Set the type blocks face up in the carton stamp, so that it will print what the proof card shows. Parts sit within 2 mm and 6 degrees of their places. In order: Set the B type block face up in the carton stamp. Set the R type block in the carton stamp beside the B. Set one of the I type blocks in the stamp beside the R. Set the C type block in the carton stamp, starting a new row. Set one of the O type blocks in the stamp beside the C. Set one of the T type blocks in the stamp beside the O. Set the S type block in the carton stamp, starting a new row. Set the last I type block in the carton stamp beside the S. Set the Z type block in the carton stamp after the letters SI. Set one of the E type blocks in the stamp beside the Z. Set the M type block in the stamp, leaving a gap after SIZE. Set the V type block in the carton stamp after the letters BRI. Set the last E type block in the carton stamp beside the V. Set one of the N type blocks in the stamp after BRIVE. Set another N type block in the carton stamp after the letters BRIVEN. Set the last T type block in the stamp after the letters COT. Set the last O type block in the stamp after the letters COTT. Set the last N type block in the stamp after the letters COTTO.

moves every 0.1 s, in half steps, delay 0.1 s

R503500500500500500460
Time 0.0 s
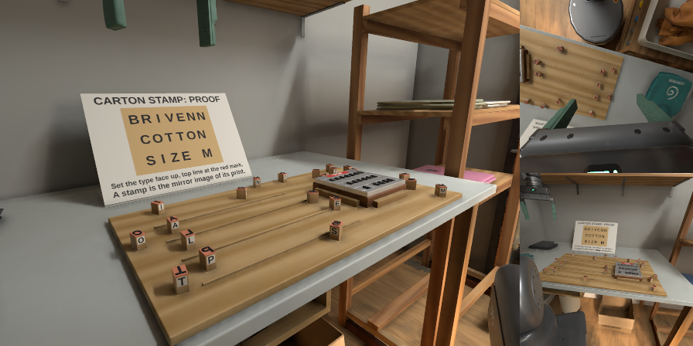C514 R475483335500600500444500417110e553397292

R512508518500504500460
R527520546500512500460
R540532572500518500460
R551540587500522500460
R555544595500524500462
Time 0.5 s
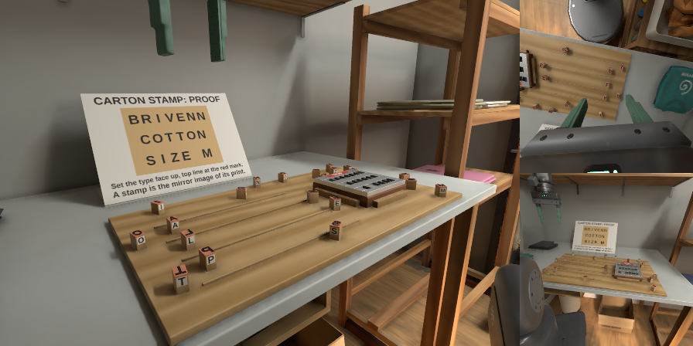C514 R481488346500600500436500423070e552397295

R556544598500524500500
R556544598502524501500
R556544598503524500500
R557544596501524498500
R556544598501526498500
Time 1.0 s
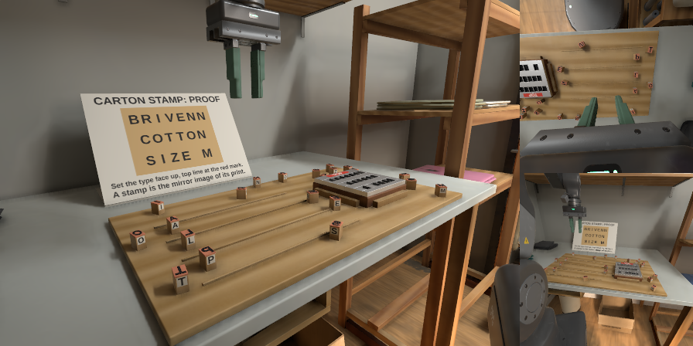C514 R496500372500600499420500439032e549400306

R556544598503526500500
R554544597502524501500
R554544597502524501500
R554544597501524498500
R555544595501524498500
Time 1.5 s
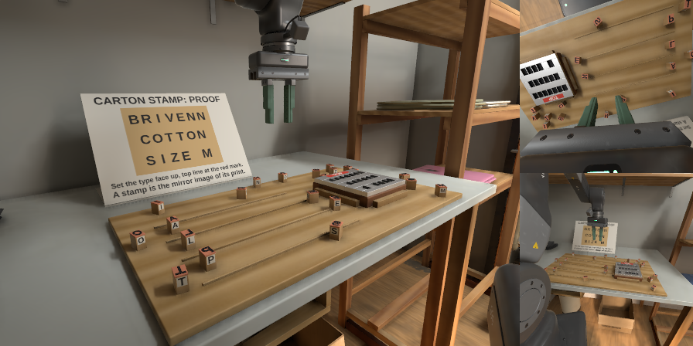C514 R511513399499600499409499459032e545406324

R555544595503526500500
R554542597503526500500
R554542597503524500500
R555544595500524500500
R555544595500524500500
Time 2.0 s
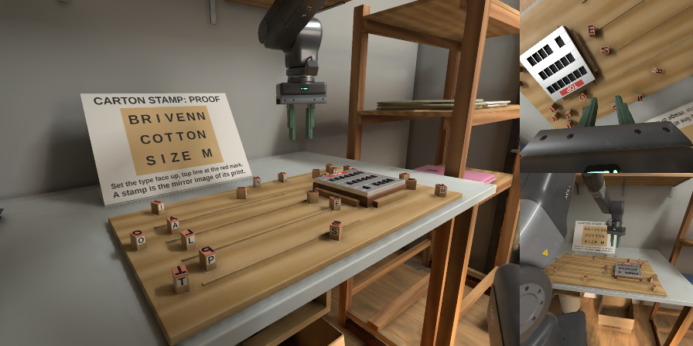C514 R525525426500600500402500482032e545418345

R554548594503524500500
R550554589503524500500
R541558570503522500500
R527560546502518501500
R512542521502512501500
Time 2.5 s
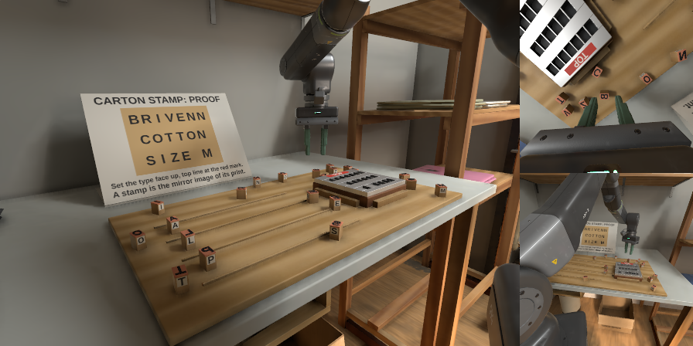C514 R538540448500600500400500503032e548436366

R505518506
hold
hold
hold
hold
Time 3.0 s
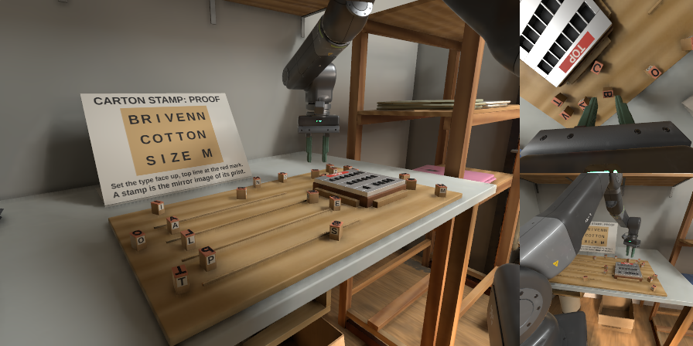C514 R539544450500600500400500507032e548440369

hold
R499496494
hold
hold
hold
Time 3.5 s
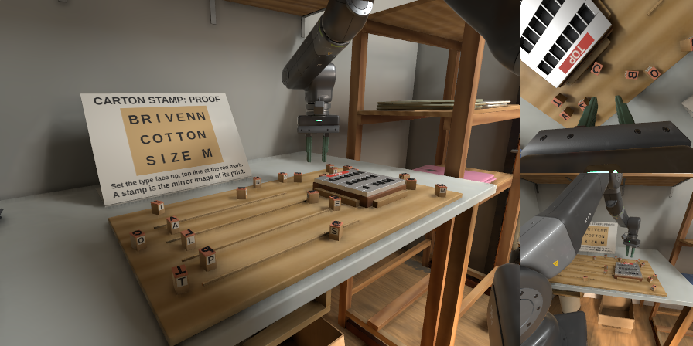C514 R539544450500600500400500507032e548440369

R485486487500506500497
R467478477500510500497
R450482467501514498500
R442496461500516500500
R448508466500514500500
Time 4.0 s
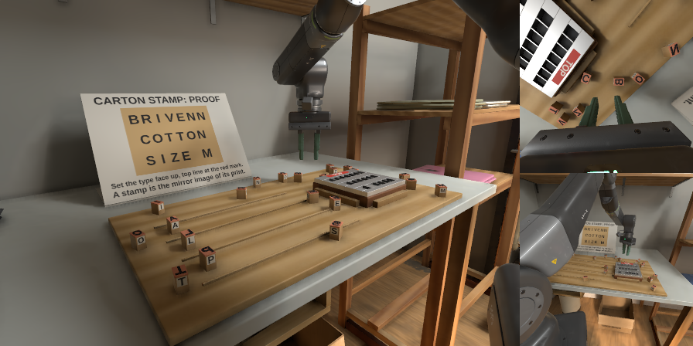C514 R529541444500600500401500516029e544436364

R466516476500510500500
R485512487
R495504494
hold
hold
R502516497
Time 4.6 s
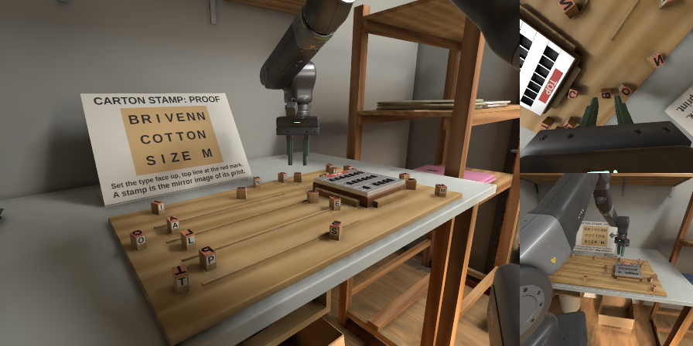C514 R524544441500600500402500521029e541437363

R502536497
R501540498
R501530498
R500514497
hold
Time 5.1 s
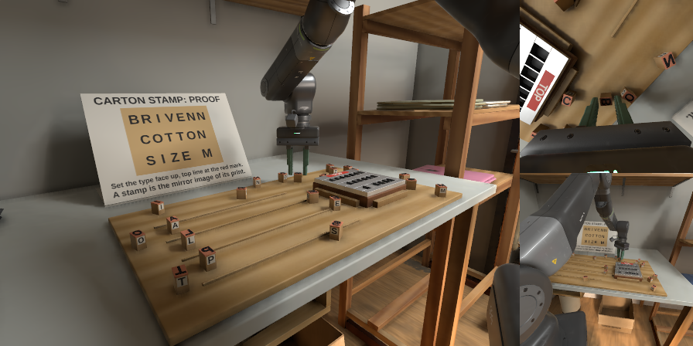C514 R525551441500600500402500521029e540440366

hold
hold
R501498498500502500471
hold
R502498497500500500500
hold
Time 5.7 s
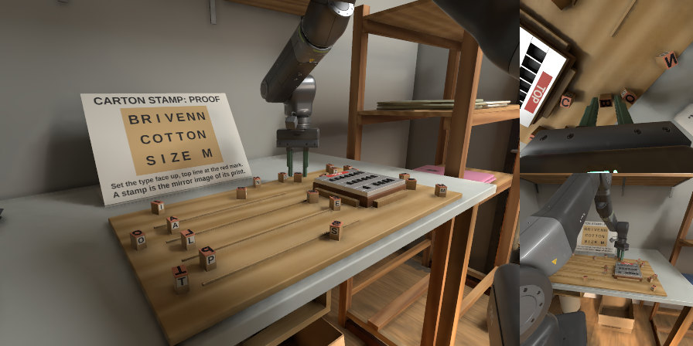C514 R524552441500600500402500522029e540441366

hold
R500498497
R500482497
R500452497
R504436498500484500500
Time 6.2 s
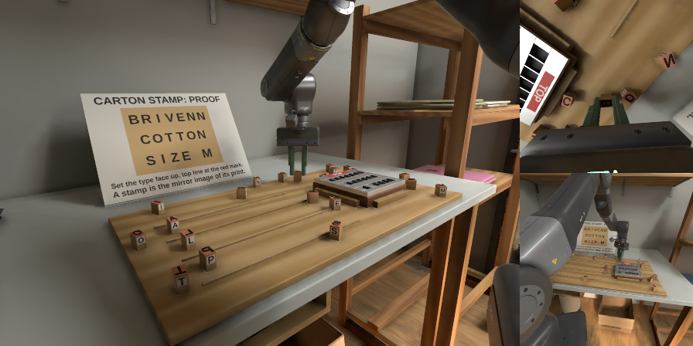C514 R525550441500600500402500521021e540440365

R511444495500456500500
R526458491500428500500
R542464486500410500500
R556472483500402500500
R563482481500398500500
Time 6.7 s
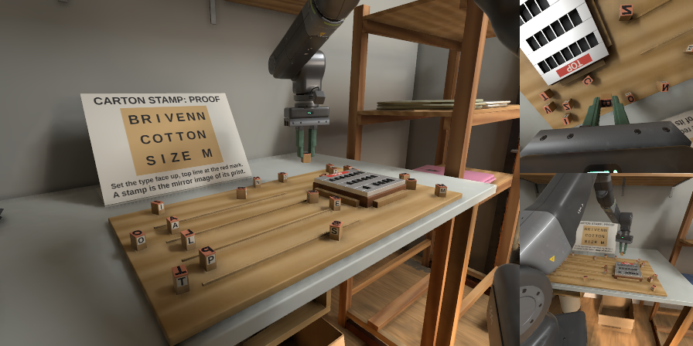C514 R531537439500600500406500465021e545432361

R563492481498396499500
R564496482500396500500
R565498480500398500500
R565498480501398498500
R565498480501398498500
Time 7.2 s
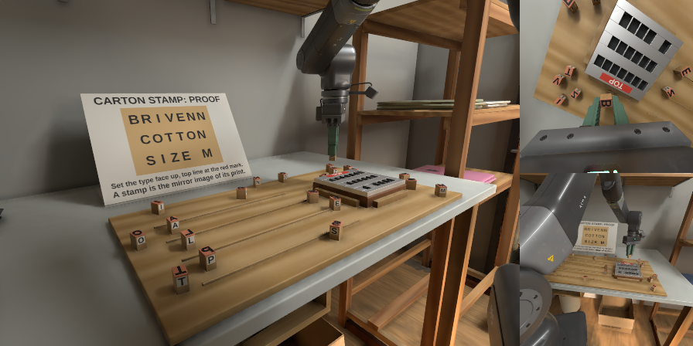C514 R549536435500600500475500403021e554426358

R565502480500398500500
R559504483500406500500
R544508487500422500500
R527510490500448500500
R512504494500476500500
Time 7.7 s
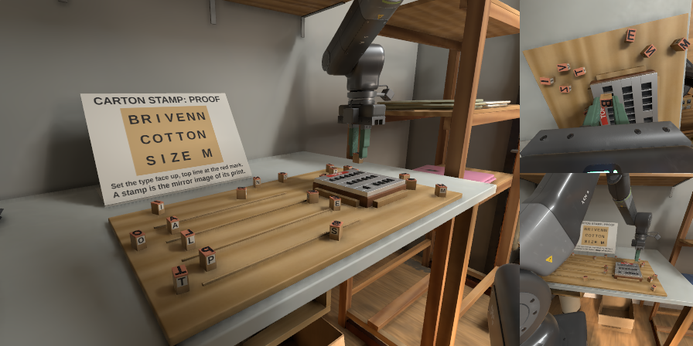C514 R563537431500600500554500416021e561423357

hold
R500498497
hold
R501500498
R502502501
R502508501
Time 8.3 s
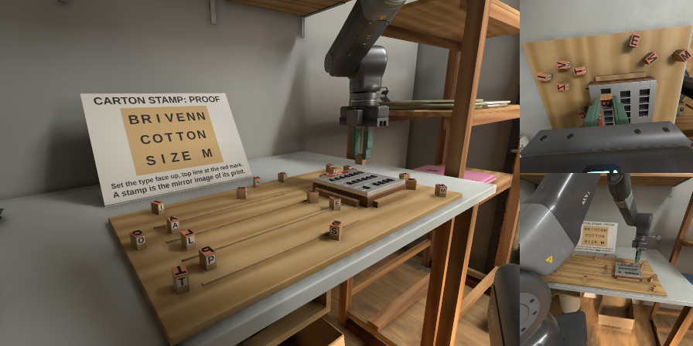C514 R564538431500600500559500419021e562423357

R501516498
R501522498
R500522497
R500520497
R500520497
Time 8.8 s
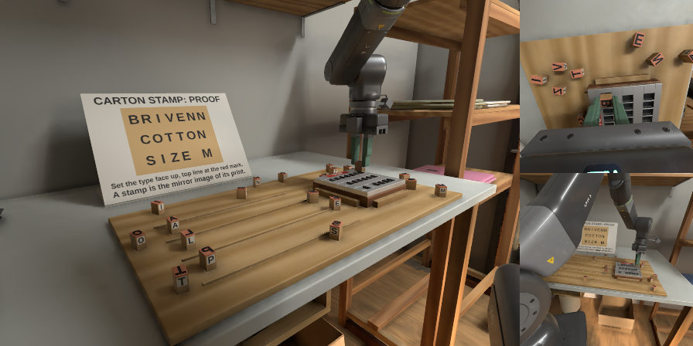C514 R564543431500600500559500419021e561425359

R501516498
hold
R501500498
hold
hold
R500500497500500500511
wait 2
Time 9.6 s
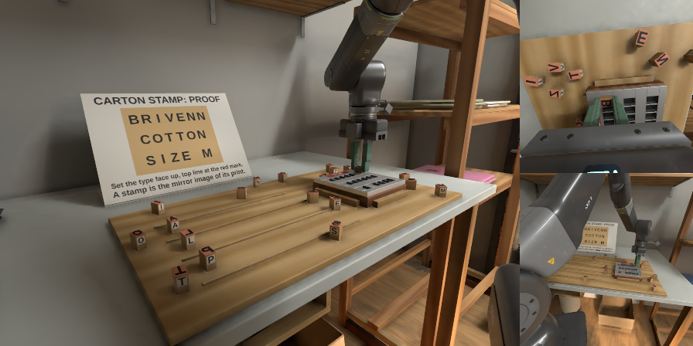C514 R564546431500600500559500419021e561427361

hold
hold
hold
R502486497
R501470498
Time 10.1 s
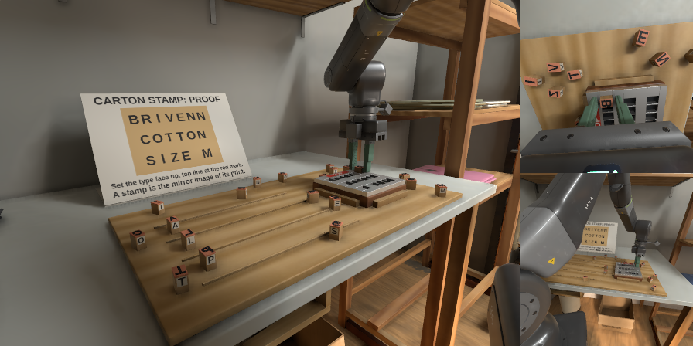C514 R564546431500600500559500419032e561427361

R483462493501494498500
R454466482501484498500
R422478472500474500500
R398488467500466500500
R386496464500464500500
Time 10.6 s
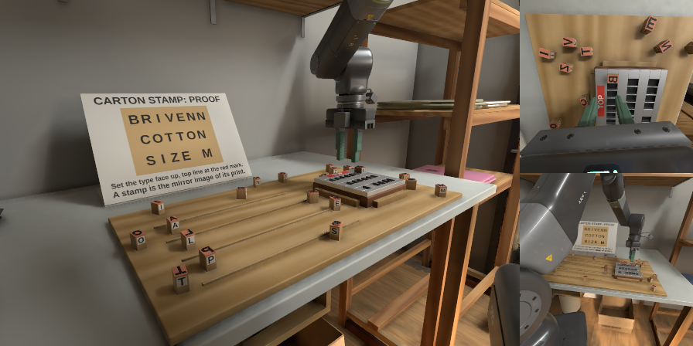C514 R552539427500600500570500428032e557423355

R384498463500464500500
R384498463499464502500
R386498461499462502500
R386498461500462503500
R384498463502464501500
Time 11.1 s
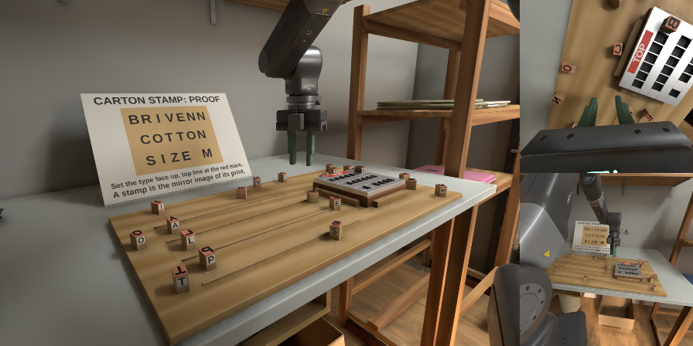C514 R521539418501600500590499456032e542422349

R384500463500464500500
R384504463500464500500
R399512466499466502500
R424524473499472502500
R455526483499482502500
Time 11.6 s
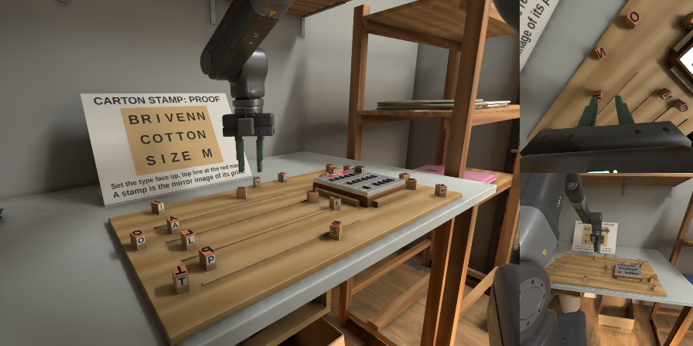C514 R491541409501600500599499488032e527426343

R482512495
R498502496502498501500
hold
R501498498
R502508501
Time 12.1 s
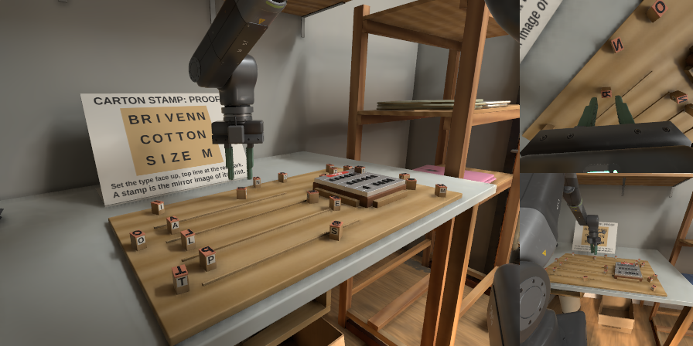C514 R487544407500600500600500494032e523428343

R503528500
R504538498
R501534498
R501522498
hold
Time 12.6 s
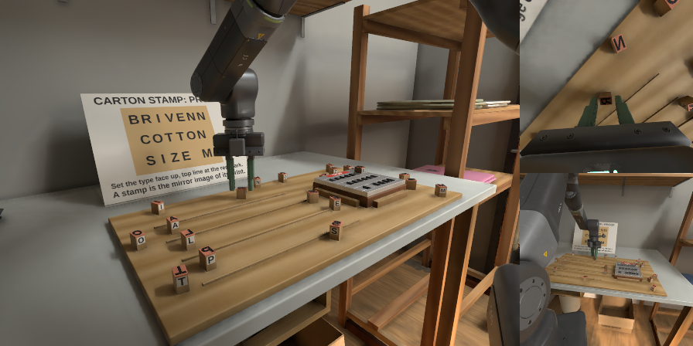C514 R488551408500600500600500493032e521431346

R501500498
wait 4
R501498498
hold
hold
R501498498500502500468
hold
R501498498500500500500
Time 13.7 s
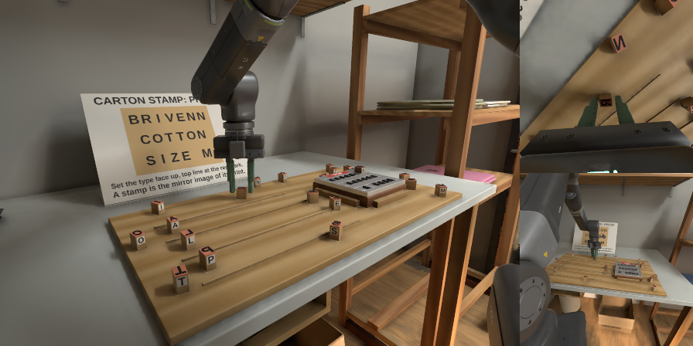C514 R488552408500600500600500493032e521432346

hold
hold
hold
R501482498
R501454498
R512434501500506500500
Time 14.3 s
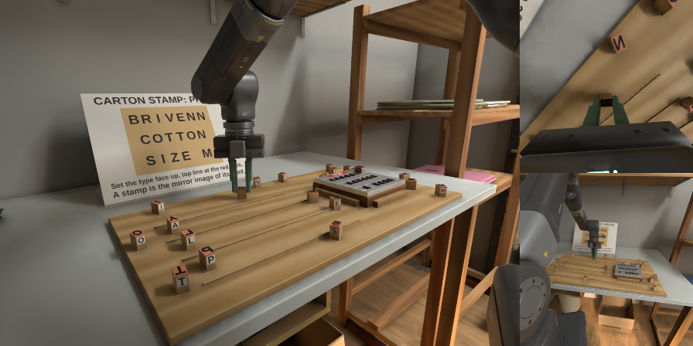C514 R488551408500600500600500493021e521432346

R529432504500516500500
R557446513500526500500
R587466522500532500500
R607482529500536500500
R613492531500536500500
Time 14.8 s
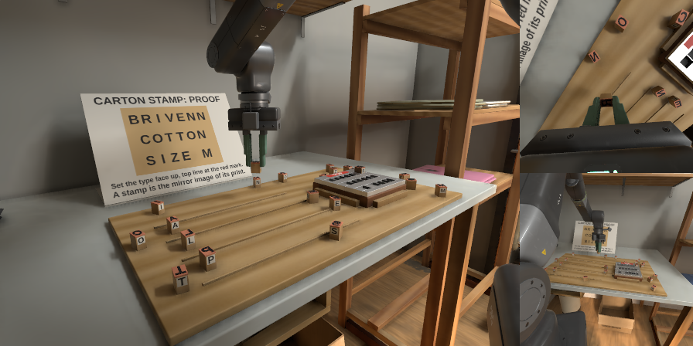C514 R499536411500600500597500476021e531423343

R614498529500536500500
R614498529501536498500
R614498529500536497500
R611498530500536500500
R612500528500538500500
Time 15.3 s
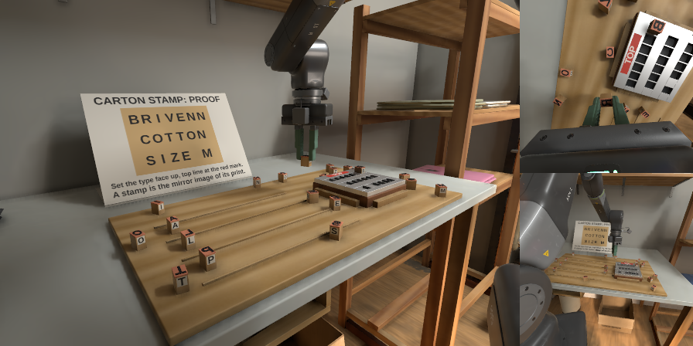C514 R530536420500600500583500445021e546420348

R612500528501538498500
R602504525501532498500
R581510520501526498500
R552510512500518500500
R524506505500508500500
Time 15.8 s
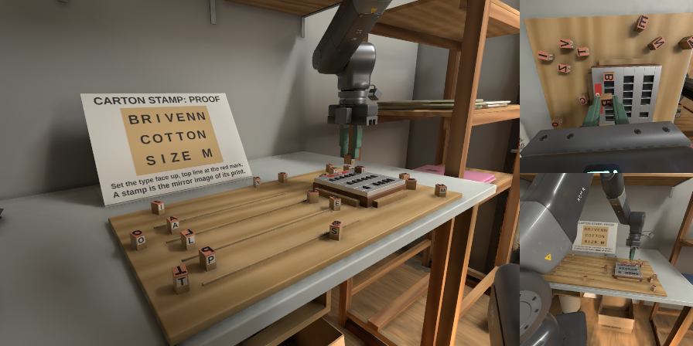C514 R557537427500600500562500422021e559421354

R506500499
hold
hold
hold
R500510497
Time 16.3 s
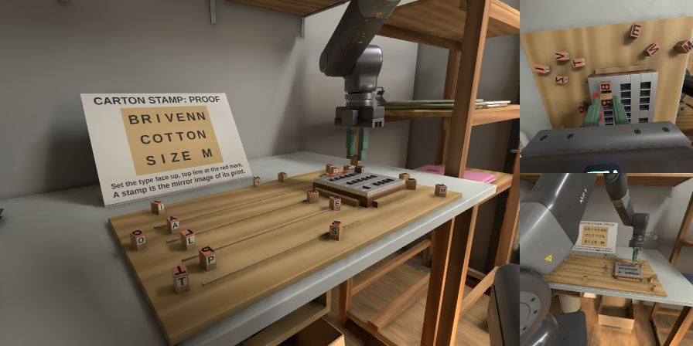C514 R560538428500600500559500419021e560422355

R501522498
R501526498
R501524498
R500522497
R500520497
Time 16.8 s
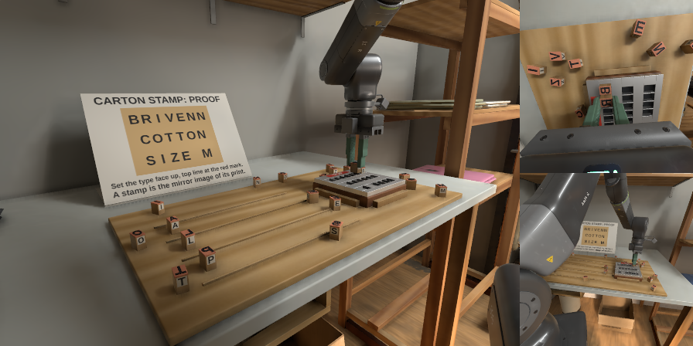C514 R560543428500600500559500419021e559424358

hold
hold
R501500498
hold
R500500497500500500511
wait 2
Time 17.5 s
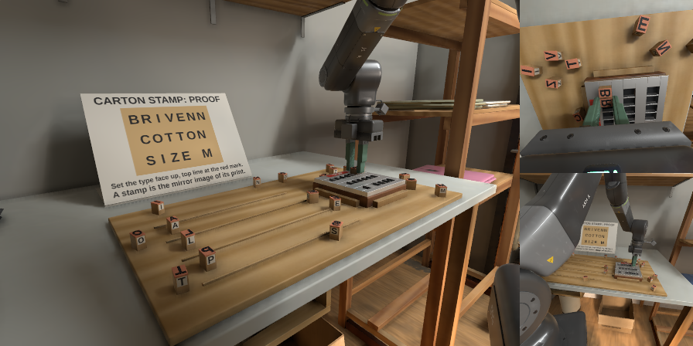C514 R560546428500600500559500419021e559425359

hold
hold
R501498498
R501494498
R501478498
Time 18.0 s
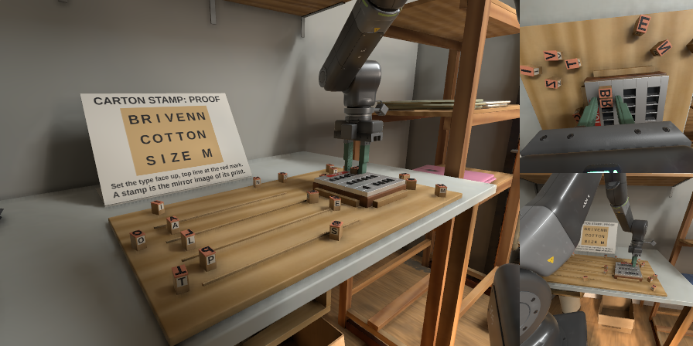C514 R560546428500600500559500419032e559426359

R499464502500502500500
R494462525500508500500
R487472557500514500500
R482486585500518500500
R479494603500522500500
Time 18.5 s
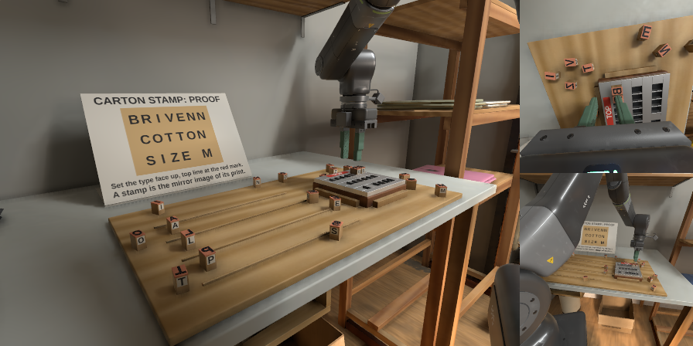C514 R558539437500600500553500415032e559426360

R477500609501524498500
R478506604501522498500
R481520582502520501500
R490528556502516501500
R495518528
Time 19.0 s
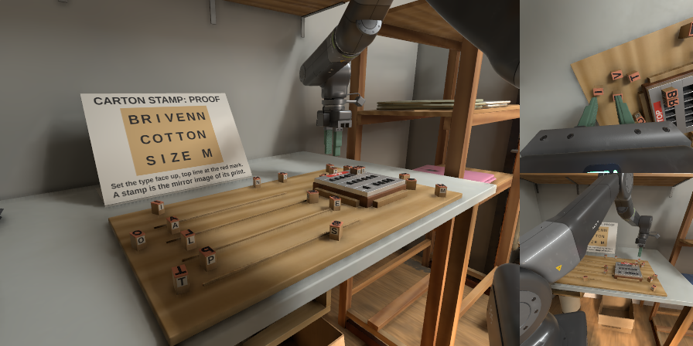C514 R553542463500600499535499406032e555447376

hold
hold
hold
R501518498
R502538501500498500500
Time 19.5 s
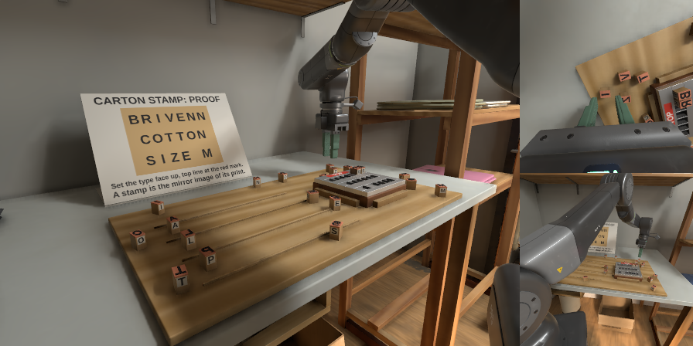C514 R552544466500600500534500406032e555452378

R502540501
R500528500
R501514496
R501504496
hold
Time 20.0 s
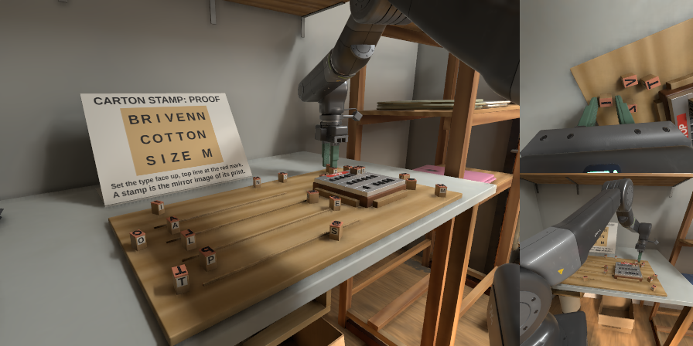C514 R552552466500600500534499406032e554457380

hold
R501498498502500501468
hold
hold
hold
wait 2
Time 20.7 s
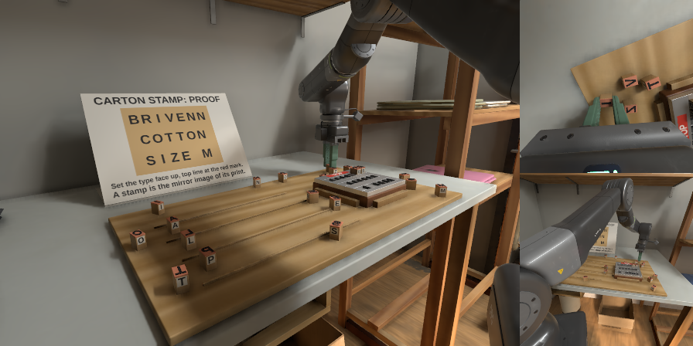C514 R553552466500600500534500406021e555456380

R500482497
R500452497
R500432486500496500500
R504430463500490500500
R507444431500484500500
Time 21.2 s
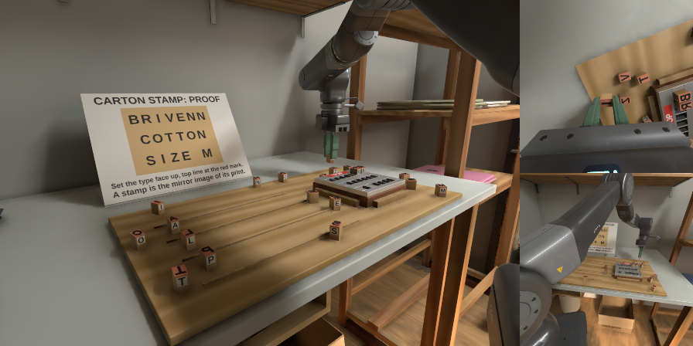C514 R553542464500600500536500407021e555452378

R510464399500480500500
R510482378498478499500
R513494370498478499500
R511502383498480499500
R510510406500484500500
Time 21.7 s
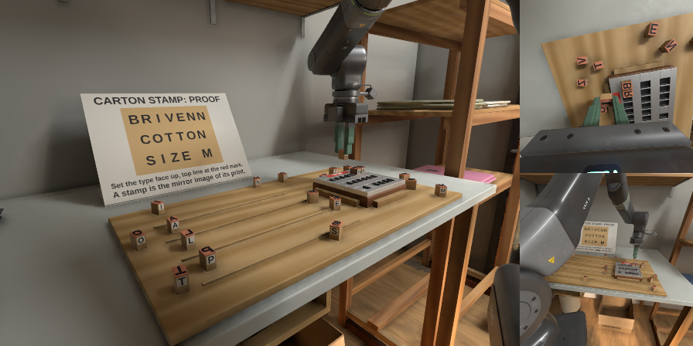C514 R555536436500600501553500415021e557427360

R505512437500488500500
R504506471
hold
hold
hold
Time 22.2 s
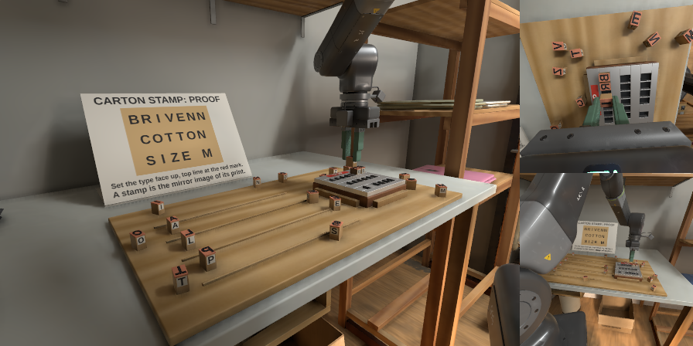C514 R556538425500600500559500419021e558420353

R500512497
R500524497
R501526498
R500522500500500500500
R501522498
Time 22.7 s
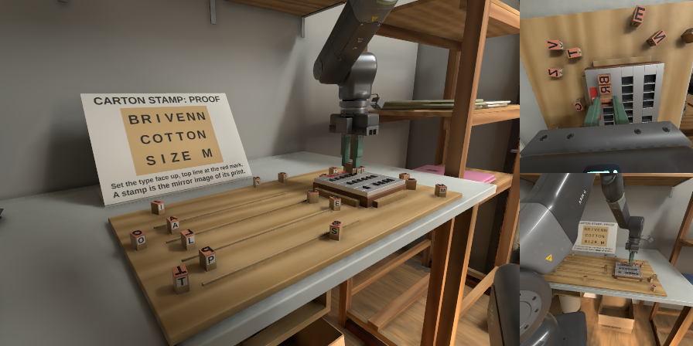C514 R556543426500600500559500419021e557422355

R500520497
R500512497
hold
hold
R501500498500500500511
hold
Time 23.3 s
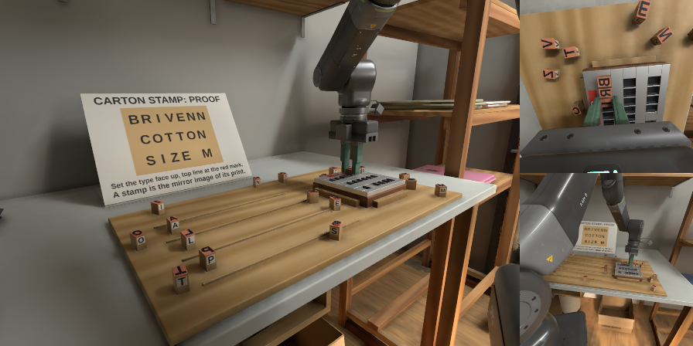C514 R556546426500600500559500419021e557424357

hold
hold
hold
hold
R500488497
R500470497
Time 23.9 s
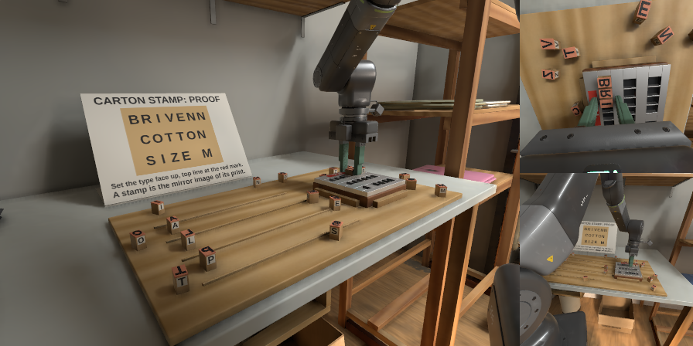C514 R556546426500600500559500419032e557424357

R496462499500512500500
R490468503500534500500
R480480511500556500500
R471488516500570500500
R465494519500578500500
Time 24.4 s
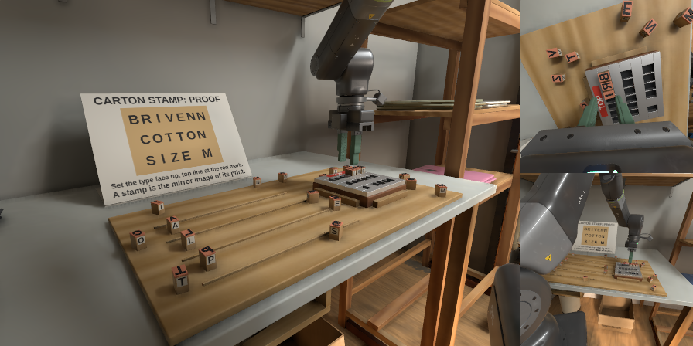C514 R554539427500600500539500408032e557422355

R465496519500580500500
R465500519500580500500
R466504520502580501500
R468508517502572501500
R478512511500560500500
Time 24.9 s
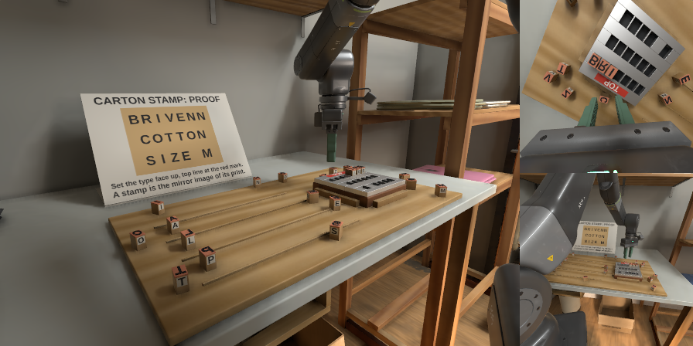C514 R544539433500600500467500406032e552426358

R489512505500540500500
R497506500500518500500
hold
hold
hold
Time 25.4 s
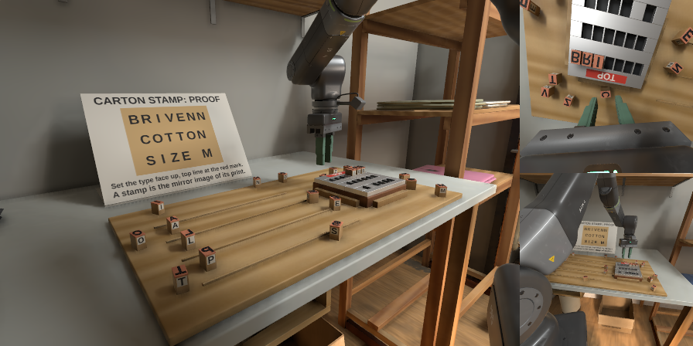C514 R541542435500600500439500421032e550429360

R501526498
R503550500502502501500
R503550500
R501532498
R500516497
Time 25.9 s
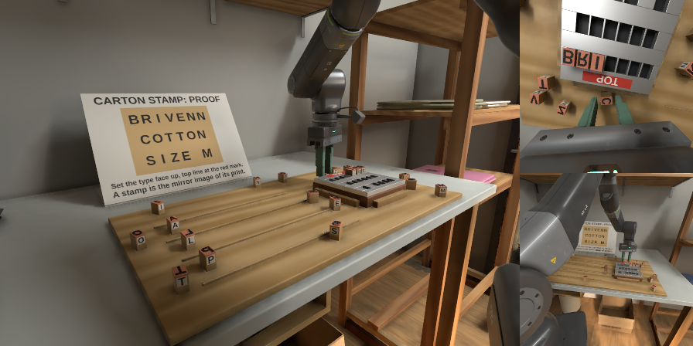C514 R541550435500600500439500421032e549433363

hold
hold
hold
R502498497500500500468
hold
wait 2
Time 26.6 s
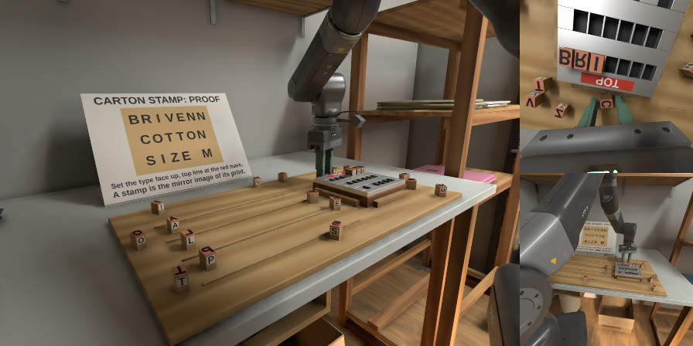C514 R542552435500600500439500421023e549434364

R500498497
hold
R500482497
R501454498
R505436496500488500500
R511440491500466500500
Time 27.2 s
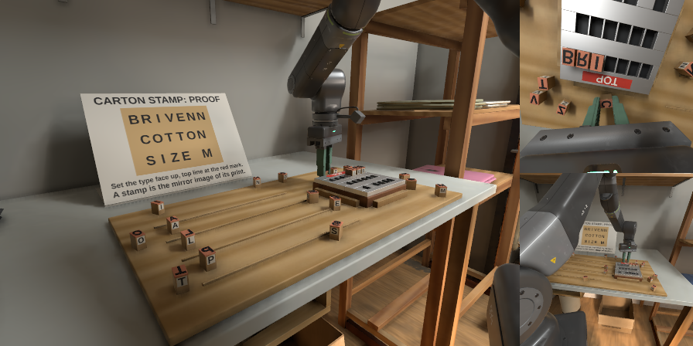C514 R541548435500600500439500421021e549432362

R526452484500444500500
R546464473500430500500
R560476467500422500500
R568486462500420500500
R569494461501420498500
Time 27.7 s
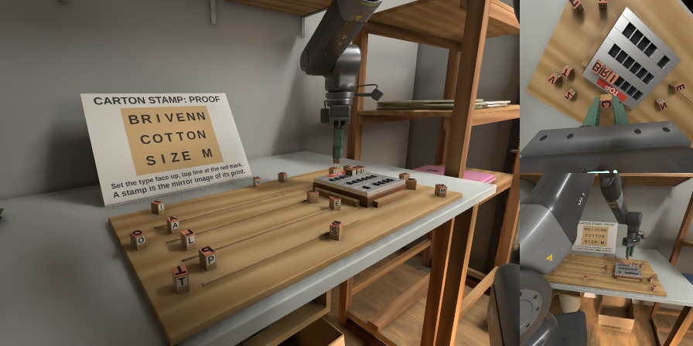C514 R551536430499600500486500401021e555423355

R568500462501420498500
R559506465498426499500
R548510473500438500500
R531510480500458500500
R512504489
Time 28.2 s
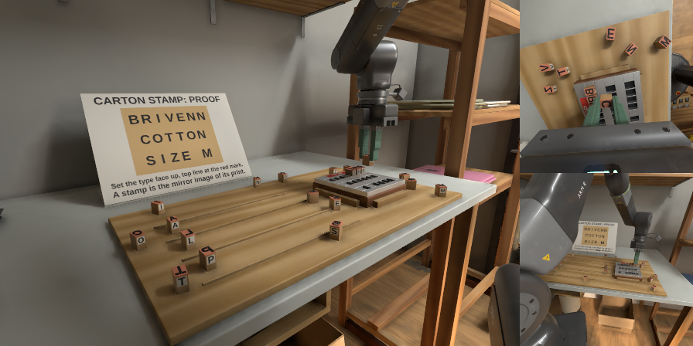C514 R567537422500600500552500415021e563418351

hold
hold
R501510498
R503524500
R503528500
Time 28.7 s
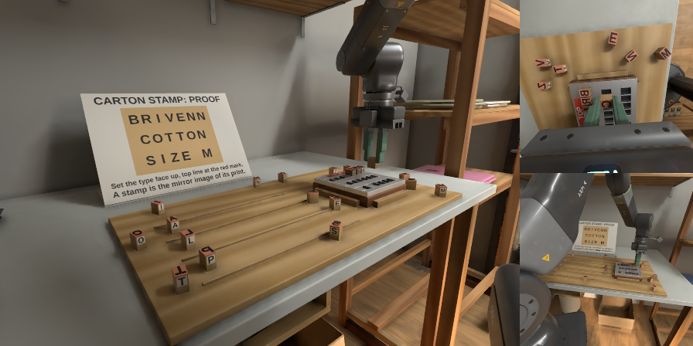C514 R569539421500600500559500419021e564418352

R501524498
R500520497
R500520497
hold
hold
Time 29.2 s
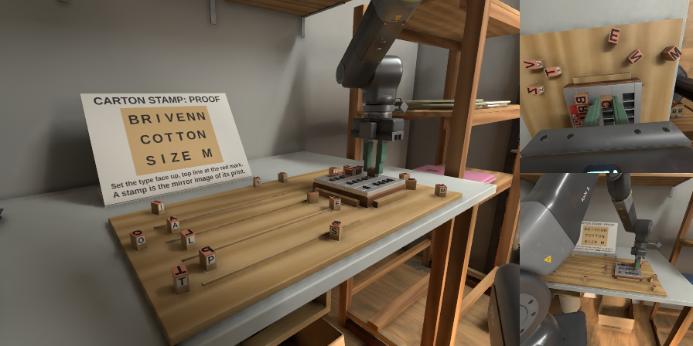C514 R569546421500600500559500419021e564421356

R500500497
hold
R500500497500500500511
hold
hold
hold
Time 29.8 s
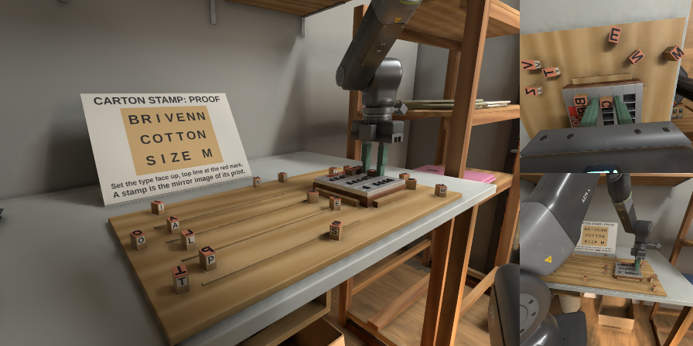C514 R569546421500600500559500419032e564422356

R501494498
R501478498
R496462499
R473462508500498500500
R447474516
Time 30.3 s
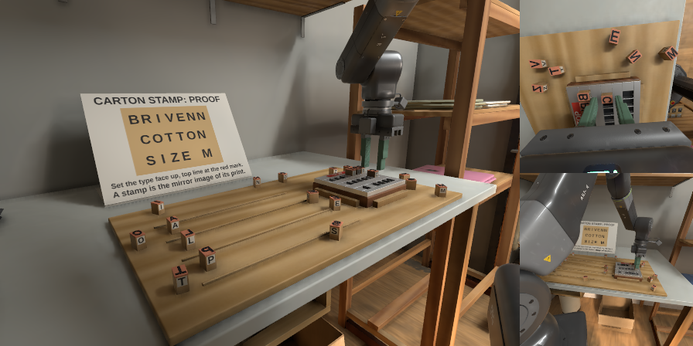C514 R568541421500600500559500419032e564420354

R422484528500498500500
R406492532
R400498535500498500500
R399498536502496501500
R400498535
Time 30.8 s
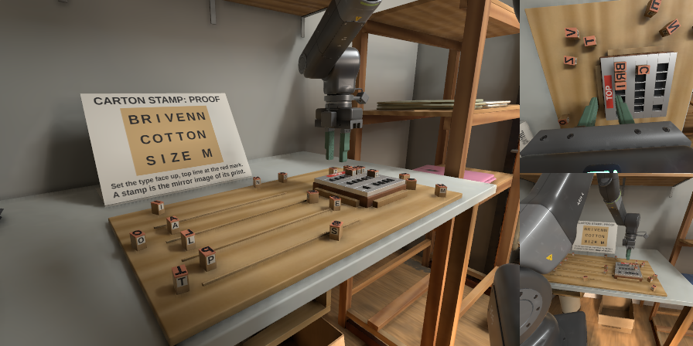C514 R545539430500600500561499420032e554424355

R400498535500498500500
R400502535500498500500
R404508532
R424520525502498501500
R448528518
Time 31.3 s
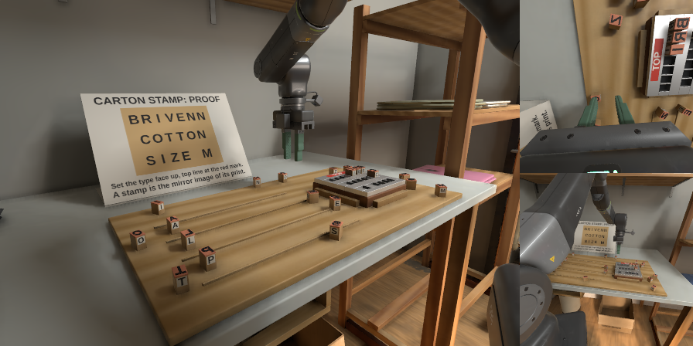C514 R518540440500600500562499422032e540434361

R475518507
R493504500
hold
hold
R501518498500496500500
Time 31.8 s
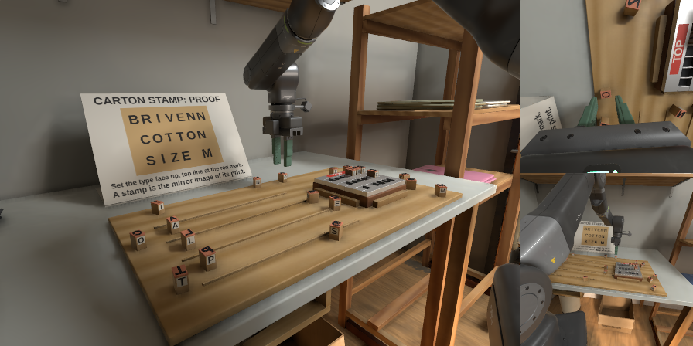C514 R514544441500600500563500422032e535440363

R501536498500494500500
R501540498
R501530498
R500514497
R500504497
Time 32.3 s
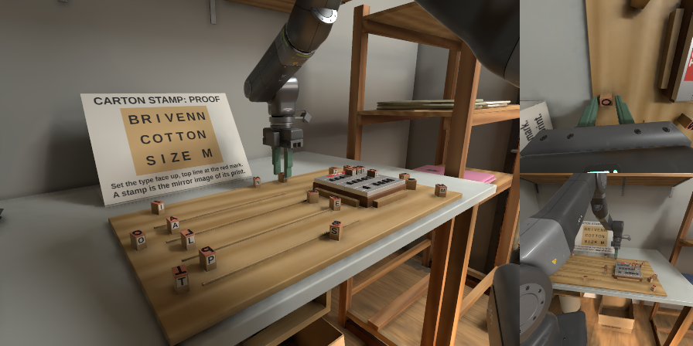C514 R514552442500600500565500424032e534443365

hold
hold
R501498498500500500468
hold
hold
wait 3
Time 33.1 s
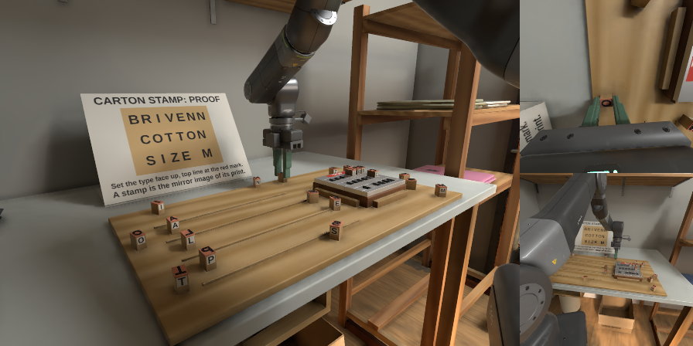C514 R514552442500600500565500424021e534444366

R501492496
R501468496
R502440497
R516430492
R534440483500502500500
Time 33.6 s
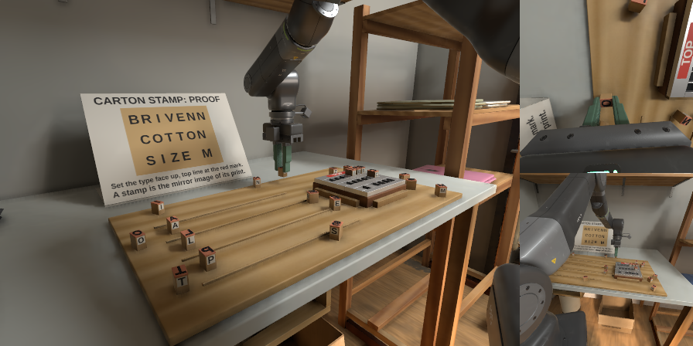C514 R514546441500600500565500424021e535440364

R561456469
R582470460500504500500
R594484454500504500500
R595494452500504500500
R595498452498504499500
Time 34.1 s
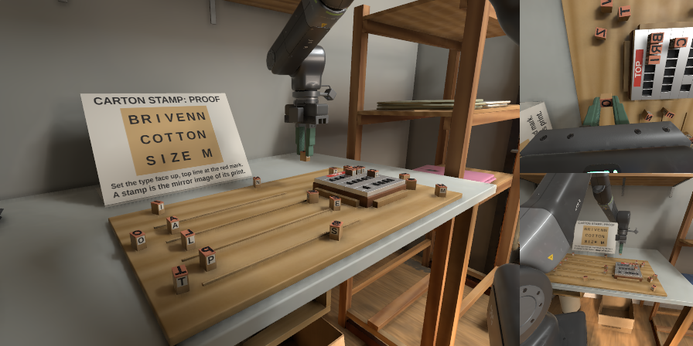C514 R533536432500600500562500422021e548425355

R597498453498504499500
R597500453
R594502454501502498500
R579508460501504498500
R560512471
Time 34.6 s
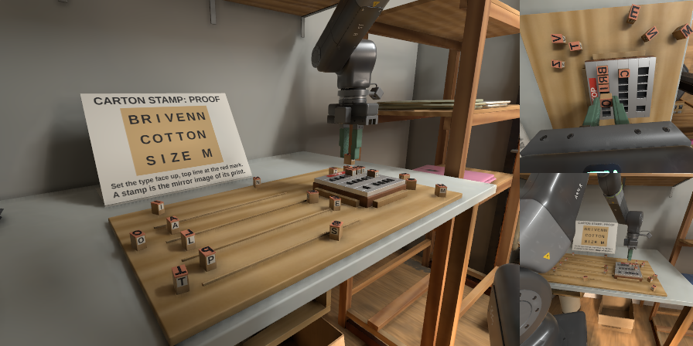C514 R557536422500600500560500420021e559418350

R530508485
R509502494
hold
R500498497
R500500497
R500510497
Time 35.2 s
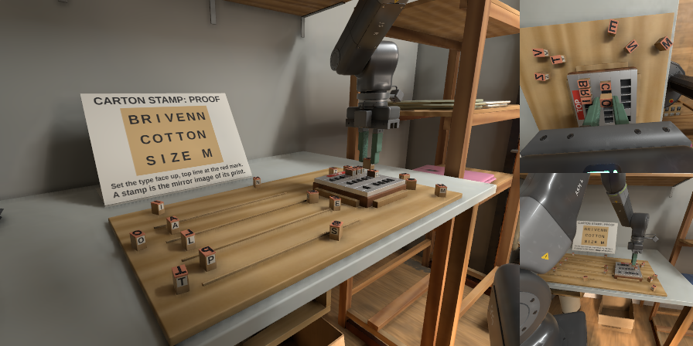C514 R565538418500600500559500419021e562417349

R501522498
R501526498
R501524498
R500522497
R500520497
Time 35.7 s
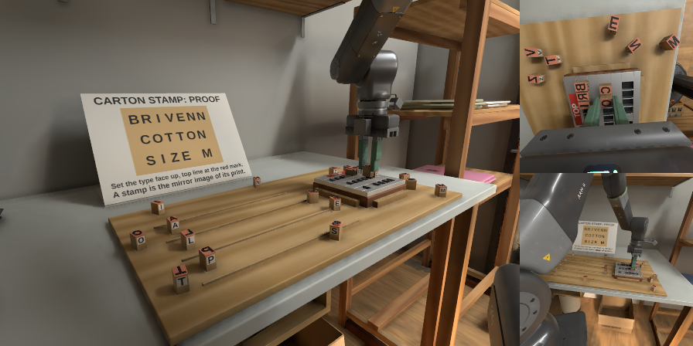C514 R565543418500600500559500419021e562419352

hold
R501502498
hold
hold
R500500497500500500511
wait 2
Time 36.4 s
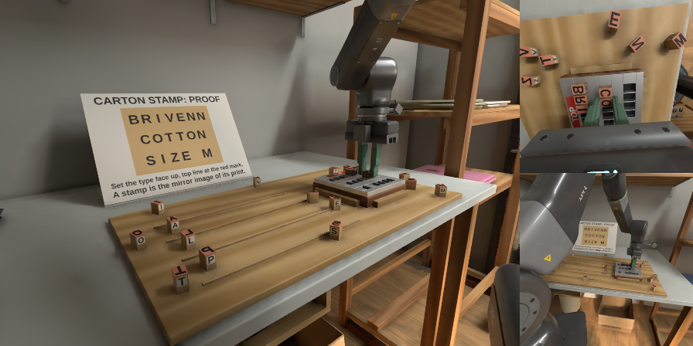C514 R565546418500600500559500419021e561420354

hold
hold
R501498498
R501494498
R501478498
R497464493
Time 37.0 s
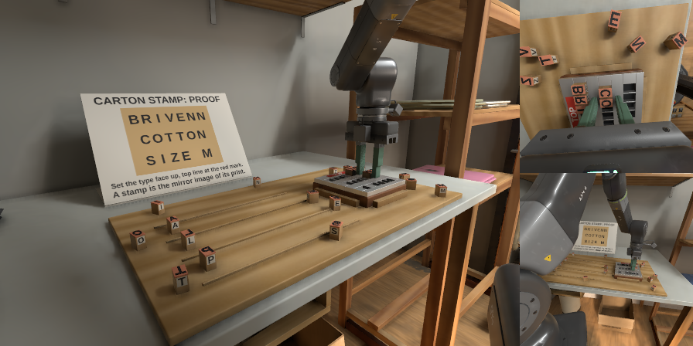C514 R565546418500600500559500419032e561420354

R478462475500502500500
R456472452500504500500
R434484431500504500500
R423492419500504500500
R419496414500504500500
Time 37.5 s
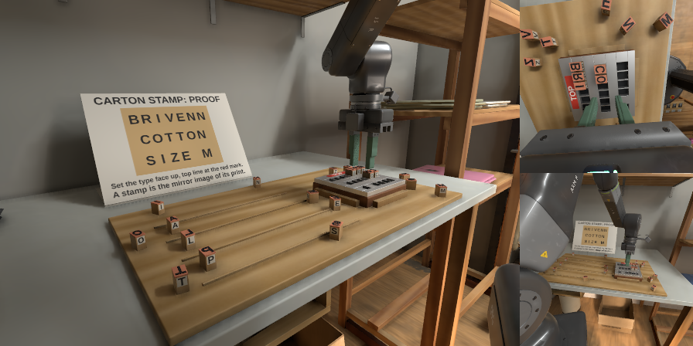C514 R556539409500600500558500418032e558414344

R420498412500504500500
R419500414499504502500
R417500412499504502500
R417498412500504500500
R417498412500504500500
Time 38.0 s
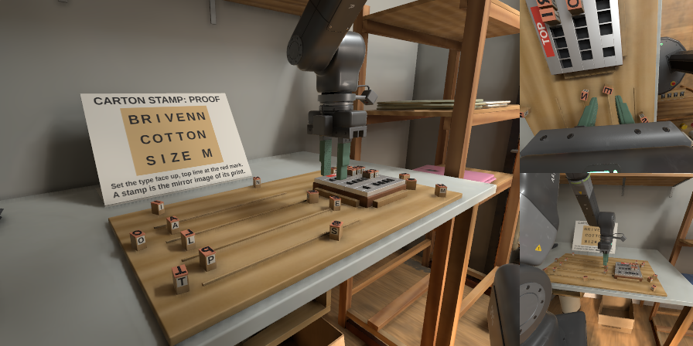C514 R534539386500600500554500416032e548408330

R419498414499506502500
R419498414
R419500414499504502500
R417500412499504502500
R416500414499504502500
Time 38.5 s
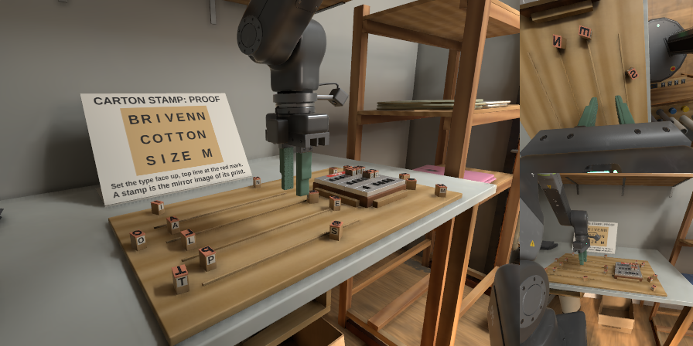C514 R512539363500600500551500414032e540405316

R418498415499504502500
R418498415500506500500
R419500414
R419504414499504502500
R420508419499504502500
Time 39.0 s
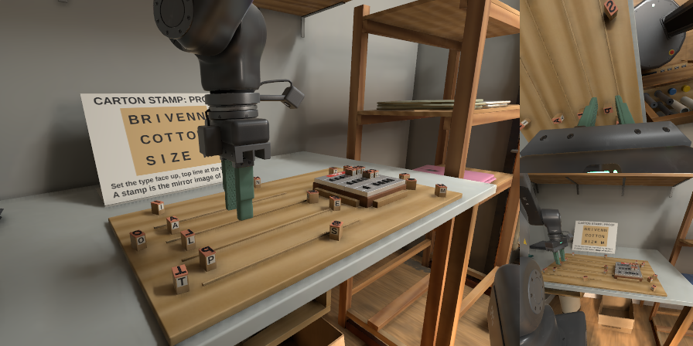C514 R490539340501600501547501412032e531406304

R436520435499504502500
R455528453
R477520477497502500500
hold
hold
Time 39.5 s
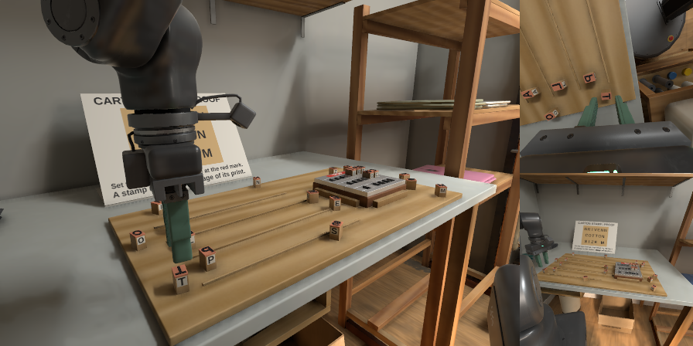C514 R475544325501600500544500410032e521410297

hold
hold
hold
R502500501
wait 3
R504518501
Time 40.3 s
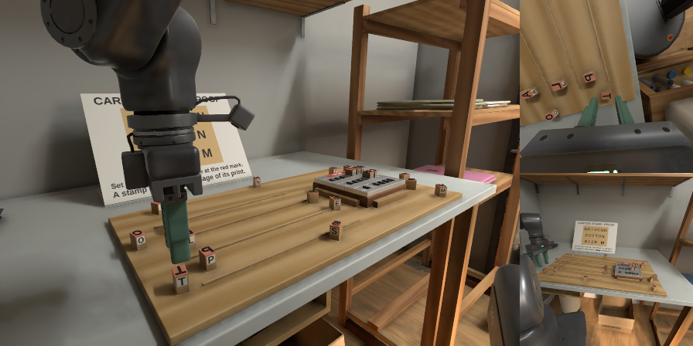C514 R475544325500600500544500410032e521410298

R506536499
R506540499
R503530500
R503516500
hold
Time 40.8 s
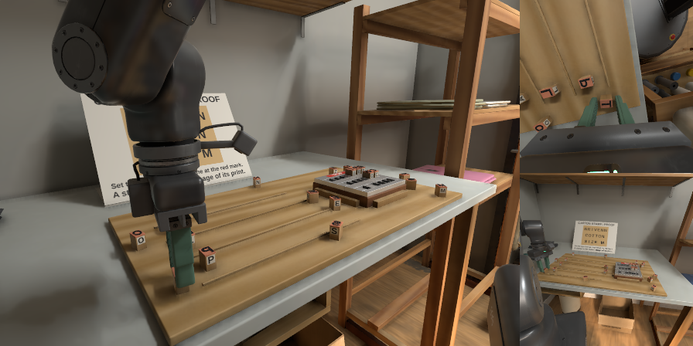C514 R475552325501600500544500410032e516414299

hold
R503498500502500501468
hold
hold
hold
hold
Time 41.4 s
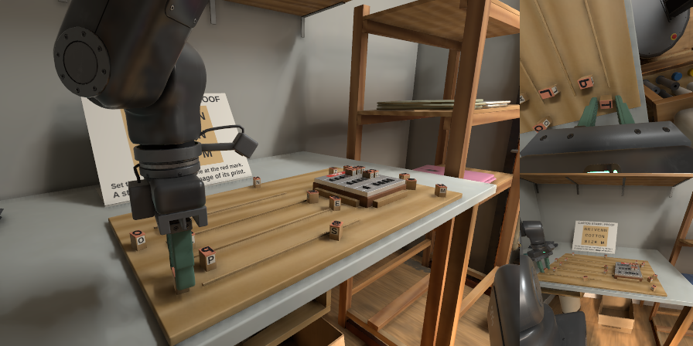C514 R475552325500600500544500410032e515414299

hold
R501494498
R502470501
R505442503500504500500
R518430515500524500500
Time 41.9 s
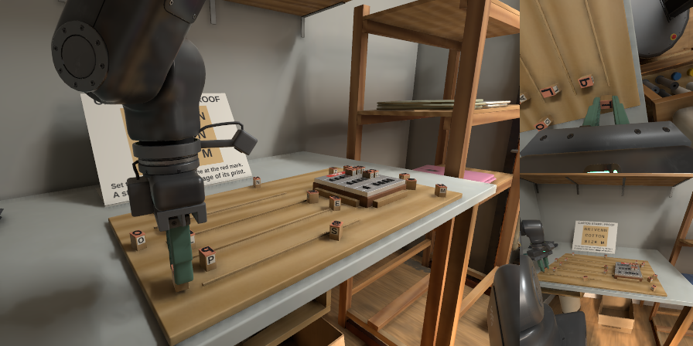C514 R475550325500600501544500410021e517412298

R535436534500548500500
R558456560498568499500
R578476580500580500500
R589490592500584500500
R591496593500586500500
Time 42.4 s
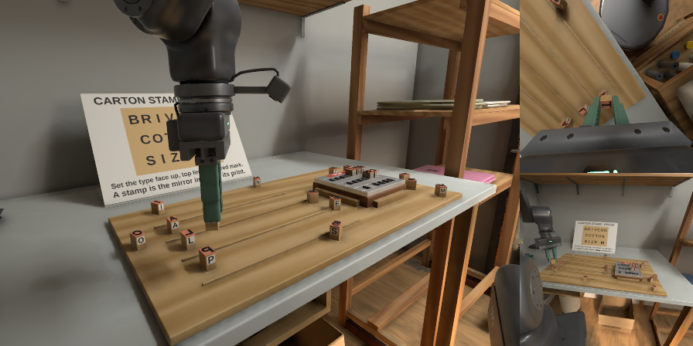C514 R487536337500600500498500400021e532405302

R591500593501586498500
R589500592501586498500
R589500592501586498500
R591500593501584498500
R590500595501584498500
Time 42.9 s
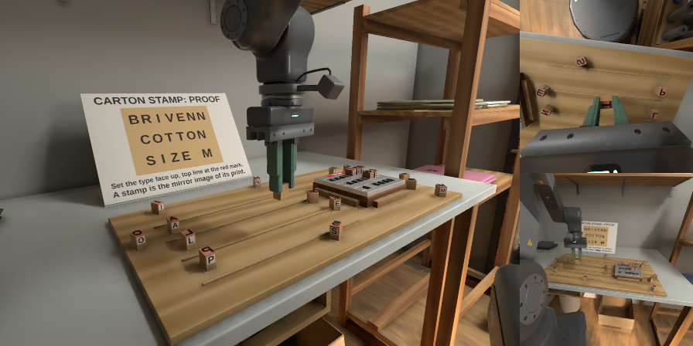C514 R511535362500600499427499432021e542404314

R588500594501586498500
R589500592501586498500
R589500592501584498500
R591500593502584497500
R591500593502586497500
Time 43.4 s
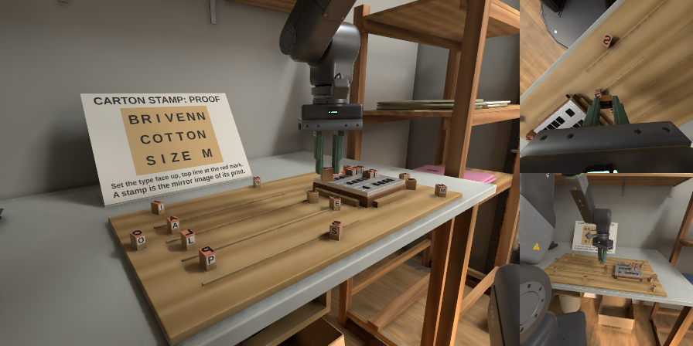C514 R534535387499600499400499504021e550407329

R588500594503586500500
R586502590503582500500
R572510575501570498500
R554516555501554498500
R528510530501532498500
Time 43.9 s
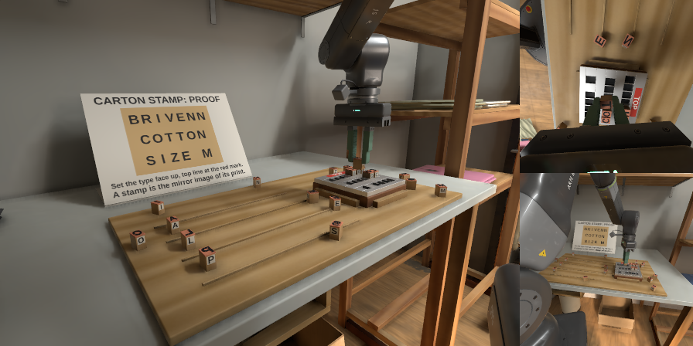C514 R557536411500600500430500572021e559414344

R509502509
hold
hold
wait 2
R501498496
R499498494
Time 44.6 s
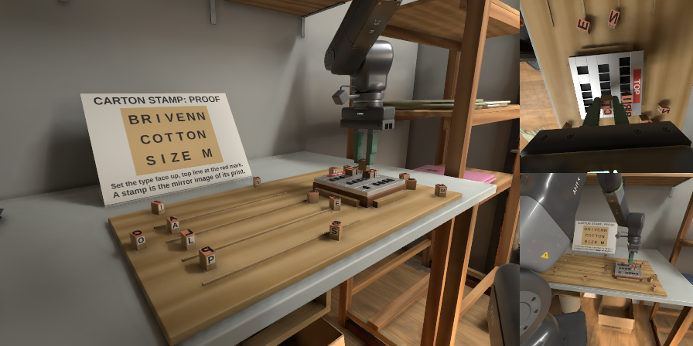C514 R561538415501600500441500581021e560416348

hold
hold
hold
R501510498
R501524498
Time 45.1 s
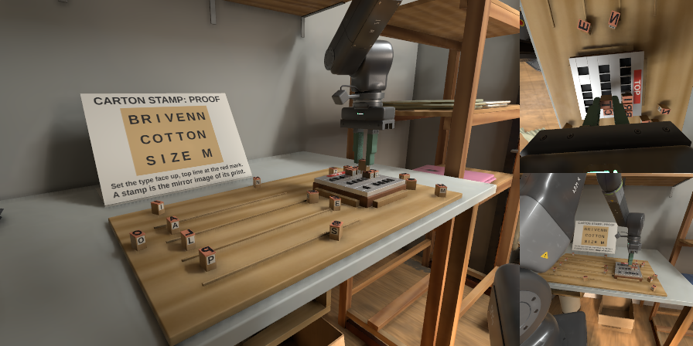C514 R561538415501600500441500581021e560416347

R500528497
R500524497
R500520497502500501500
R501518498
R501512498
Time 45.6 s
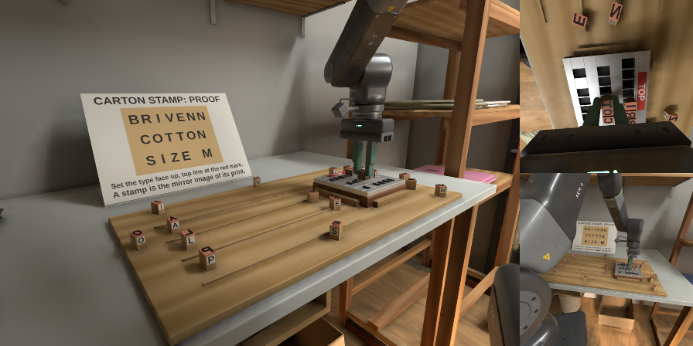C514 R561545415500600500441500581021e559418351

hold
hold
R500500497500500500511
hold
hold
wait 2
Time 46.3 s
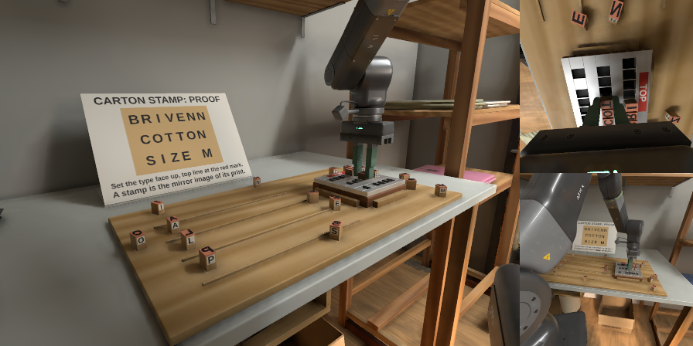C514 R561546415500600500441500581031e559419352

hold
R501488498
R501470498
R493462483500484500500
R478466455500456500500
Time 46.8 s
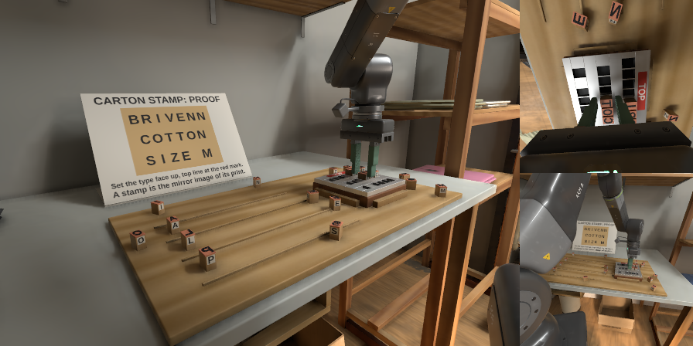C514 R561544415500600500441500581032e560418350

R461478426500430500500
R452488405500412500500
R446494393500404500500
R444498392500400500500
R444498392500400500500
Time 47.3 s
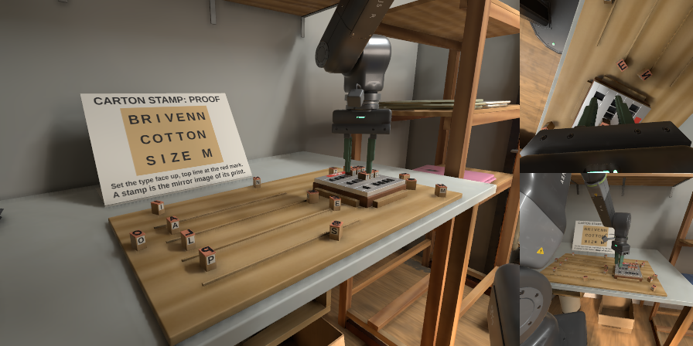C514 R550539395500600501404500528032e556409336

R445498390497400500500
R445500390497400500500
R446506393500400500500
R452514405500410500500
R465526429499426502500
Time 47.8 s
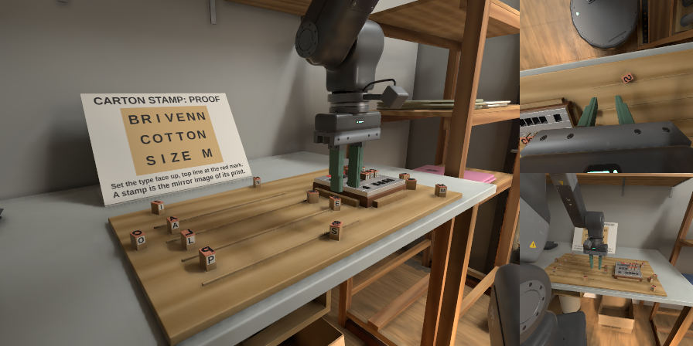C514 R535539367500600501421501439032e550403318

R478526458497450500500
R490514483497476500500
hold
hold
hold
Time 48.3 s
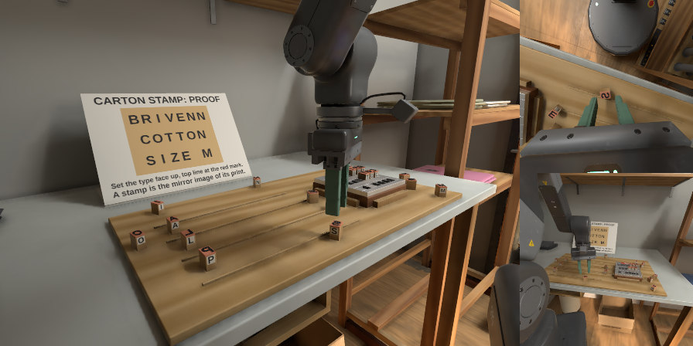C514 R530544356500600500451500413032e546403316

R503520500500502500500
R503538500
R502540501
R502530501
R501516498
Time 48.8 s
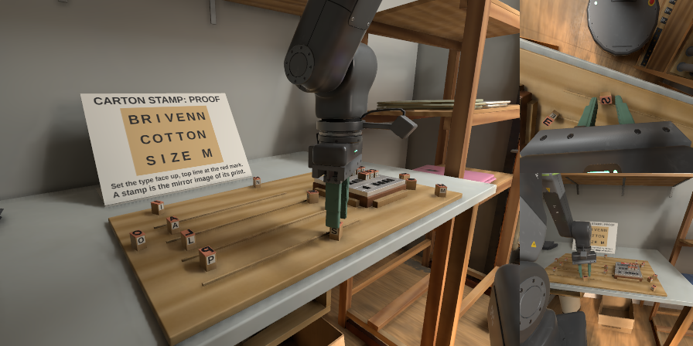C514 R530550357500600499450500414032e541406321

hold
hold
hold
R501500498502500501468
hold
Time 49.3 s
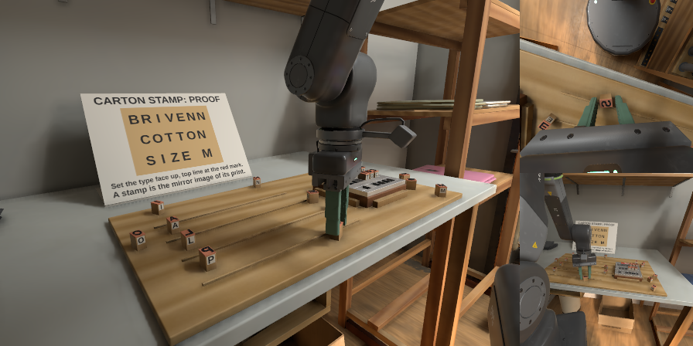C514 R530552357500600500450500414032e540408323

hold
hold
hold
hold
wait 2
R501482498
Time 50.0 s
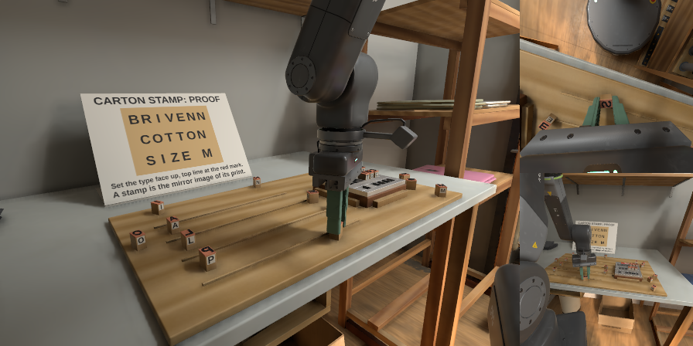C514 R530552357500600500450500414021e540408323

R501454498
R508436506500494500500
R518434520500480500500
R534448541498466499500
R553466564500456497500
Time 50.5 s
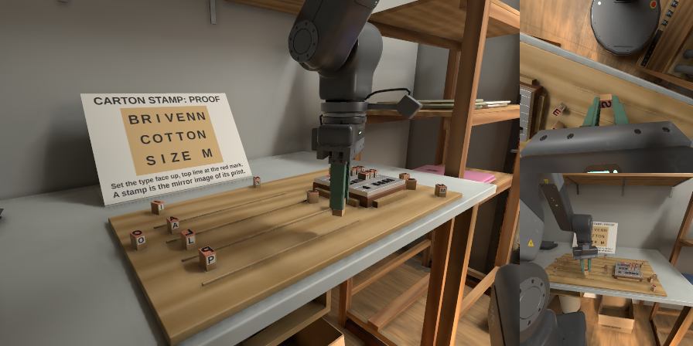C514 R532540359499600500456500410021e549402315

R566482581501452498500
R571492587500450500500
R571500587500450500500
R572502585501452498500
R572500585503452500500
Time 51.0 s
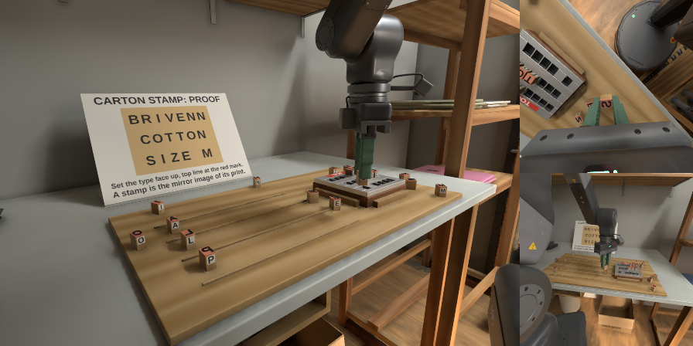C514 R548535379499600499498499400021e557403324

R571500587503450500500
R571500587501450498500
R571502587501450498500
R563506577501456498500
R551512560501464498500
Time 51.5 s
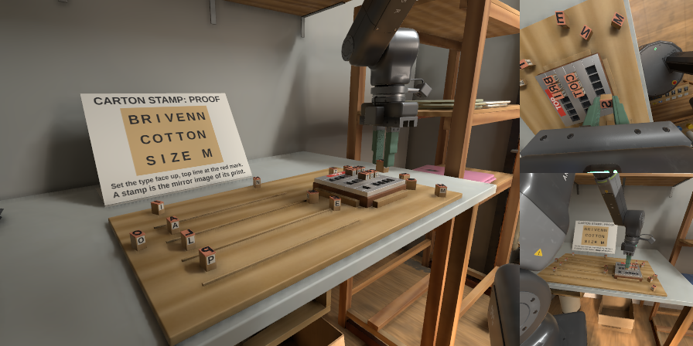C514 R568536403500600499543500409021e564410339

R532512537503474500500
R514506515
hold
R500498497
hold
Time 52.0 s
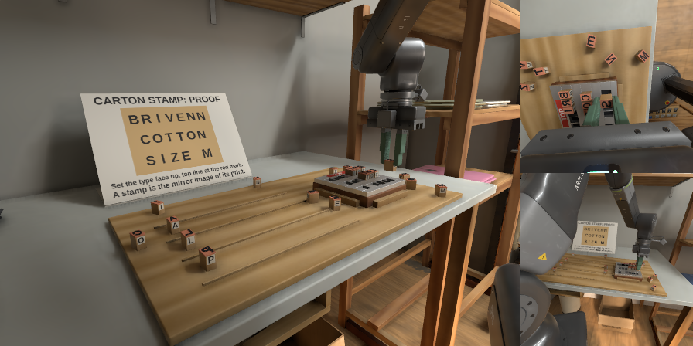C514 R575538412500600500559500419021e568414346

R501506498
R500518497
R500524497
R498524499
R501522498
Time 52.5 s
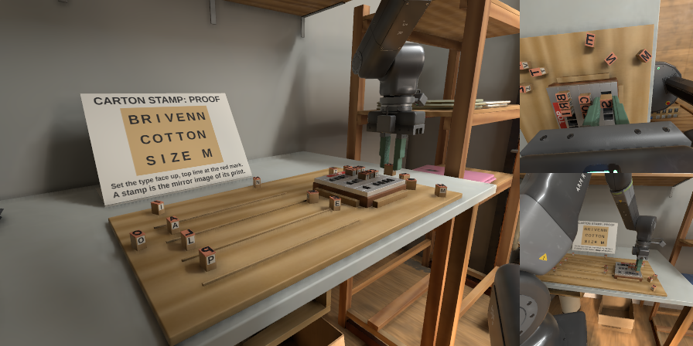C514 R575541412500600500559500419021e567415348

R500522497
R500516497
R500508497
hold
hold
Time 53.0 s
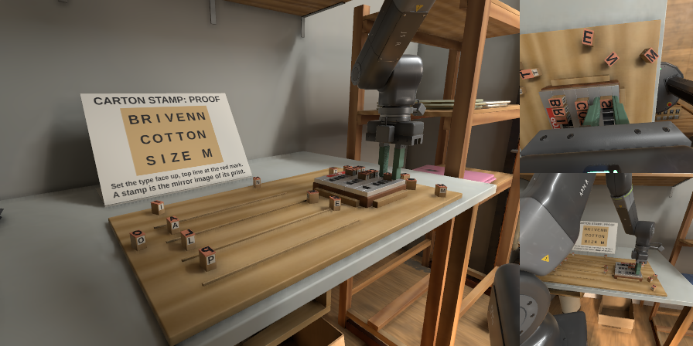C514 R575546412500600500559500419021e567418351

R501500498500500500511
hold
hold
hold
R500488497
R500468497
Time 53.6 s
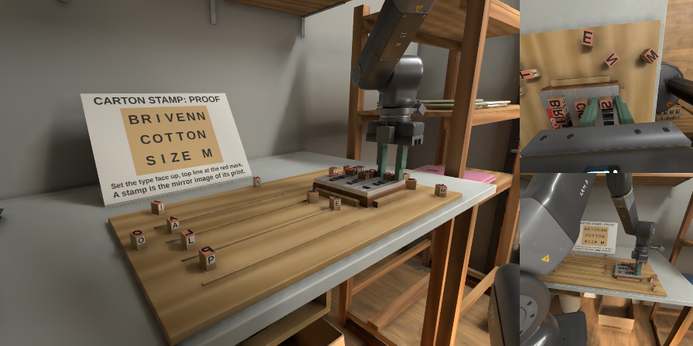C514 R575546412500600500559500419032e567418352

R482460495500498500500
R452466488500496500500
R419478482500492500500
R396490478500490500500
R384496477500490500500
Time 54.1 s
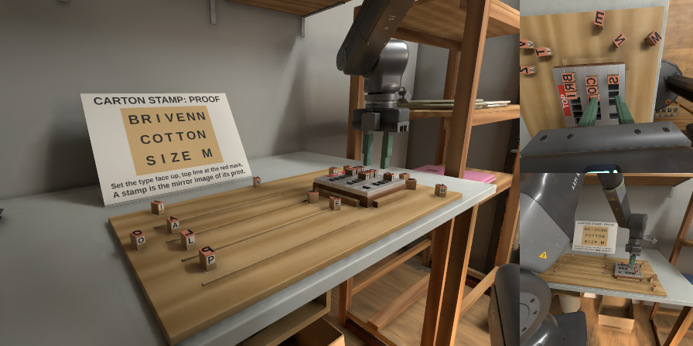C514 R563539410500600500562500422032e563414345

R380498476500490500500
R381498475500490500500
R381498475499490502500
R381498475499490502500
R381500475500490500500
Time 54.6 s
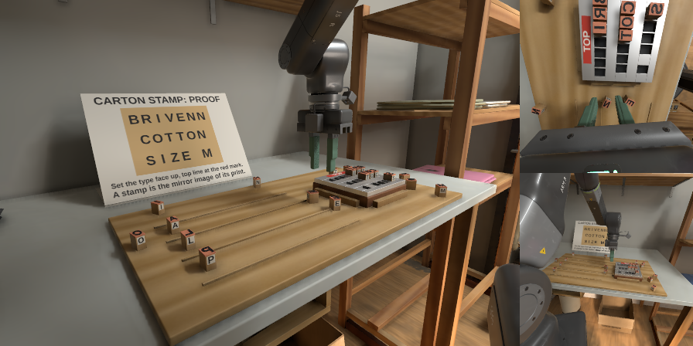C514 R531538404500600500569500428032e548414340

R381500475502488501500
R381498475500488503500
R382496476499490502500
R384498474499490502500
R381500475502490501500
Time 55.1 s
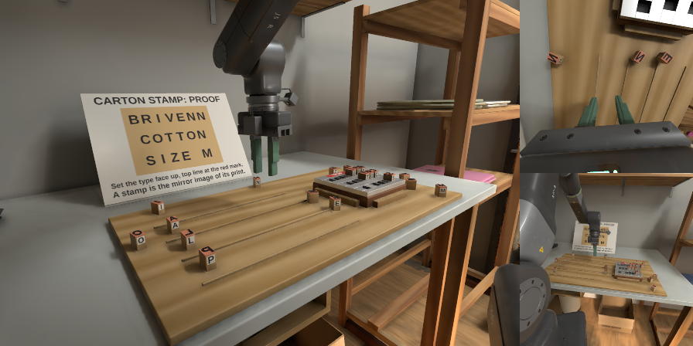C514 R498538397501600500576499435032e532418336

R381500475502490501500
R381498475499490502500
R382498476499490502500
R382500476500490500500
R382504476500488500500
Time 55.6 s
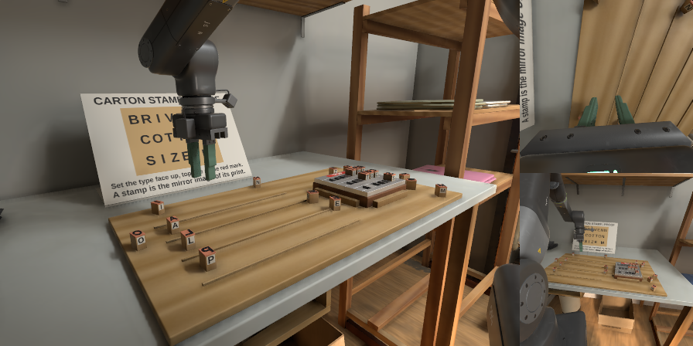C514 R466539391501600500582499443032e516426333

R396514478500490503500
R424526483500492503500
R455524491
R482512497
hold
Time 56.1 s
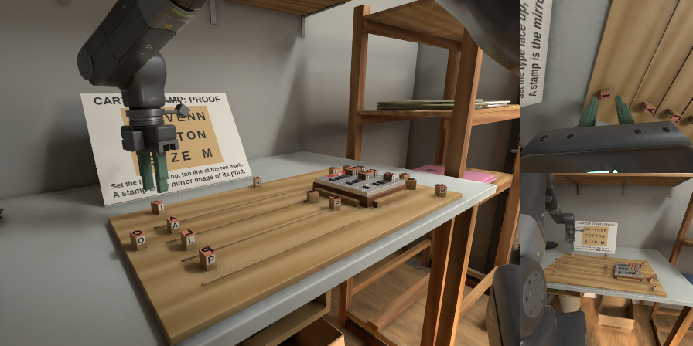C514 R445544387501600500586500449032e503438331

hold
hold
R501500498500498500500
R501502498
R502518497
R504534498
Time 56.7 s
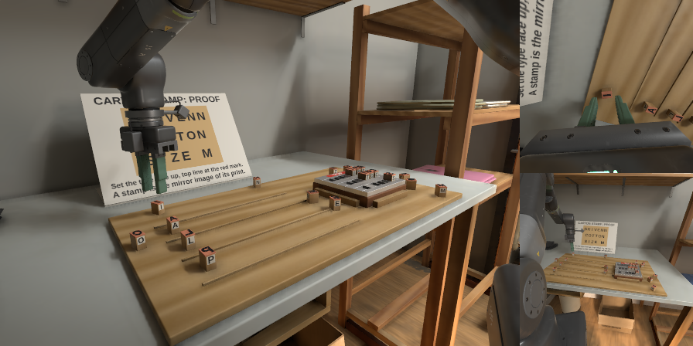C514 R445544387500600500586500449032e502438331

R504538498
R501530498
R501516498
hold
hold
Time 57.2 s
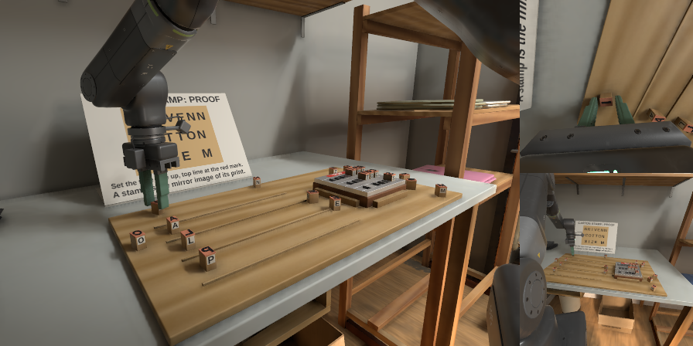C514 R445552387500600500586500449032e500442332

hold
hold
R503498500
hold
R503498500
hold
hold
R501498498500500500468
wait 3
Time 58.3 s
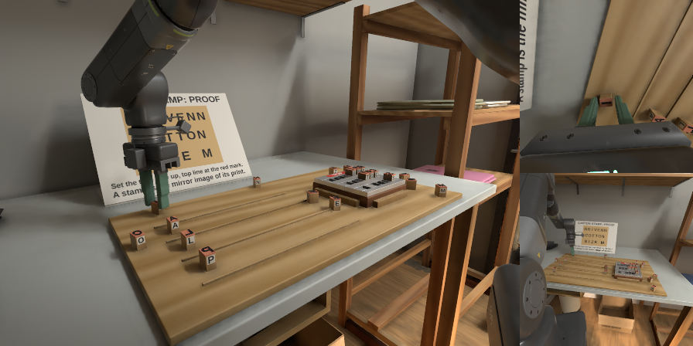C514 R445552387500600500586500449022e500441332

hold
hold
R503482500
R503454500
R512434501500502500500
R529432504500506500500
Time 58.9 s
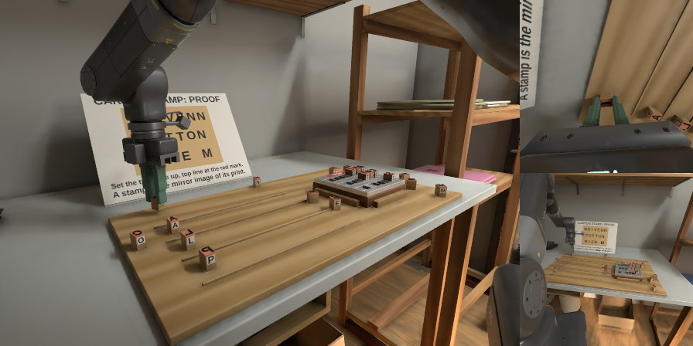C514 R445548387500600500586500449021e501439332

R560446508500508500500
R592464516500508500500
R613482521500510500500
R618492520500512500500
R619498518500510500500
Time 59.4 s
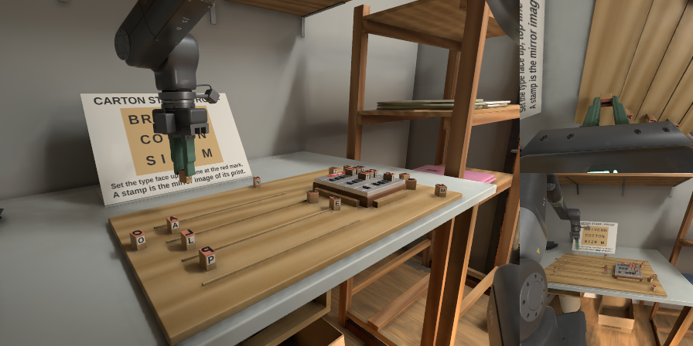C514 R463536390500600500582500443021e514426331

R619498518498510499500
R618498520500510497500
R618498520501510498500
R618498520501510498500
R619498518500512500500
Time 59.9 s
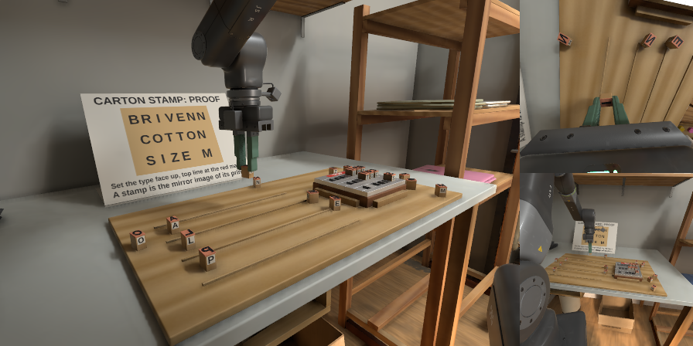C514 R495536396500600500577500436021e530417334

R618500520500512500500
R618498520501510498500
R617498519501510498500
R618498517501510498500
R617498519500510500500
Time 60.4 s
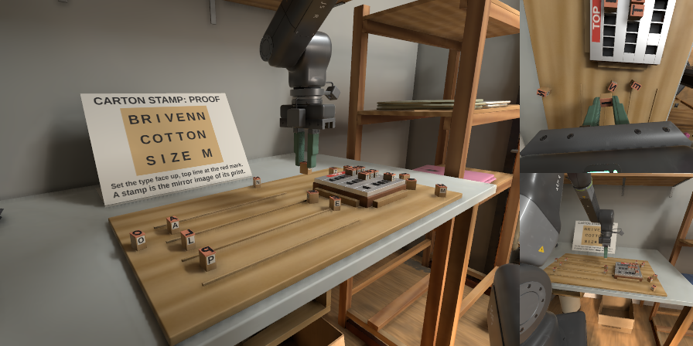C514 R527536401500600500570500428021e546413337

R617498519498510499500
R617498519500510497500
R618500517501510498500
R606504516501510498500
R587512512501508498500
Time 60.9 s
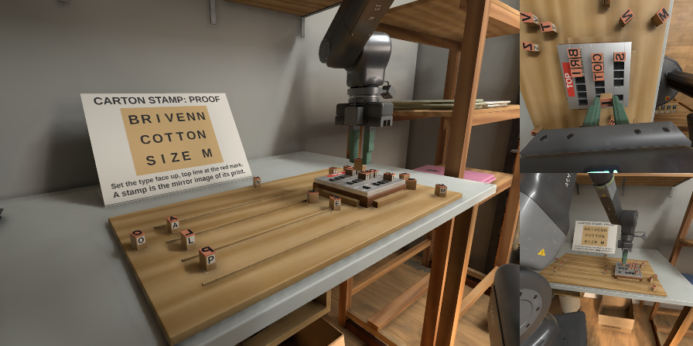C514 R559536407500600500562500422021e560411341

R554512506501506498500
R523506502
hold
hold
hold
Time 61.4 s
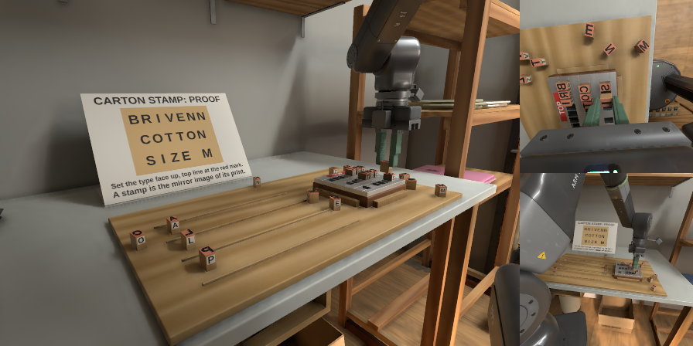C514 R571538409500600500559500419021e566413344

hold
hold
R497498498
hold
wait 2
R501512498
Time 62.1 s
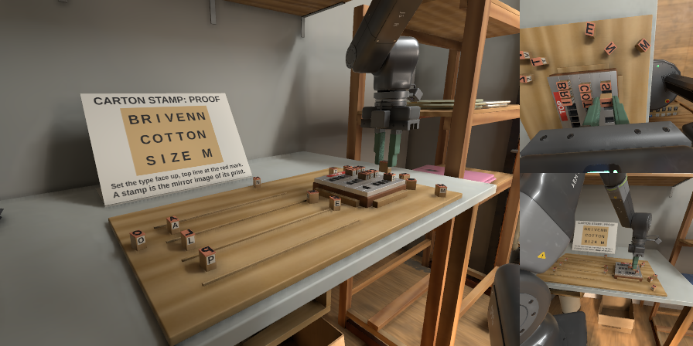C514 R571538409500600500559500419021e565413344

R502524497
R501526496
R500522497
R500522497
R500520497
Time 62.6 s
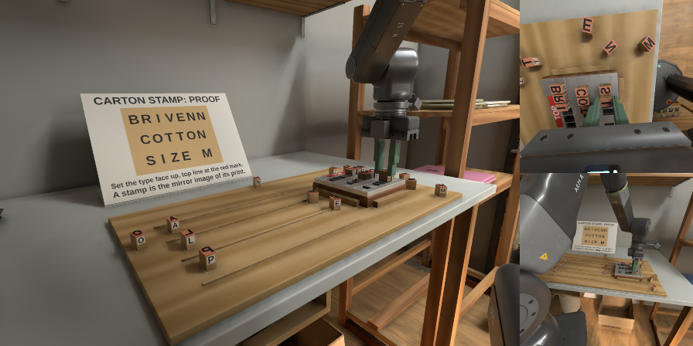C514 R571544409500600500559500419021e565415348

R501512498
hold
hold
R500500497500500500511
hold
hold
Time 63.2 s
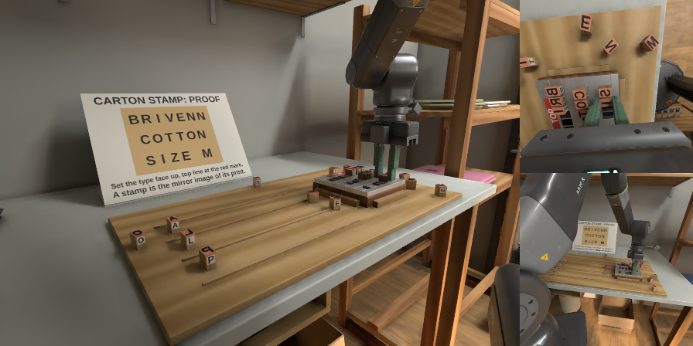C514 R571546409500600500559500419021e565416349

hold
R501490498
R501470498
R494462513500502500500
R482466539500506500500
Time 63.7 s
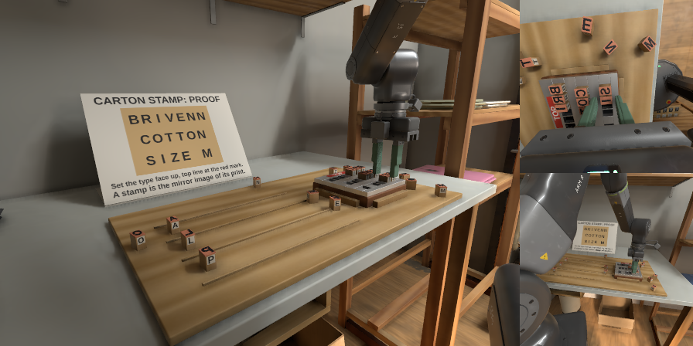C514 R571542409500600500559500419032e565415348

R470480567500510500500
R461490587500512500500
R456496597500514500500
R457498599500514500500
R457500599502514501500
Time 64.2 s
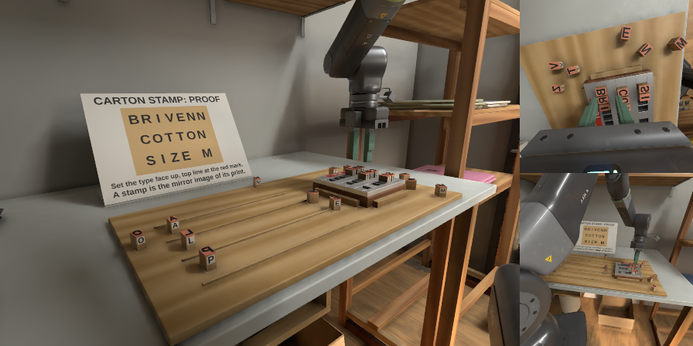C514 R562539431500600500550499413032e561422355

R457504599502514501500
R462512586502512501500
R473526562502510501500
R485524536
R495512514
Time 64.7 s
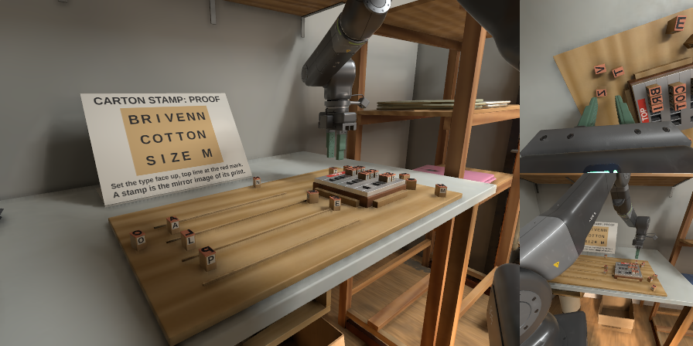C514 R552543453500600499540500408032e555439370

R500500500501502498500
hold
R500498497
hold
R501508498
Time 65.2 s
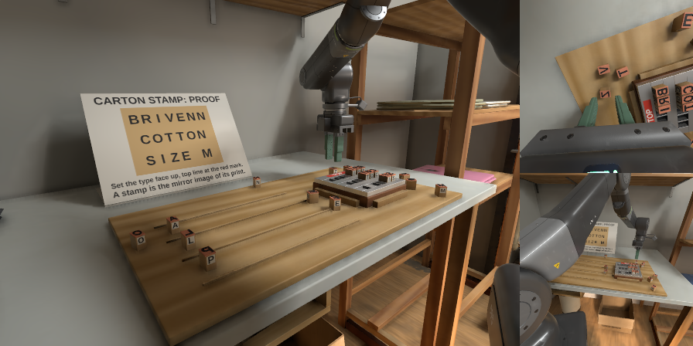C514 R552544454501600500539500408032e555441372

R502526501
R502538501
R502534501
R501522498
hold
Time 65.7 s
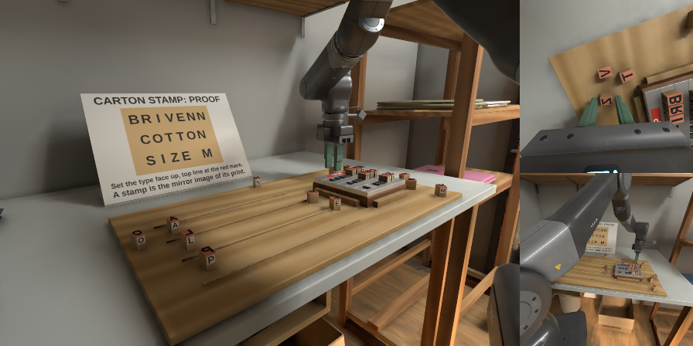C514 R552551455501600500539499408032e554445374

R501500496
hold
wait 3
R501496498
hold
hold
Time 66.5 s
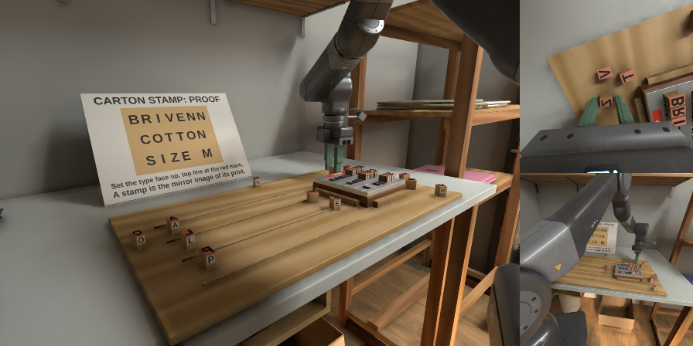C514 R552552454501600500539500408032e554446374

hold
R500498497500498500468
hold
hold
hold
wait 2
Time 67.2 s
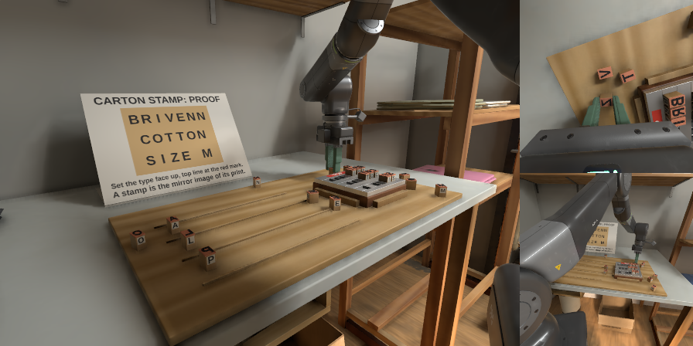C514 R552552454501600500540500408021e554446374

R502482497
R502452497
R504432488502498501500
R507430469500494500500
R517444441500492500500
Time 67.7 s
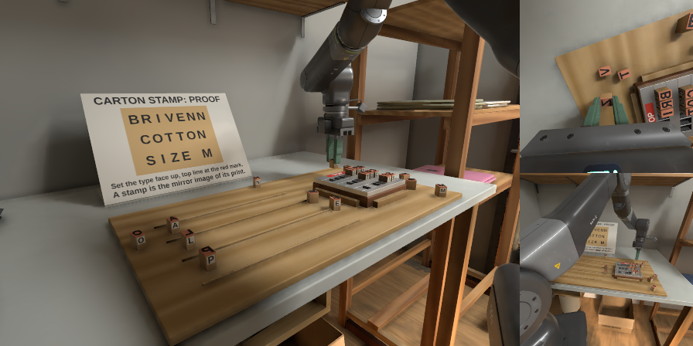C514 R553544454500600500540500409021e555441371

R529464410500488500500
R536482391500486500500
R536492383500486500500
R535498385497486500500
R535500385497486500500
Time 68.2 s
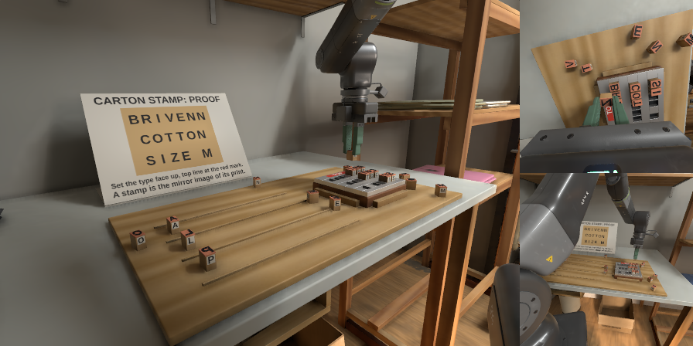C514 R560535431500600501550501414021e560422355

R532504395498488499500
R527510414500490500500
R518512444500494500500
R507506476
hold
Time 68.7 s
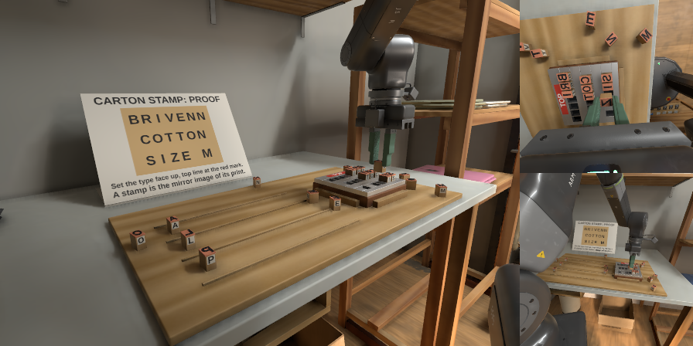C514 R567537407500600500559501419021e564412342

hold
R500498497
R500500497
R500510497
R500522497
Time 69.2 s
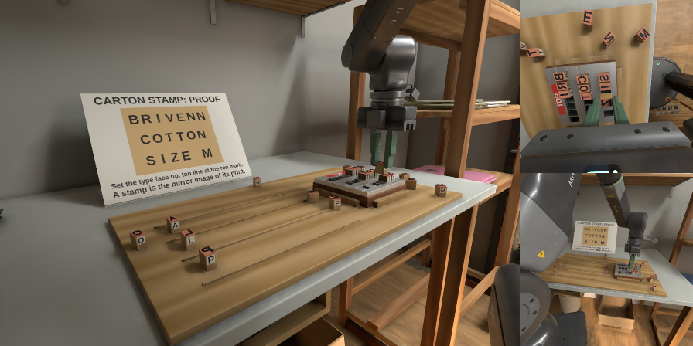C514 R567538406500600500559500419021e564412342

R500526497
R500524497
R500522497
R501520498
R501514498
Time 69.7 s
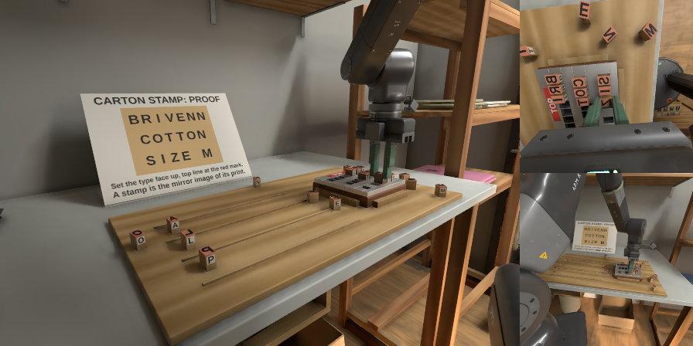C514 R567545406500600500559500419021e563414346

hold
hold
R500500497500500500511
hold
hold
hold
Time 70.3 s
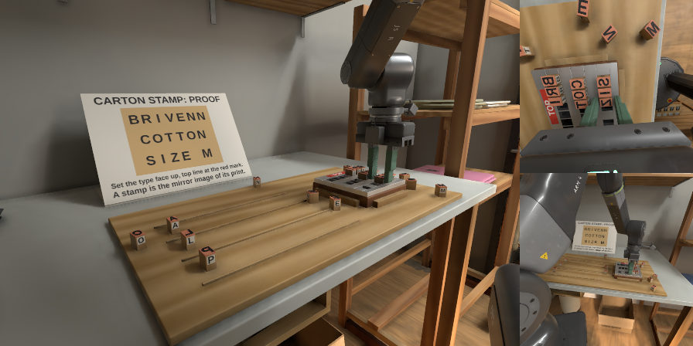C514 R567546406500600500559500419032e563415348

R501494498
R501478498
R496464495
R475464483500510500500
R453474469500522500500
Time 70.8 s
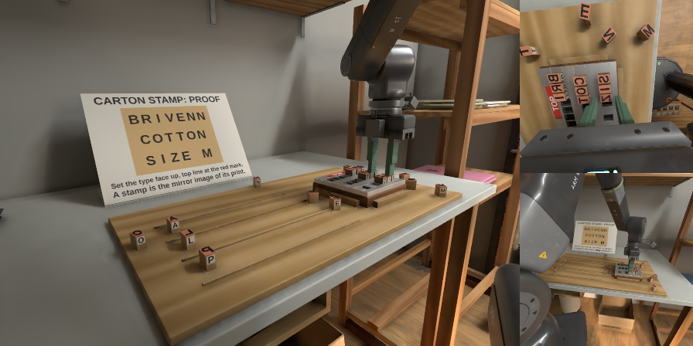C514 R567541406500600500558500418032e563413345

R431484456500530500500
R416492448500532500500
R412500445500534500500
R413504446500536500500
R429512455500530500500
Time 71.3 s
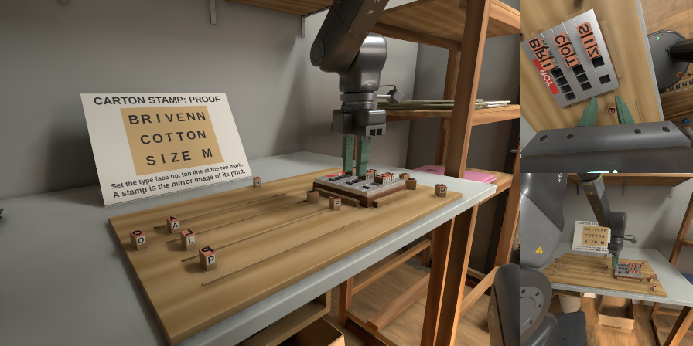C514 R546539393500600500532500405032e555409335

R448516466499524502500
R474512482499514502500
R492504494
hold
hold
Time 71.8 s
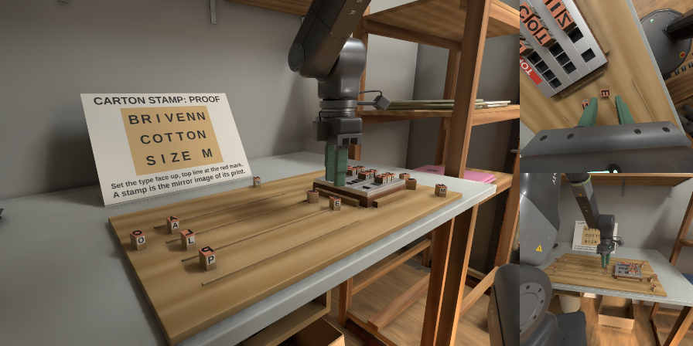C514 R537542388500600500518500402032e549409333

R503526500500498500500
R503550500
R502550501500498500500
R501534498
R501516496
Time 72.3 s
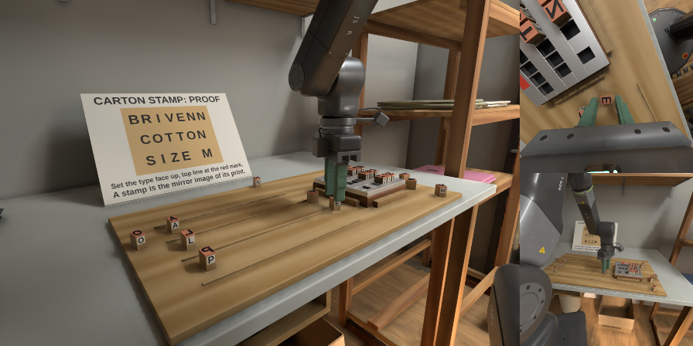C514 R537550389500600500519500402032e546413338

hold
R501498498
hold
hold
hold
R500498497500500500468
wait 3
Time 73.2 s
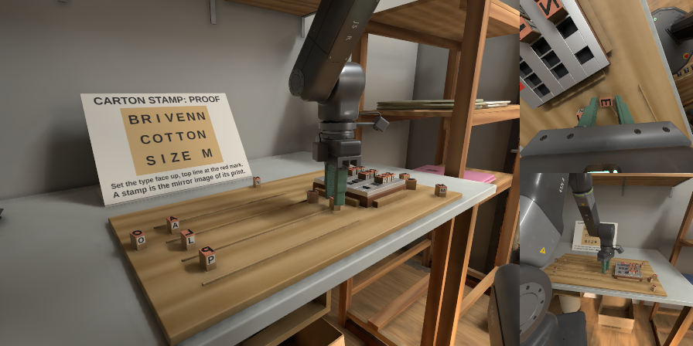C514 R537552388500600500519500402032e545414340

hold
hold
R501484498
R501454498
R507434500500494500500
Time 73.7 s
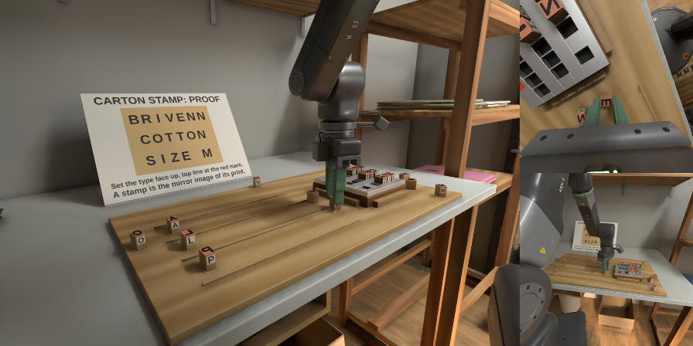C514 R537551388500600500519500402021e546414339

R518434505500484500500
R538448519500476500500
R563464535500470500500
R581482545500466500500
R586494548500464500500
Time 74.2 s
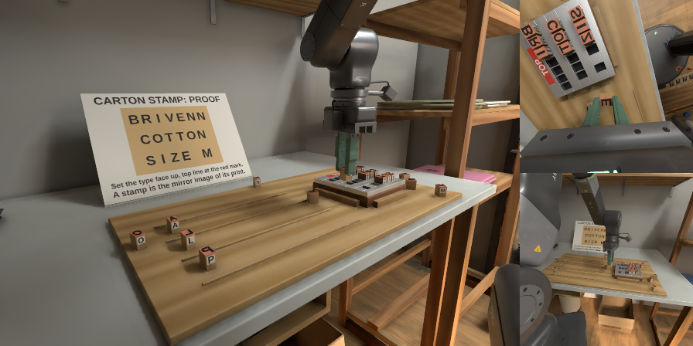C514 R545536393500600500535500406021e554408333

R578504543501468498500
R562510534501474498500
R539512520501482498500
hold
hold
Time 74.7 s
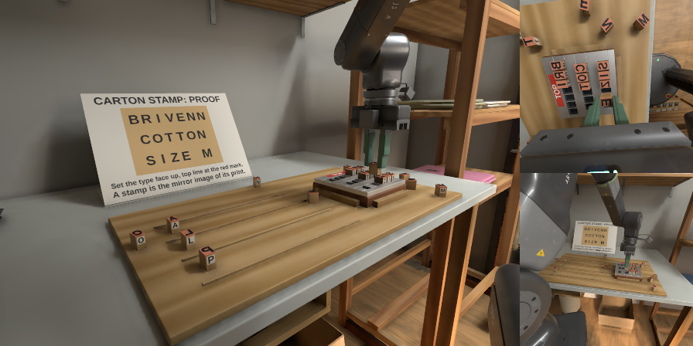C514 R563537403500600500558500419021e562411340

R500498497
hold
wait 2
R500500497
hold
hold
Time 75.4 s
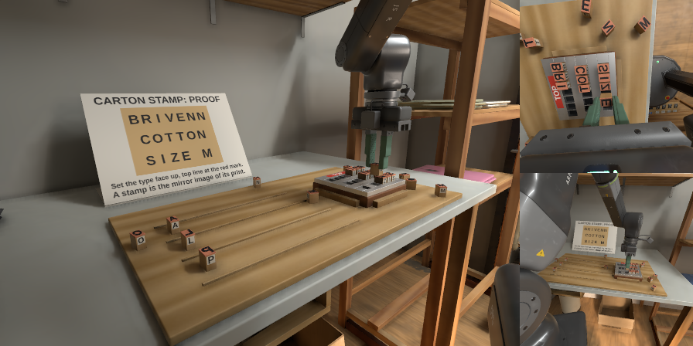C514 R564538403500600500559500419021e562411341

hold
R498510499
R498522499
R498526499
R500522497
R500522497
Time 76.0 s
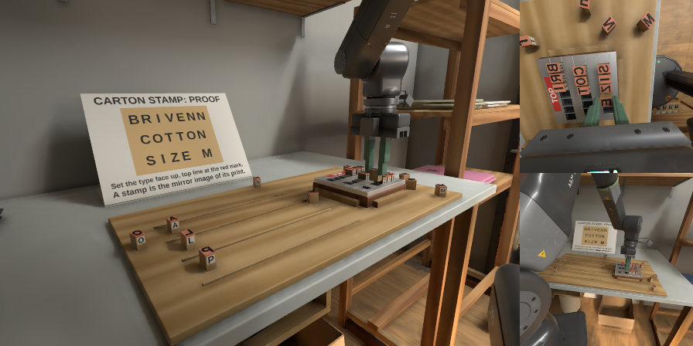C514 R563542404500600500559500419021e561413343

R500520497
R500514497
hold
hold
R500502497500500500511
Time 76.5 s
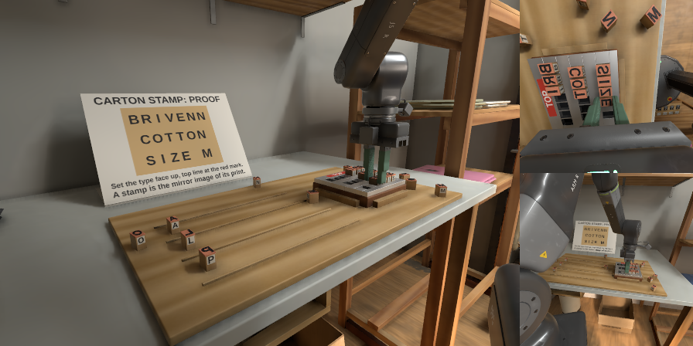C514 R563546403500600500559500419021e560414346

hold
hold
hold
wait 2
R501486498
R501470498
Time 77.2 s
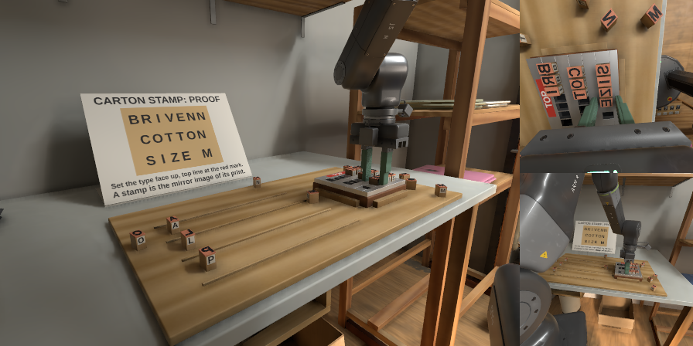C514 R563546403500600500559500419032e560415346

R516462499500510500500
R544468499500528500500
R577478503500546500500
R600488504500558500500
R611496505500562500500
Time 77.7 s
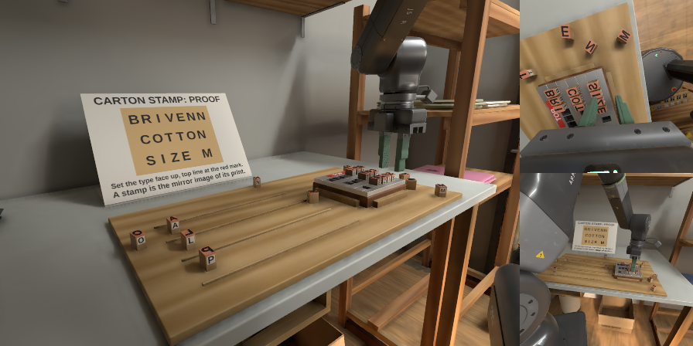C514 R575539404500600500537500407032e566411342

R614502505500564500500
R601506503501560498500
R579514502501548498500
R550516501501532498500
R522508501500514500500
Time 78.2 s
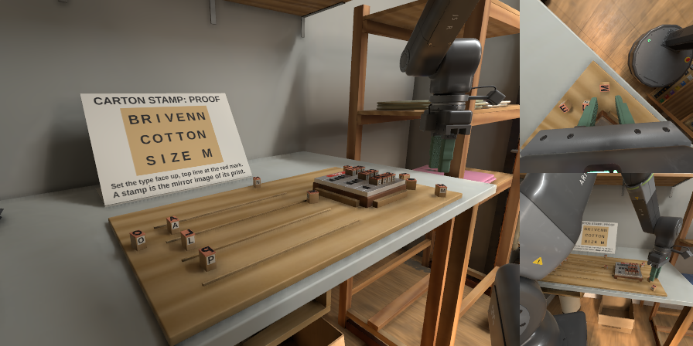C514 R601541406500600500486500401032e579413346

hold
hold
R500500497
R500514497
R501540498
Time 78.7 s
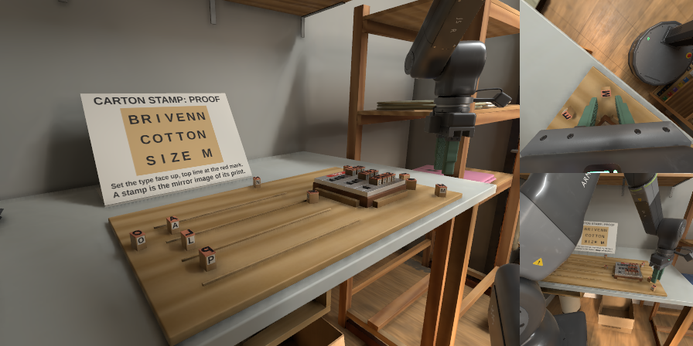C514 R602542406500600500483500401032e581414347

R501552498
R500542500
R500524497
R498510496
hold
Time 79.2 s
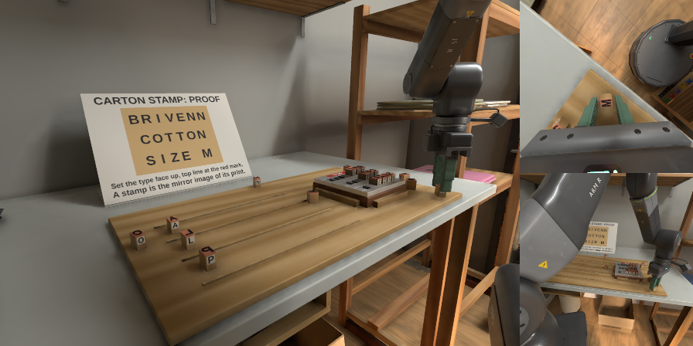C514 R603552406500600500483500401032e582419353

hold
hold
R501498498500500500468
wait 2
R498498499
hold
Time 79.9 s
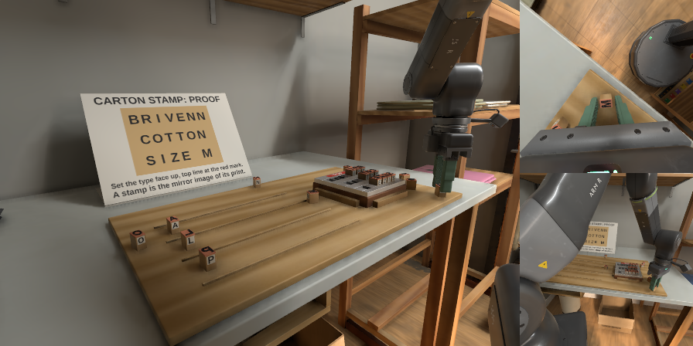C514 R603552406500600500483500401021e582419354

hold
R500482497
R500454497
R491436496501492498500
R475436494501478498500
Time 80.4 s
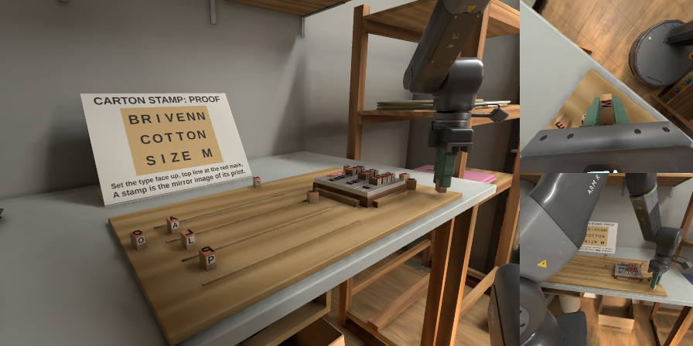C514 R602548406500600500483500401021e581417351

R446448489500464500500
R416466484499456502500
R396482481500452500500
R389492480500450500500
R389498480499450502500
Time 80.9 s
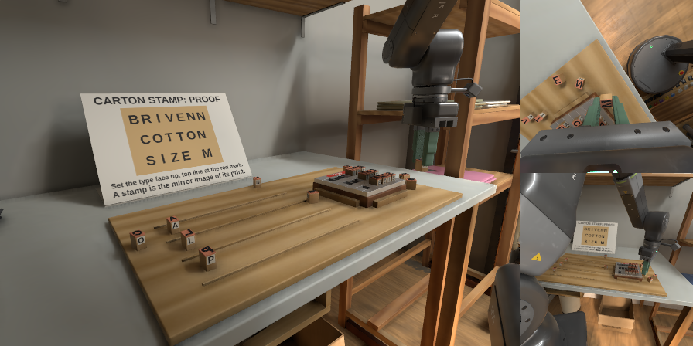C514 R586536403500600500516500401021e573410340

R389502480499452502500
R401506481500456500500
R421510484500462500500
R451512490500476503500
R479506495500490503500
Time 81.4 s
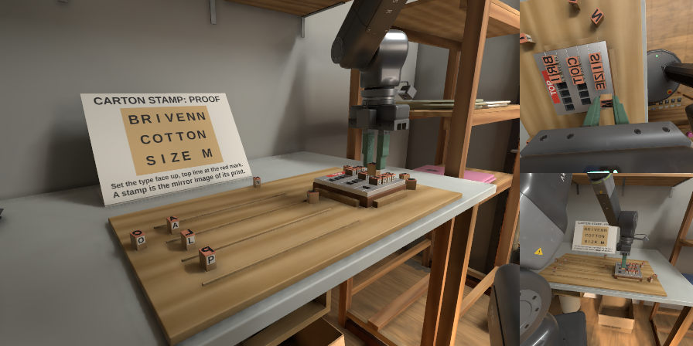C514 R559537398501600500555499417021e560409337

hold
hold
hold
R501512498
R501524498
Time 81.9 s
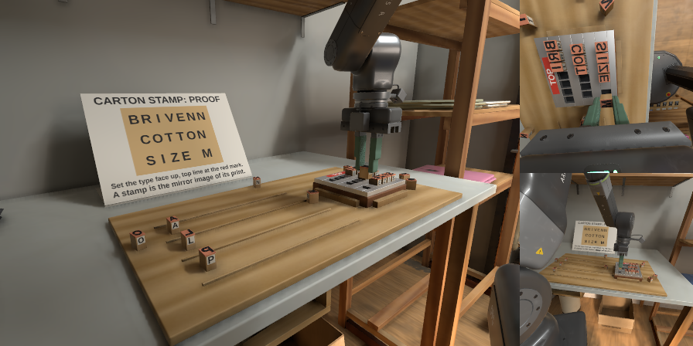C514 R556538398500600500559500419021e559409337

R498526499
R500522497
R500522497
R501520498
R500514497
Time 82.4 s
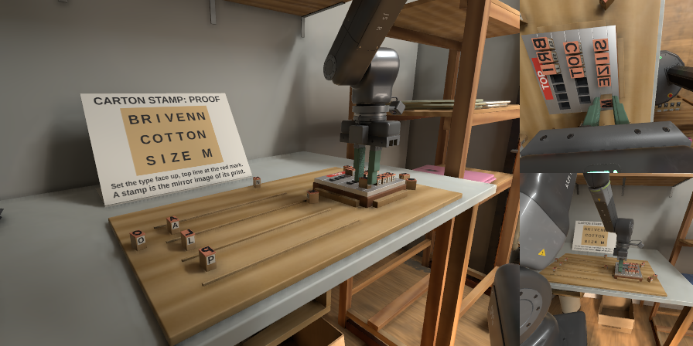C514 R556545398500600500559500419021e557412342

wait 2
R500500497500500500510
R500500497500500500504
R500490497
R500472497
R502462514
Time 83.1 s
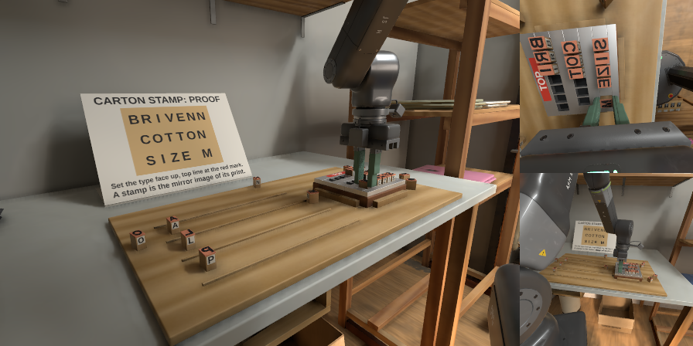C514 R556546398500600500559500419030e557413342

R507466539500502500500
R509478570
R513490592500504500500
R515496604500504500500
R514498605500504500500
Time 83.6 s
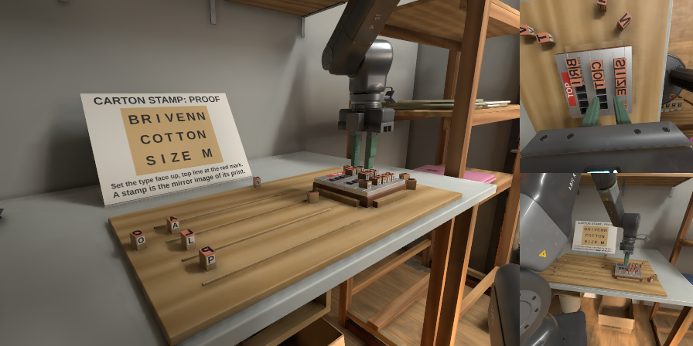C514 R558539412500600500557500418025e559415346

R514498605500504500500
R514498605501504498500
R514498605503504500500
R514502605502504501500
R515508594502504501500
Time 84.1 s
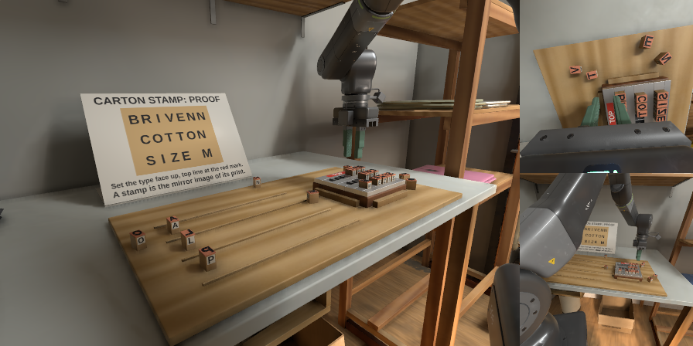C514 R562539441500600500554499416025e560430363

R511516574
R508514545503502500500
R503506517
hold
R500496497
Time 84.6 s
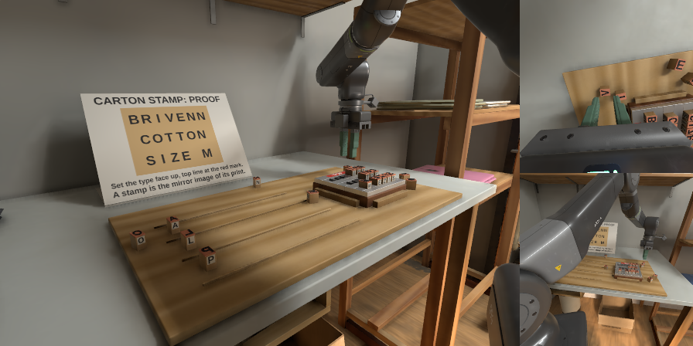C514 R564542458500600500552500415025e561443374

R501498498500500500500
hold
hold
R500524500
R500550503500498500500
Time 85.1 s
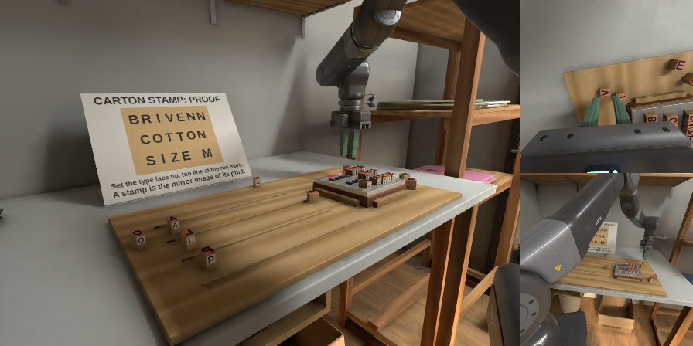C514 R564542458500600500552500415025e561443374

R502552501
R503532500
R502514497
hold
hold
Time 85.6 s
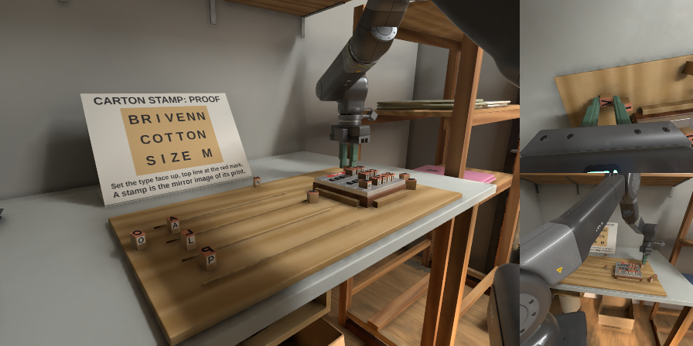C514 R564552459500600500553500415025e561449377

hold
hold
hold
R500496497
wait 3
R501498496500498500475
hold
hold
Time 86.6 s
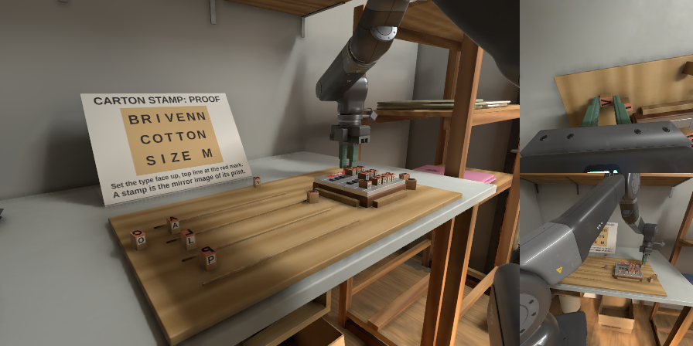C514 R564552459500600500554500416025e561448377

hold
hold
R501498498
R501482498
R501452498
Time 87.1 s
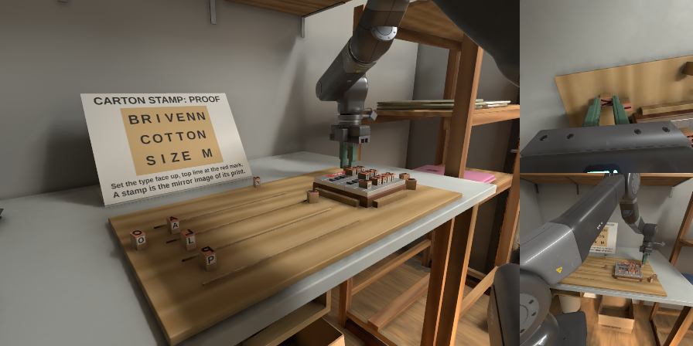C514 R564552459500600500554500416021e561448377

R498432486
R491430467500498500500
R481444440500496500500
R471464409500496500500
R465482390500496500500
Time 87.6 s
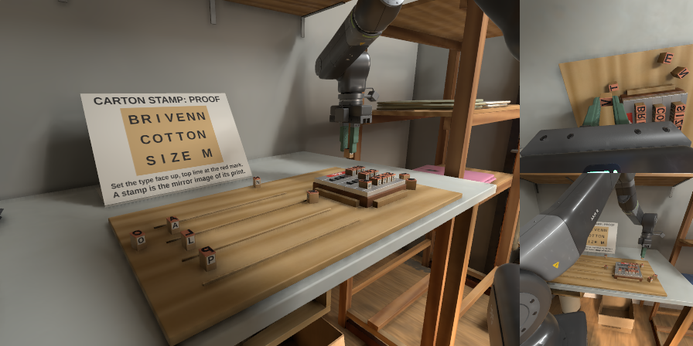C514 R562537450500600500555500417021e561437369

R463494383500494500500
R467504394
R473510413498496499500
R483510444
R493506475499498502500
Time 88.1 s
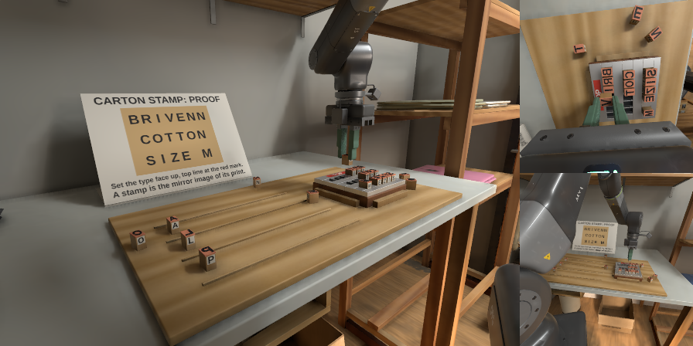C514 R553537424501600500559500419021e557420352

hold
hold
hold
R498510496
R498522496
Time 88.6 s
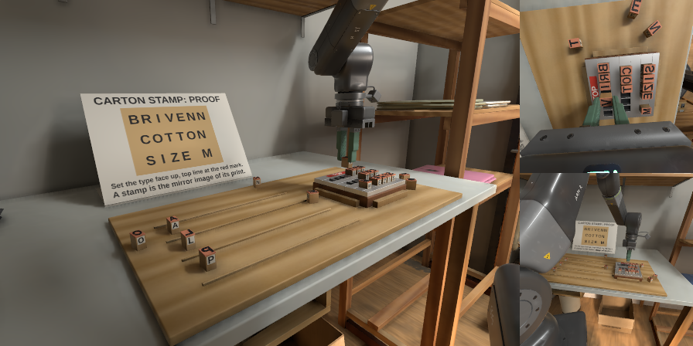C514 R552538423500600500559500419021e556419351

R498526499
R500524500
R501522498
R502520497
hold
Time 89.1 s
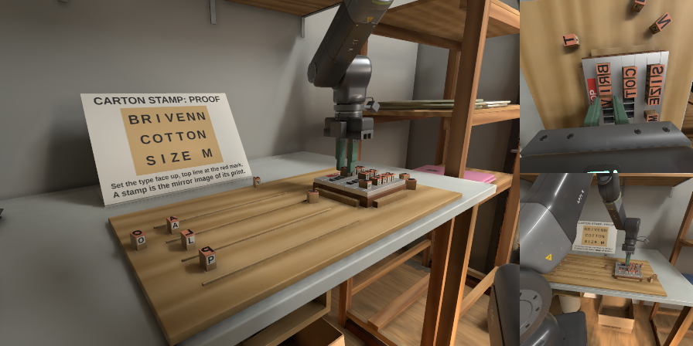C514 R552545423500600500559500419021e555422354

R500504497
hold
hold
R500498497500500500511
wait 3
R501496498
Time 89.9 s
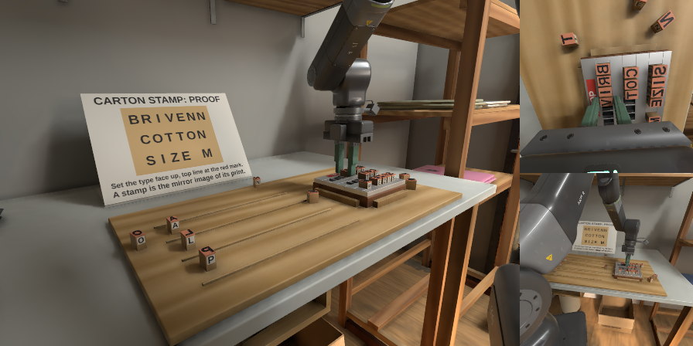C514 R552546422500600500559500419032e555423355

R501480498
R504464498500504500500
R522464501500528500500
R541474507500556500500
R561486511500578500500
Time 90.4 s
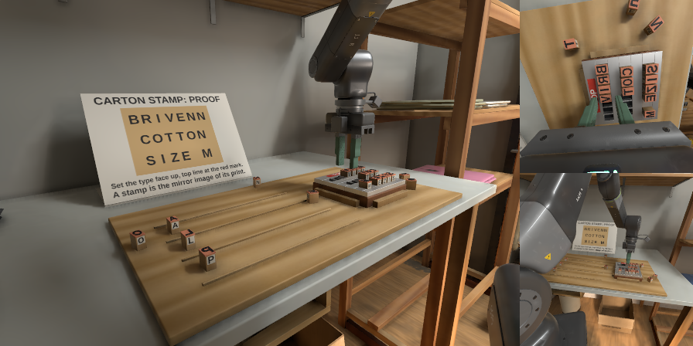C514 R554540423500600500552500415032e557421353

R573492515501590498500
R578494514500594500500
R578496514500596500500
R579498516500596500500
R579502516501596498500
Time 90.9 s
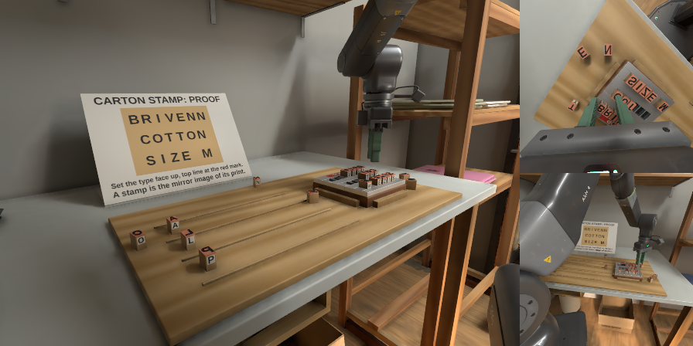C514 R573538427500600500473500404032e566421355

R577506515501596498500
R574510513500594500500
R559518510500580500500
R537524507500562500500
R516516502500534500500
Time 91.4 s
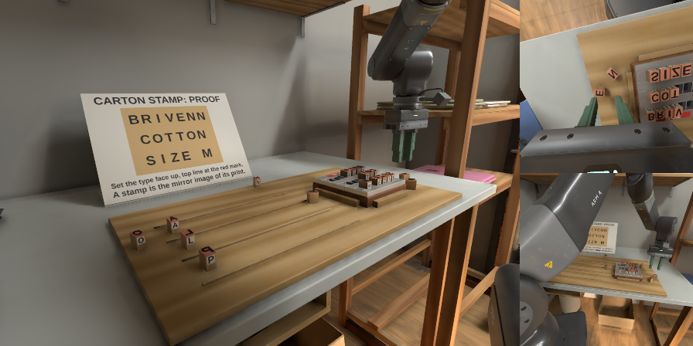C514 R592541431500600500410500457032e576425360

R506506499
hold
R500498497501500498500
hold
hold
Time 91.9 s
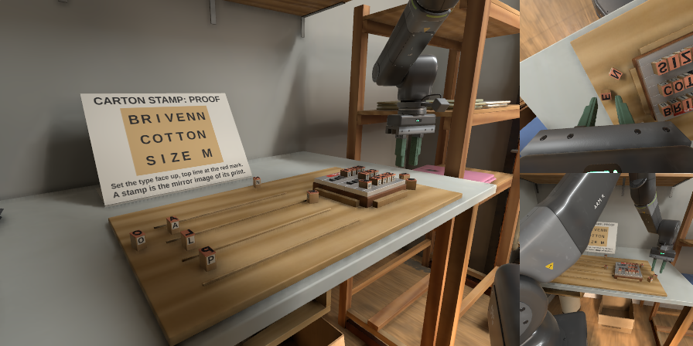C514 R595544432500600500404500471032e577426362

R501518498500496500500
R502536501500494500500
R500540500
R500530497500498500500
R500516497
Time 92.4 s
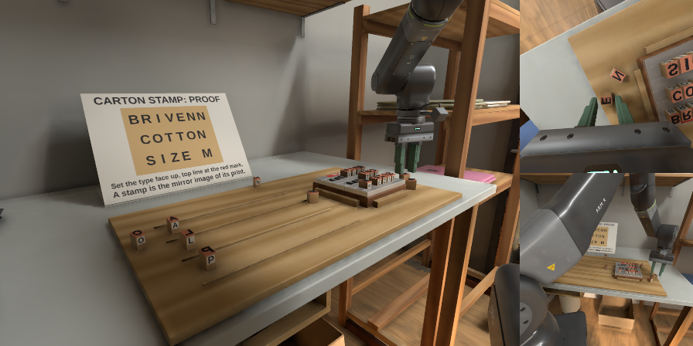C514 R595550432500600500405500469032e577429365

hold
hold
hold
R500498497500500500468
hold
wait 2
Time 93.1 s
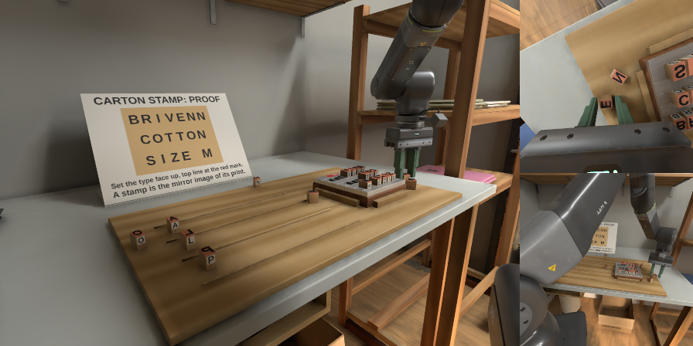C514 R595552432500600500405500468021e577431366

hold
hold
R501482498
R501454498
R492434494500512500500
R474432489500534500500
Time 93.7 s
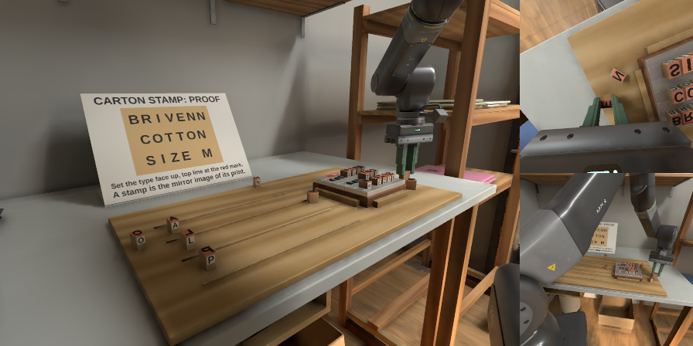C514 R595548432500600500405500468021e577429364

R445446484500556500500
R417464476500570500500
R398482472500576500500
R391492470500578500500
R390498469500578500500
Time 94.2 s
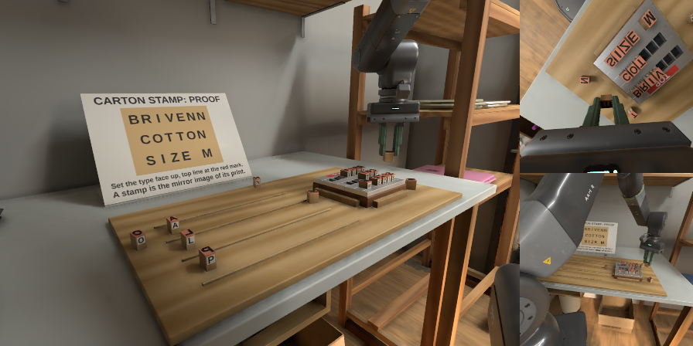C514 R578536428501600500402501519021e569420355

R391500467502578501500
R403504471502572501500
R423512477500560503500
R450512484499540502500
R479506492499518502500
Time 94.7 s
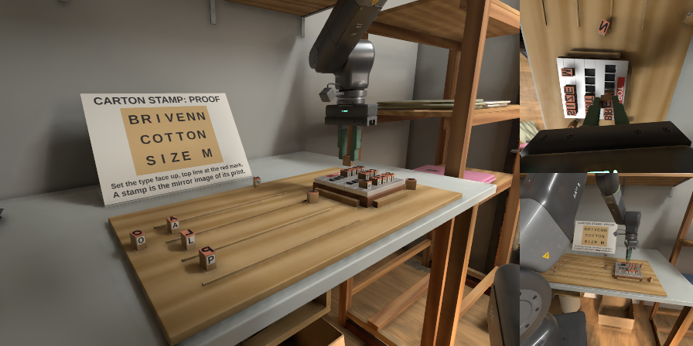C514 R551537421500600500435500576021e556418350

hold
hold
hold
R501510496
R501522496
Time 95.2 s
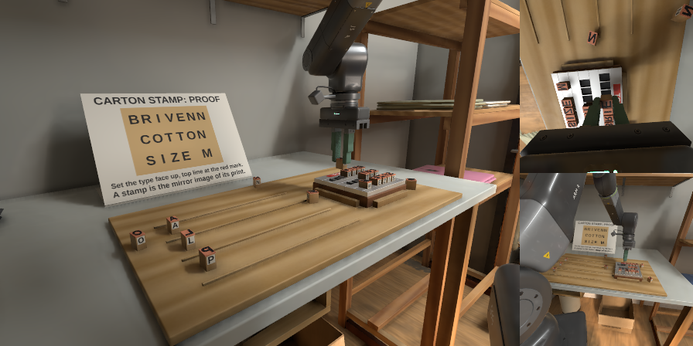C514 R549538420500600500441500581021e554419350

R501526496
R502522497
R501522498
R501520498
R500514497
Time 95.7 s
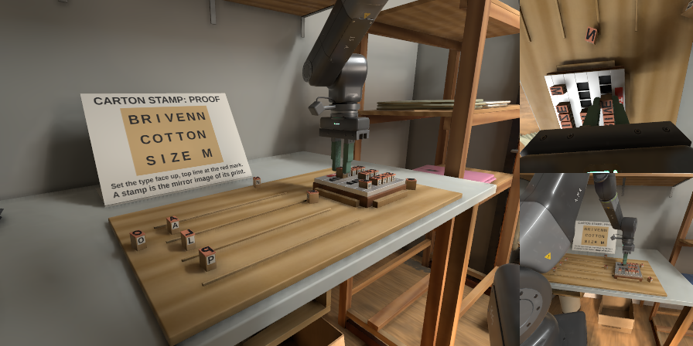C514 R549544420500600500441500581021e553421353

hold
hold
R502500497500500500511
hold
hold
hold
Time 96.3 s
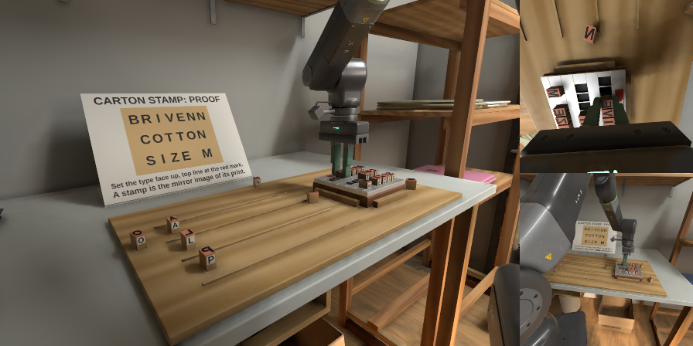C514 R549546420500600500441500581026e553422354

R500494497
R500478497
R494462498501502498500
R468462504501506498500
R436472511500512500500
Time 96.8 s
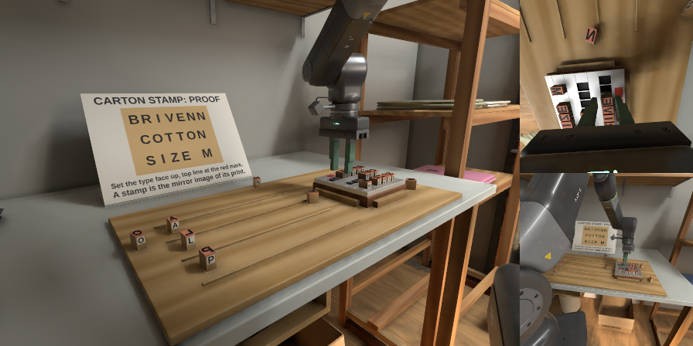C514 R548542420500600500441500581032e553420352

R406484519500518500500
R389494522500522500500
R382498522500522500500
R382498522502522501500
R382500522502522501500
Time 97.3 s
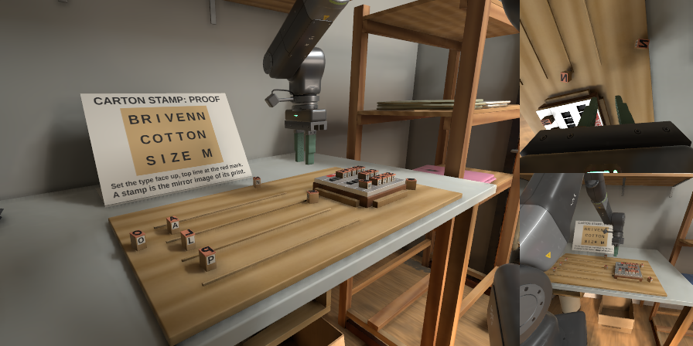C514 R523539425501600500455501590032e541425352

R386506523500522503500
R407520518500518503500
R436530511500514500500
R469520503
R491506499502502501500
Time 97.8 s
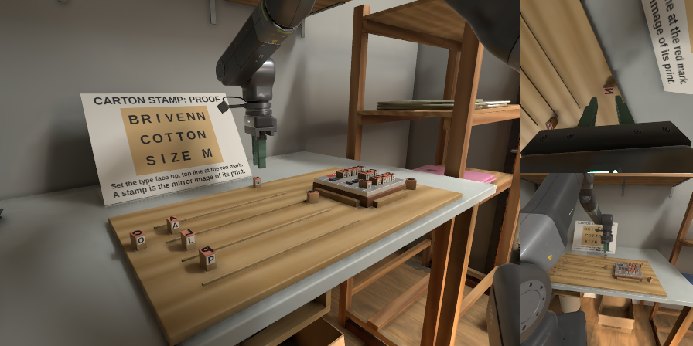C514 R497543430501600500472501596032e527437356

hold
hold
hold
hold
R501516498
R500536500500498500500
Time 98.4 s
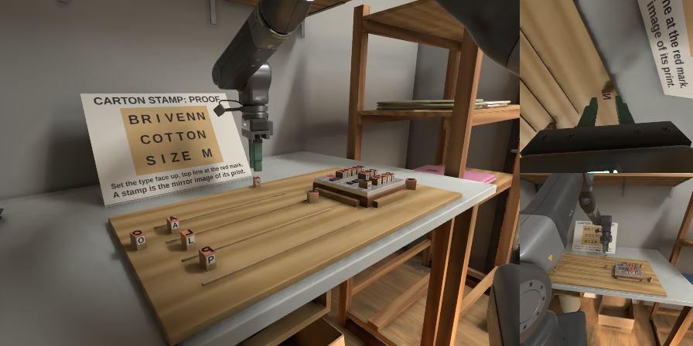C514 R496544431500600500473500596032e527438356

R500540500
R501528498
R502514497
hold
R500498497
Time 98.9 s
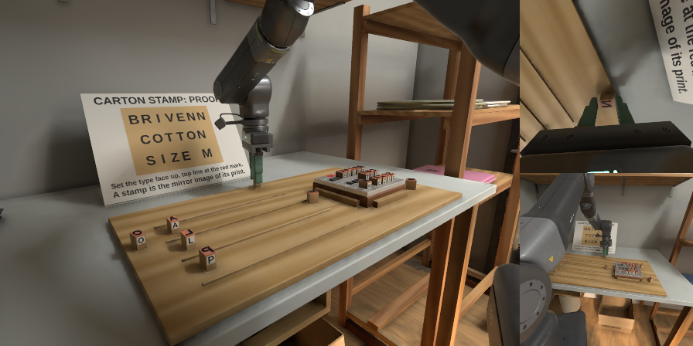C514 R496552431500600500472500596032e525442359

hold
R500498497500500500468
hold
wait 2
R501492498
R501468498
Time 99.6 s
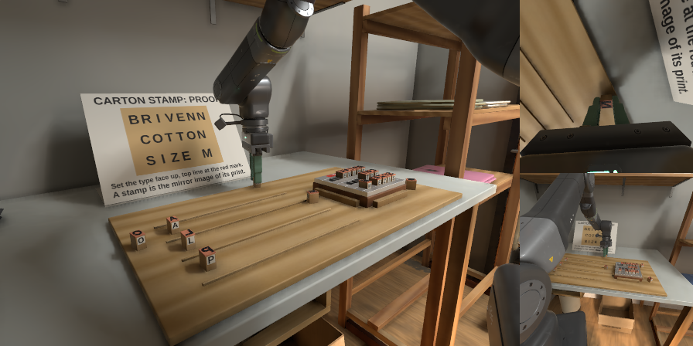C514 R496552431500600500472500596021e525442359

R502440497
R519430491500494500500
R543436484500488500500
R575456477500482500500
R602474469500480500500
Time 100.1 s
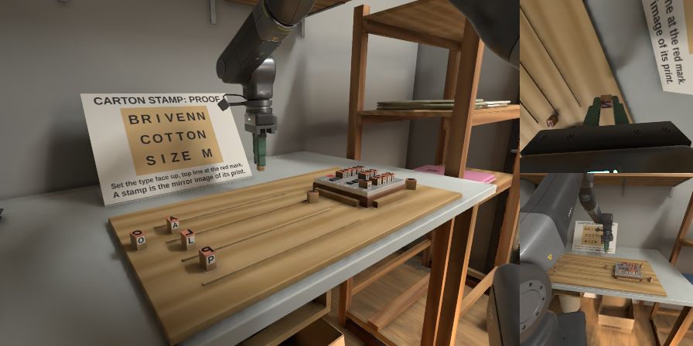C514 R500539430500600500468500595021e530434355

R615488466500478500500
R616494464500478500500
R616500464498478499500
R612502466500480497500
R594508471501482498500
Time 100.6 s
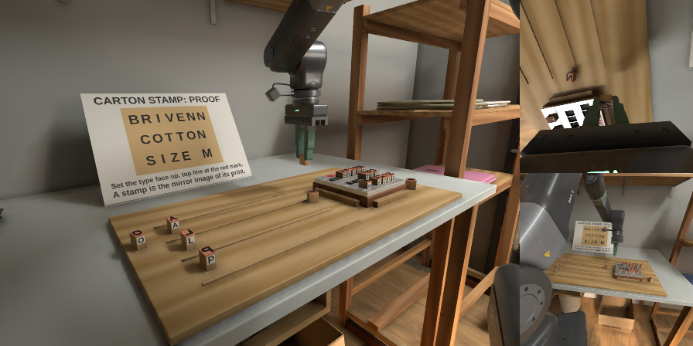C514 R529536421499600500450500586021e545421349

R569512478500486500500
R538508488
R513502495
hold
R500498497
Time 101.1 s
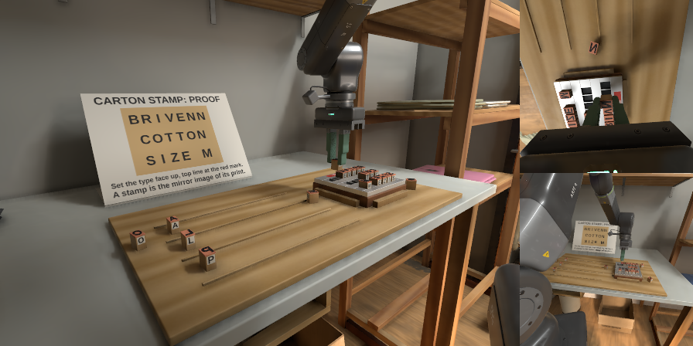C514 R545538417500600500441500581021e553418348

R500500497
R500510497
R498520496
R500524497
R500524497
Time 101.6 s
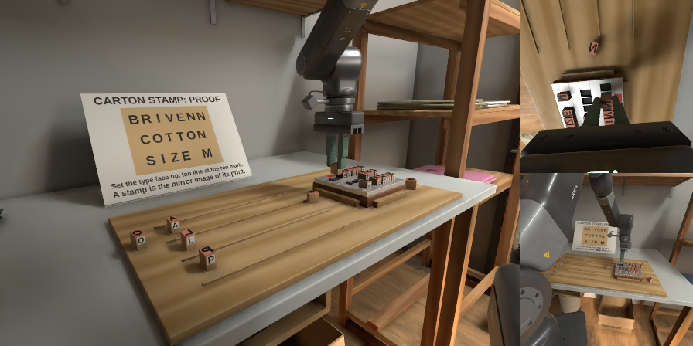C514 R545541417500600500441500581021e552419349

R501522498
R500520497
R500512497
hold
hold
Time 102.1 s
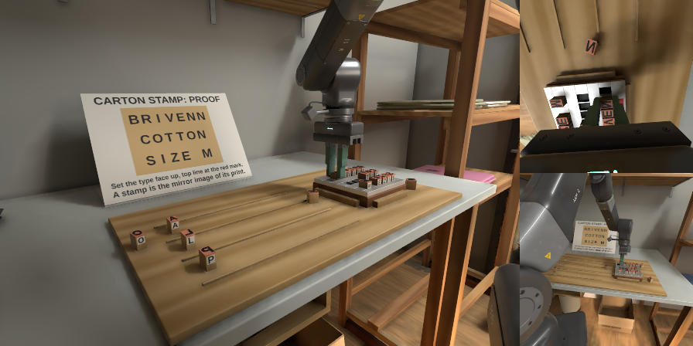C514 R545546417500600500441500581021e551421352

R501498498500500500511
hold
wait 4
R501496496
R501480496
R498464496500494500500
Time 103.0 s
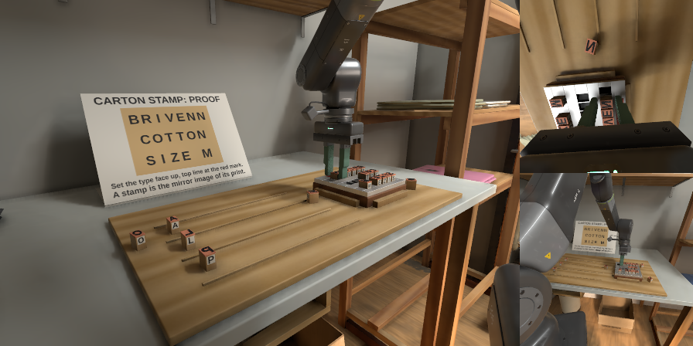C514 R545546417500600500441500581032e551421352

R487462484500472500500
R473472469500446500500
R459484454500422500500
R450494443500410500500
R448502439500406500500
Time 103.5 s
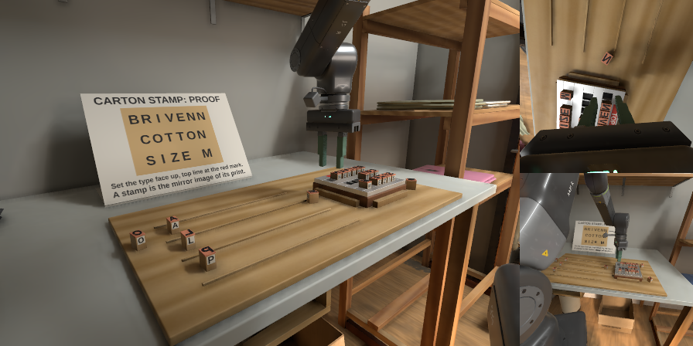C514 R539539411500600500416500554032e550416345

R450508443500406500500
R462520456500420500500
R476526471499438502500
R490518486499466502500
hold
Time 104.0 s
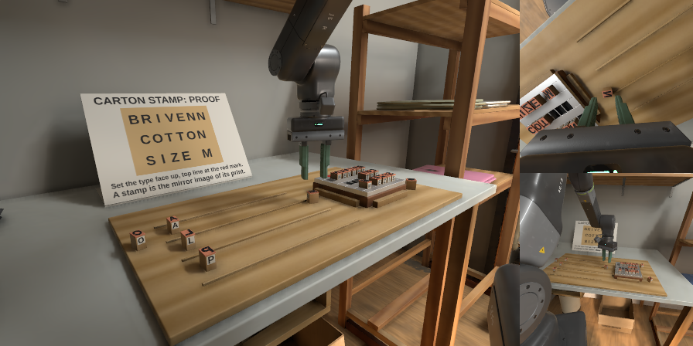C514 R528543399500600500402500481032e544415339

hold
R500498497500500500500
R500502497
R501518498
R503534500
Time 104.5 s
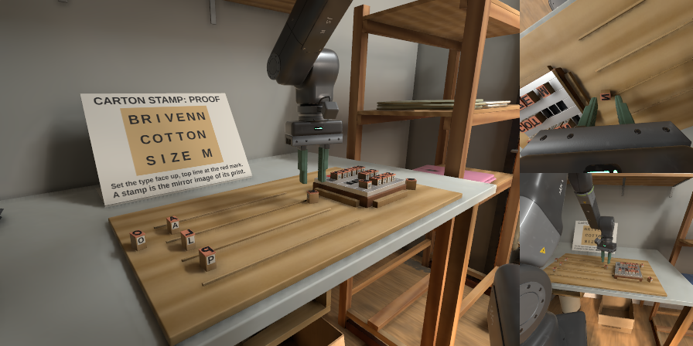C514 R527544398500600500403500476032e543415340

R503538500
R501530498
R501516498
hold
hold
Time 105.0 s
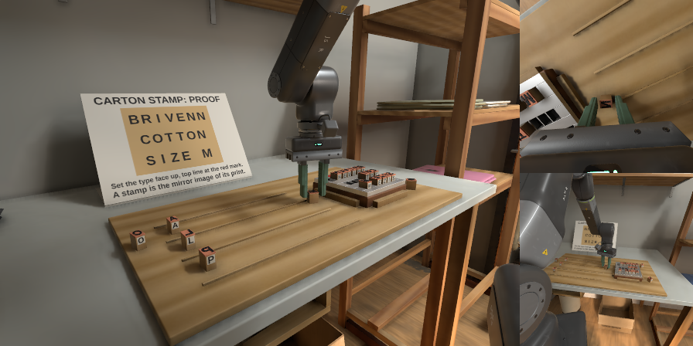C514 R528552399500600500403500476032e541419344

hold
R500498497502502501468
hold
R502498497500500500500
R502498497
hold
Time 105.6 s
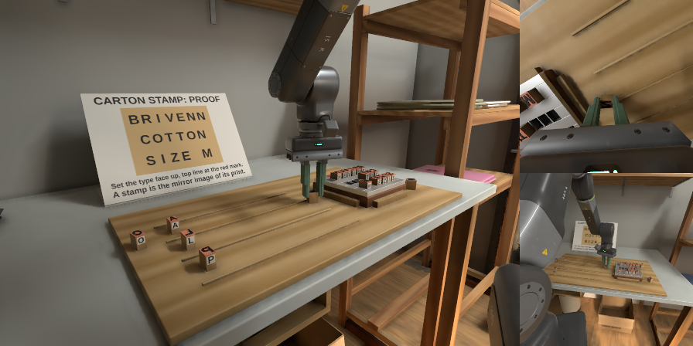C514 R528552399500600500403500477021e541419344

hold
R500482497
R501454498
R503438500500514500500
R507440505500542500500
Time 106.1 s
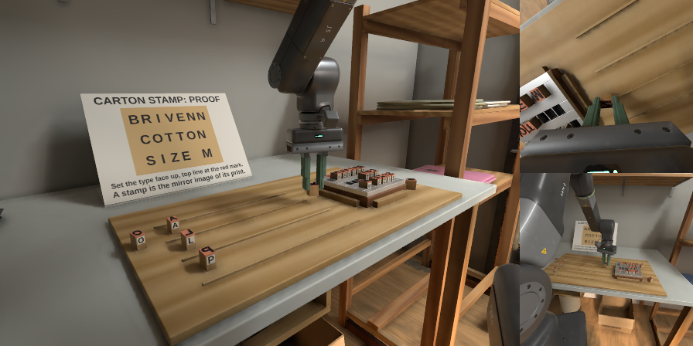C514 R528546399500600500403500478021e542417342

R515452518500568500500
R529462532500584500500
R542476544500592500500
R546490549500594500500
R543502547501586498500
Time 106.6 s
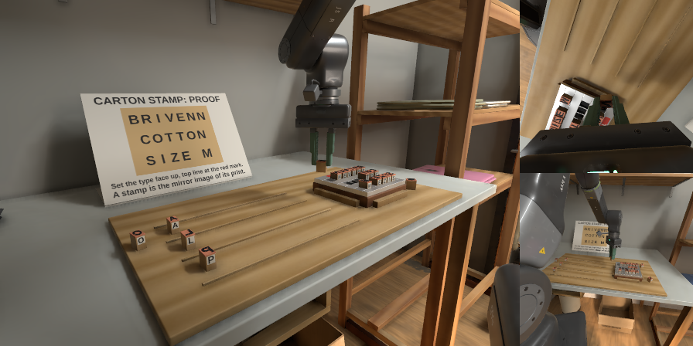C514 R536536408500600500416500554021e549414342

R532510537501572498500
R521512522500548500500
R510506507500522500500
hold
R500496497
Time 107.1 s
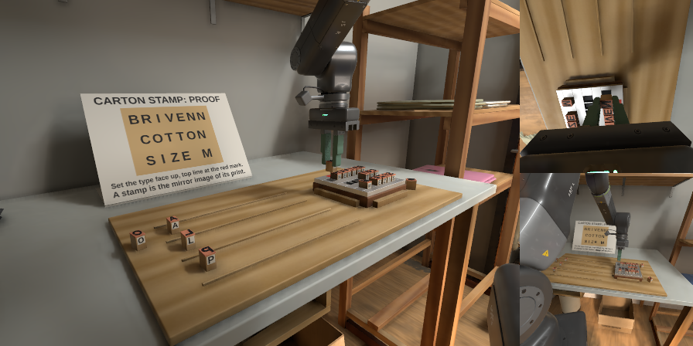C514 R541538414500600499441501581021e551417346

hold
R500504497
R500518497
R500524497
R500524497
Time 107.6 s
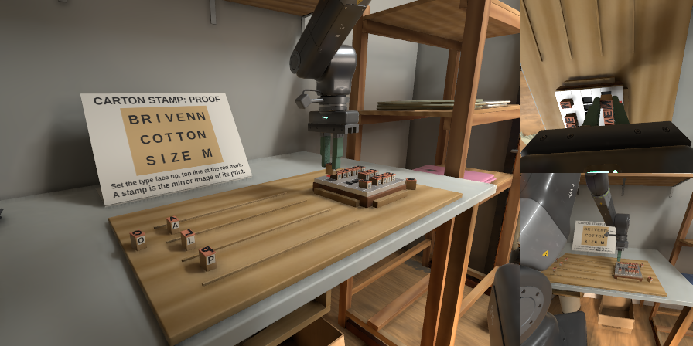C514 R541541414500600499441501581021e550418347

R501522496
R501522496
R501516496
hold
R500500497502500501500
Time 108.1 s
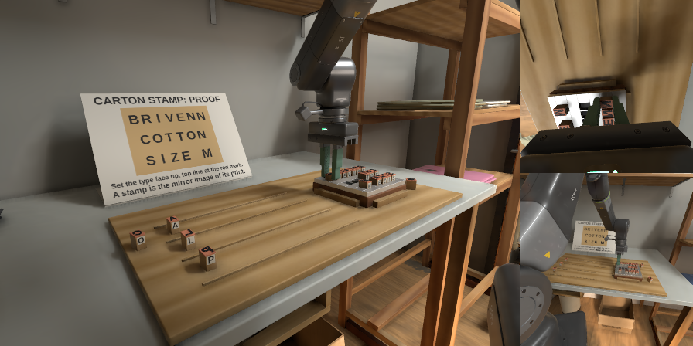C514 R541546414500600500441500581021e549420350

hold
hold
R500500497500500500511
hold
hold
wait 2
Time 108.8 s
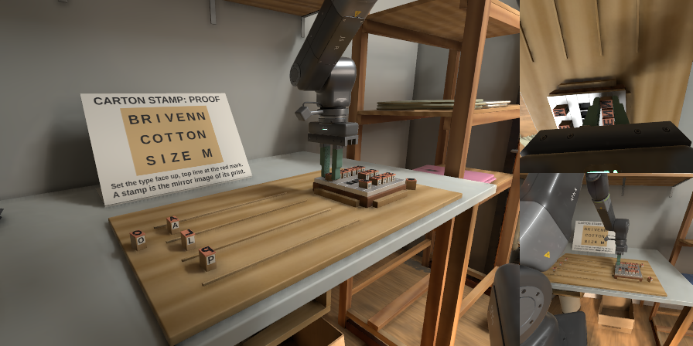C514 R541546414500600500441500581024e549420350

hold
R501486498
R501468498
R511460512
R530466538500498500500
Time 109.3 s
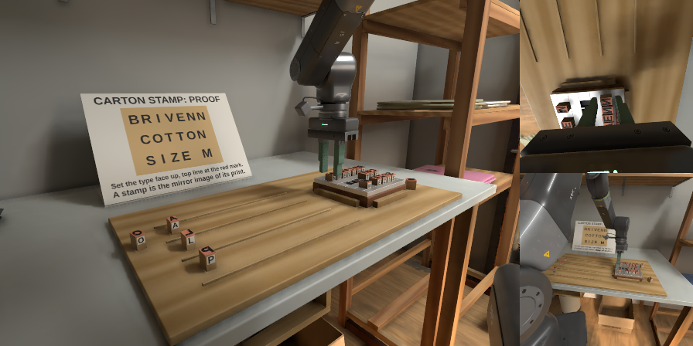C514 R541542414500600500441500581032e550419349

R549480566500496500500
R564490587500494500500
R571496597500494500500
R572500600500496500500
R565506588501496498500
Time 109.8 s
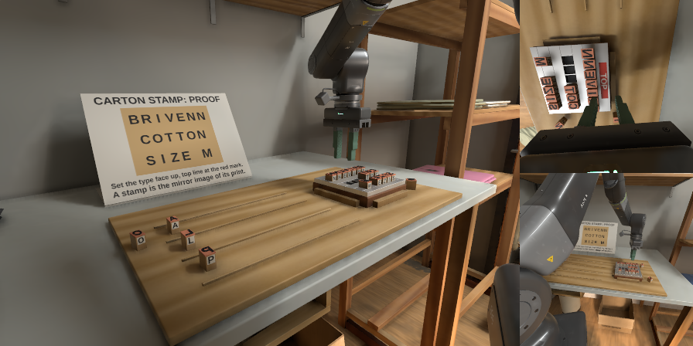C514 R556539436500600499438500578032e557425358

R552514569501496498500
R533514543
R515508518502498501500
hold
hold
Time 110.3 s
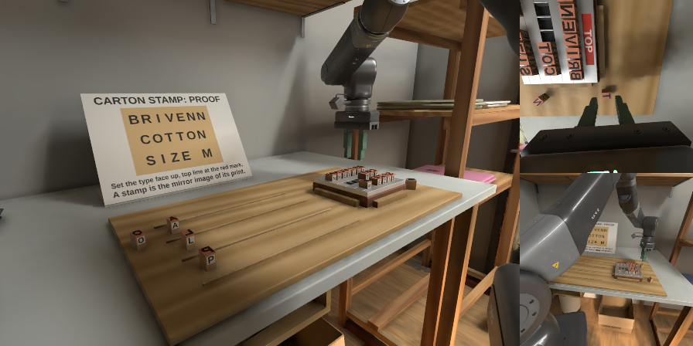C514 R566542449500600500436500576032e562436369

hold
R500524500500502500500
R502550501
R503552500500502500500
R501532498
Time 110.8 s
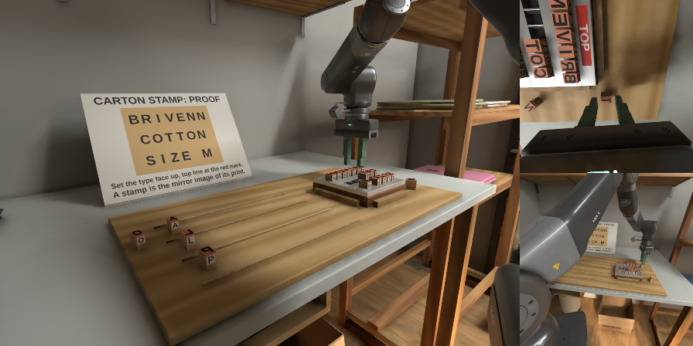C514 R566549450500600499436500577032e562439371

R501514496
hold
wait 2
R501496498500500500468
hold
hold
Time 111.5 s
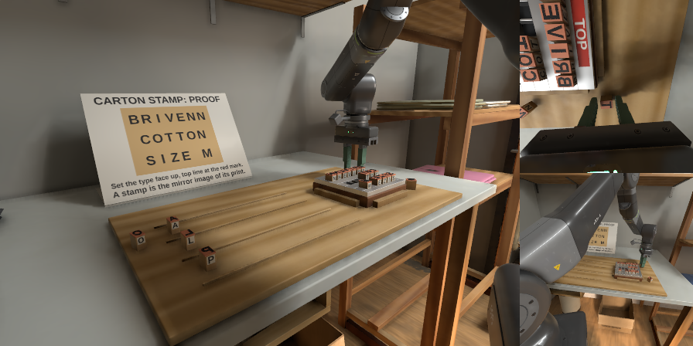C514 R566552449500600500437500577032e562441373

hold
hold
hold
R500482497
R500454497
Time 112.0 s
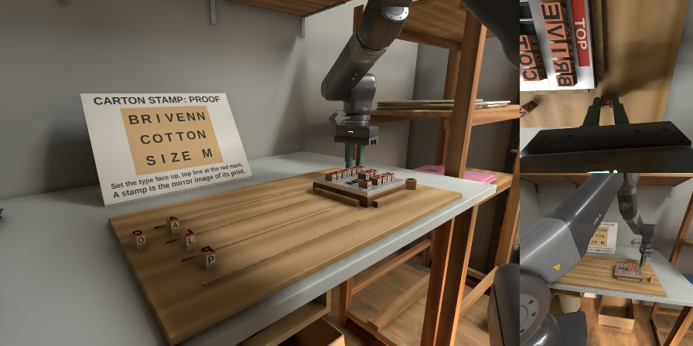C514 R566552449500600500437500577021e562441373

R496434488
R493430468500502500500
R485444438500504500500
R478464406500504500500
R473482386500504500500
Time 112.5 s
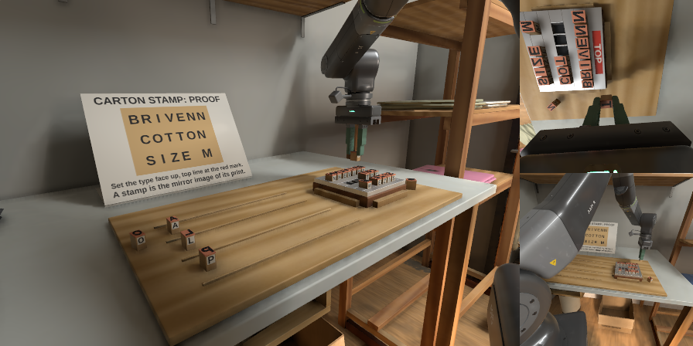C514 R564537440500600500438500579021e562430364

R472494380500504500500
R476504392498504499500
R478512413498504499500
R486512444
R494504474
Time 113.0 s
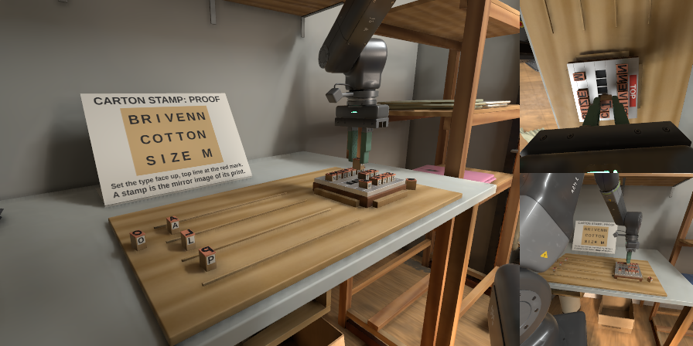C514 R557537414501600500441500581021e559415347

R500500493
hold
hold
hold
R500510497
R501522498
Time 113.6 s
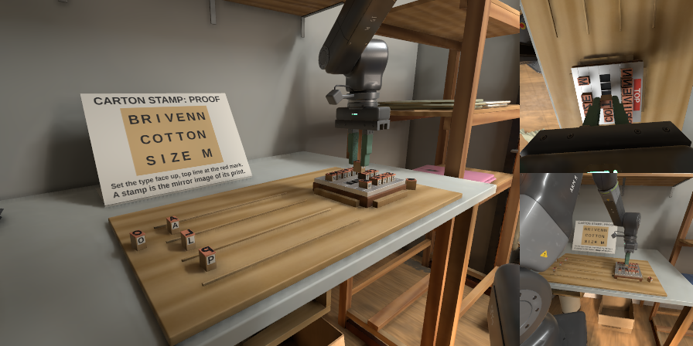C514 R557538412500600500441500581021e558415345

R501526498
R501522498
R500522497
R500520497
R501512498
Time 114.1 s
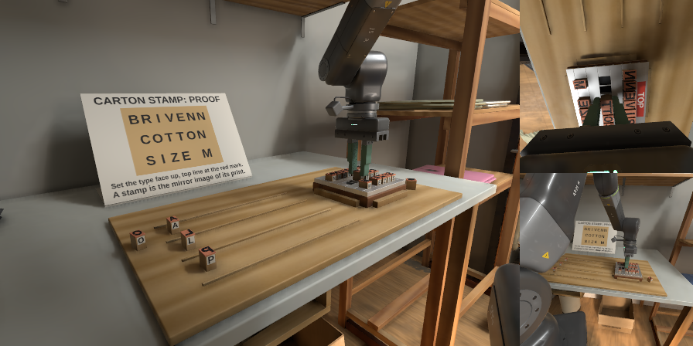C514 R557544412500600500441500581021e557417349

hold
hold
R500502497500500500511
hold
hold
hold
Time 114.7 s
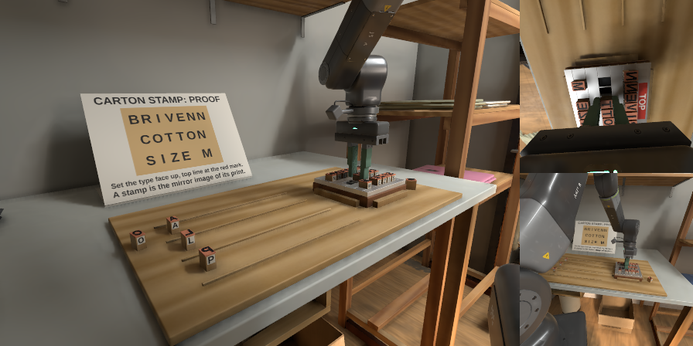C514 R557546412500600500441500581022e557418350

hold
hold
R501486498
R501470498
R485462490
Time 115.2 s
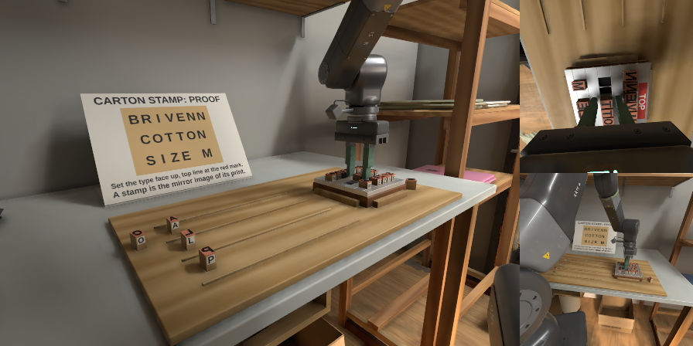C514 R557545412500600500441500581032e557418350

R456466472500498500500
R426478455500496500500
R405488443500496500500
R395496438500496500500
R391498436500494500500
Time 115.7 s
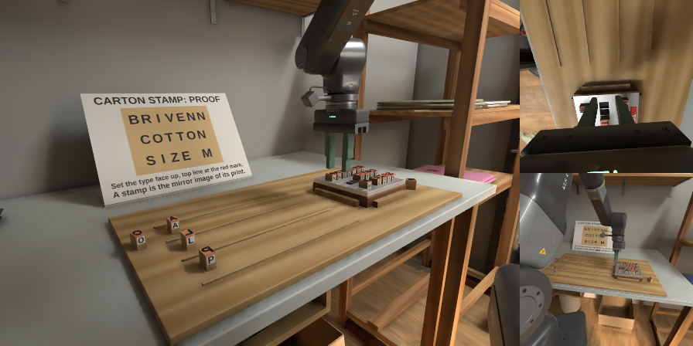C514 R540538402501600500439500579032e552413341

R393498437500494500500
R394498435499494502500
R391498436500494503500
R391500436
R391498436499496502500
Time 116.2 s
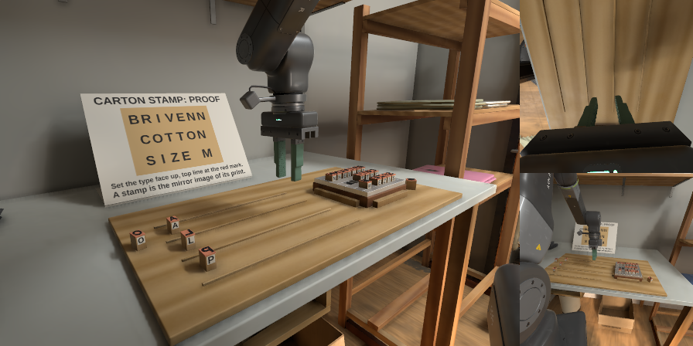C514 R510539386501600500435500576032e539411330

R393498437499494502500
R393498437500494500500
R393500437500494500500
R393500437499494502500
R393498437499494502500
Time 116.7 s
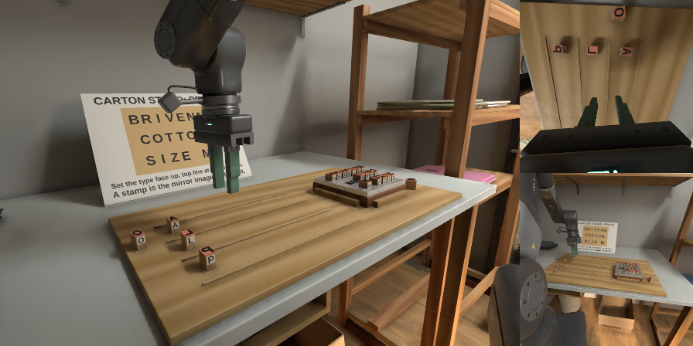C514 R481539369501600500431500572032e525414320

R393500437499496502500
R393504437500496503500
R406514446499494502500
R430526458
R458526476
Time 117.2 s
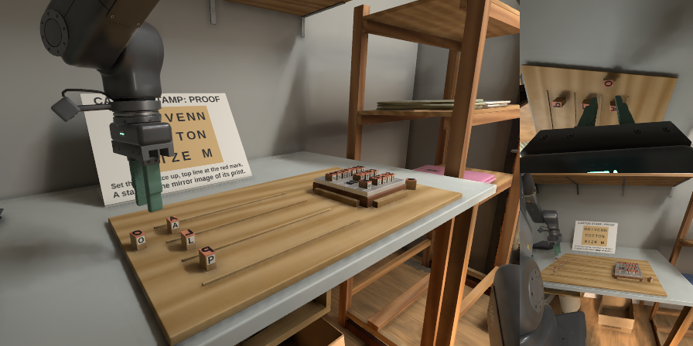C514 R453541353501600500428501569032e511420312

R484512488
hold
hold
hold
R502500501
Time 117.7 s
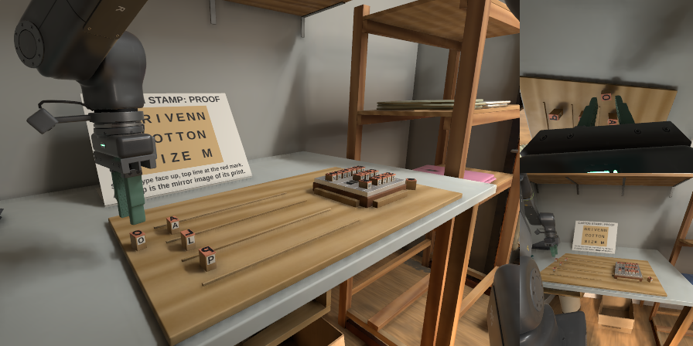C514 R450543351500600500428500569032e507423311

hold
R503500502
R505500503
R503500502
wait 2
R504518498502498501500
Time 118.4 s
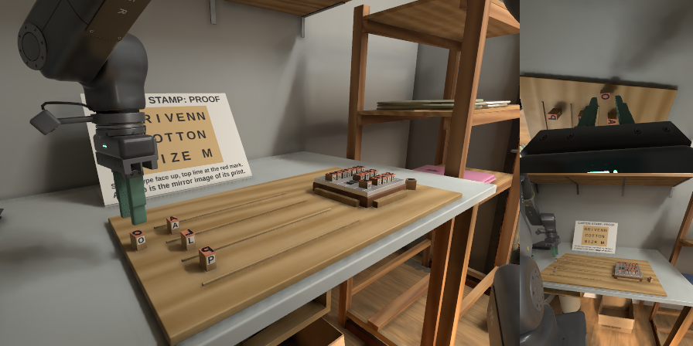C514 R450544351500600500428500569032e507424312

R505536496
R502538497500498500500
R501528498
R503516500
hold
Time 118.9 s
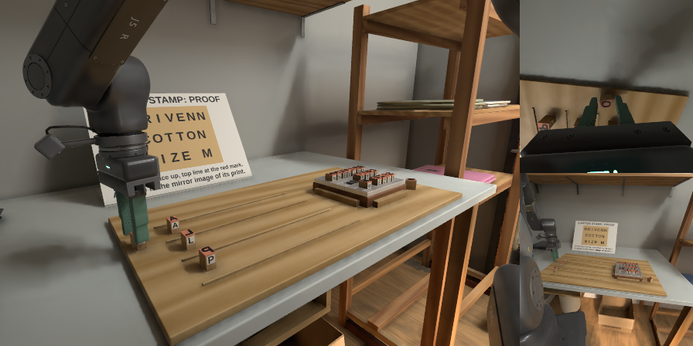C514 R450552351500600500427500568032e503427313

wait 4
R501498498
hold
hold
hold
R503498500500500500468
hold
hold
hold
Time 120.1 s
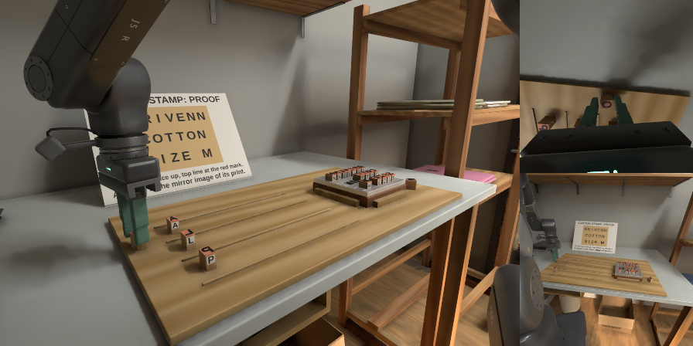C514 R450552351500600500427500568021e503427313

hold
hold
R502482501
R502454501
R511434505
R530432514500502500500
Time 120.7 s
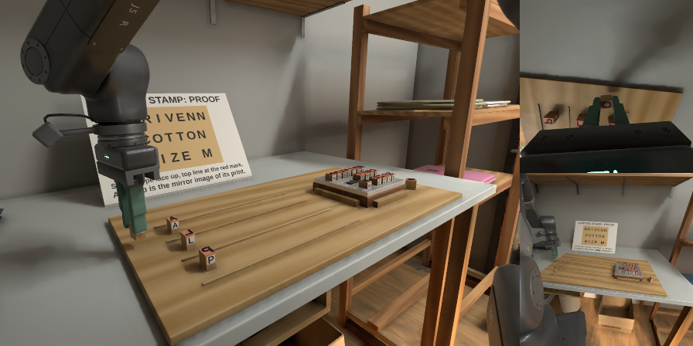C514 R450546351500600500427500568021e505425312

R555444529500504500500
R583466546500506500500
R601484559500506500500
R608492562500506500500
R609496560501506498500
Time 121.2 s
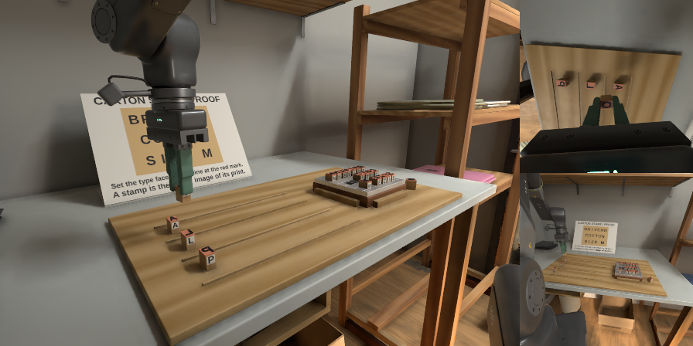C514 R470536362500600500430500571021e519415315

R608498559501506498500
R608500559501506498500
R608500559501506498500
R608498559500504500500
R607498560500504500500
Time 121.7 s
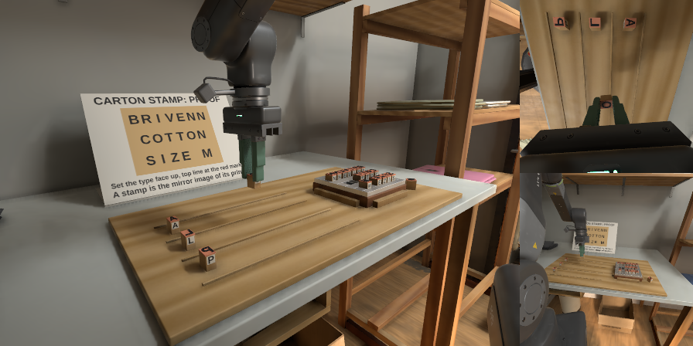C514 R498536378500600500434500575021e532411323

R607500560501506498500
R608498559501506498500
R608498559501506498500
R608498559501506498500
R605500559501506498500
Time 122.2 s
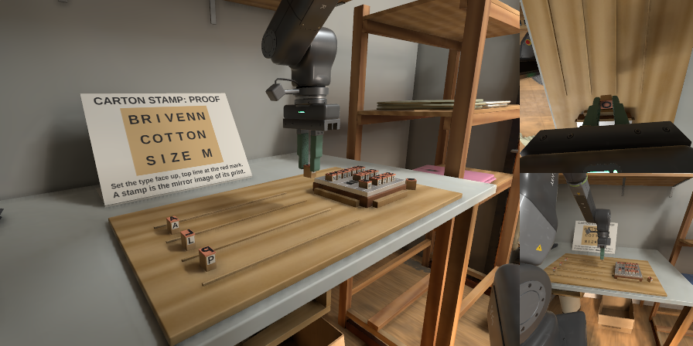C514 R527536395500600500437500578021e545410332

R605500559
R595504552500504500500
R578512543500506500500
R550512526
R520506509
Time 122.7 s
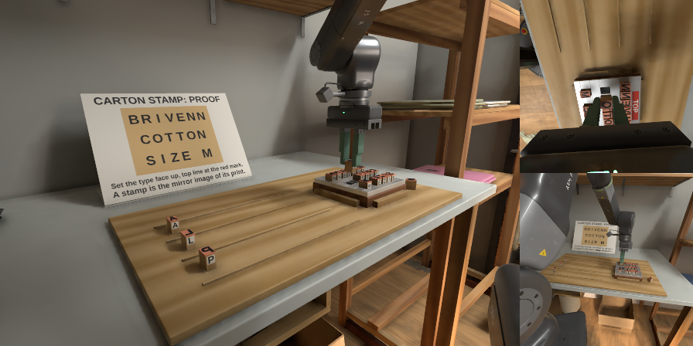C514 R552538409499600499441500581021e556413342

hold
R500498497501500498500
hold
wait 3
R498498496
hold
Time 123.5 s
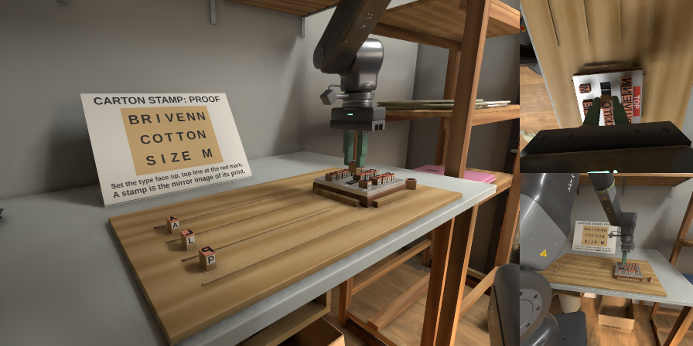C514 R553538410500600500441500581021e557414344

hold
hold
R500512497
R501524496
R501526496
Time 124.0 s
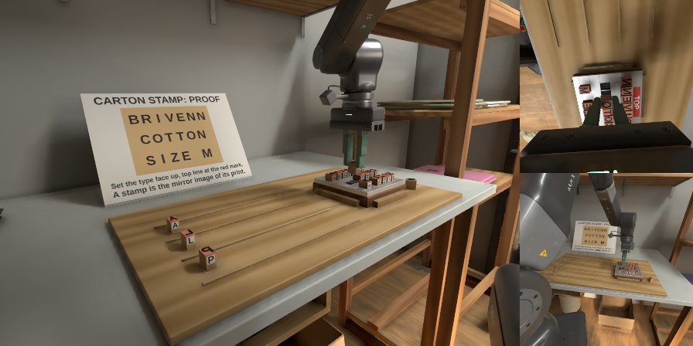C514 R553539409500600500441500581021e556414344

R500522497
R500520497
R501520498
R500516497
hold
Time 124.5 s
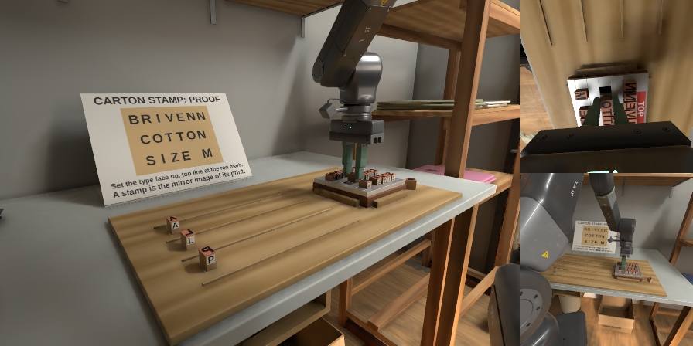C514 R553545409500600500441500581021e555417348

hold
R500500497500500500511
hold
hold
hold
R501488498
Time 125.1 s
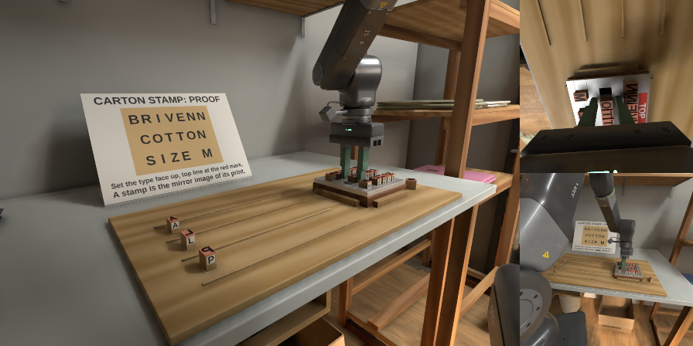C514 R553546409500600500441500581032e555417348

R501470498
R516462502500492500500
R546466508500476500500
R578478518500462500500
R602488523500452500500
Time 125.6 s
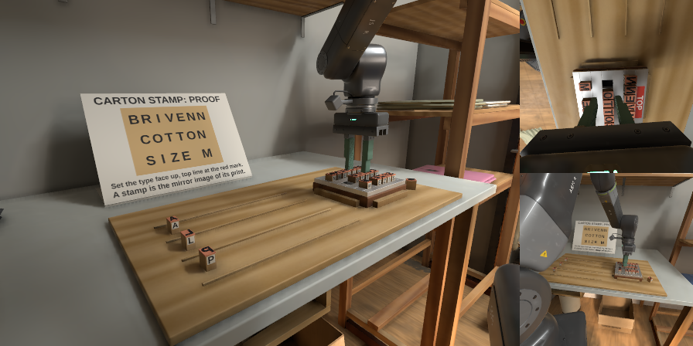C514 R557540410500600500435500576032e558415346

R612496525500448500500
R614500526500446500500
R602508523500450500500
R581516518500460500500
R551516511501472498500
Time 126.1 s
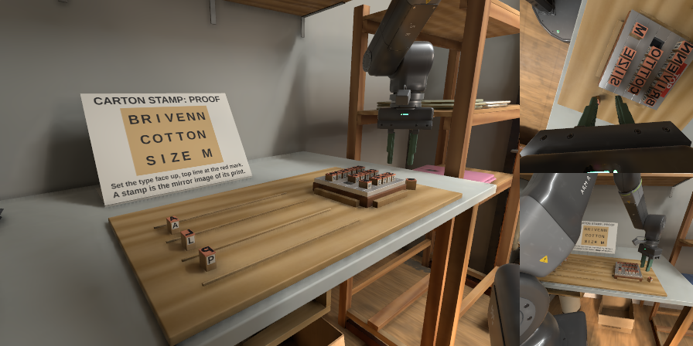C514 R585539417500600500408500539032e572417351

R522506503
R504500498
hold
hold
hold
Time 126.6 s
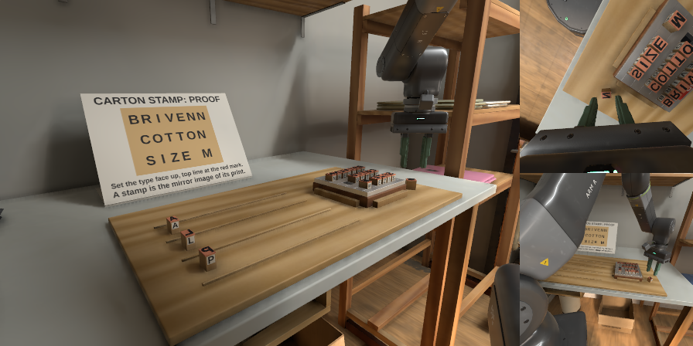C514 R592542419500600500404500527032e576419354

R500526500500502500500
R500550500
R500550500500502500500
R500534497
R501516496
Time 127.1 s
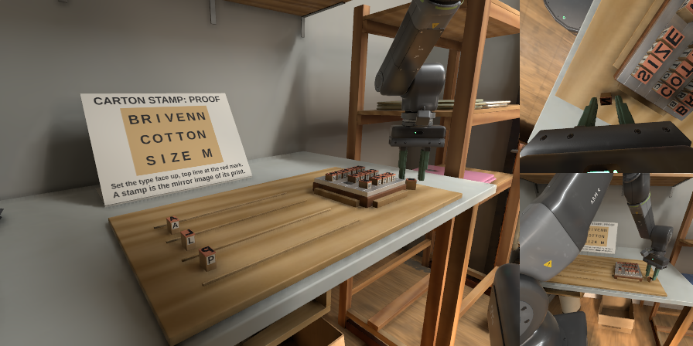C514 R592550419500600500404500528032e576423358

hold
hold
hold
R498498499500500500468
hold
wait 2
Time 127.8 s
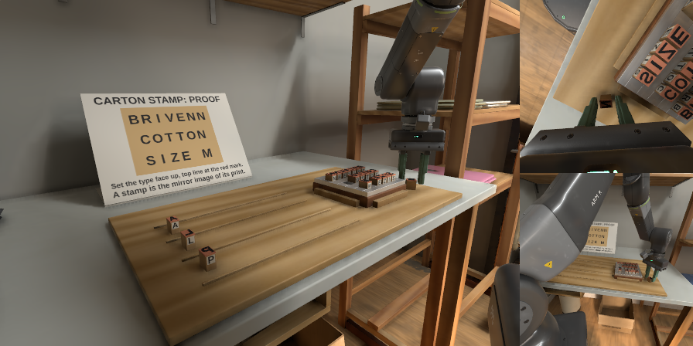C514 R592552419500600500404500528032e576424359

hold
hold
R500482497
R500454497
R492436494500506500500
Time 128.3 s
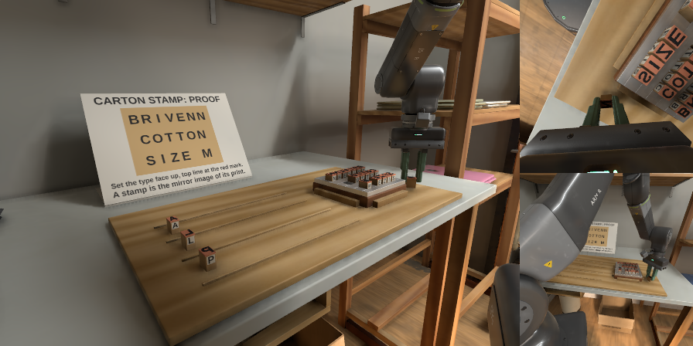C514 R592549419500600500404500528021e576423359

R477436491500518500500
R453448484500528500500
R424464476500536500500
R404480469500540500500
R397492469500540500500
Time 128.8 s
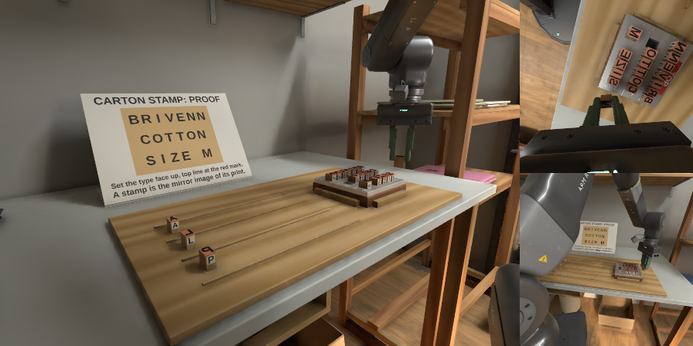C514 R580536416501600500413500549021e571415349

R398498467499540502500
R398500467499540502500
R409504470502538501500
R427512475502532501500
R453512484499520502500
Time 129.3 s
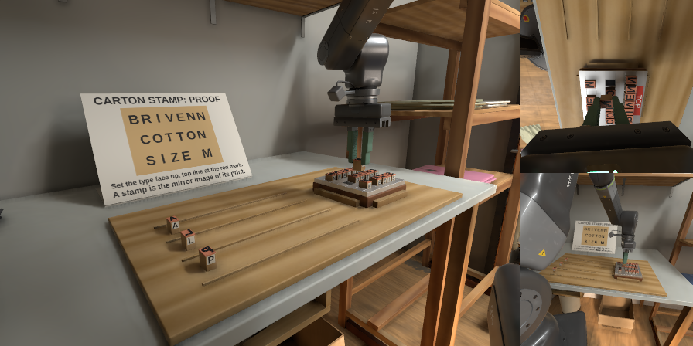C514 R553537408501600500436500577021e558412342

R480506493499508502500
hold
hold
hold
R500510497
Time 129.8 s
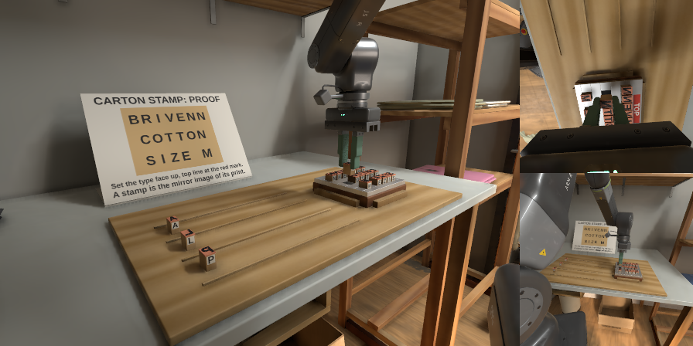C514 R549538407500600500441500581021e555413342

R500522497
R501526498
R502522497
R501522496
R500520497
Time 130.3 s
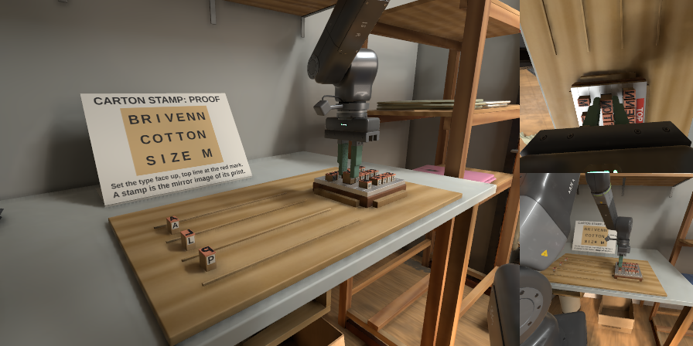C514 R549544407500600500441500581021e554415345

R500512497
hold
hold
R500500497500500500519
hold
hold
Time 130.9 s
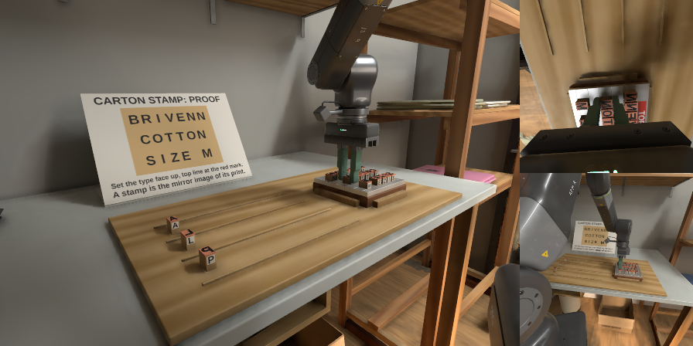C514 R549546407500600500441500581021e553417347

hold
hold
hold
R502486497
R502464497
R501446496
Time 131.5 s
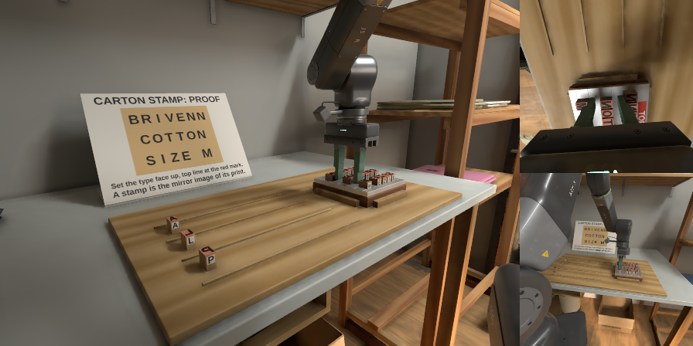C514 R549545407500600500441500581040e554416346

R501434496
R501424491
R503412485
R505406472
R508410457
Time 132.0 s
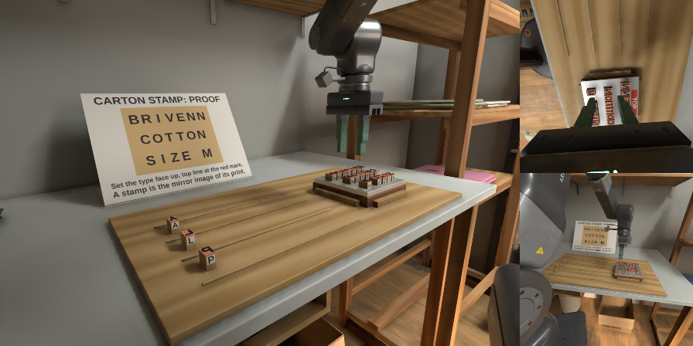C514 R550527405500600500441500581040e558408335

R510424451
R509440455
R506462467
R503482485
hold
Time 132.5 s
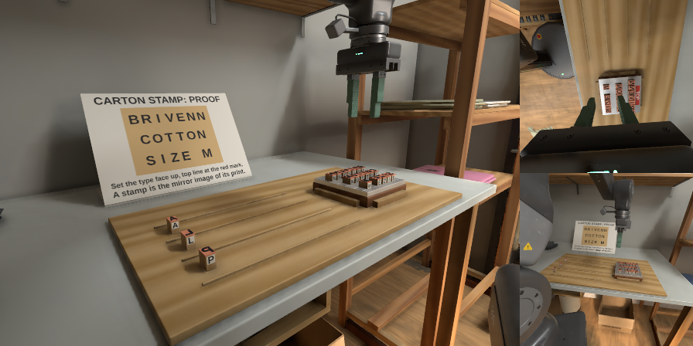C514 R552509395500600500441500581040e563400318

hold
R500500497
hold
hold
hold
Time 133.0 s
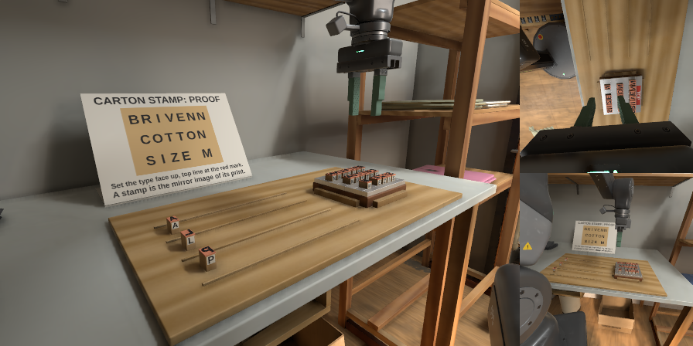C514 R552508394500600500441500581040e564400317

hold
hold
hold
hold
hold
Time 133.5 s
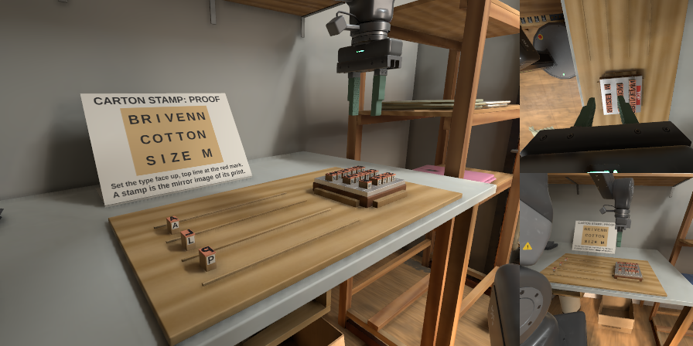C514 R552508394500600500441500581040e564400317

done
